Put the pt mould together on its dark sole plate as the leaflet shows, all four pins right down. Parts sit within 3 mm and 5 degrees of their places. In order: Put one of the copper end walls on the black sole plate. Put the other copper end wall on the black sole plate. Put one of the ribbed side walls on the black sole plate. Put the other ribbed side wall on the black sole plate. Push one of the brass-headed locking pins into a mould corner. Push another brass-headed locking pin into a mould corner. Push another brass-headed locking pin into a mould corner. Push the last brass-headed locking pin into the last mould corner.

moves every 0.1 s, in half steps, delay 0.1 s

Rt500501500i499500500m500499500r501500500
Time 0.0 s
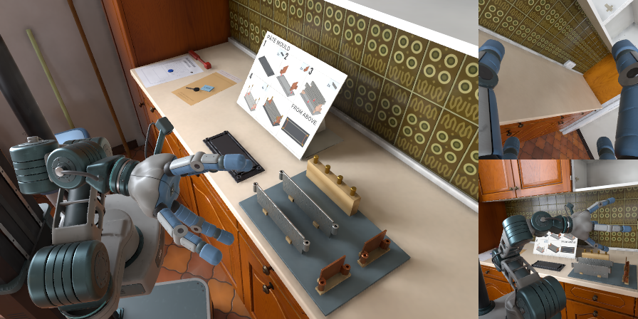C542 R492599338596514475475498403161t500407658i593500658m500593658r407500658e406625398

Rt500512500i488500500m500488500r512500500
R500500500504500499500
Rt500511499i489500499m500489499r511500499
Rt500511499i490500499m500490499r510500499
Rt500512500i489500500m500489500r511500500
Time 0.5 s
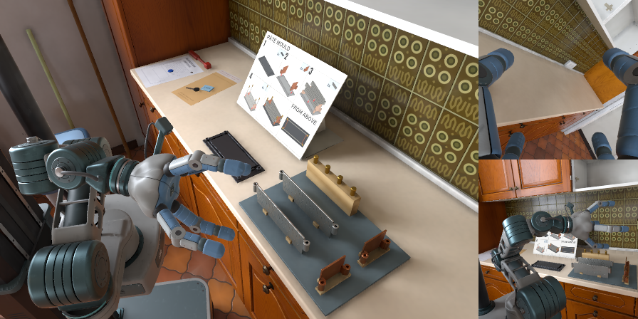C542 R492599338596515475475500403137t500423657i579500657m500579657r421500657e406625398

Rt500512500i488500500m500488500r512500500
Rt500513500i488500500m500488500r512500500
Rt500512500i488500500m500488500r512500500
Rt500512500i488500500m500488500r512500500
Rt500512500i488500500m500488500r512500500
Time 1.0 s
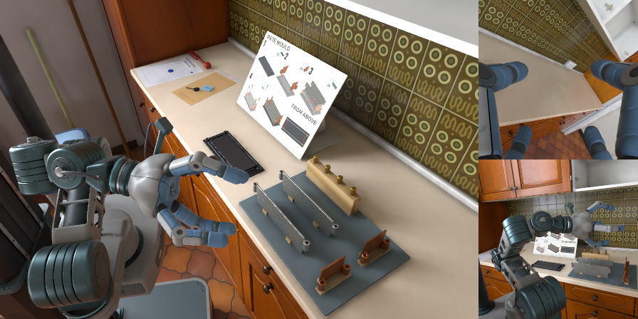C542 R492599338596515475475500403103t500441657i563500658m500563658r437500658e406625398

R500494500t500512500i488500500m500488500r512500500
R500480500t500512500i488500500m500488500r512500500e502482500
R500464500t500512500i488500500m500488500r512500500e502466500
R500456500t500512500i488500500m500488500r512500500e500458500
R500456500t500512500i488500500m500488500r512500500e498458499
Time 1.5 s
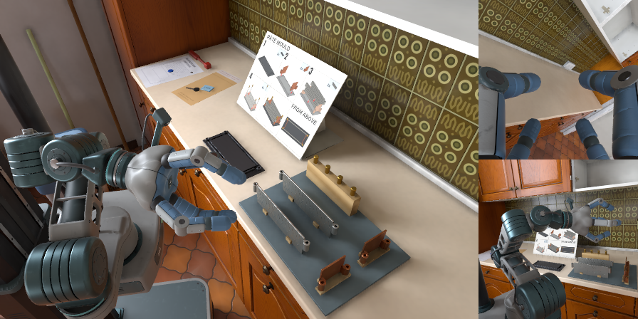C542 R492593338596514475475500403066t500460657i545500658m500545658r455500658e406621398

R500462500t500512500i487500500m500487500r513500500e498464500
R500466500t500511500i487500500m500487500r513500500e500466502
R500470500t500505500i488500500m500488500r512500500e503468503
R500482500t500503500i494500500m500494500r506500500e503480503
Rt500502499i498500499m500498499r502500499e500494502
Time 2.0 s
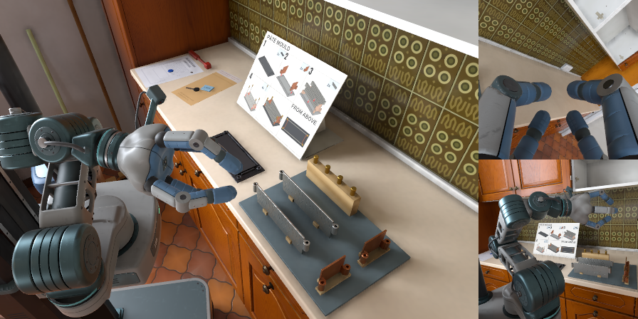C542 R492584338596514475475500403032t500475658i526500658m500526658r474500658e406610398

Rt500506498i493500497m500493497r507500497
Rt500501500i497500499m500497499r503500499
Rt500503499i493500498m500493498r507500498
Rt500498501i501500501m500501501r499500501
R502500500t500498501
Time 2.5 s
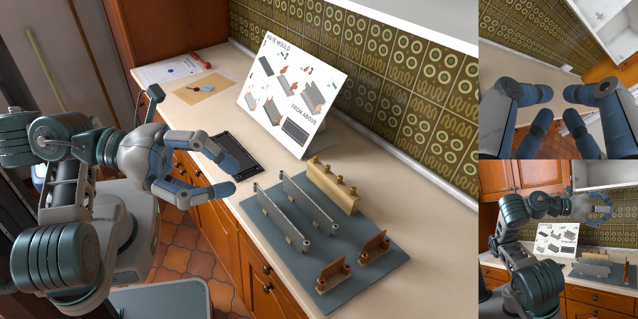C542 R492584338596514475475500403023t500479656i520500656m500520656r480500656e406610398

R504496499
R510492498502500501500i502500501m500502501r498500501
R516488496505498503500
R521484495507498502500
R527480493507498502500
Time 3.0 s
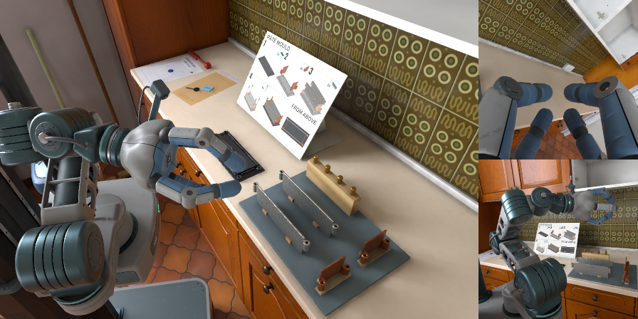C542 R495582337596517476476502403027t500477658i523500657m500523657r477500657e408607397

R533478494507496502500
R539476492509496504500
R545474489512496505500
R551474489512496505500
R557476490512494507500
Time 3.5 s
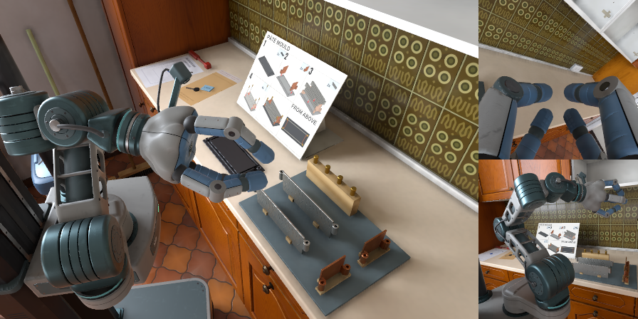C542 R507575335595523481479510403028t500477658i523500657m500523657r477500657e415590392

R561478489513494509500e541432473
R565480489515494509500e549432473
R570486492515494509500e553434472
R575492493515492511500e554438470
R577500495515492511500e556442467
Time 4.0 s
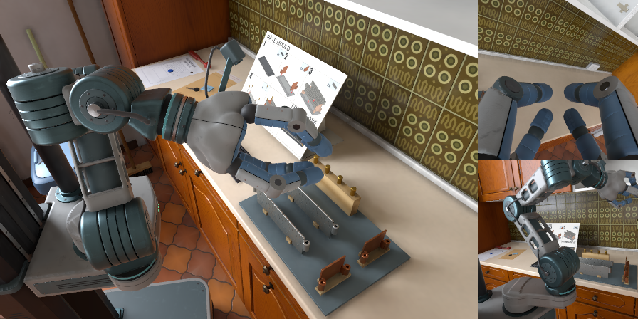C542 R523571333594533490483520404028t500477658i523500657m500523657r477500657e425575386

R578510499516492513500e558450469
R578518505514492513500e562456470
R579528509514492513500e563466472
R578538513514492515500e563474473
R573548519514490515500e564482475
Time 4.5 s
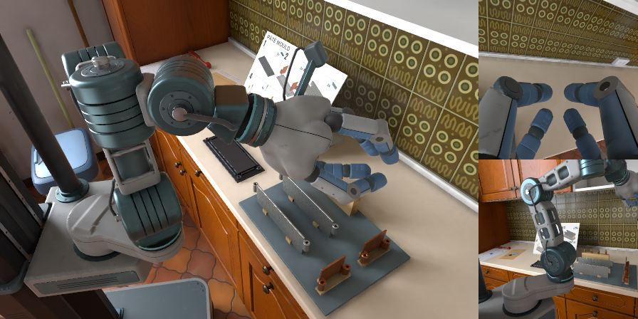C542 R544576334589546503487531406028t500477658i523500657m500523657r477500657e441562377

R568556524512490515500e561492480
R563564529512492515500e558502485
R556572535513492517500e555510490
R549578539511492518500e552516493
R541582539508492516500e547524496
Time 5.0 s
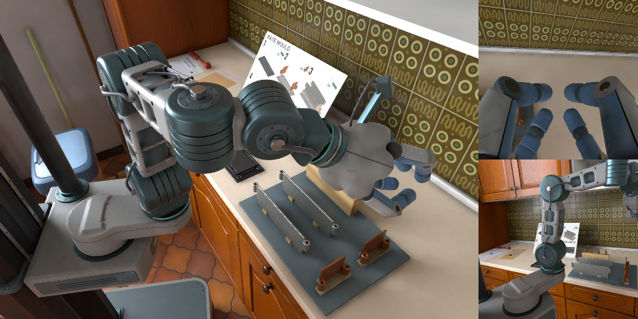C542 R560594342579559517490540409028t500477658i523500657m500523657r477500657e458561371

R536584543508492515500e541530500
R528584544508492515500e535532501
R521580542508492515500e530534503
R514576540505492513500e526536504
R508572539505494513500e520536507
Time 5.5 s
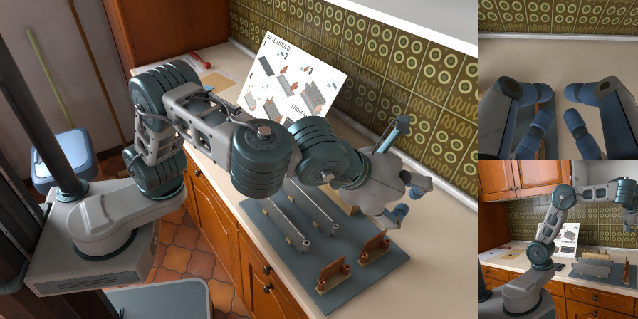C542 R568618355567568529491546412028t500477658i523500657m500523657r477500657e470571371

R506566538505494511500e518534506
R502558532502494510500e514532507
R500548525502496508500e508528508
R499538521501498506500e506518507
R498528515501498504500e503512505
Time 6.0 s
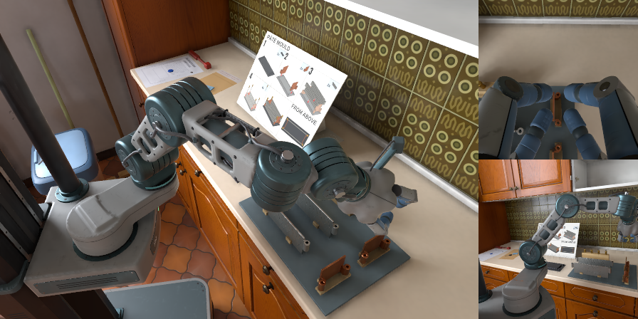C542 R569633363560572534491548413028t500477658i523500657m500523657r477500657e473579373

R498516509e504508501
R499504502500500502500
R500500500
hold
hold
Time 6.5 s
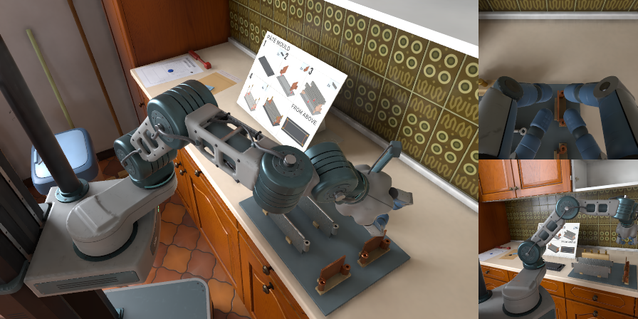C542 R568635364559573534491548413028t500477658i523500657m500523657r477500657e473580373

R500510500
R500524500
R500540500
R500550500
R500554500
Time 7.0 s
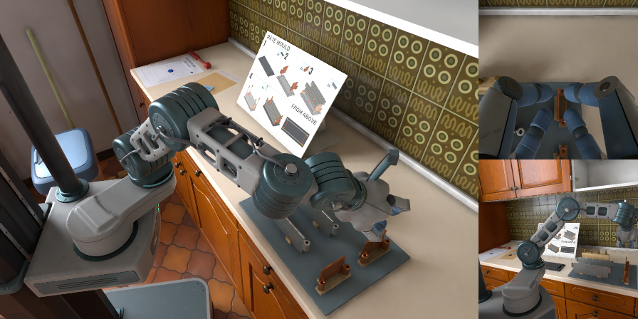C542 R568643364559573534491548413028t500477658i523500657m500523657r477500657e474582373

R500550500
R498542500
R500530500
R500514500
R500504500
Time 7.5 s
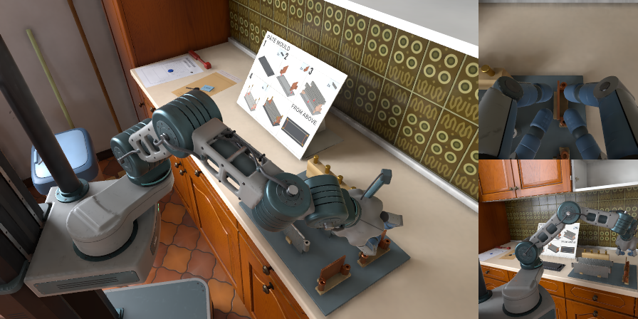C542 R568652364559573534491548413028t500477658i523500657m500523657r477500657e474585373

hold
hold
R507510502
R512524507e510518499
R517540510e513526501
R519550510
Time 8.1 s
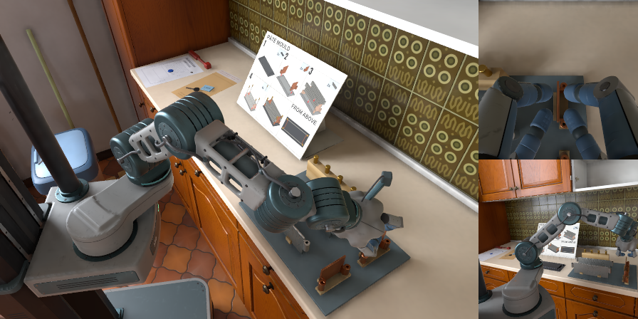C542 R570656365559573534491548413028t500477658i523500657m500523657r477500657e476588373

R515554509
R507554502
R500544502
R498532500
R500518500
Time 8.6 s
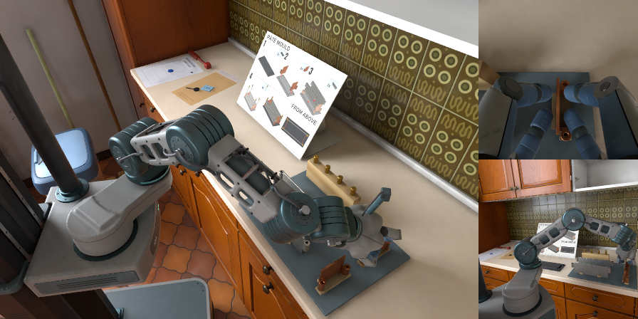C542 R573669367559573534491548413028t500477658i523500657m500523657r477500657e479593372

hold
hold
hold
Rt500505500i495500500m500495500r505500500
hold
Rt500505500i495500500m500495500r505500500
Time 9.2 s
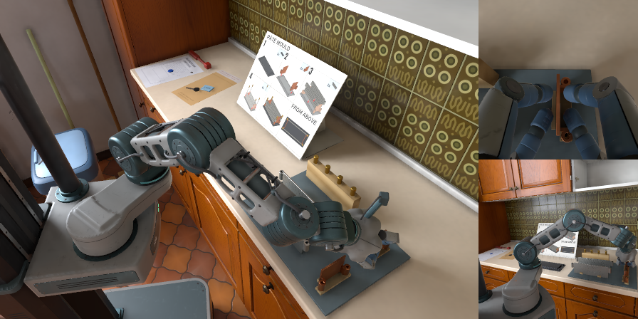C542 R573670367559573534491548413023t500479658i521500657m500521657r479500657e480594372

Rt500505500i495500500m500495500r505500500
Rt500505500i495500500m500495500r505500500
Rt500505500i495500500m500495500r505500500
Ri495500500m500495500r505500500
Rt500502499i498500499m500498499r502500499
Rt500510494i486500492m500486492r514500492
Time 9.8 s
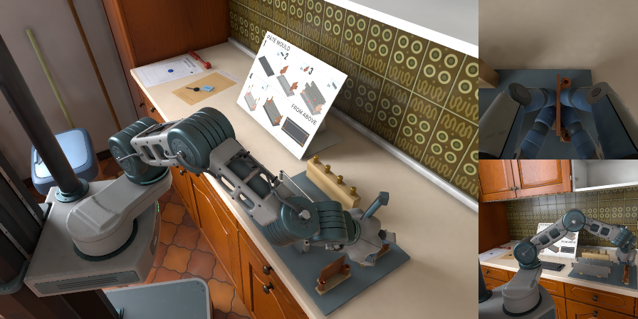C542 R573670367559573534491548413010t500486658i514500658m500514658r486500658e479593372

Rt500519488i473500482m500473482r527500482
Rt500524484i466500474m500466474r534500474
Rt500522486i467500476m500467476r532500476
R500490500i468500476m500468476
R500478500r531500477
R498462500
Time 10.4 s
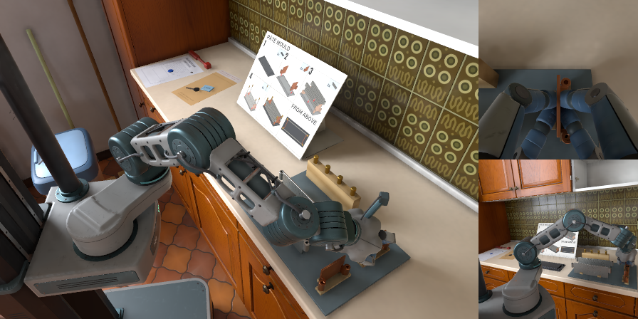C542 R573669367559573534491548413004t500489656i512500656m500512656r488500656e479593372

R495446503
R481438515e474470519
R463438532e457464534
R446444549
R435456560
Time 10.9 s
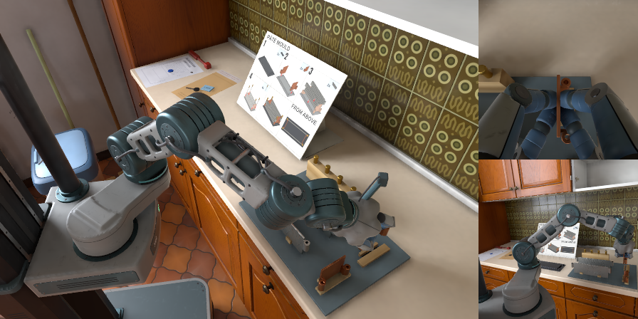C542 R567655371559573534491548413004t500489656i512500656m500512656r488500656e470583379

R428470564
R424478567
R422484567
R422490567
R423492569500498500500
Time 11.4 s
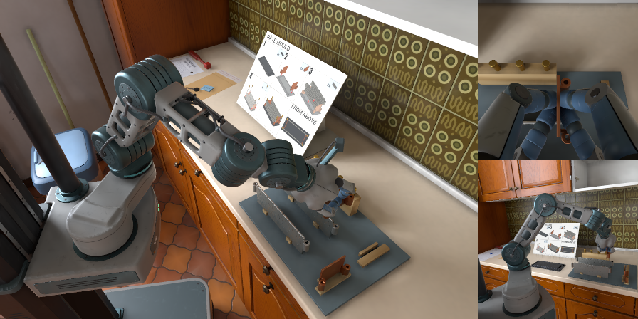C542 R550649387560573534491548413004t500489656i512500656m500512656r488500656e454574391

R425494569
R423494569
R422494567
R422496567e430470549
R424498567e429474547
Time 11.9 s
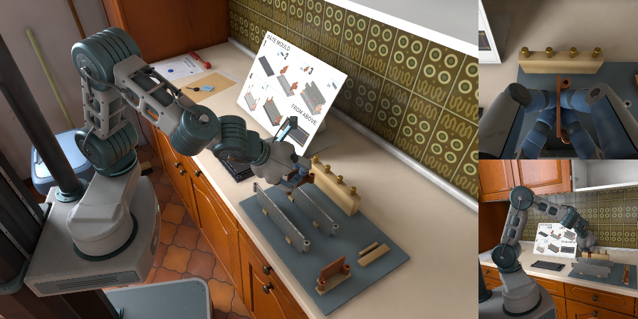C542 R527647406560572534492548413004t500489656i512500656m500512656r488500656e430564405

R427500568e424482540
R423500569e420486533
R423506569
R424514567
R429524563
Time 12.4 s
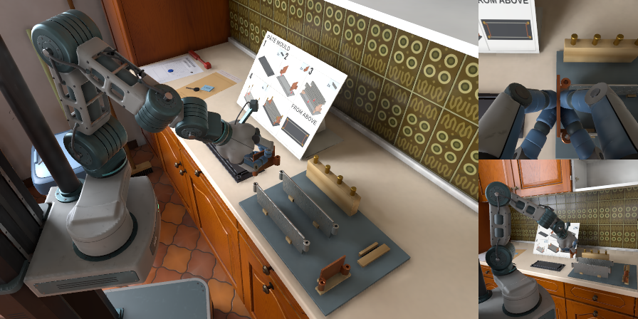C542 R508647423560573534491548413004t500489656i512500656m500512656r488500656e413561413

R434534558e448500499
R448544546e471502491
R461550533e498502492
R478548520
R490540509
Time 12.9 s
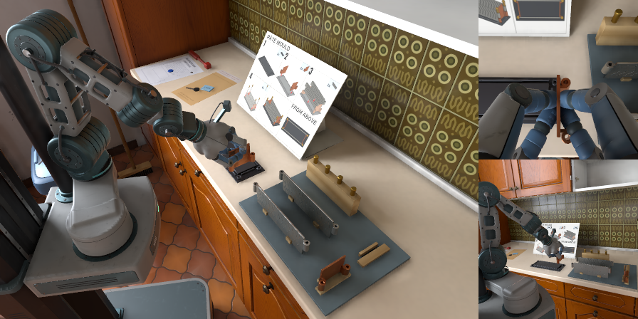C542 R492657436560573534492548413004t500489656i512500656m500512656r488500656e403560413

R495526503
R498512500
hold
hold
R512500505502502501500
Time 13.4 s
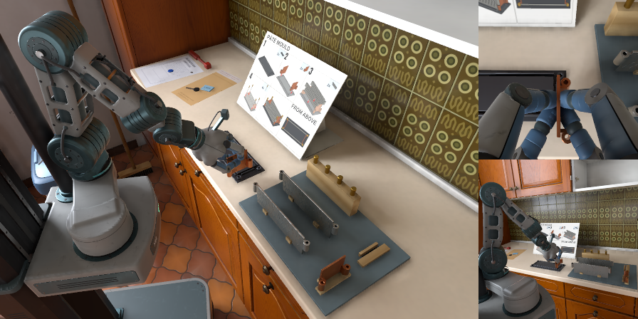C542 R491664438559573534491548413004t500489656i512500656m500512656r488500656e408561413

R524504514505502503500
R530510521507500504500e536510497
R530516519507500504500e540514496
R520518513505502503500
R515518509502502501500
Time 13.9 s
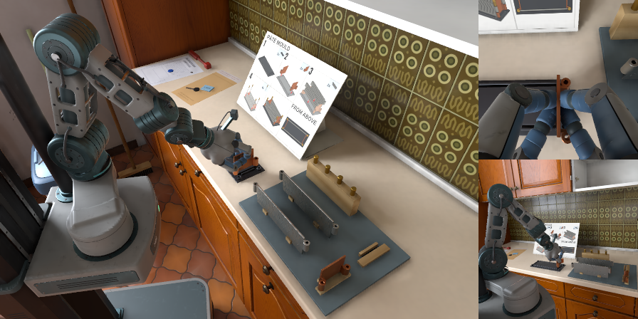C542 R497667442557573537489552415004t500489656i512500656m500512656r488500656e417564413

R505514505502500501500
R502508500
hold
R501500498
R501500498497500497500
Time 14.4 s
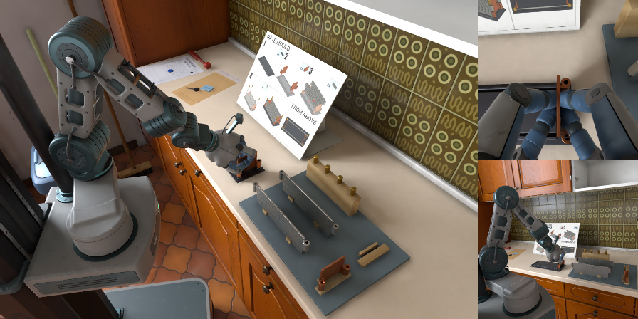C542 R499670443557573538488553416004t500489656i512500656m500512656r488500656e420565413

R500500498493500496500
R497502503491500496500
R497504505491500496500t500520487
R497506505493500496500
R497506503495500495500
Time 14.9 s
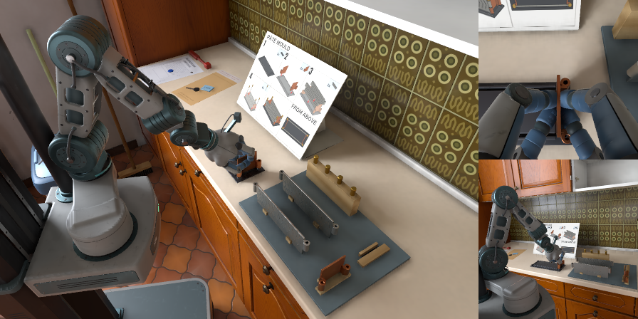C542 R498670443559573534490549413004t500489656i512500656m500512656r488500656e419564414

R496504501
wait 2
R500500500t500510494i482500489m500482489r517500490
Rt500501500i501500500m500499500r499500500
Rt500498500i502500500m500502500r498500500
R500498500t500496500i504500500m500504500r496500500
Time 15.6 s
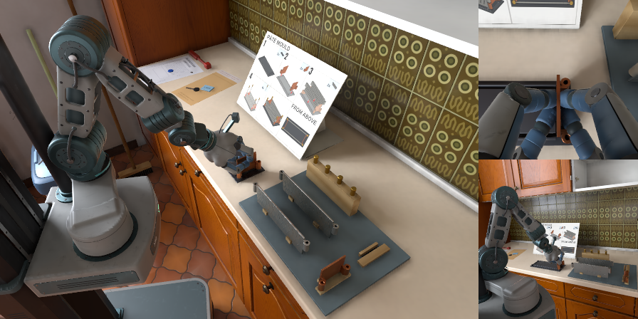C542 R498671444560573532491547412006t500488656i513500657m500513657r487500656e419565415

Rt500491500i508500500m500509500r492500500
Rt500490500i510500500m500510500r490500500
Rt500493501
Ri503500501m500503501r497500501
hold
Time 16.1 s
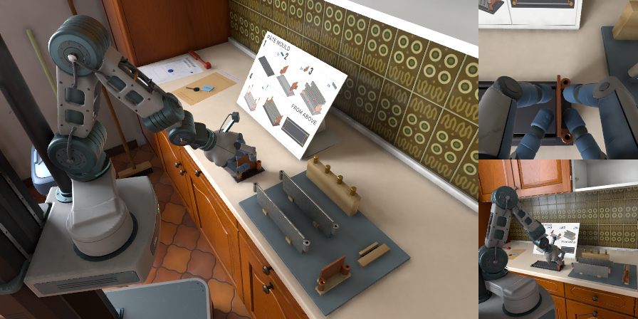C542 R498671444560573532491547412027t500477657i523500657m500523657r477500657e419565415

hold
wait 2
R500486500
R500470500
R500452498
R503442495500500502500
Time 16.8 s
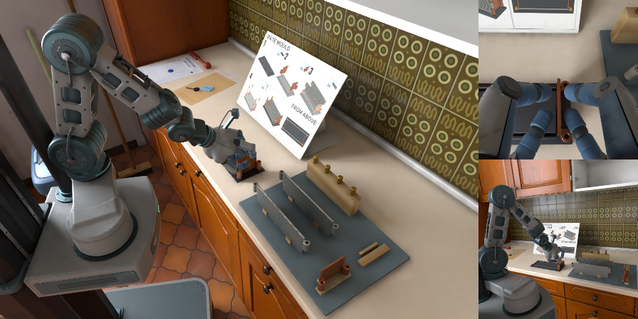C542 R498667444560573532491547412029t500476657i524500658m500524658r477500658e416564415

R516440473498500507500
R528446447495500512500
R541460426491500515500
R546476414490500517500
R549488409490500519500
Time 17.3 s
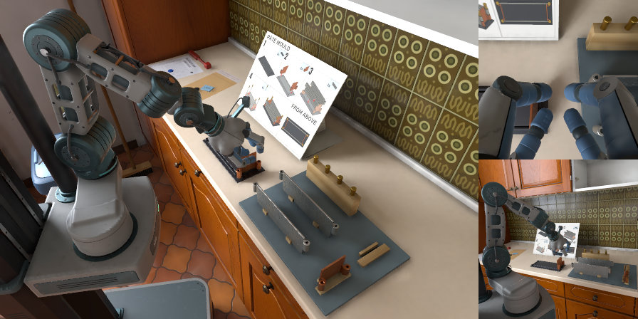C542 R504654432554579529487542410029t500476657i524500658m500524658r477500658e410561414

R549494407490500519500
R549498407491500521500
R549500409491500521500
R549502409489500521500
R549504407488500519500
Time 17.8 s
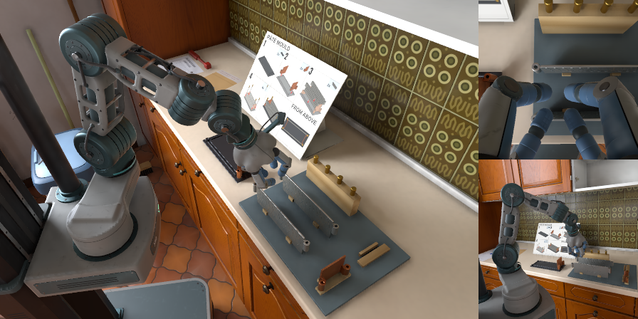C542 R518653405536591520480529406029t500476657i524500658m500524658r477500658e433563409

R549504409488500519500e579524463
R549504409489500521500e581530461
R547504410489502521500
R549504409488502519500
R549504409488500518500
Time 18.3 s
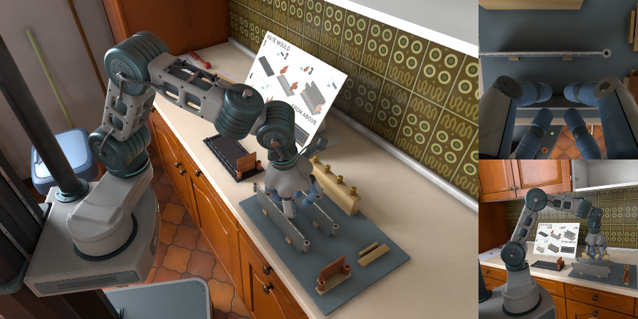C542 R531654380518598510475514404029t500476657i524500658m500524658r477500658e455570399

R547504410490500517500
R546504414492500517500
R543504419491500515500
R536504431492500510500
R529502443494500508500
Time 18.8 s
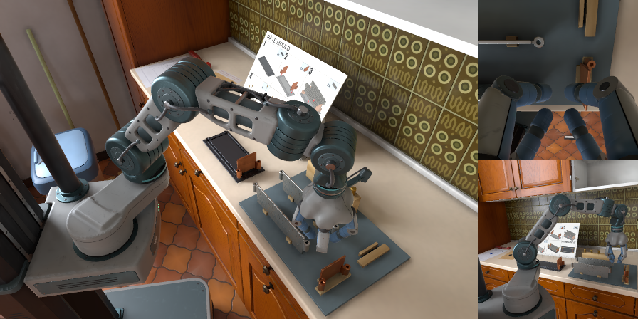C542 R541655359504600503474504403029t500476657i524500658m500524658r477500658e472577389

R522502457495500505500
R517502471497500505500e529522484
R509500485
hold
hold
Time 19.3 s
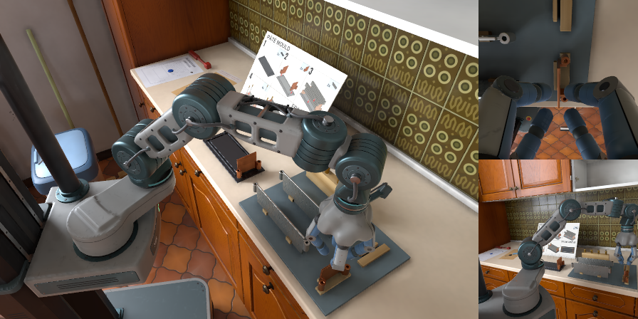C542 R545656351500600501474501403029t500476657i524500658m500524658r477500658e482583384

hold
R502516500
R502532500498500500500
R500546500
R500552500
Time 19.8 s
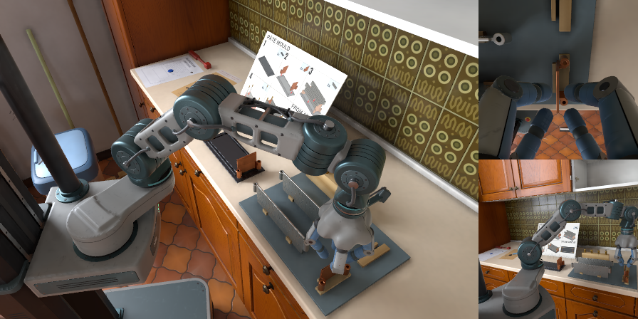C542 R546660351500600500474500403029t500476657i524500658m500524658r477500658e482584384

R500548500
R500536500
R500518502
hold
R500500500
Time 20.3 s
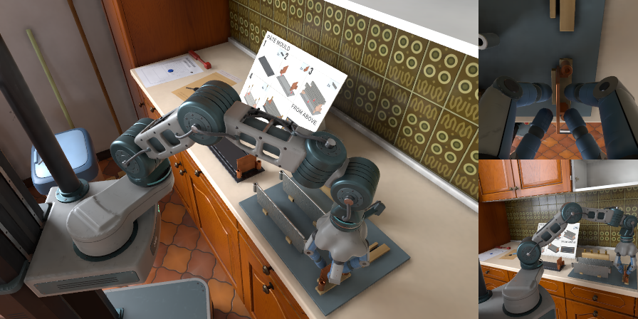C542 R546669351500600500474500403029t500476657i524500658m500524658r477500658e484586383

hold
Rt500505500i494500500m500494500r505500500
R500500500500502500500
Rt500505500i494500500m500494500r505500500
Rt500505500i494500500m500494500r505500500
Rt500505500i494500500m500494500r505500500
Rt500505500i494500500m500494500r505500500
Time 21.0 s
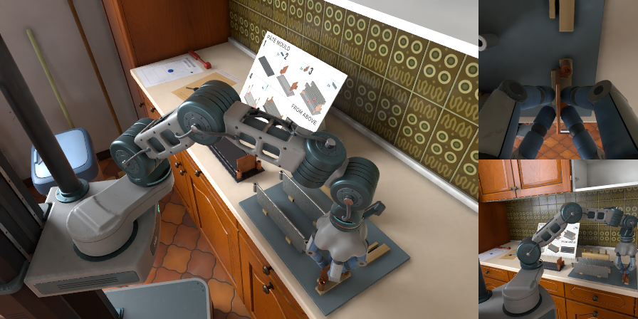C542 R546669351500600500473500404014t500483658i516500658m500516658r483500658e484586383

Rt500505500i494500500r506500500
Rt500505497i491500495m500491495r508500496
Rt500514491i478500485m500478485r521500486
Rt500521485i467500475m500466475r532500476
R500496500t500522485i466500474m500466474r533500475
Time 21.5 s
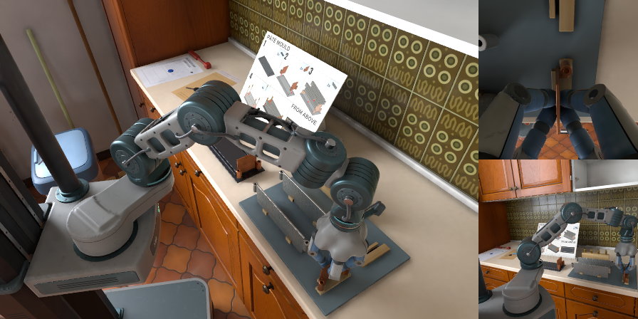C542 R546669351500600500473500404005t500488656i511500657m500512657r488500657e484587383

R500482500
R500466500500498500500t500520487
R497448505500490500500
R492436517500482500500
R477436541500470500500e469472531
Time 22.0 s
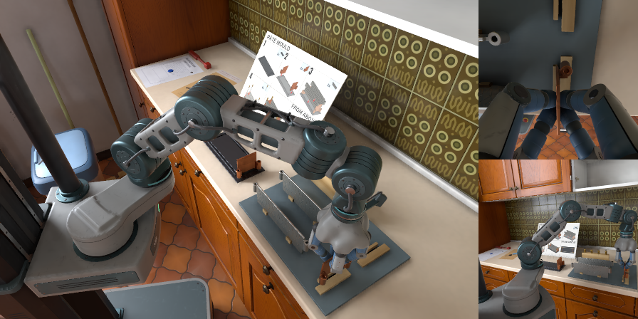C542 R545659352500600499480499402004t500488656i511500657m500511657r488500656e481582385

R465442567500460500500e456470546
R457454583500454500500
R453468590500450502500
R450478593500446502500
R451484597500444502500
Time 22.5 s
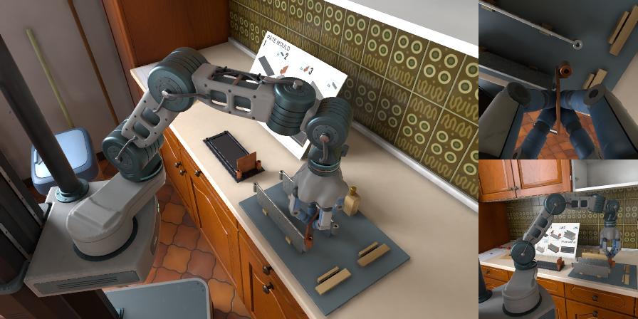C542 R534649374500600500523499403004t500488656i511500657m500511657r488500656e466574399

R451488597500442502500
R452492595500442502500
R453494590500442502500
R453496590500442500500
R454496588502442500500e447492534
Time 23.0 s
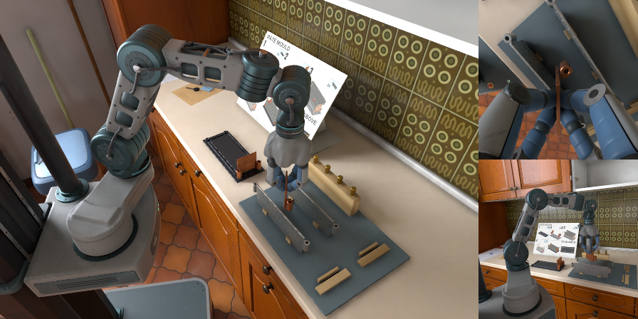C542 R522647396500600499566499425004t500488656i511500657m500511657r488500656e454569409

R454496588502442501500
R454494586500442502500
R456496586500442502500
R456496586500442500500
R456496586500442500500
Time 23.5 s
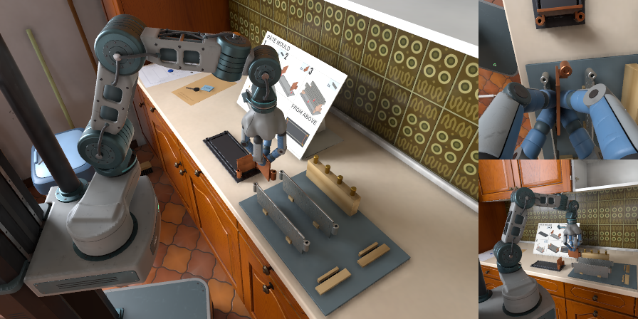C542 R509646420500600500595500470004t500488656i511500657m500511657r488500656e440566417

R456496586500442500500
R456494586500442502500
R454494588500442502500
R454496588502442500500
R453496590502442500500
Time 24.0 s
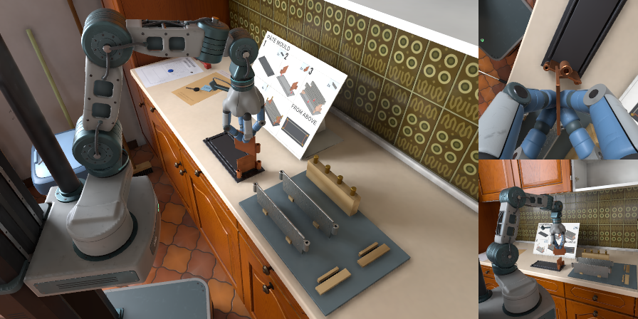C542 R497646443500600500597500524004t500488656i511500657m500511657r488500656e430564423

R453496590500442500500e477508524
R453500592500442500500
R452504595502444500500
R452508595502444501500
R452514595500446500500
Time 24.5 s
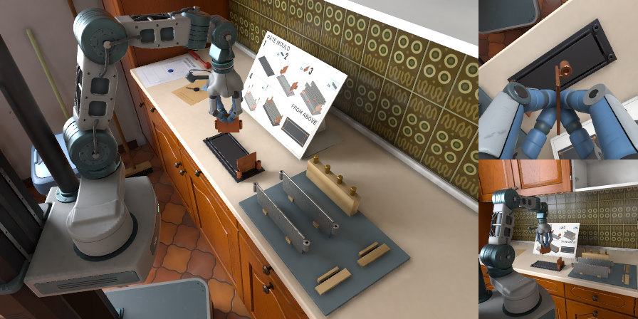C542 R483646470500600500567500574004t500488656i511500657m500511657r488500656e424566431

R453528590500448500500
R457540581502452500500
R468548560502462500500
R479552538502470500500
R489548521502478500500t500519488i467500474
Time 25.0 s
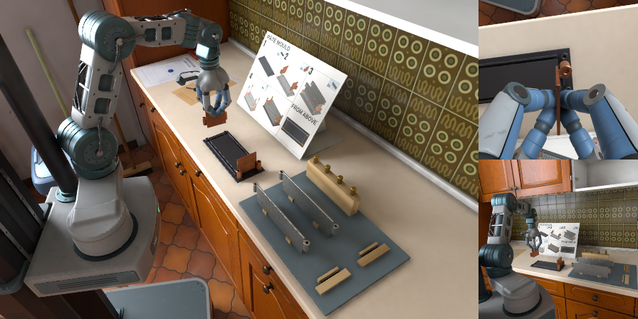C542 R473657489500600500533500594004t500488656i511500657m500511657r488500656e424570440

R496538509502484500500
R499520502
hold
R501498498500500500500
hold
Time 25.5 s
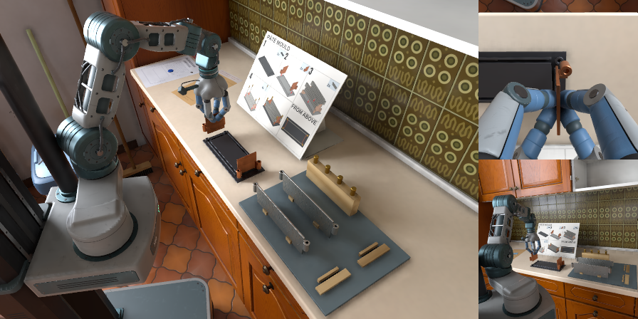C542 R472663490500600501526499597004t500488656i511500657m500511657r488500656e425571442

hold
R500502498498500499500
R501506498495500497500
R501512498495500495500
R503518497495502495500
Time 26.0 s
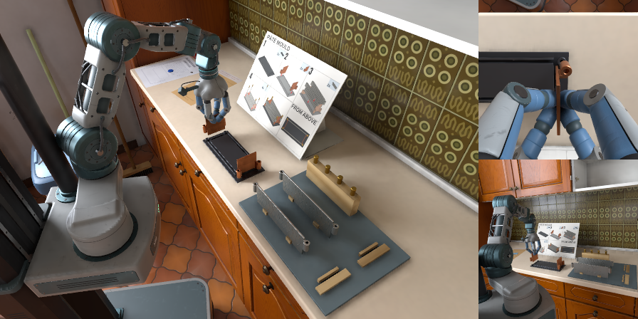C542 R473664490502600498526501597004t500488656i511500657m500511657r488500656e425572443

R501518498495502497500
R500516500
R500512498
R500508498
R498502500e504496501
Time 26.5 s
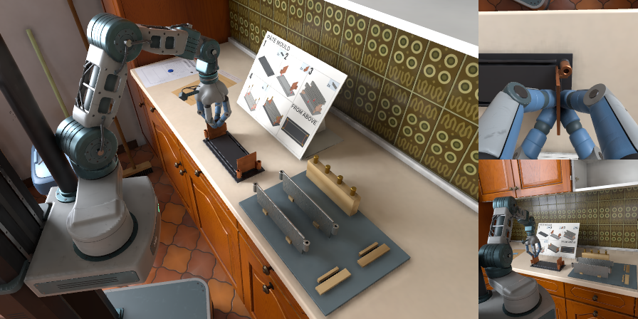C542 R473668489503600496527503596004t500488656i511500657m500511657r488500656e425573445

R499500502e506492500
R500498500502500501500
R500500498507500504500
R501502496510500506500
R504504493509500504500
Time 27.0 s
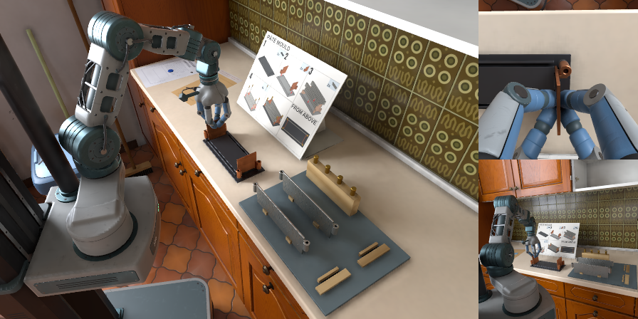C542 R473669490502600499527501596004t500488656i511500657m500511657r488500656e427572444

R504504493507500504500
R503504495505500503500
R503502497
hold
hold
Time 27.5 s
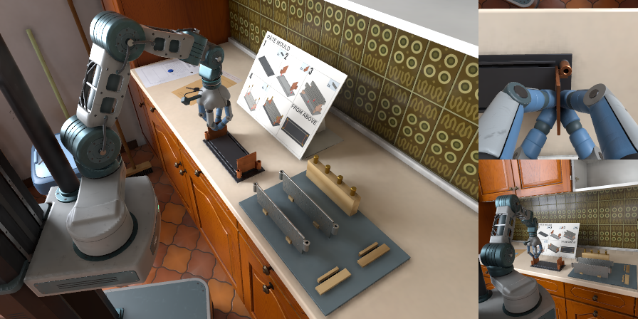C542 R473670489499600503527497596004t500488656i511500657m500511657r488500656e428571442

R500500498t500514492i474500481m500474482r526500482
Rt500505498i490500495m500491495r509500495
Rt500499500i501500500m500501500r499500500
Rt500497500i503500500m500503500r497500500
Rt500495499i505500499m500504499r495500499
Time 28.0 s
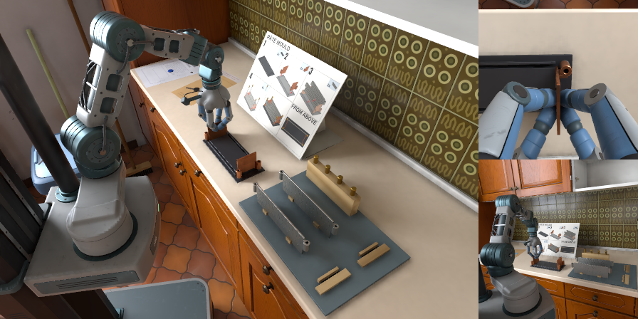C542 R473670488499600503527497596008t500486657i513500657m500513657r486500657e428571442

Rt500490500i511500500m500511500r491500500
Rt500489501i512500500m500511500r490500500
Rt500495501i507500500m500507500r494500501
Rt500500501i502500500m500502500
Ri499500500
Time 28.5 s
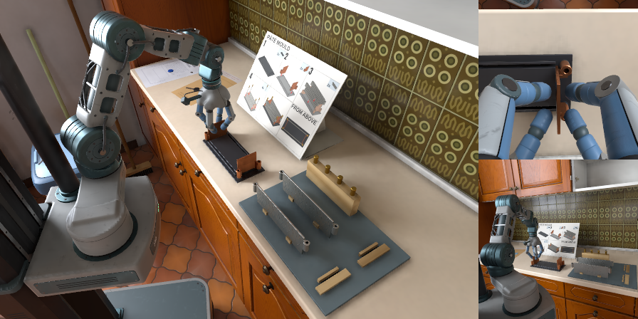C542 R473670488499600503527497596029t500476657i524500657m500524657r476500657e428571442

hold
Rr501500500
hold
R500498500
R500484500
R500468500
R500450500
R505438495498500500500
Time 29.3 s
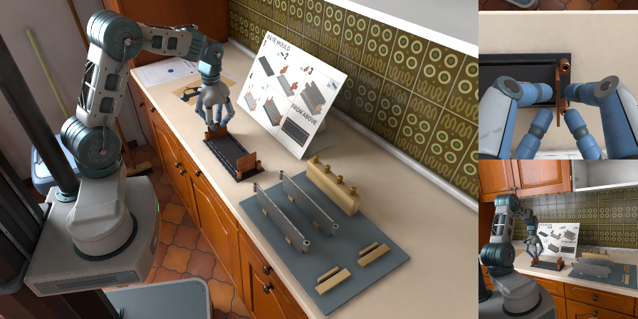C542 R473664488499600503527497596028t500477657i524500657m500524657r477500657e427569440

R523440469495500497500
R543450444491500496500
R555466426488500495500
R562482418486500493500
R563494414486500493500
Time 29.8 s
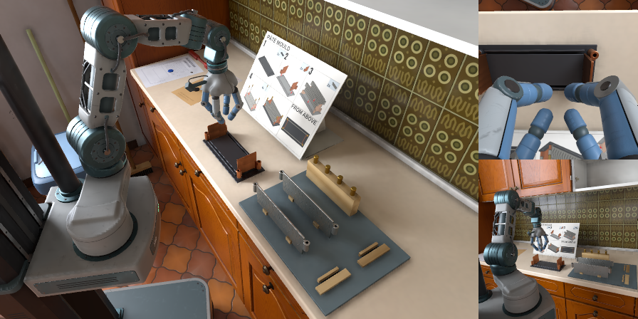C542 R483653476503600497526502596028t500477657i524500657m500524657r477500657e427566435

R565498413483500492500
R567502413483500492500e524506498
R565506413483500490500
R563508414483500490500
R565508413481500490500
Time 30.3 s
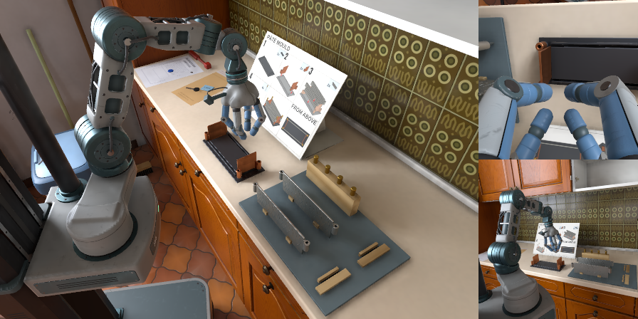C542 R500653453510598484527513596028t500477657i524500657m500524657r477500657e433566433

R567508413481500490500
R565508413483500490500
R564508411483500492500
R564508411483500492500
R563508416485500491500
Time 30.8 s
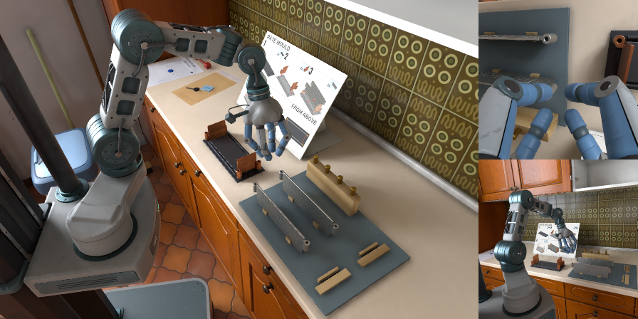C542 R519655428518593469528525593028t500477657i524500657m500524657r477500657e446568430

R558508421488500493500
R551506431490500492500e535514491
R543506444490500494500
R529502460493500496500
R522502472
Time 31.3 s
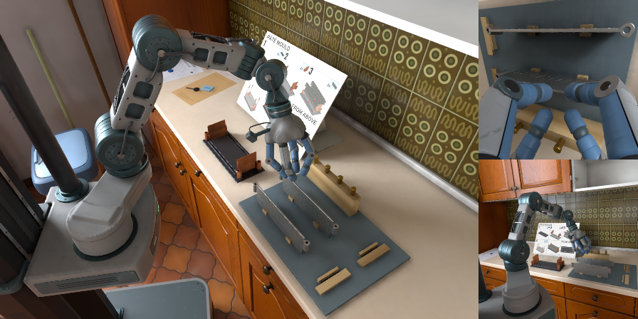C542 R531656412522590462529531590028t500477657i524500657m500524657r477500657e454570428

R512502482
hold
hold
hold
R506504490
R512510481
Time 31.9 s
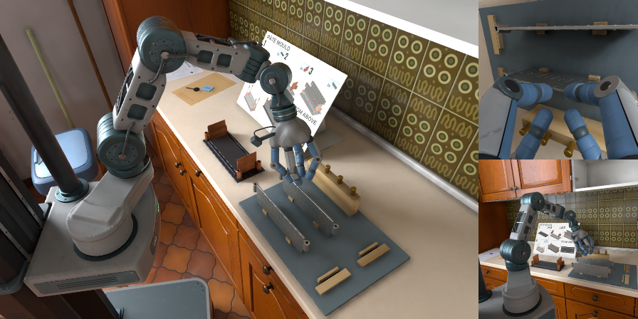C542 R534656409523589461530532590028t500477657i524500657m500524657r477500657e456571426

R517522471500500498500
R518530466
R512540476
R506546490
R502540500
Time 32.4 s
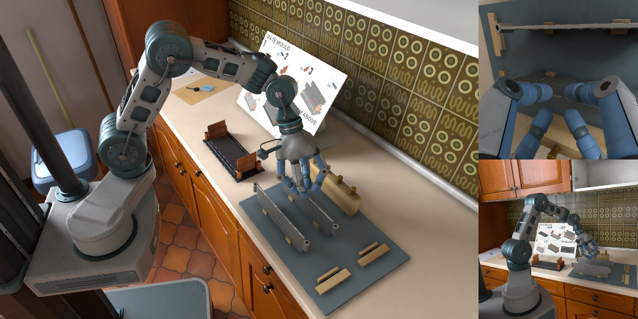C542 R538664402523589460530532590028t500477657i524500657m500524657r477500657e462573424

R500530500
R500516500
hold
R500500500
hold
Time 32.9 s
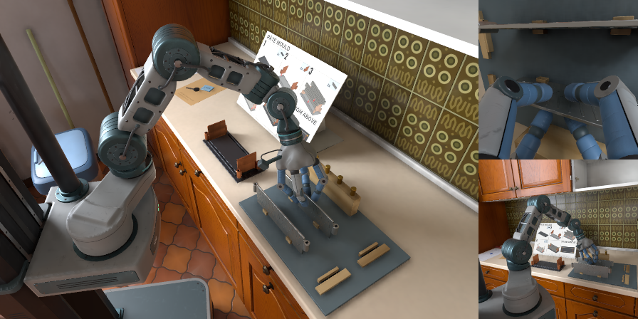C542 R538670402523589460530532590028t500477657i524500657m500524657r477500657e463575425

Rt500505500i496500500m500496500r505500500
hold
R500500500498500500500t500505500i496500500m500496500
Rt500505500i496500500m500496500r505500500
Rt500505500i496500500m500496500r505500500
Rt500505500i496500500m500496500r505500500
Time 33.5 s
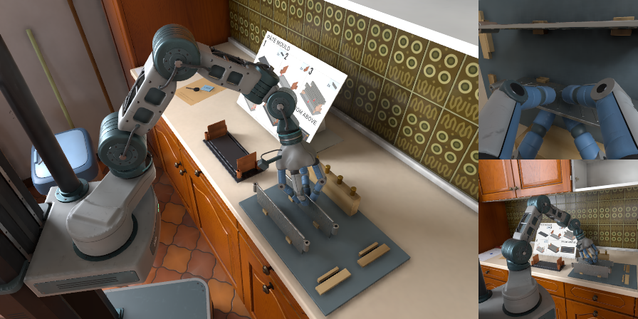C542 R538670402523589460530533590016t500484658i518500657m500519657r483500657e464575425

Rt500505500i496500500m500496500r505500500
Rt500500499i496500501m500496501r500500499
Rt500499499i496500500m500496500r499500499
Rt500502499i499500500m500499500r502500499
Rt500512495i488500492m500487492r516500492
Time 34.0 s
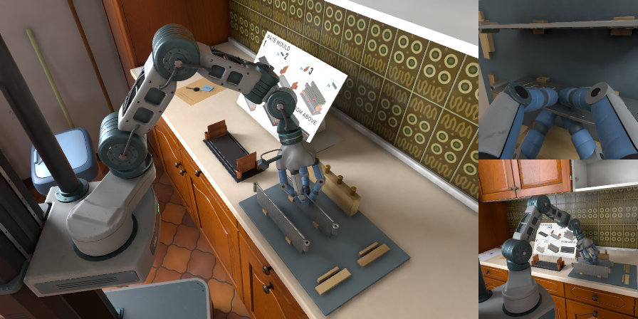C542 R538670402523589460530533590010t500486658i514500658m500515658r484500657e464575425

Rt500520489i475500483m500475483r529500483
R500498500t500525484i467500474m500466474r536500474
R500484500t500523485i468500477m500467476r534500476
R497468503m500468477
R488460519
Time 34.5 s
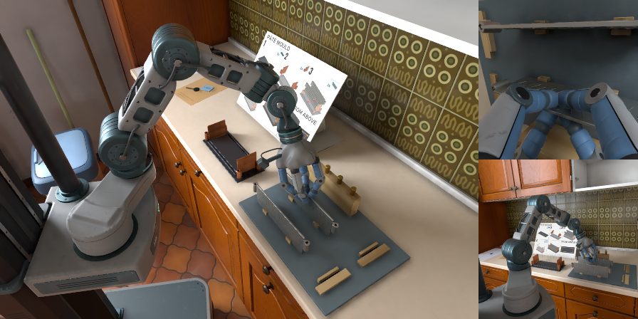C542 R538668402523589460530533590004t500489656i511500656m500512656r488500656e463574425

R477458539
R464460563
R454466578
R448470586e452498537
R446474588
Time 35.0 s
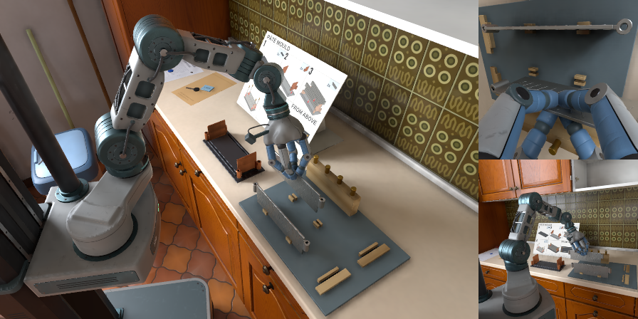C542 R528657419524589460530533590004t500489656i511500656m500512656r488500657e451571431

R445478591
R445480592
R445480592
R445482592
R447484590
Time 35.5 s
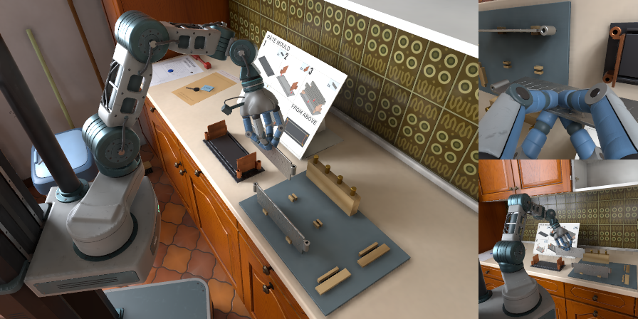C542 R514652441524588460530533590004t500489656i511500656m500512656r488500657e443571439

R447486590
R447488590
R449490585
R457496573e489524544
R465502558e491524539
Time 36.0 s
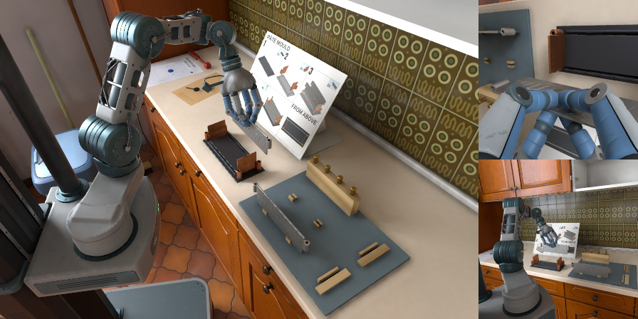C542 R499649466524589460530533590004t500489656i511500656m500512656r488500657e437575453

R475508541e495520528
R484512527e496514517
Re498506507
R499502502
hold
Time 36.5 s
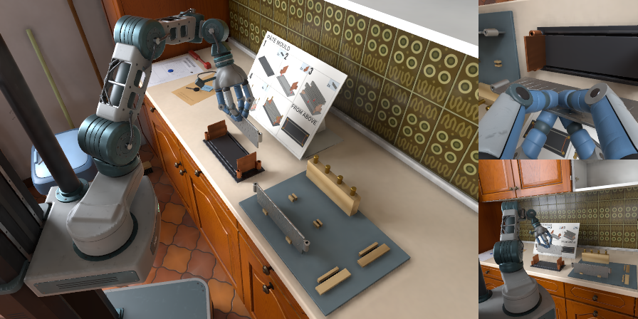C542 R495651473523589460530533590004t500489656i511500656m500512656r488500657e436578457

hold
R500512500
R500526500
R500540500499500502500
R502550501497500503500i469499477m499468476r533499476
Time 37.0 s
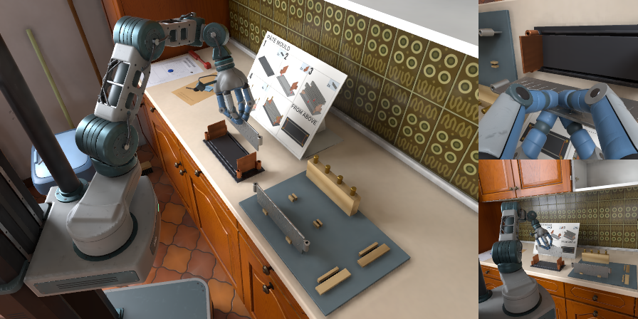C542 R495656473522588459530534589004t500489656i511500656m500512656r488500657e436580458

R504552501497500503500
R502548501497500505500i469499477m499468476r533499476
R498536499497500505500i469499477m499468476r533499476
R498524499499500504500i469499477m499468476r533499476
R496512499i469499477m499468476r533499476
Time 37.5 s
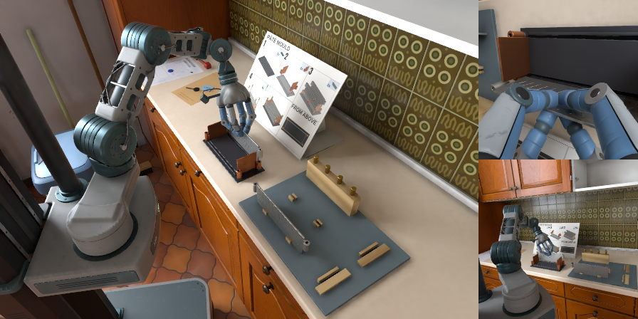C542 R495667473519588456529538588004t500489656i511500656m500512656r488500657e438584461

R495506497i469499477m499468476r533499476
R498504499i469499477m499468476r533499476e494508501
R500504500i469498477m499468476r533498476e497508503
Ri469498477m499468476r533498476
R502500501i469498477m499468476r533498476
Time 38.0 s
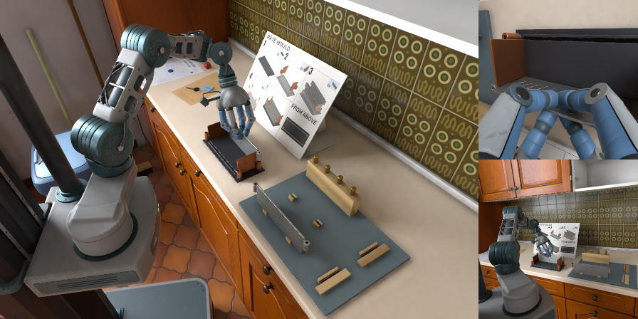C542 R495669472519588456528538588004t500489656i511500656m500512656r488500657e438585461

R502500501500500498500i469498477m499468476r533498476
R502500500501500496500i469498477m499468476r533498476
R498502499502500493500i469498477m499468476r533498476
R495504497504500493500i469498477m499469476r533498476
R493506496504500493500i469498477m499469476r533498476
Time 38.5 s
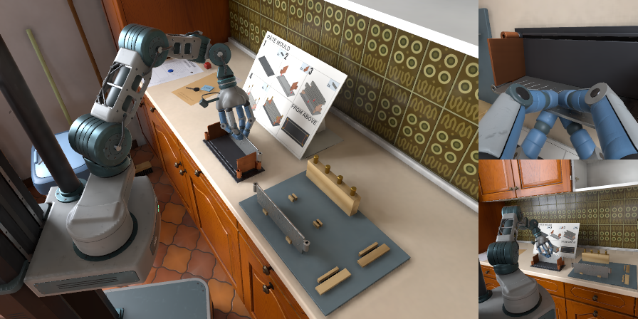C542 R494670472521588457529536589004t500489656i511500656m500512656r488500657e436585460

R493506496504500493500i469498477m499468476r533498476
Ri469498477m499468476r533498476
Ri469498477m499468476r533498476
R500500500502500500500i469498477m499468476r533498476
Ri469498477m499468476r533498476
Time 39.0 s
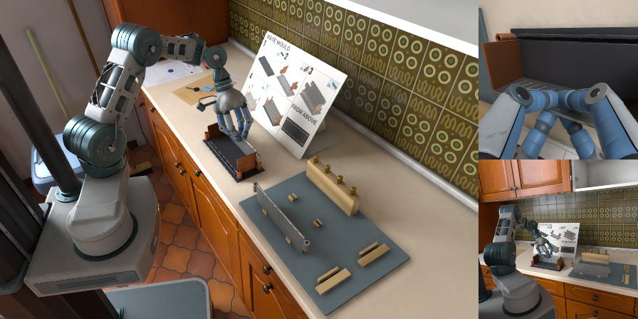C542 R494671472525588459531532589004t500489656i511500656m500512656r488500656e433583459

Ri469498477m499468476r533498476
R500500500t500517490i476498484m499475483r526498483
Rt500506497i491499495m500491495r509499495
Rt500499500i501500500m500501500r499500500
Rt500497500i503500500m500503500r497500500
Rt500495500i505500500m500505500r496500500
Rt500489500i511500500m500510500r490500500
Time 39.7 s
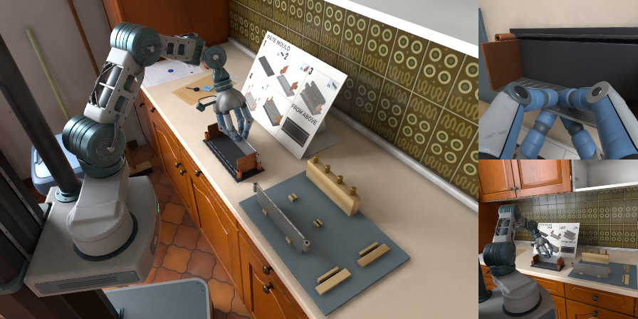C542 R493671472525588460531532590010t500486657i514500656m500515657r485500657e432583458

Rt500488500i512500500m500511500r489500500
Rt500494500i506500501m500506501r493500500
Rm500501501r498500501
hold
Rr501500500
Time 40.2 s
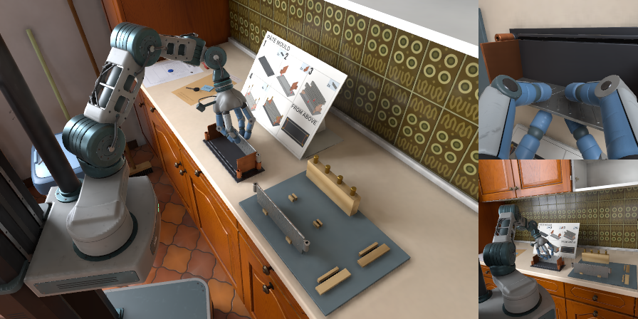C542 R493671472525588460531532590029t500476657i524500657m500524658r476500658e432583458

Rt500501501
hold
R500498500
R502484500
R502468500
R501450498
R502440491498500500500
R508440467
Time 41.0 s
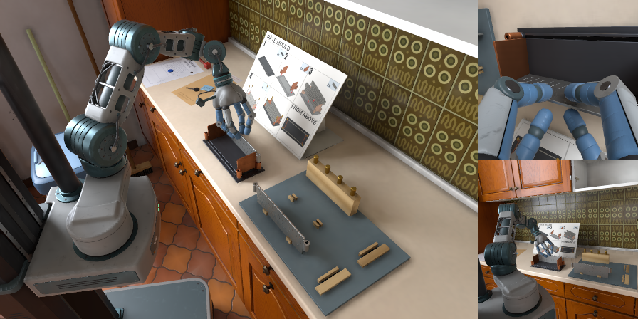C542 R494665472525588460531532590028t500477658i524500657m500523658r476500657e432581457

R517450436496500499500
R523466412
R526482400496502499500e496474452
R528494398496502499500
R526498398496500499500
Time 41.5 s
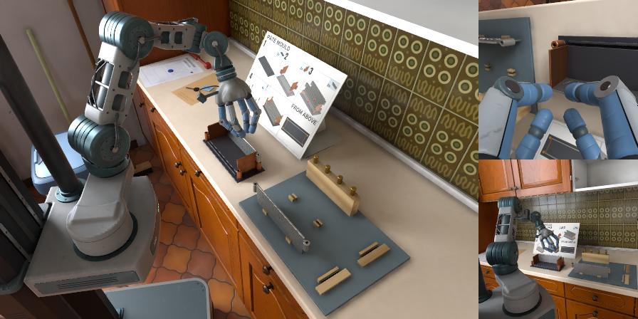C542 R498653455526587458531534589028t500477658i524500657m500523658r476500657e432573447

R527504396493500498500
R527506396
R525508397496500499500
R526506398496500499500
R526506400495500497500
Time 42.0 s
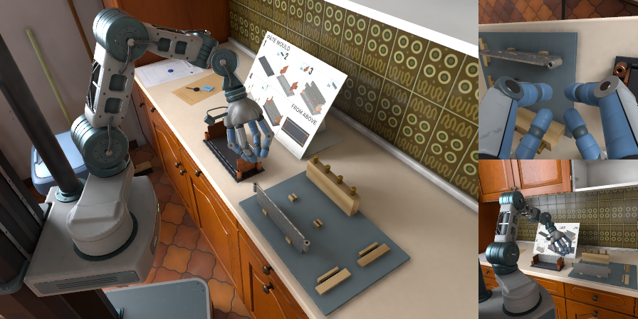C542 R506654427527585455531537588028t500477658i524500657m500523658r476500657e433567435

R524506407e509498469
R519506421498500499500
R517504436498500499500
R512504451
R508502465
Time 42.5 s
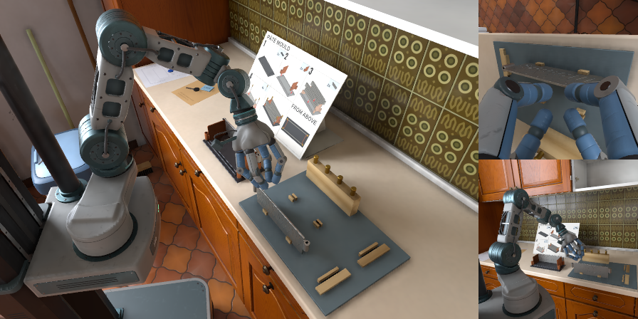C542 R512656404528583452532539586028t500477658i524500657m500523658r476500657e436566427

R504500483
hold
hold
R500500500
R501500498
R507504488
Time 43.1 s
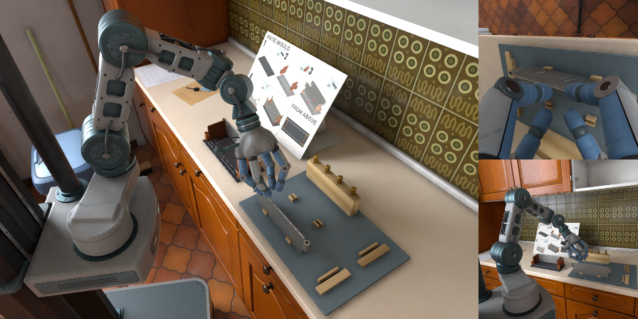C542 R513656400528583452532539586028t500477658i524500657m500523658r476500657e437566425

R512510476498500500500
R520518464
R523526459
R517538469
R509548485
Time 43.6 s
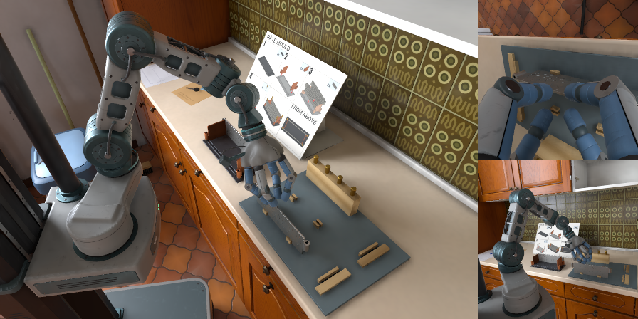C542 R517660393528583451532540586028t500477658i524500657m500523658r476500657e442567423

R503544495500500498500
R500534498
R498518500
hold
hold
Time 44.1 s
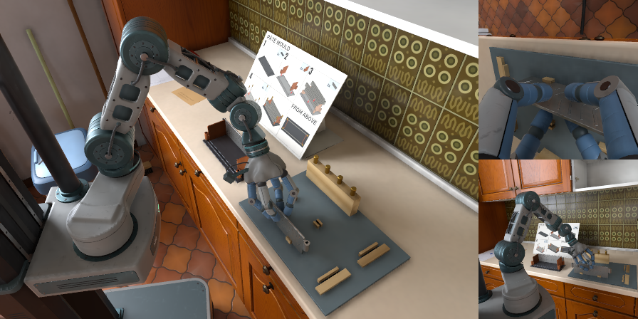C542 R518670391528583451532540586028t500477658i524500657m500523658r476500657e448570424

hold
Rt500506500i496500500m500495500r504500500
hold
Rt500506500i495500500m500495500r504500500
Rt500506500i495500500m500495500r505500500
Rt500506500i495500500m500495500
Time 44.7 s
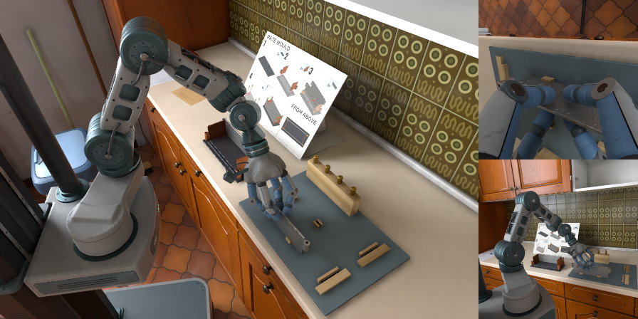C542 R518670391528583451532540586017t500483658i520500657m500519658r480500657e448570424

Rt500506499i495500500m500495500r505500500
Rt500501499i495500500m500499499r505500500
Ri495500500m500500499r501500500
Ri495500500r499500499
Rt500510495i488500493m500485493r514500493
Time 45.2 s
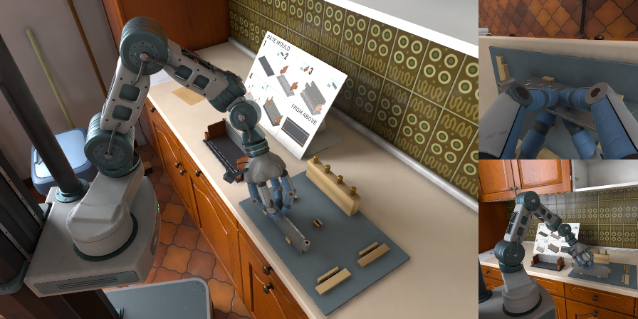C542 R518670391528583451532540586011t500487658i514500658m500516658r484500658e448570424

Rt500519490i476500484m500472484r527500484
Rt500524484i467500474m500464474r536500474
R500496498t500523485m500466476r534500476
R500484498m500467476r533500476
R500470500
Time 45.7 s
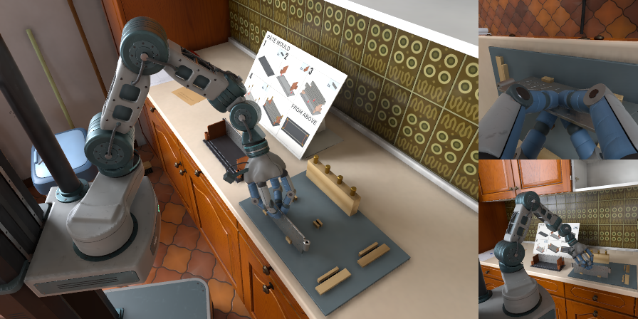C542 R518669391528583451532540586004t500490656i511500657m500512656r487500656e447569423

R499454504
R494442510
R483438529
R470442553
R459456572
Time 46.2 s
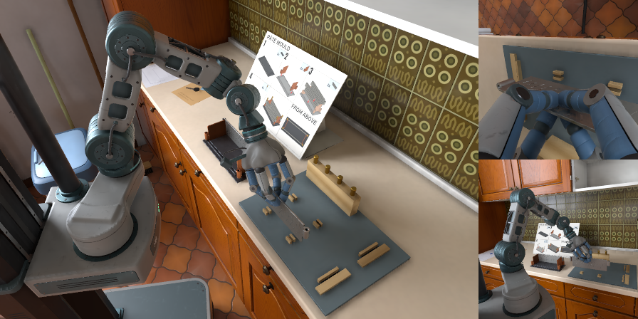C542 R516656395528583451532540586004t500490656i511500657m500512656r487500656e438565424

R453470584
R450482587
R449490590e465508534
R449496590
R449498590
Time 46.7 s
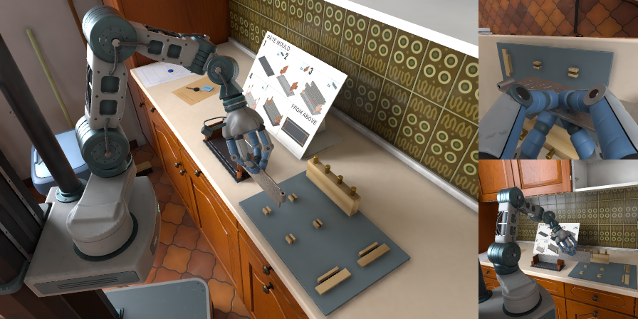C542 R504650415528583451532540586004t500490656i511500657m500512656r487500656e428565430

R450500589
R449502590
R449504590
R450502587
R453502584
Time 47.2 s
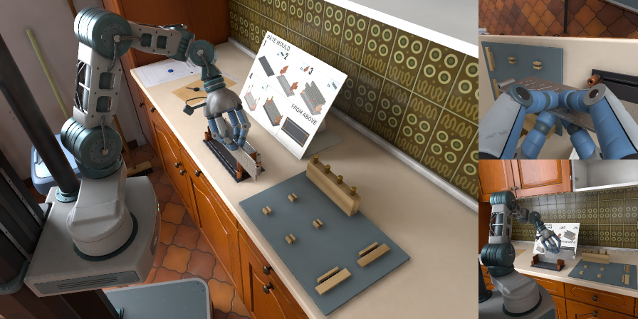C542 R490650439528582451532540586004t500490656i511500657m500512656r487500656e422567439

R454502580
R462504568
R468502554e490520535
R477500539e493518529
R483500529t500522486i468499474m500468477r532499476
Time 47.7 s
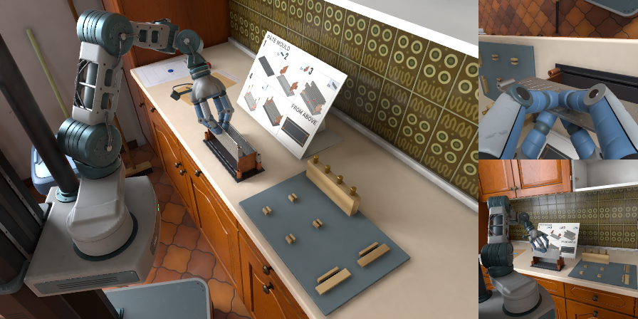C542 R479651458528582451532540586004t500490656i511500657m500512656r487500656e419572450

R493500514
R499500504
hold
hold
R500512498
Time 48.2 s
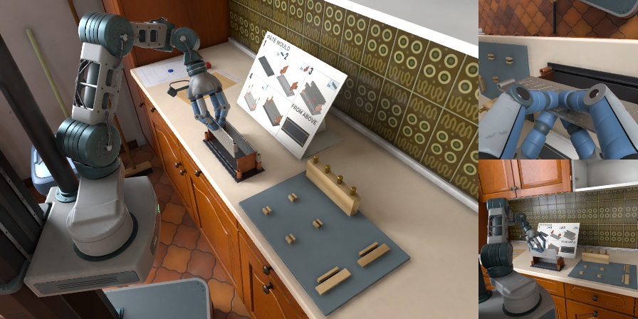C542 R476651462528583451532540586004t500490656i511500656m500512656r487500656e418574452

R499526496501502498500
R499542496501502496500
R498550499502500493500
R498552499502500493500
R496548499503500495500e500500500
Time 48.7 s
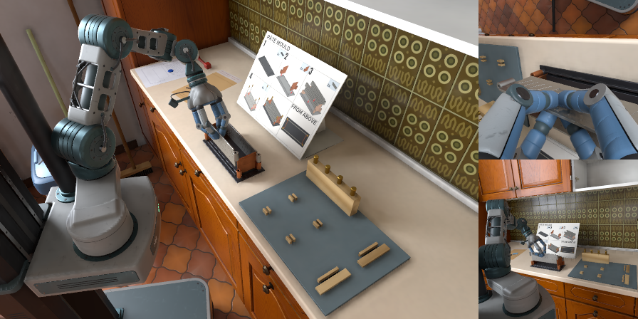C542 R476661462531582451534538586004t500490656i511500656m500512656r487500656e417575453

R500536500505500495500e506494499
R504524501e506498500
R502514501e504500501
R502508501
R502504501t500521487i467499474r532499477
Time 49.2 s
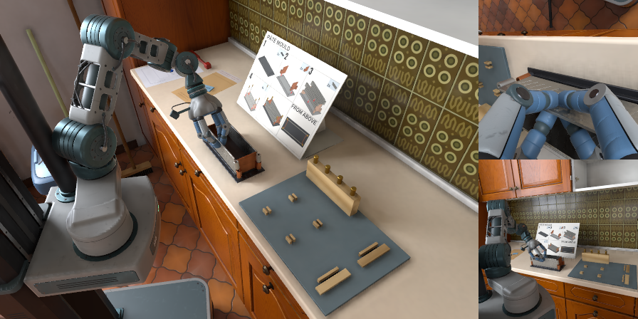C542 R477669462533582453536535587004t500490656i511500656m500512656r487500656e418576453

R500502500i467499474r532499477
R498502500i467499473m499468477r532499476
R498502499i467499473m499468477r532499476
Ri467499473m499468477r532499476
R498498499499500502500i467499474r532499477
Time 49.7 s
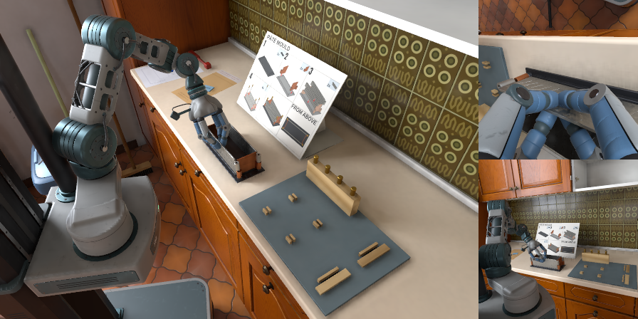C542 R477670462533582453535535587004t500490656i511500656m500512656r487500656e418576454

R502500500497500505500i467499474m499468478r532499477
R504504501496500507500i467499473m499468477r532499476
R505508503496500509500i467499473m499468477r532499476
R507506502496500507500i467499473m499468477r532499476
R504504501497500505500i467499473m499468477r532499476
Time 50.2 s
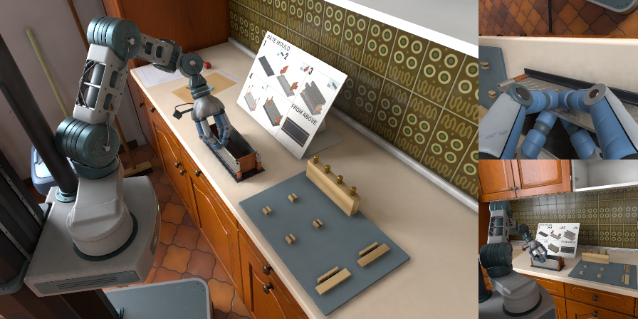C542 R477671462528582450533540585004t500490656i511500656m500512656r487500656e422578456

Ri467499473m499468477r532499476
Ri467499474m499468478r532499477
Ri467499473m499468477r532498476
Rt500516490i474499481m499475484r525499483
Rt500506497i490500494m500491495r509500495
Rt500499500i501500500m500501500r499500500
Rt500497500i503500500m500503500r497500500
Rt500495500i504500500m500505500r495500500
Rt500489500i511500500m500510500r490500500
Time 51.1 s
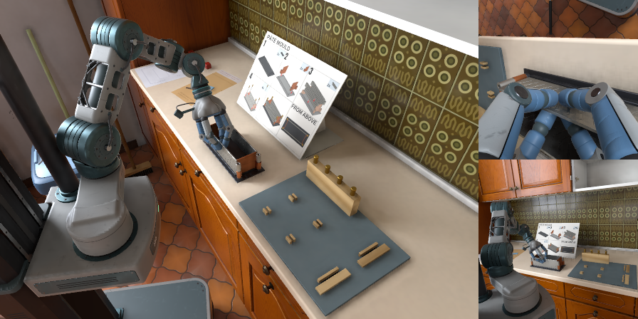C542 R478671463528582450533541585011t500486657i514500657m500516657r484500657e422578456

Rt500488500i512500500m500511500r489500500
Rt500493500i508500500m500505500r495500500
Rt500499501i502500501r499500501
hold
hold
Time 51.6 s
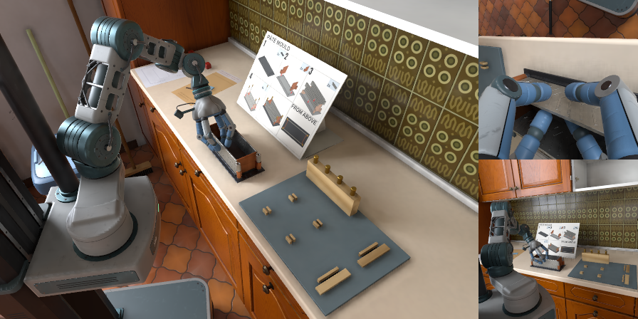C542 R478671463527582450533541585028t500477658i524500658m500524657r476500658e422578456

Rm500500501r501500500
hold
R500498500
R500486500
R500472500
R500458500
R503446497500498500500
R515434492506492499500
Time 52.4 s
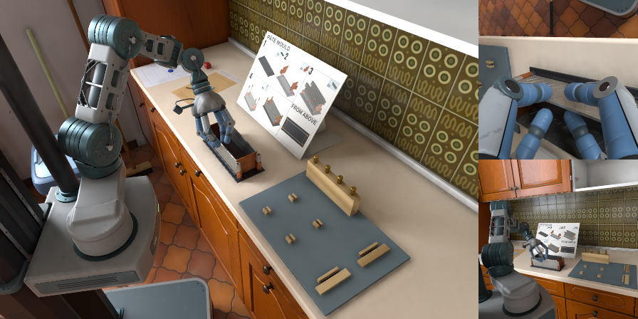C542 R478666463528582450533541585028t500477658i524500658m500524658r476500658e422576455

R529426484510486499500
R542430477512484499500
R551440475514482497500
R547452476512484497500
R540460477508488498500
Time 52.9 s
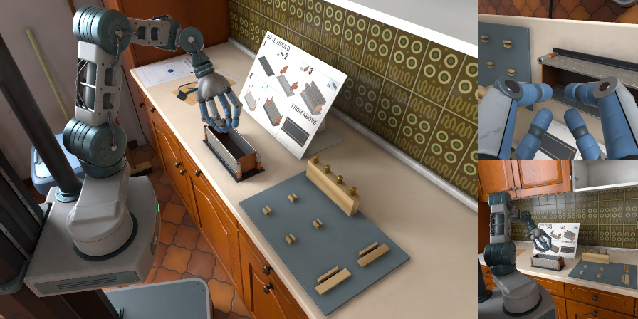C542 R486648459534586462522532592028t500477658i524500658m500524658r476500658e420567442

R531470486506492499500
R522480490504494499500
R511490495
hold
R500500500
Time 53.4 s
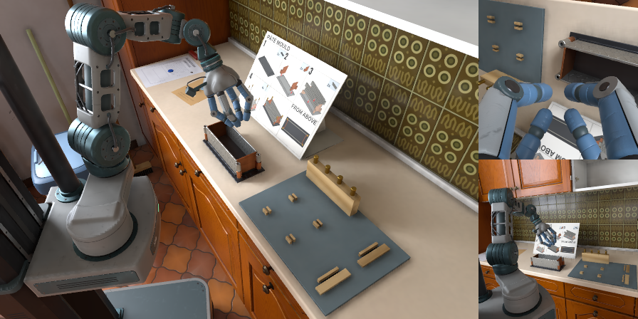C542 R494641455537588469515527595028t500477658i524500658m500524658r476500658e421564435

hold
Rt500499500i501500500r499500500
Rt500490503i515500504m500510503r486500504
Rt500467506i549500505m500532506r455500506
Rt500450504i575500495m500555503r429500497
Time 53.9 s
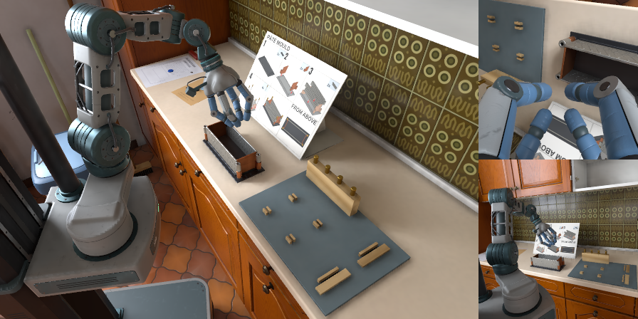C542 R494641455537587469516527595033t500474659i527500659m500526658r473500659e421564435

Rt500448498i573500484m500554498r423500482
Rt500463494i555500476m500541494r448500482
Rt500480494i530500482m500522494r473500486
Ri516500488r486500490
Rt500497499i508500494r491500492
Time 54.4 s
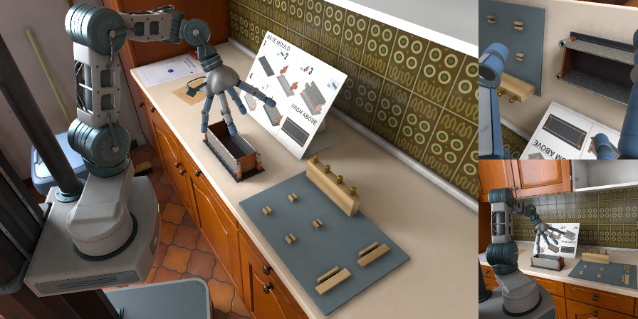C542 R494641455537587469516527595161t500408658i618500643m500591658r385500646e421564435

R502500500t500505500m500495500r492500493
R511502495502498500500t500512500m500488500
R524504488503494497500t500512500m500488500
R538508480507492496500t500511499m500490499
R549510475510488498500t500511500m500489500e504496476
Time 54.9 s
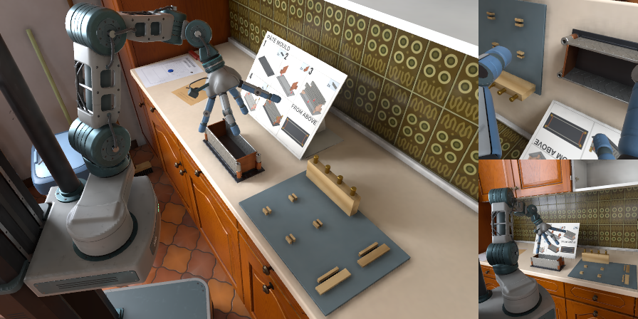C542 R497642454539587472513525596143t500419658i624500638m500582658r376500639e422563433

R562514470511482495500t500512500m500489500
R571514463515478492500t500512500m500488500
R580516459516474492500t500512500m500489500
R584518456518472489500t500512500m500489500
R586518457519472487500t500512500m500489500
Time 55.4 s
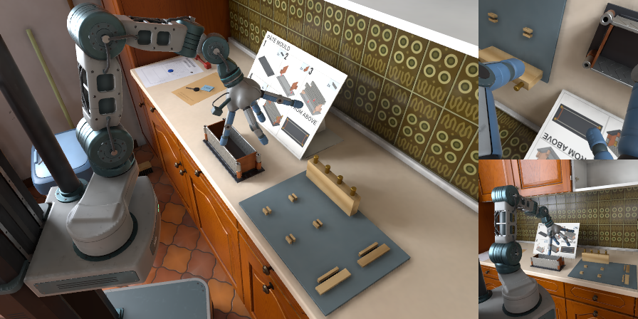C542 R516646446547587490496514599108t500438658i624500638m500565658r376500638e426562424

R584518458519472485500t500512500m500489500
R580518459515474486500t500512500m500488500
R575516460513478486500t500512500m500488500
R564514467511482487500t500512500m500488500
R553512472510486489500t500512500m500487500
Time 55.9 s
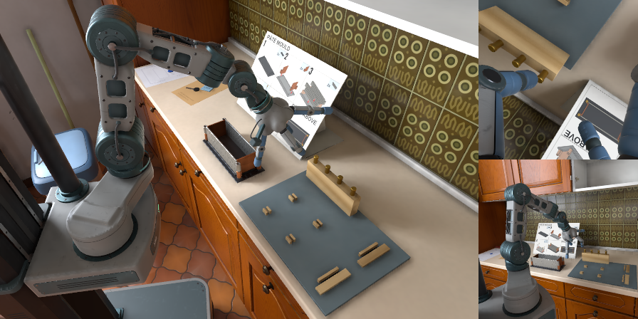C542 R537651436557581513475503597072t500457658i624500638m500548658r376500638e440562417

R540510479506490492500t500512500m500487500
R529506484505494495500t500512500m500487500
R515502492t500511500m500487500
Rt500506500m500487500
Rt500503499m500495498
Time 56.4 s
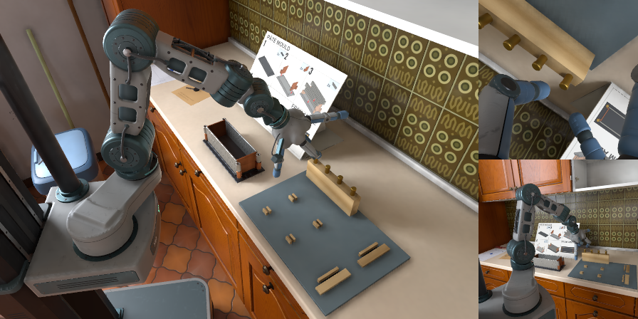C542 R545652432560578520469500595038t500474658i624500638m500531658r376500638e446563414

Rt500511495i498500502m500485493r502500502
R502502500t500503499i499500500m500495498r500500499
R509508504t500506498i498500502m500488496r502500502
R518516508498498500500t500508496i495500505m500485493r505500504
R516530506t500496502i501500499m500506503r499500499
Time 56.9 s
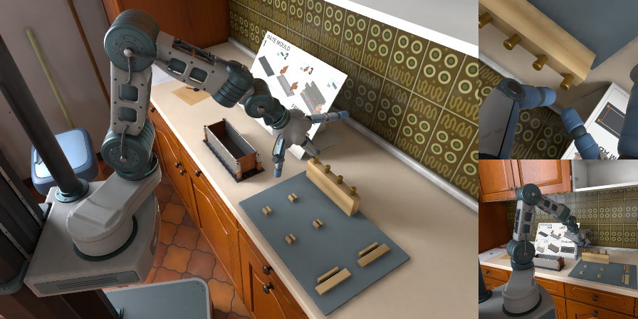C542 R547653433560578520469500595012t500484655i623500640m500515653r377500640e449564414

R511538503m500510505
R502538501t500491504m500512506
R500530500
R500516498
hold
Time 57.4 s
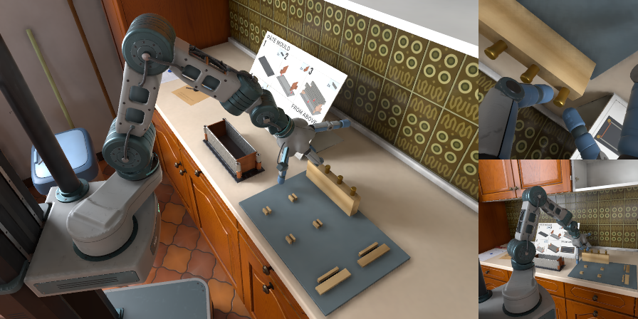C542 R549662434559578520468500595025t500478657i624500638m500522657r376500638e455566415

hold
hold
Rt500505500m500496500
hold
Rt500505500m500496500
Rt500505500m500496500
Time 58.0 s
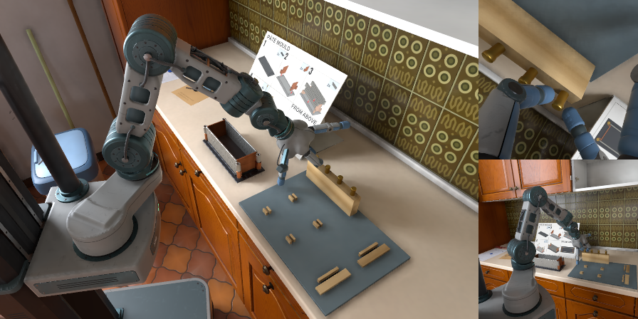C542 R549662433560578520468500595019t500481657i624500638m500519657r376500638e455566415

Rt500505500m500496500
Rt500505500m500495500
Rt500502499m500497499
Rt500506496i498500502m500490494r503500503
Rt500510493i494500505m500483490r507500506
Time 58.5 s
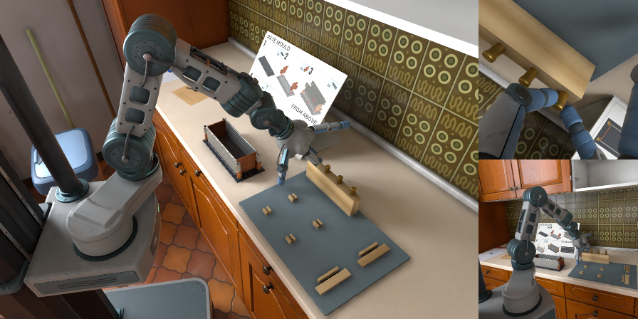C542 R549662433560578520468500595012t500486658i624500638m500516658r376500638e454566415

Rt500511493i493500506m500482489
R500492500t500511494i493500506m500483490r507500505
R500478500i493500505r507500505
R500460500i493500505m500483491r507500505
R500446500i493500505r507500505
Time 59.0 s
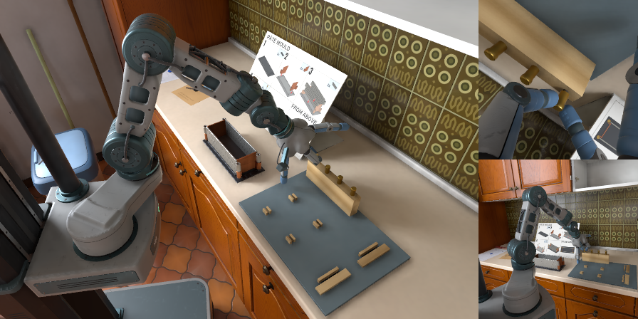C542 R548659434560578520468500595009t500487656i614500646m500515657r386500646e452564414

R500430500i493500505r507500505
R499418502i493500505r507500504
R482422517i496500502r506500504
R457440540500502500500i499500500e435492519
R437460559t500510495i501500499r504500502
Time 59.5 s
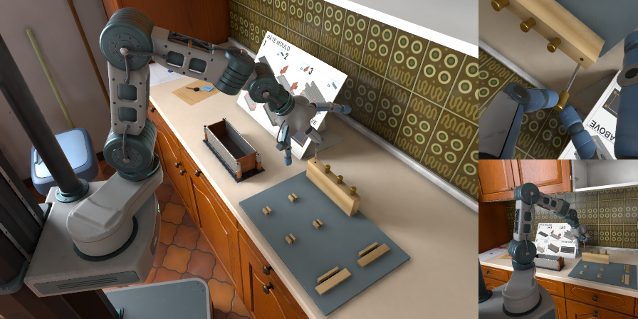C542 R546641436560578520468500595009t500487656i605500653m500515657r396500653e439561415

R427476568500504500500i497500501m500483490r501500500
R426490566i495500503
R427496568500504500500r502500500
R425500569498504500500i496500502r503500501
R425504569498504500500i498500501r504500502
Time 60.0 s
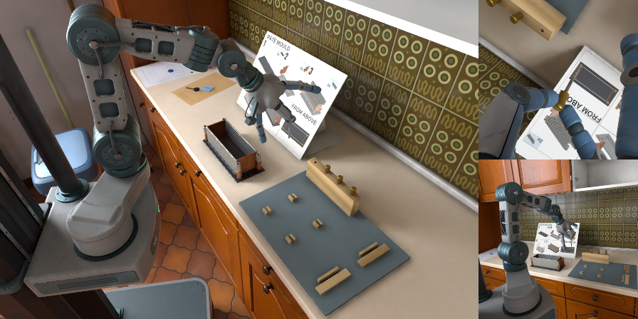C542 R528636452561577518471500596009t500487656i602500654m500515657r399500654e425560419

R425506569500504500500
R425504569500504500500
R425506569500504502500
R425508569500504502500
R427508568500504500500
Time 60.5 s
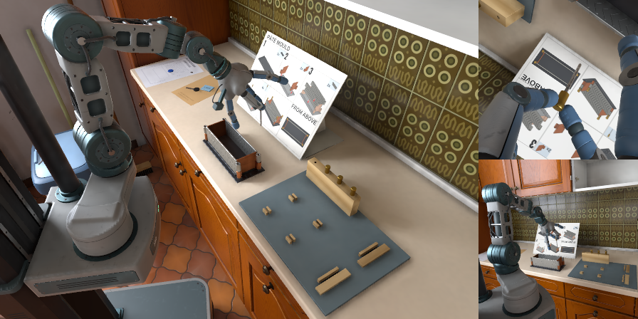C542 R508637470561578516475500597009t500487656i600500655m500515657r402500656e413560422

R427508568498504500500
R428512566498504500500
R431514563500504500500
R438514555
R450514546500502500500
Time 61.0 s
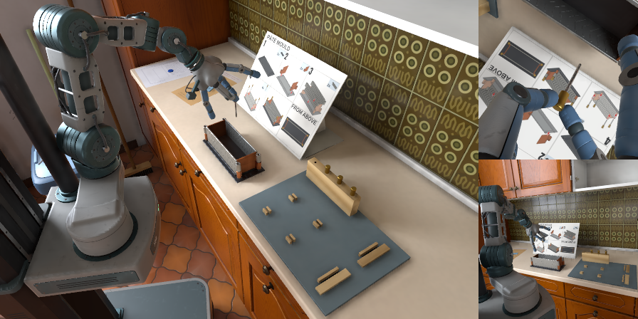C542 R487640489561578513479500598009t500487656i600500655m500515657r403500656e407562430

R463518534
R475520523
R486514512
R495506503
R500502500500500500500
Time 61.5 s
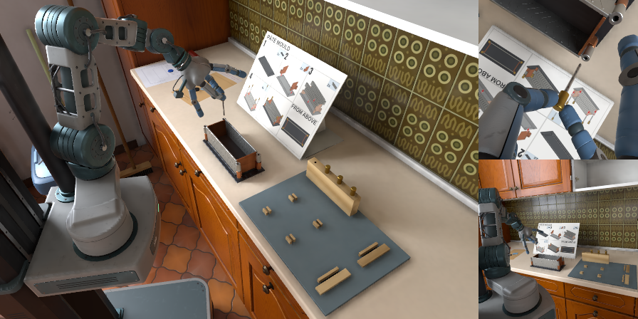C542 R479645496561578513479500598009t500487656i600500655m500515657r403500656e405563434

hold
hold
R500504498
R500510498
R500512500500500502500
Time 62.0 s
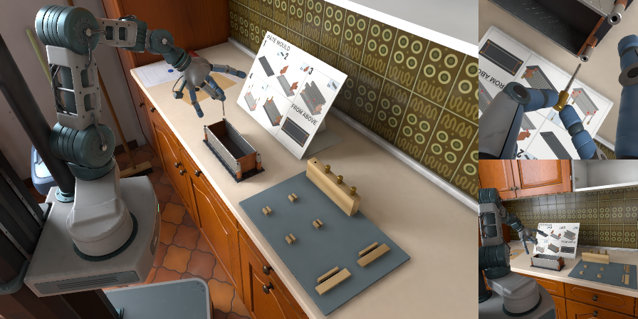C542 R479645495562578513479500598009t500487656i600500655m500515657r403500656e406563435

R500512500
R500512498
R500510498
R500508500
R500508500
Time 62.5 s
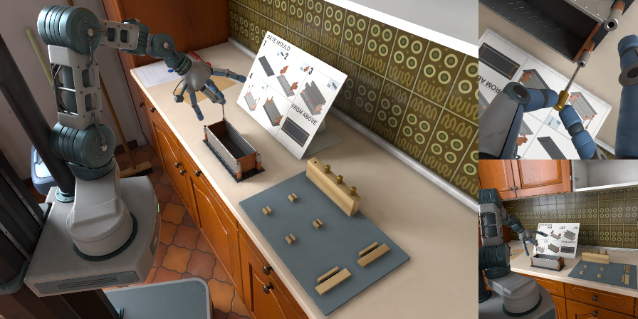C542 R479648495561578513480500598009t500487656i600500655m500515657r403500656e406564436

hold
hold
hold
R500506500
R500514500
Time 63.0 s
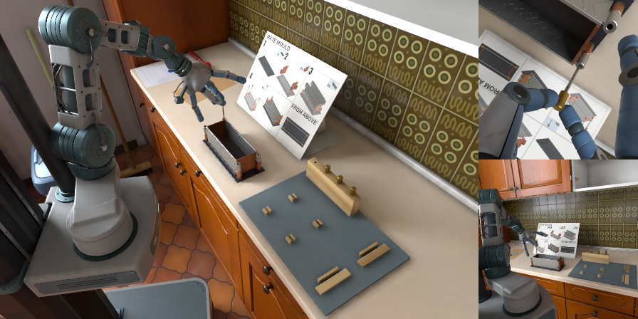C542 R479650495561578513479500598009t500487656i600500655m500515657r403500656e406564436

R502522500
R501526498
R500526498
R500526498
R500528500
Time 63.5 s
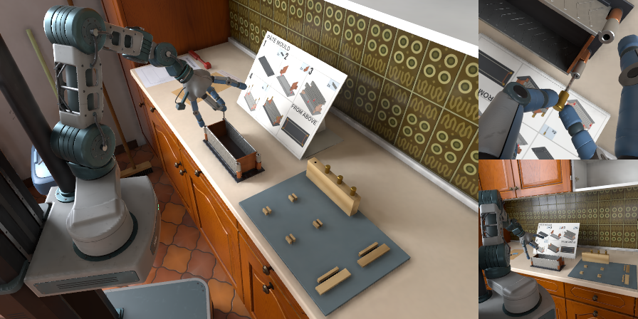C542 R479656495561578513480500598009t500487657i600500655m500515657r403500656e408565439

R500528500
R500524500
R500522500
R500518500
R500512500
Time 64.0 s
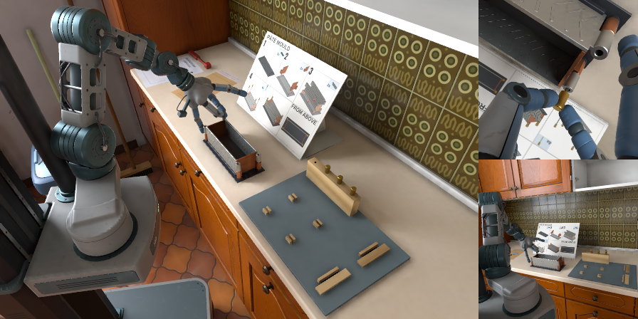C542 R479663495561578513480500598009t500487657i600500655m500515656r403500656e410567442

R500506498
hold
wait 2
Rt500505498m500491496
Rt500501500m500501500
Rt500498500m500502500
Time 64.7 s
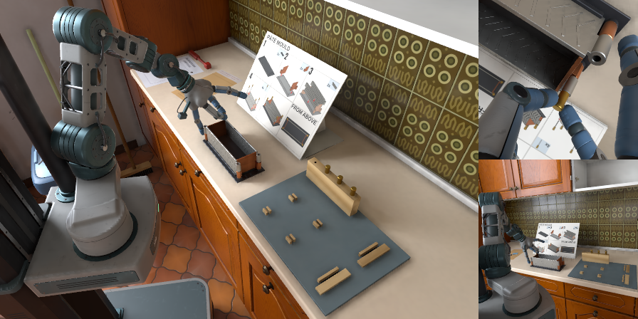C542 R479664495561578513479500598010t500486657i600500655m500515657r403500656e410567443

Rt500496500m500504500
Rt500493500i507500496m500505500r492500496
Rt500494500i514500491m500505500r485500491
Ri515500491m500503500r483500490
Ri514500490r484500489
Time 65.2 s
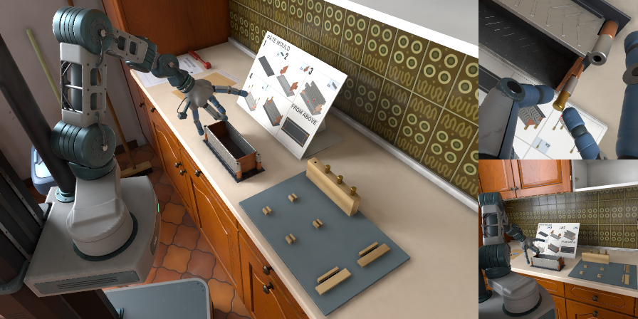C542 R479664495561578513480500598023t500479657i608500650m500521657r393500651e410567443

Ri512500491r487500490
Ri508500493
Rr495500495
Ri503500497
hold
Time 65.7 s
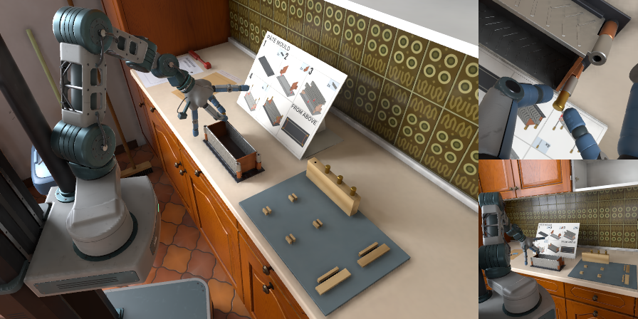C542 R479664495561578513479500598025t500478657i623500639m500522657r377500639e410567443

R500492500r499500499
R500478500
R500462500
R502448500e482492478
R514440488500502500500e486488470
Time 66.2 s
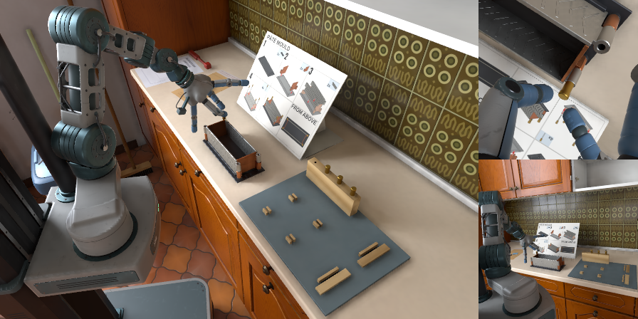C542 R479657495561578513479500598025t500478657i624500638m500522657r376500638e408565439

R529440468
R551454448500502500500
R566470434500504500500
R569482429
R570490428500502500500
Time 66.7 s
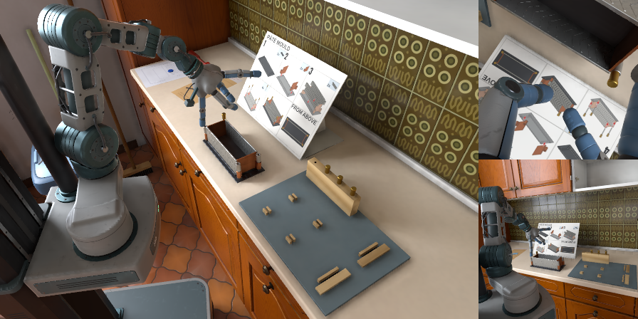C542 R492646482561578511482500598025t500478657i624500638m500522657r376500638e410562429

R572496426500502500500
R572500426500504500500
R572500426
R572502426500504500500
R572504426
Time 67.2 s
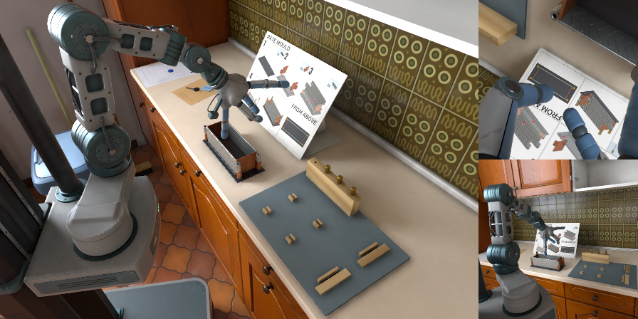C542 R510645464561578510484500599025t500478657i624500638m500522657r376500638e416561424

R572504426500504498500
R569504424
R569504424502504500500
R572504426e547506492
R572506426500502500500e551506491
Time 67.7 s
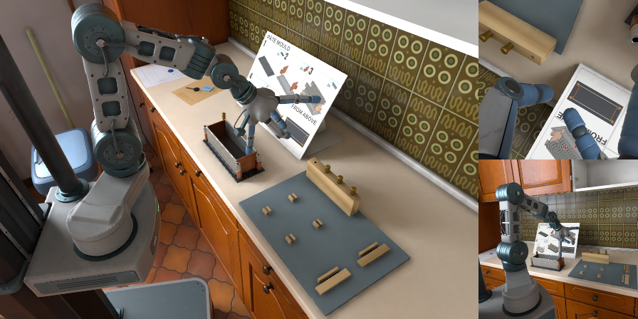C542 R529647445562578508487500599025t500478657i624500638m500522657r376500638e427561420

R567508429500502498500
R567510431
R559512440500504500500
R547514449
R536516462
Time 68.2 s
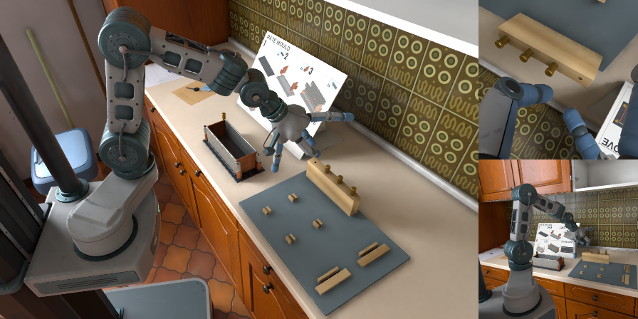C542 R546649427562578506489500599025t500478657i624500638m500522657r376500638e442562417

R524516473
R513514486
hold
R500502500
hold
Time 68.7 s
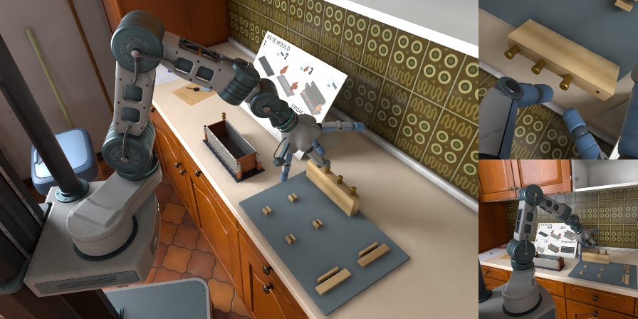C542 R551652422562578506489500599025t500478657i624500638m500522657r376500638e449564414

hold
R511506501
R521514503
R521528501501500498500
R513540501
R502538501
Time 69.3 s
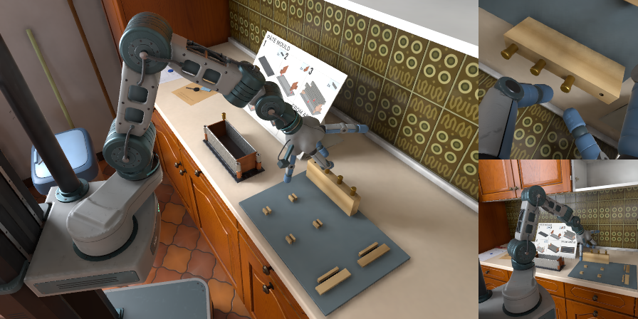C542 R554657423563578507490500599025t500478657i624500638m500522657r376500638e455566415

R500528500
R500516500
hold
hold
hold
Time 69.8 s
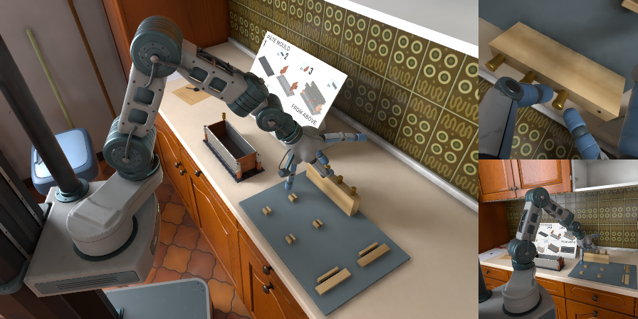C542 R555662423563577507489500599025t500478657i624500638m500522657r376500638e457567415

Rt500504500m500496500
hold
Rt500504500m500496500
Rt500504500m500496500
Rt500504500m500496500
Rt500504500m500496500
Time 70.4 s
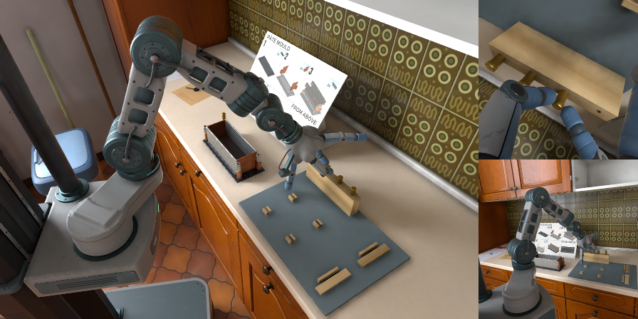C542 R555662423563577507489500599013t500484657i624500638m500516657r376500638e457567415

Rt500500501m500498500
Rt500503498i499500501m500494497r501500501
Rt500508495i496500504m500487493r504500503
Rt500511493i493500506m500482490r506500505
Ri493500506m500483490r507500505
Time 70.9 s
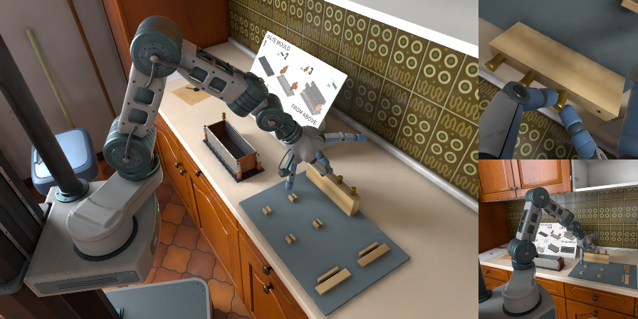C542 R555662423563577507489500599009t500487656i621500641m500515657r379500640e457567415

Rt500510495i493500505r507500505
Ri493500505r507500505e508492490
Ri493500505e512486482
Ri493500505m500484491r505500504e512488481
Ri493500505r505500504e510490481
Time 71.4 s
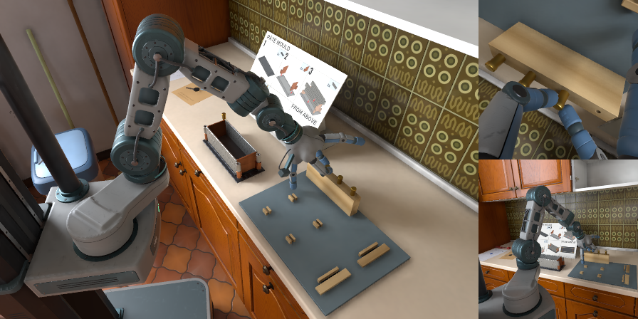C542 R555662423563577507490500599009t500486656i611500648m500514656r387500646e459565413

Ri493500504r506500504e510492481
Ri496500502r507500504e511492479
Rr507500504e511494477
Ri497500502r506500503e510496475
Ri496500502r505500503e510496475
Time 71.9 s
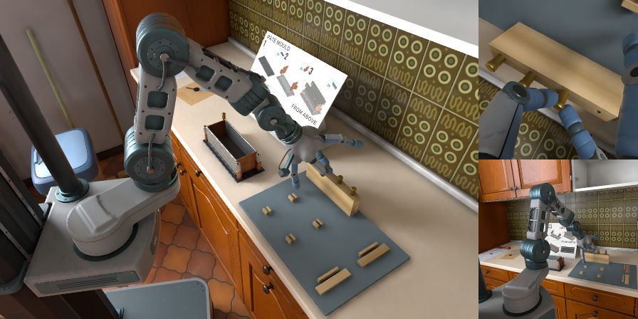C542 R555662423563577507490500599009t500486656i604500653m500514656r396500652e461563408

Rr504500503e510496475
Re510498475
Ri498500501r503500502e510500475
Re510500475
Re512500474
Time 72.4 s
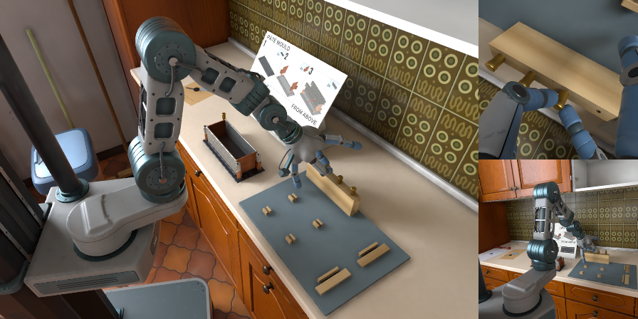C542 R555662423563577507490500599009t500486656i599500655m500514656r402500656e465563400

Re512500474
Re512502474
Re510504475
Re510504475
Re511504477
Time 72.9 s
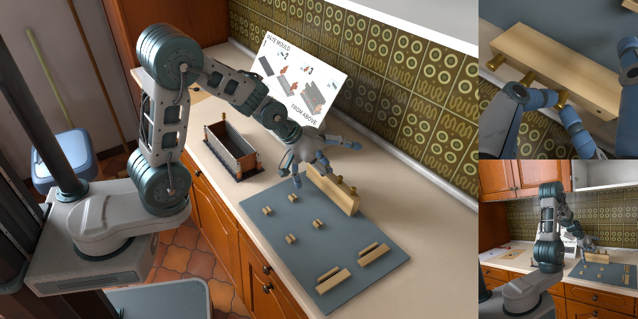C542 R555662423563577507490500599009t500486656i599500656m500514656r402500656e468563393

Re511506477
Re509506477
Re507508478
Re505510478
Re505510480
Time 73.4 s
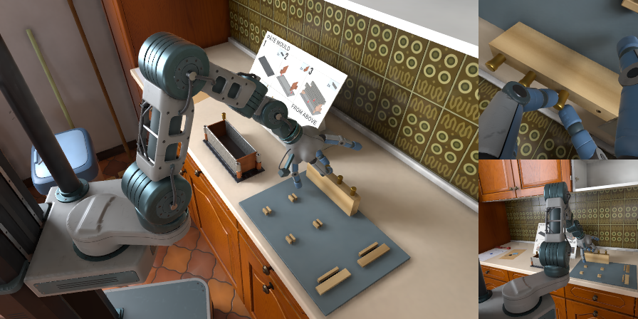C542 R555662423563577507490500599009t500486656i599500656m500514656r402500656e470565388

R500488500
R500472498
R498452500
R500436500
R500420500500500502500
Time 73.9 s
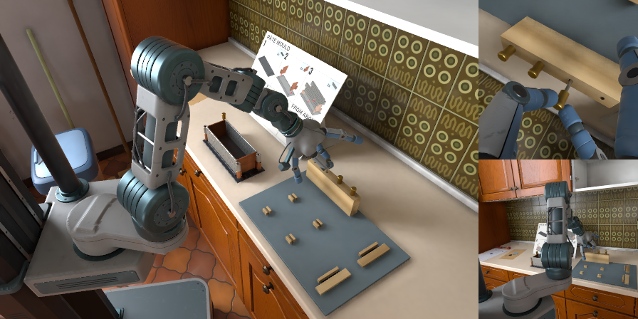C542 R555655423563577507489500599009t500486656i598500656m500514656r402500656e468564384

R497408503499498502500
R477412516499490502500
R451428535499482504500
R428454549498478507500
R418476558498476507500
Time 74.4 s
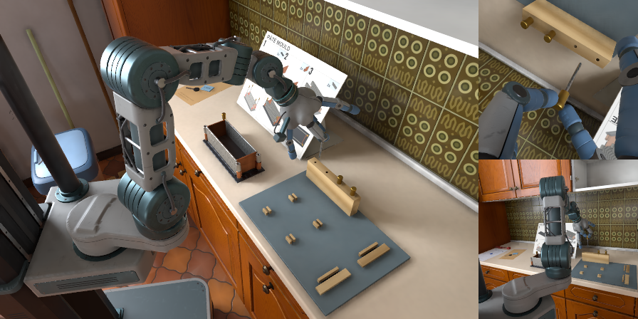C542 R548634428560579512481500598009t500486656i598500656m500514656r402500656e458561376

R413494562497474505500
R413504562497472505500
R413510562499470504500
R413514562500470506500
R412514560499470504500
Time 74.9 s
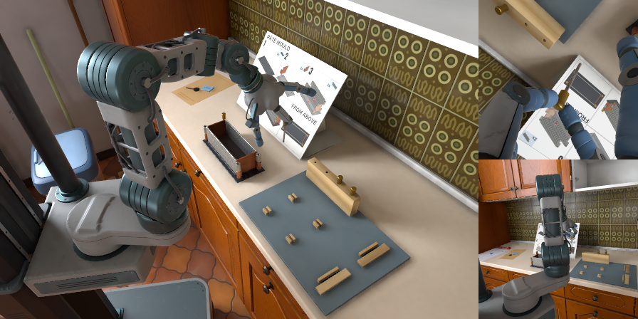C542 R522634446551582526455500589009t500486656i598500656m500514656r402500656e451560372

R413516562501468504500
R413516562502468501500
R414516559502468501500
R412516560502468500500
R414516559504470499500
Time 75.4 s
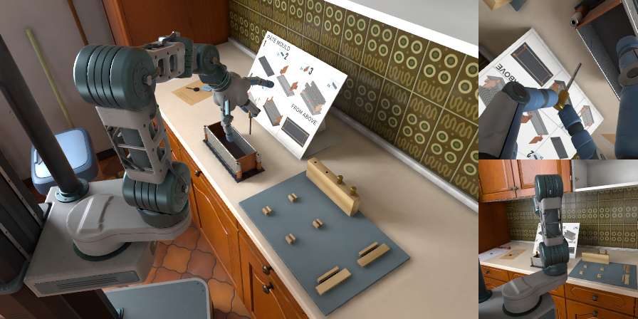C542 R498638462541582540431499572009t500486656i598500656m500514656r402500656e451560372

R414518559504470499500
R414516559504472499500
R416516559503474497500
R418514558505476497500
R428514549505480497500
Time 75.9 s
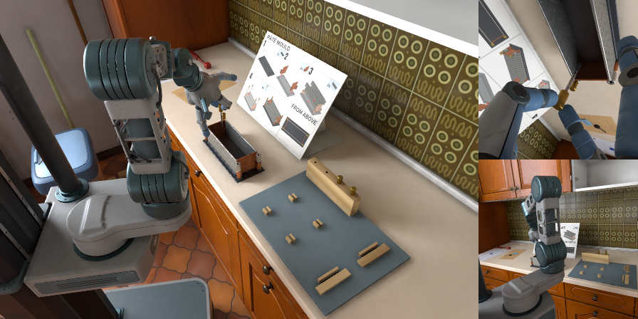C542 R477642476533580551416499555009t500486656i598500656m500514656r402500656e451560378

R440512540503484497500
R454508530501488498500
R467504523502492500500
R481502513502496500500
R493502504502498500500
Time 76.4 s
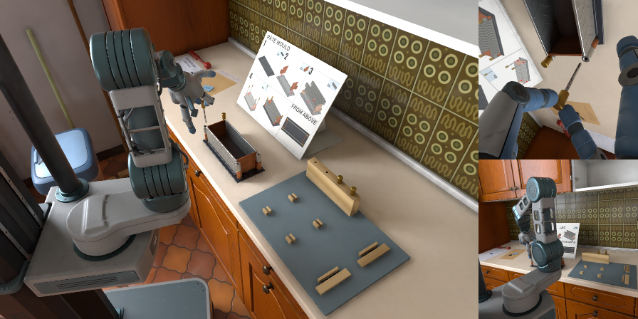C542 R464644485528577557411500545009t500486656i598500656m500514656r402500656e450560386

R498500500
hold
hold
R500504500
R502510500498500500500
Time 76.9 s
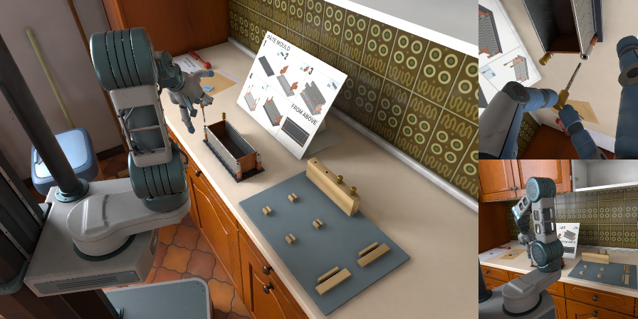C542 R463644486528577557410500544009t500486656i598500656m500514656r402500656e450560387

R502514500
R502512500498498500500
R500510498
R500510498
R500510500
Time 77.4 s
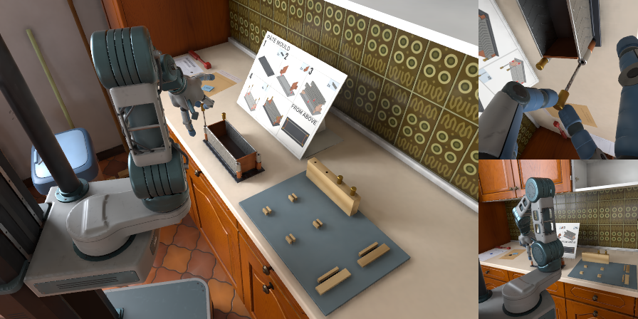C542 R463648486527578556410500544009t500486656i598500656m500514656r402500656e450560389

R500508500
R500506498
hold
R500500500
hold
hold
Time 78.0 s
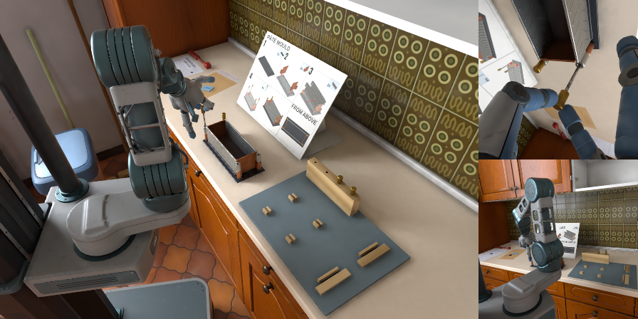C542 R463649486527578556410500544009t500486656i598500656m500514656r402500656e450560389

R500504500
R500510500
R500518500
R500524500
R500528500
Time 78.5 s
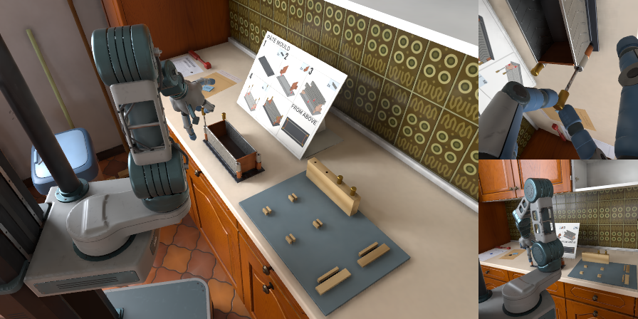C542 R464652486527578556410500544009t500486656i598500656m500514656r402500656e449560391

R500528500
R500528500
R500526500
R500526498e500508515
R500524498e499510513
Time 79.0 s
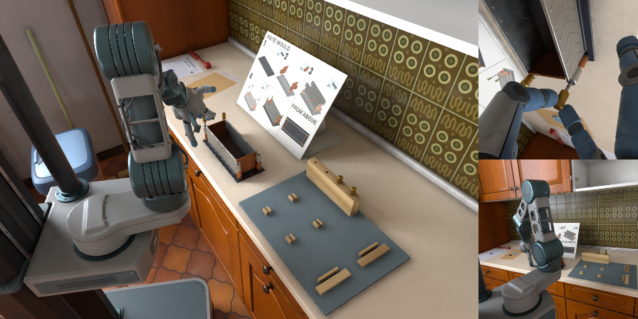C542 R463660486527578556410500544009t500486656i598500656m500514656r402500656e448560396

R501518498e499508513
R500514500e501504510
R500508500e500502506
Re500502502
R500500500
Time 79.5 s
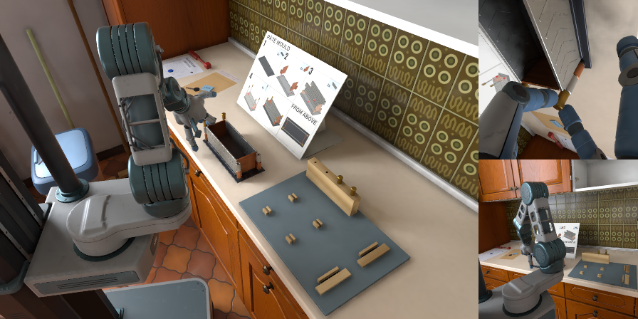C542 R464664486527578556410500544009t500486656i598500656m500514656r402500656e448562399

hold
Rt500509496m500485492
Rt500504498m500493496
Rt500499500m500501500
Rt500498500m500503500
Rt500496500m500504500
Rt500496500m500504500
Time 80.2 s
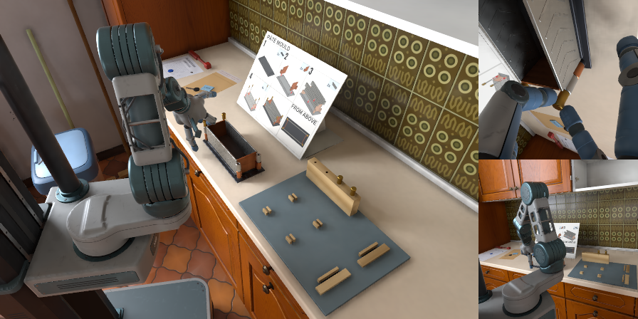C542 R464664486527578556410500544015t500484657i598500656m500517657r402500656e448562399

Ri503500498r497500498
Rt500497500i514500492m500503500r486500492
Ri515500491r480500488
Rt500498501i514500491m500502501r481500487
Ri512500491r488500491
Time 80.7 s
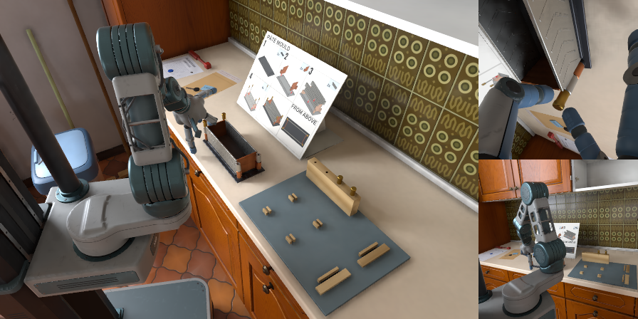C542 R464664486527578556410500544023t500479657i611500649m500521657r387500648e448562399

Ri511500491r493500494
Rr495500496
hold
R500490500i502500498r498500498
R500476500
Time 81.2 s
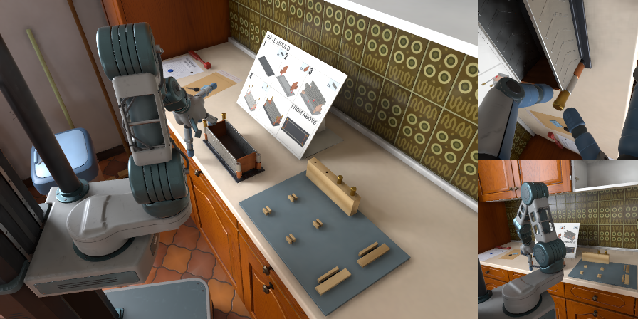C542 R464663486527578556410500544025t500478658i623500639m500522658r377500639e448562398

R501458498500502500500r499500499
R505444495
R526450479499506502500
R553464458497512503500
R571478445497516503500
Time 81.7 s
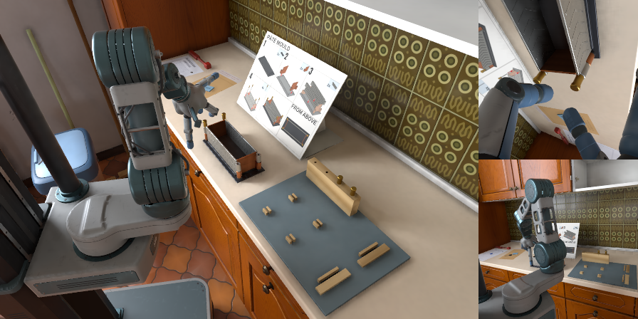C542 R469651481529579554412499548025t500478658i624500638m500522658r376500638e451560387

R579488438497520503500
R581494436497522503500
R580498434497522503500
R580500434496522501500
R579502437496524501500
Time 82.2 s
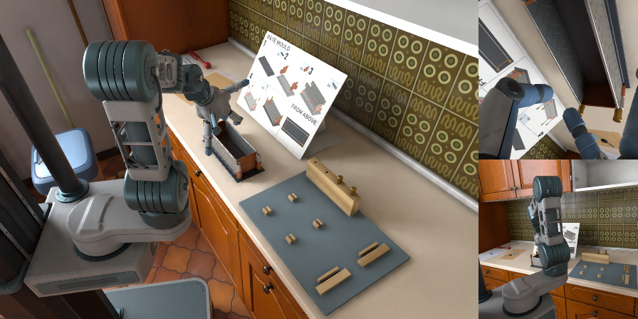C542 R489650466536581547422499562025t500478658i624500638m500522658r376500638e452560377

R579502437498524500500
R581502436498526500500
R580504434498526499500
R579504437500526498500
R581504436500526498500
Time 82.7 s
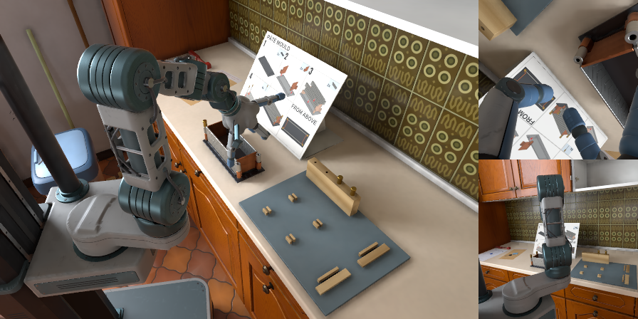C542 R512651447546582535440500580025t500478658i624500638m500522658r376500638e452560371

R580502434500526498500
R581502436500524498500
R581502436501524496500
R580504434501524496500
R579504437503522495500
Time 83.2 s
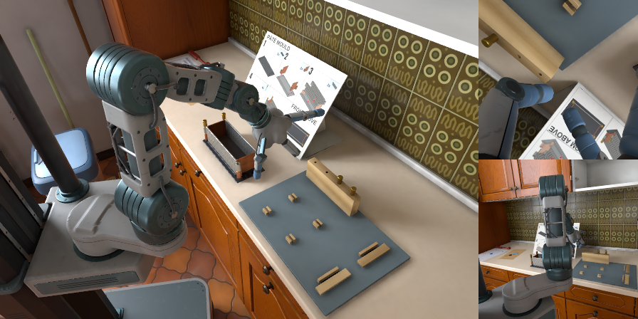C542 R535652429554581524459501591025t500478658i624500638m500522658r376500638e456561372

R575502438503520495500
R573502440501518496500
R565502448501516496500
R555504455501512496500
R539502467501510496500
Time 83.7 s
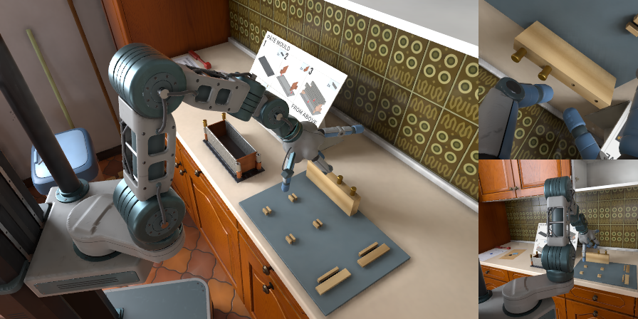C542 R553653415560579516474500596025t500478658i624500638m500522658r376500638e463562372

R529500476
R517500485500504498500
hold
hold
hold
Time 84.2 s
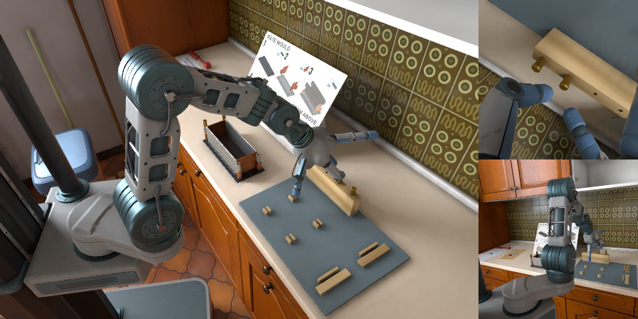C542 R557653411561578514477500597025t500478658i624500638m500522658r376500638e465563372

R511506503
R520514505
R518528506
R511536503502500500500
R504536501e521514503
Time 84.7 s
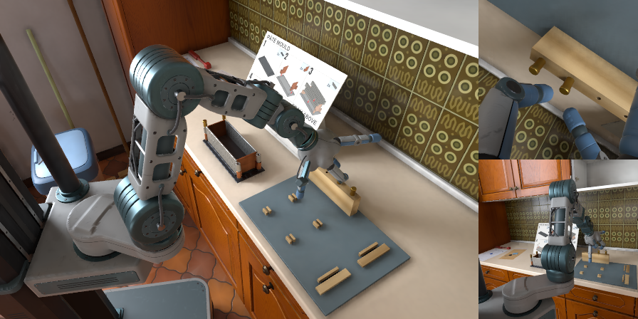C542 R561657412561578514477500597025t500478658i624500638m500522658r376500638e469564374

R501530498
R500516498
hold
hold
hold
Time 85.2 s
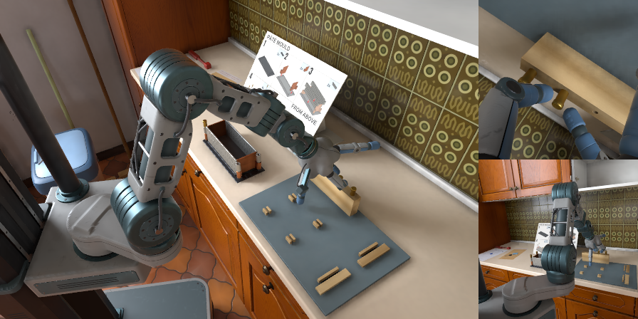C542 R561662412561578515477500597025t500478658i624500638m500522658r376500638e472566375

Rt500505500m500494500
hold
Rt500506500m500494500
Rt500506500m500494500
Rt500506500m500494500
Rt500502499m500496498
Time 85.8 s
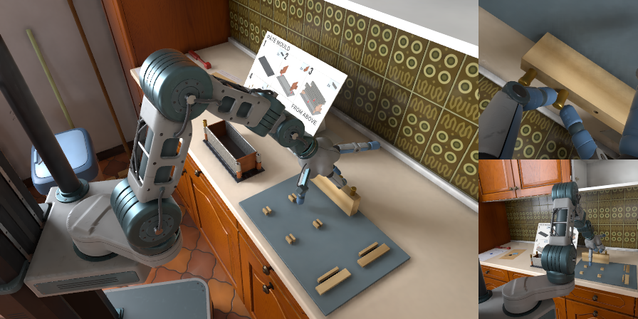C542 R561662412561578515477500597011t500485658i624500638m500516658r376500638e472566375

Rt500506496i497500503m500489494r502500502
R500502500t500510493i494500505m500483489r505500505
R500498500t500512493i493500506m500481489r507500506
R500484500t500512493i493500505r507500506
R500466500t500512494i493500505r507500506
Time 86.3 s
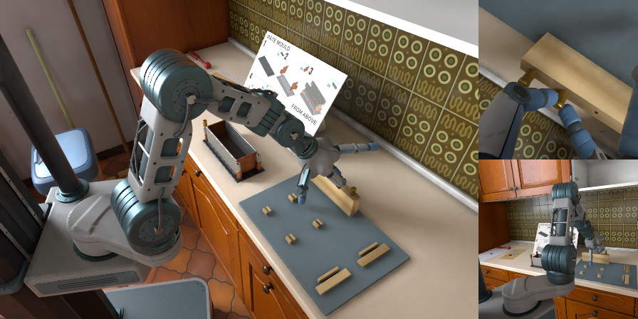C542 R561662412561578515477500597009t500486657i619500642m500514657r380500642e472566375

R500448500i493500505r507500505
R500432500i493500505
R498416500500498500500i493500505r504500503
R493408504499494502500i493500504r506500504
R470418520499486502500i493500504
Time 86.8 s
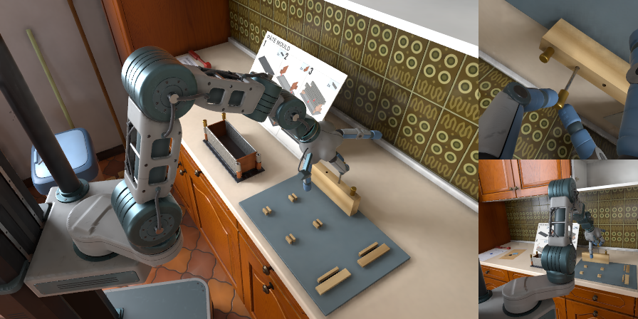C542 R561644412561578516476500597009t500486657i608500651m500514657r390500649e463562370

R445436537499478504500i493500504r502500501
R426466548499472504500i493500504r501500500
R415492555499468504500r501500501
R412512558499466502500i497500501r504500502
R411520556499466502500
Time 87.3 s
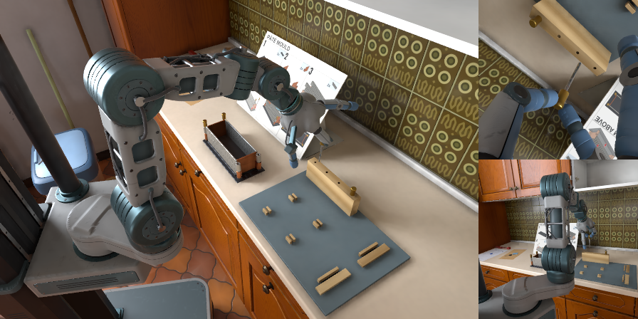C542 R546633422555579526457500590009t500486657i599500656m500514657r394500652e454560364

R413526555500466502500r501500500
R415528555502466500500r502500501
R416528552502468500500r503500501
R420526549502472500500
R430522543502478500500r503500501
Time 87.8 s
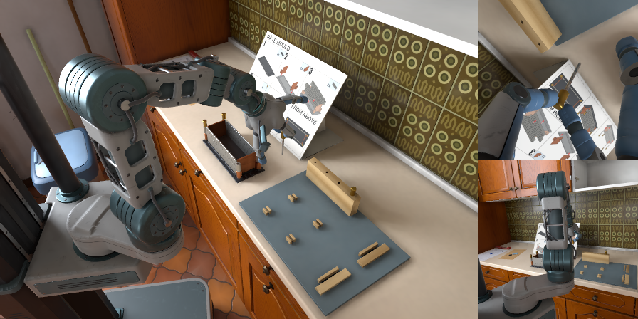C542 R520640438544579543430500571009t500486657i597500656m500514657r399500654e448560360

R445518535502484500500r503500501
R459514527502488500500
R472508520502492500500
R484504510
R495500503500498500500
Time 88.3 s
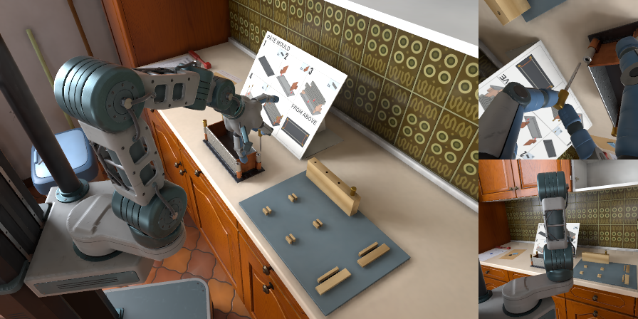C542 R508644445539578549422500563009t500486657i597500656m500514657r403500655e448560360

hold
hold
R500506500502500501500
R500512500
R501514498500500502500
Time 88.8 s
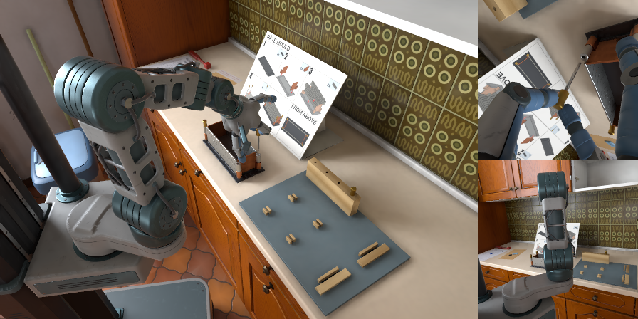C542 R507645446538578550422499562009t500486657i597500656m500514657r403500656e448560360

R501512498
R500512500
R500512500
R500510500
R500506500
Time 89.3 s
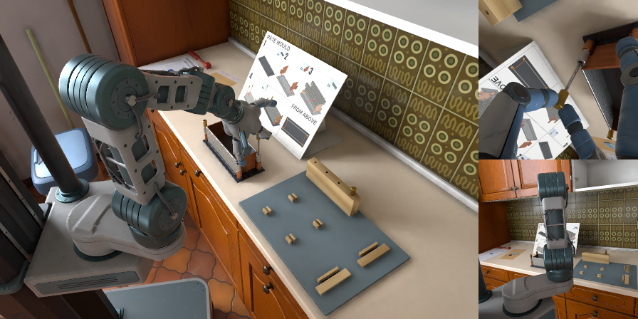C542 R508648446538578550422498562009t500486657i597500656m500514657r403500656e449560362

R500504500
hold
hold
hold
R498506500
R500514500
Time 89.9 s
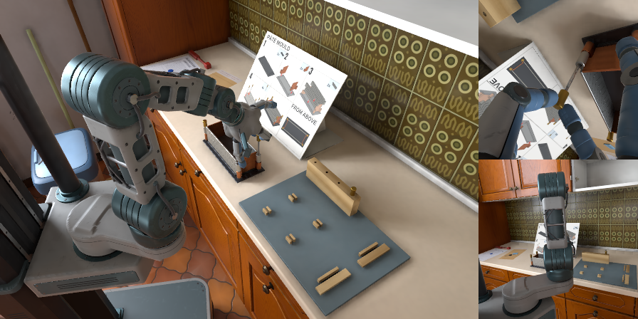C542 R508649446538578550422498562009t500486657i597500656m500514657r403500656e449560362

R500522500
R500526498
R500526498
R500526498e515502511
R500528500e518504512
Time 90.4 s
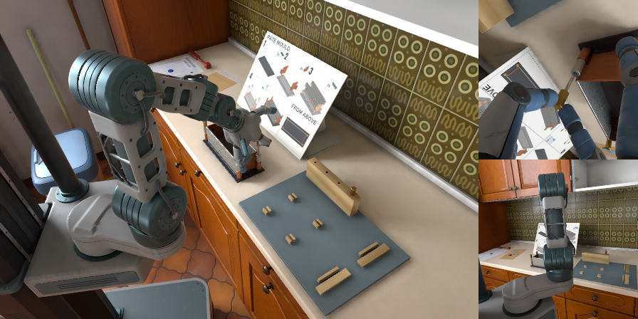C542 R508656446538578550422498562009t500486657i597500656m500514657r403500656e452560366

R500528498e514506513
R500526500
R502522500t500511495m500481489
R502516500
R500512500
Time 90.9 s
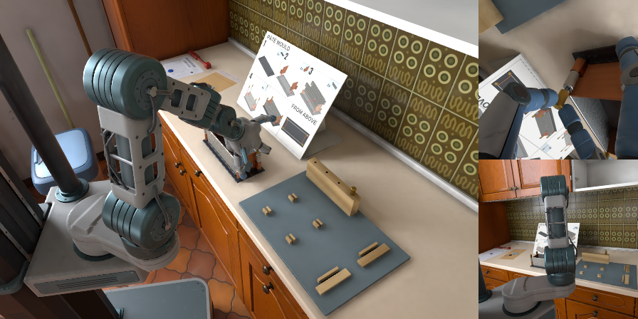C542 R508662446538578550422498562009t500486657i597500656m500514657r403500656e455561369

hold
hold
hold
hold
Rt500506497m500490495
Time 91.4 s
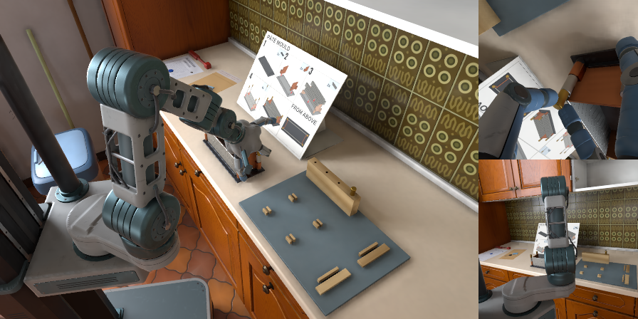C542 R508663446538578550422498562009t500486657i597500656m500514657r403500656e455562370

Rt500501500m500501500
Rt500498500m500502500
Rt500496500m500504500
Rt500492499i508500496m500506499r492500496
Rt500493500i515500492m500506500r486500492
Rt500496500i515500491m500504500r481500488
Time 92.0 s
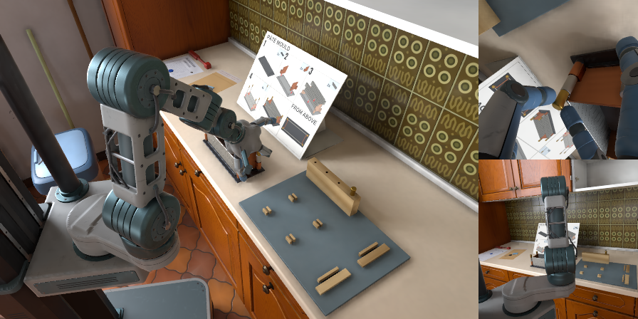C542 R508664446538578550422498562021t500480657i601500654m500519657r399500654e455562370

Ri514500490r484500489
Ri513500490r488500491
Rr492500494
Ri506500495r495500496
Ri504500497
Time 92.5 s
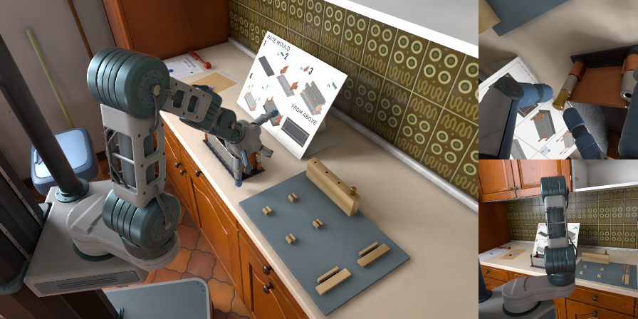C542 R508663446538578550422498562026t500478657i621500641m500522657r378500640e455562370

Rr498500499
R500494500
R500480500
R502462500
R503448497500502500500
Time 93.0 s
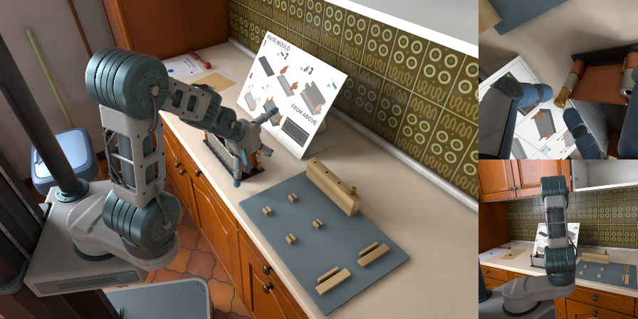C542 R508661446538578550422498562026t500478657i624500638m500522657r376500638e454561368

R517450485499508502500
R541460467499514502500
R564474451497522503500
R573486440497528503500
R577496437497530503500
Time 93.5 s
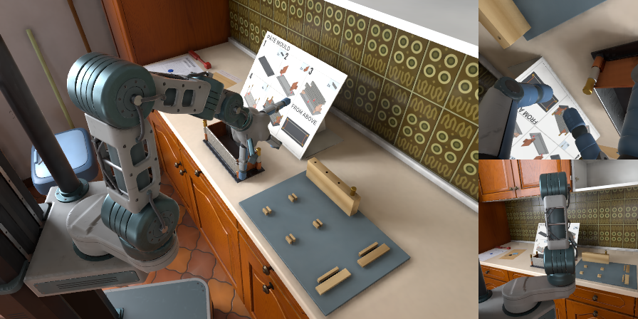C542 R516651439542579545428498570026t500478657i624500638m500522658r376500638e451560362

R577500437496532501500
R577502439498534500500
R577504439498534499500
R577506437498534499500
R577506437499532496500
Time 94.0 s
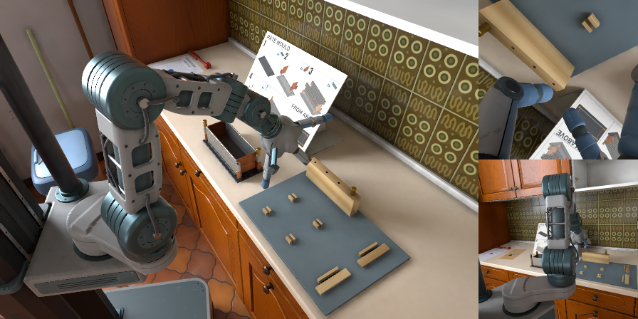C542 R537651422551581529452499588026t500478657i624500638m500522657r376500638e456561364

R573506440500530494500
R570504443500528494500
R563504449501524496500
R553504458501518496500e527514501
R541502467501514496500
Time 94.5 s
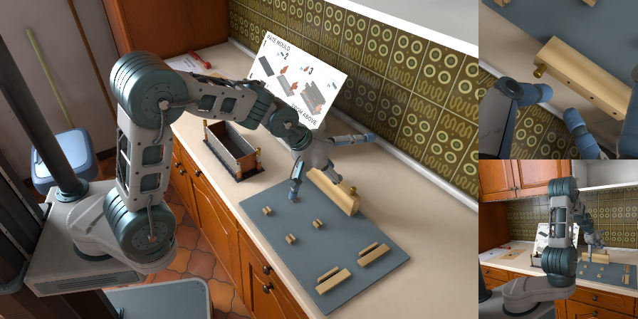C542 R558652405560579514478500598026t500478657i624500638m500522657r376500638e466564367

R528500474499510496500
R519500485500506498500
hold
R501500498
hold
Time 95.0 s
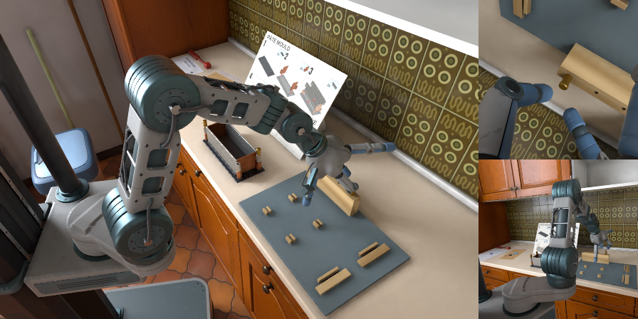C542 R564653401562578510484500599026t500478657i624500638m500522657r376500638e468565367

hold
R511506501
R519514503
R520528505
R511538503500500498500
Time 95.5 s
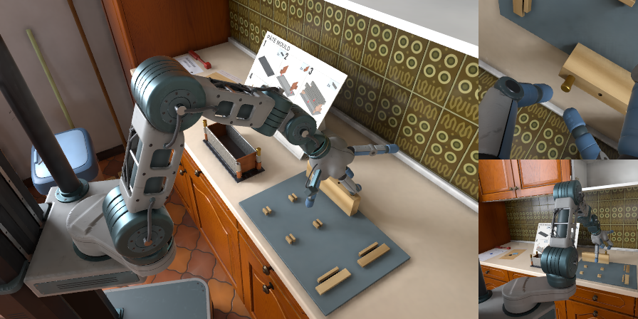C542 R567656401562578510484500599026t500478657i624500638m500522657r376500638e471567369

R504536501
R500530500
R498516500
hold
hold
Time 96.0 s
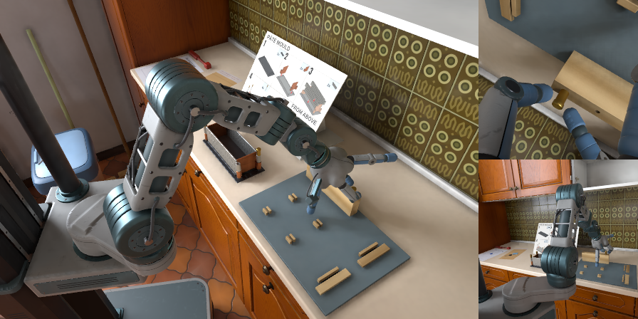C542 R567662401563577510484500599026t500478657i624500638m500522657r376500638e474569370

hold
Rt500505500m500495500
hold
Rt500505500m500495500
Rt500505500m500495500
Rt500505500m500495500
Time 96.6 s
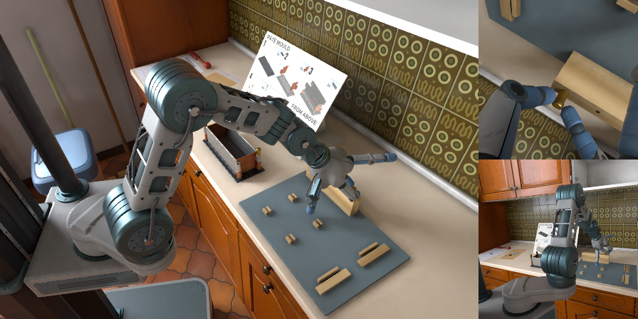C542 R567662401563577510484500599014t500484657i624500638m500517658r376500638e474569370

Rt500505500m500495500
Rt500502499m500496498
R500502500t500506496i497500502m500489494r503500502
Rt500510493i494500506m500482489r506500505
Rt500511493i493500506m500482489r507500506
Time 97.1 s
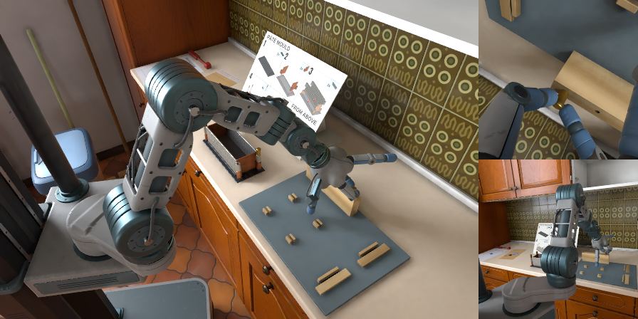C542 R567662401563577510484500599010t500486657i622500639m500514658r378500640e474569370

R500498500t500512494i493500505m500482490r507500505
R500484500i493500505r507500505
R500466500t500511495i493500505r507500505
R500448500i493500505r507500505
R500436500i493500505r507500505
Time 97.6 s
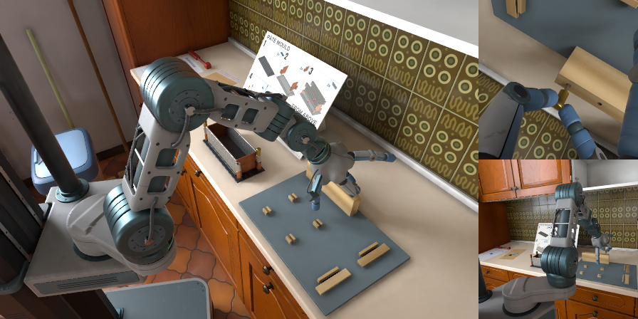C542 R567657401562577510484500599008t500486657i612500648m500514657r388500648e473568370

R500420500i493500504r507500504
R494410501500498500500i493500504r507500504
R470416514500492502500i494500503r507500504
R443434529500488502500i494500503r507500504
R421460539499486502500
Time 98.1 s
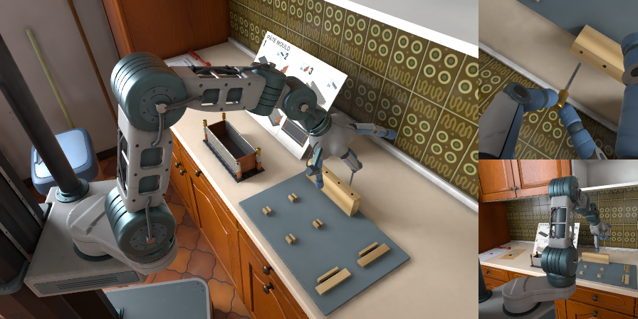C542 R563636403562578512481500598009t500486657i602500654m500514657r399500654e464563365

R410484544499484502500i496500502r503500501
R406500545500482502500
R406510545500482502500
R406516545499482502500
R406520545499482502500
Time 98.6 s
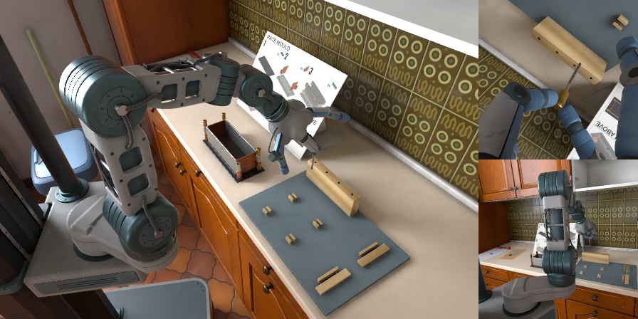C542 R536634416558578522465500594008t500486657i598500656m500514657r403500656e447560357

R404522545500480502500
R406522545500480500500
R406522545500482500500
R408522544500482500500
R411520541500484500500e508498490
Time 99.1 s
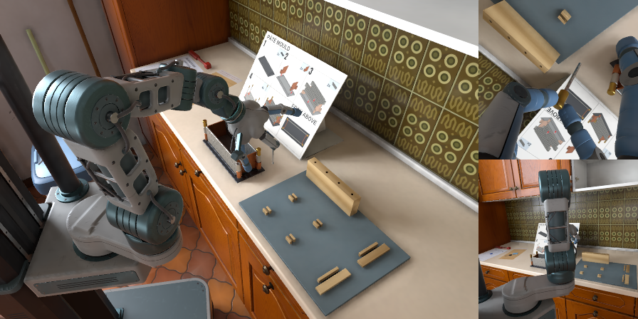C542 R514639426555578530451500587008t500486657i598500656m500514657r403500656e444561351

R417520540500486500500e507494502
R426518533500488500500e504496509
R440514530500490500500
R456512522500494502500
R470508514500496502500
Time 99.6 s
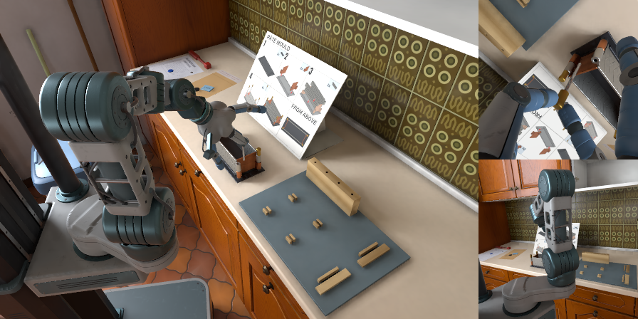C542 R494644435552577536442501581008t500486657i598500656m500514657r403500656e446560351

R484504508
R495500503500498500500
hold
hold
R500506498500500502500
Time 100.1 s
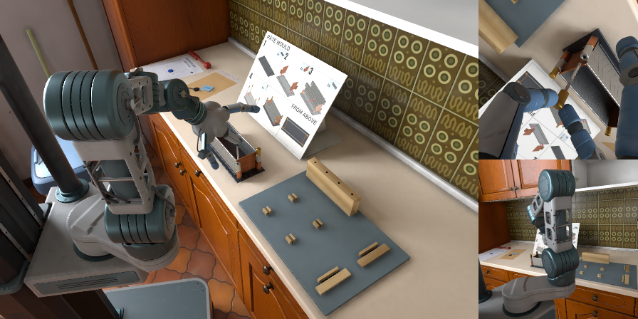C542 R491644437551577537441500580008t500486657i598500656m500514657r403500656e447560352

R500512498
R501514498500500502500
R502512500
R500510500
R500510500
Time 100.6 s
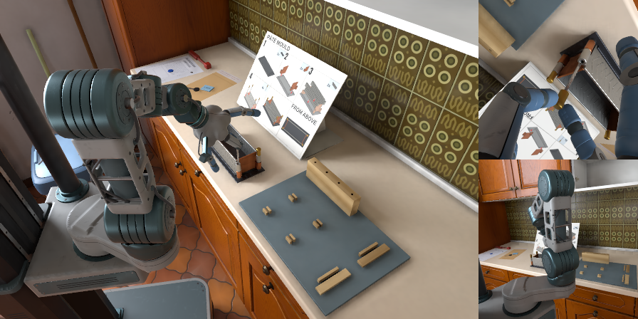C542 R492647436550578538441499581008t500486657i598500656m500514657r403500656e447560353

R500510500e491498506
R500508500e489498505
hold
hold
hold
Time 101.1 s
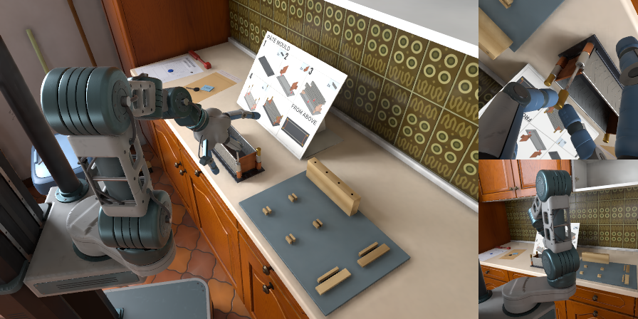C542 R491649436550578538441499580008t500486657i598500656m500514657r403500656e446560354

hold
R500506500
R500514500
R500522500
R500526498
R500528500
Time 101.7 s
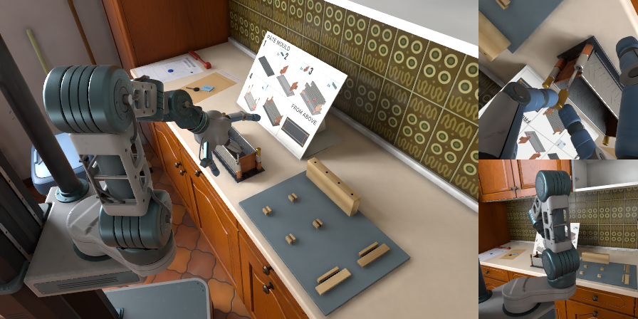C542 R492652436550578538441499580008t500486657i598500656m500514657r403500656e446560356

R500528500e493504520
R500528500
R498526499
R500526500
R500524500
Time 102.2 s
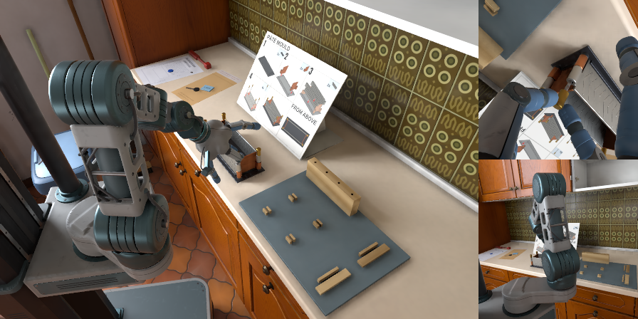C542 R491660436550578538441499580008t500486657i598500656m500514657r403500656e445561363

R500516500
R500512500
hold
hold
hold
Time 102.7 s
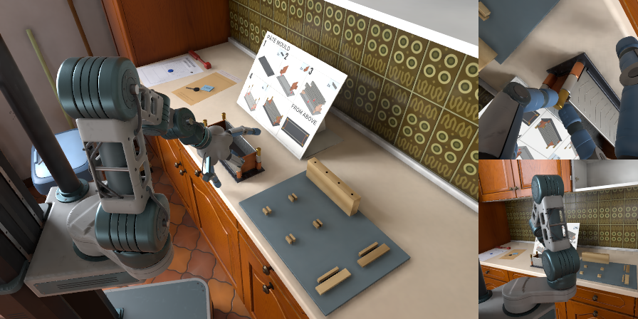C542 R492663437550578538441499580008t500486657i598500656m500514657r403500656e446561365

hold
Rt500505497m500490495
Rt500500501m500501500
Rt500498500m500502500
Rt500496500m500504500
R500502500t500493499i508500496m500506499r492500496
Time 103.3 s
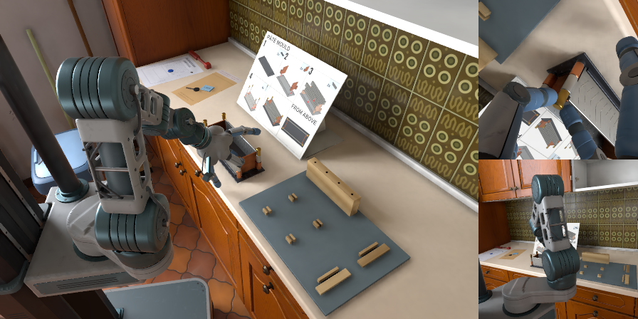C542 R492663436550578538441499580014t500484657i598500656m500517658r403500656e446561365

Rt500494500i515500491m500506500r483500490
Ri517500490m500504500r482500489
Ri516500489r483500488
Ri512500490r488500491
Ri508500493
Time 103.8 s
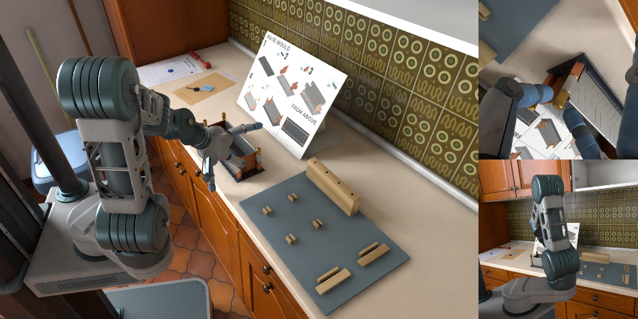C542 R492664436550578538441499580025t500478657i617500644m500522657r382500643e446561365

Ri505500495r496500496
Rr498500498
hold
R500492500t500488500m500512500
R500480500t500477500m500523500
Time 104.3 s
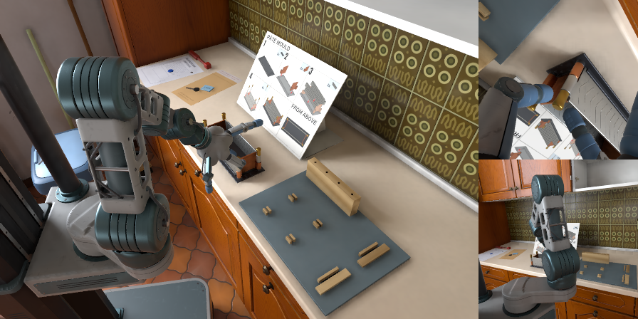C542 R492663436550578538441499580030t500475657i623500638m500524657r376500638e446561365

R500464500m500520500
R498452499t500489500
R493438496499500502500
R485428489496500507500e486496444
R475426482494500510500
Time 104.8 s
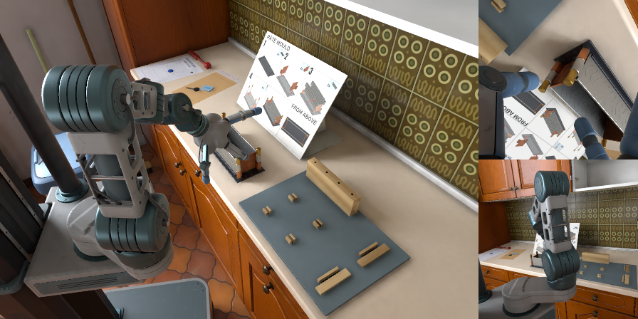C542 R490649435548579537440499580069t500456657i624500638m500544658r376500638e444560353

R463430476492500510500
R461440477492500510500
R466452480494502508500
R473464482495502505500
R478474487495500505500
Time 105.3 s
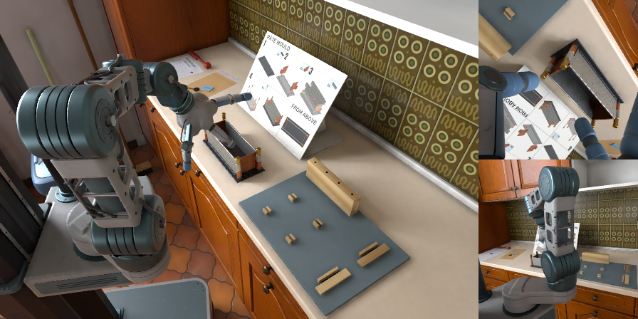C542 R481635430543584533441499580070t500456657i624500638m500544657r376500638e443560343

R487484491
R495494495
hold
hold
hold
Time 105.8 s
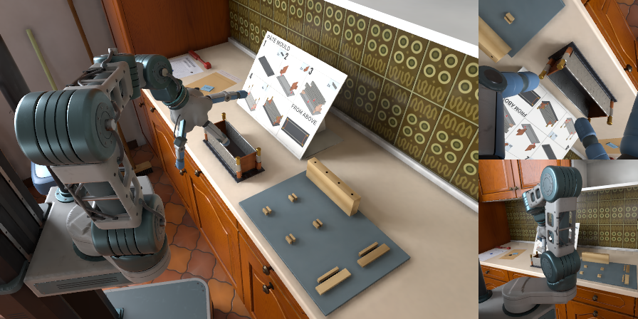C542 R479632428541586532440499580070t500456657i624500638m500544657r376500638e443561340

hold
hold
hold
hold
hold
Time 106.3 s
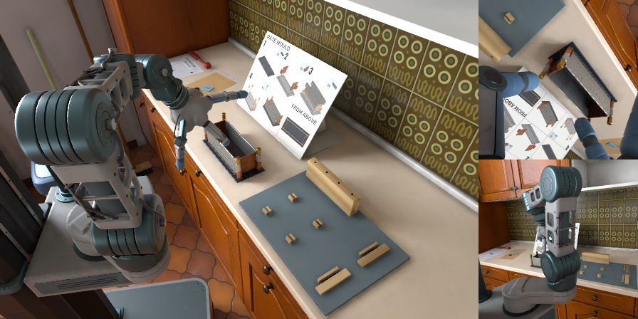C542 R479632428541586531441499580070t500456657i624500638m500544657r376500638e443561340

done
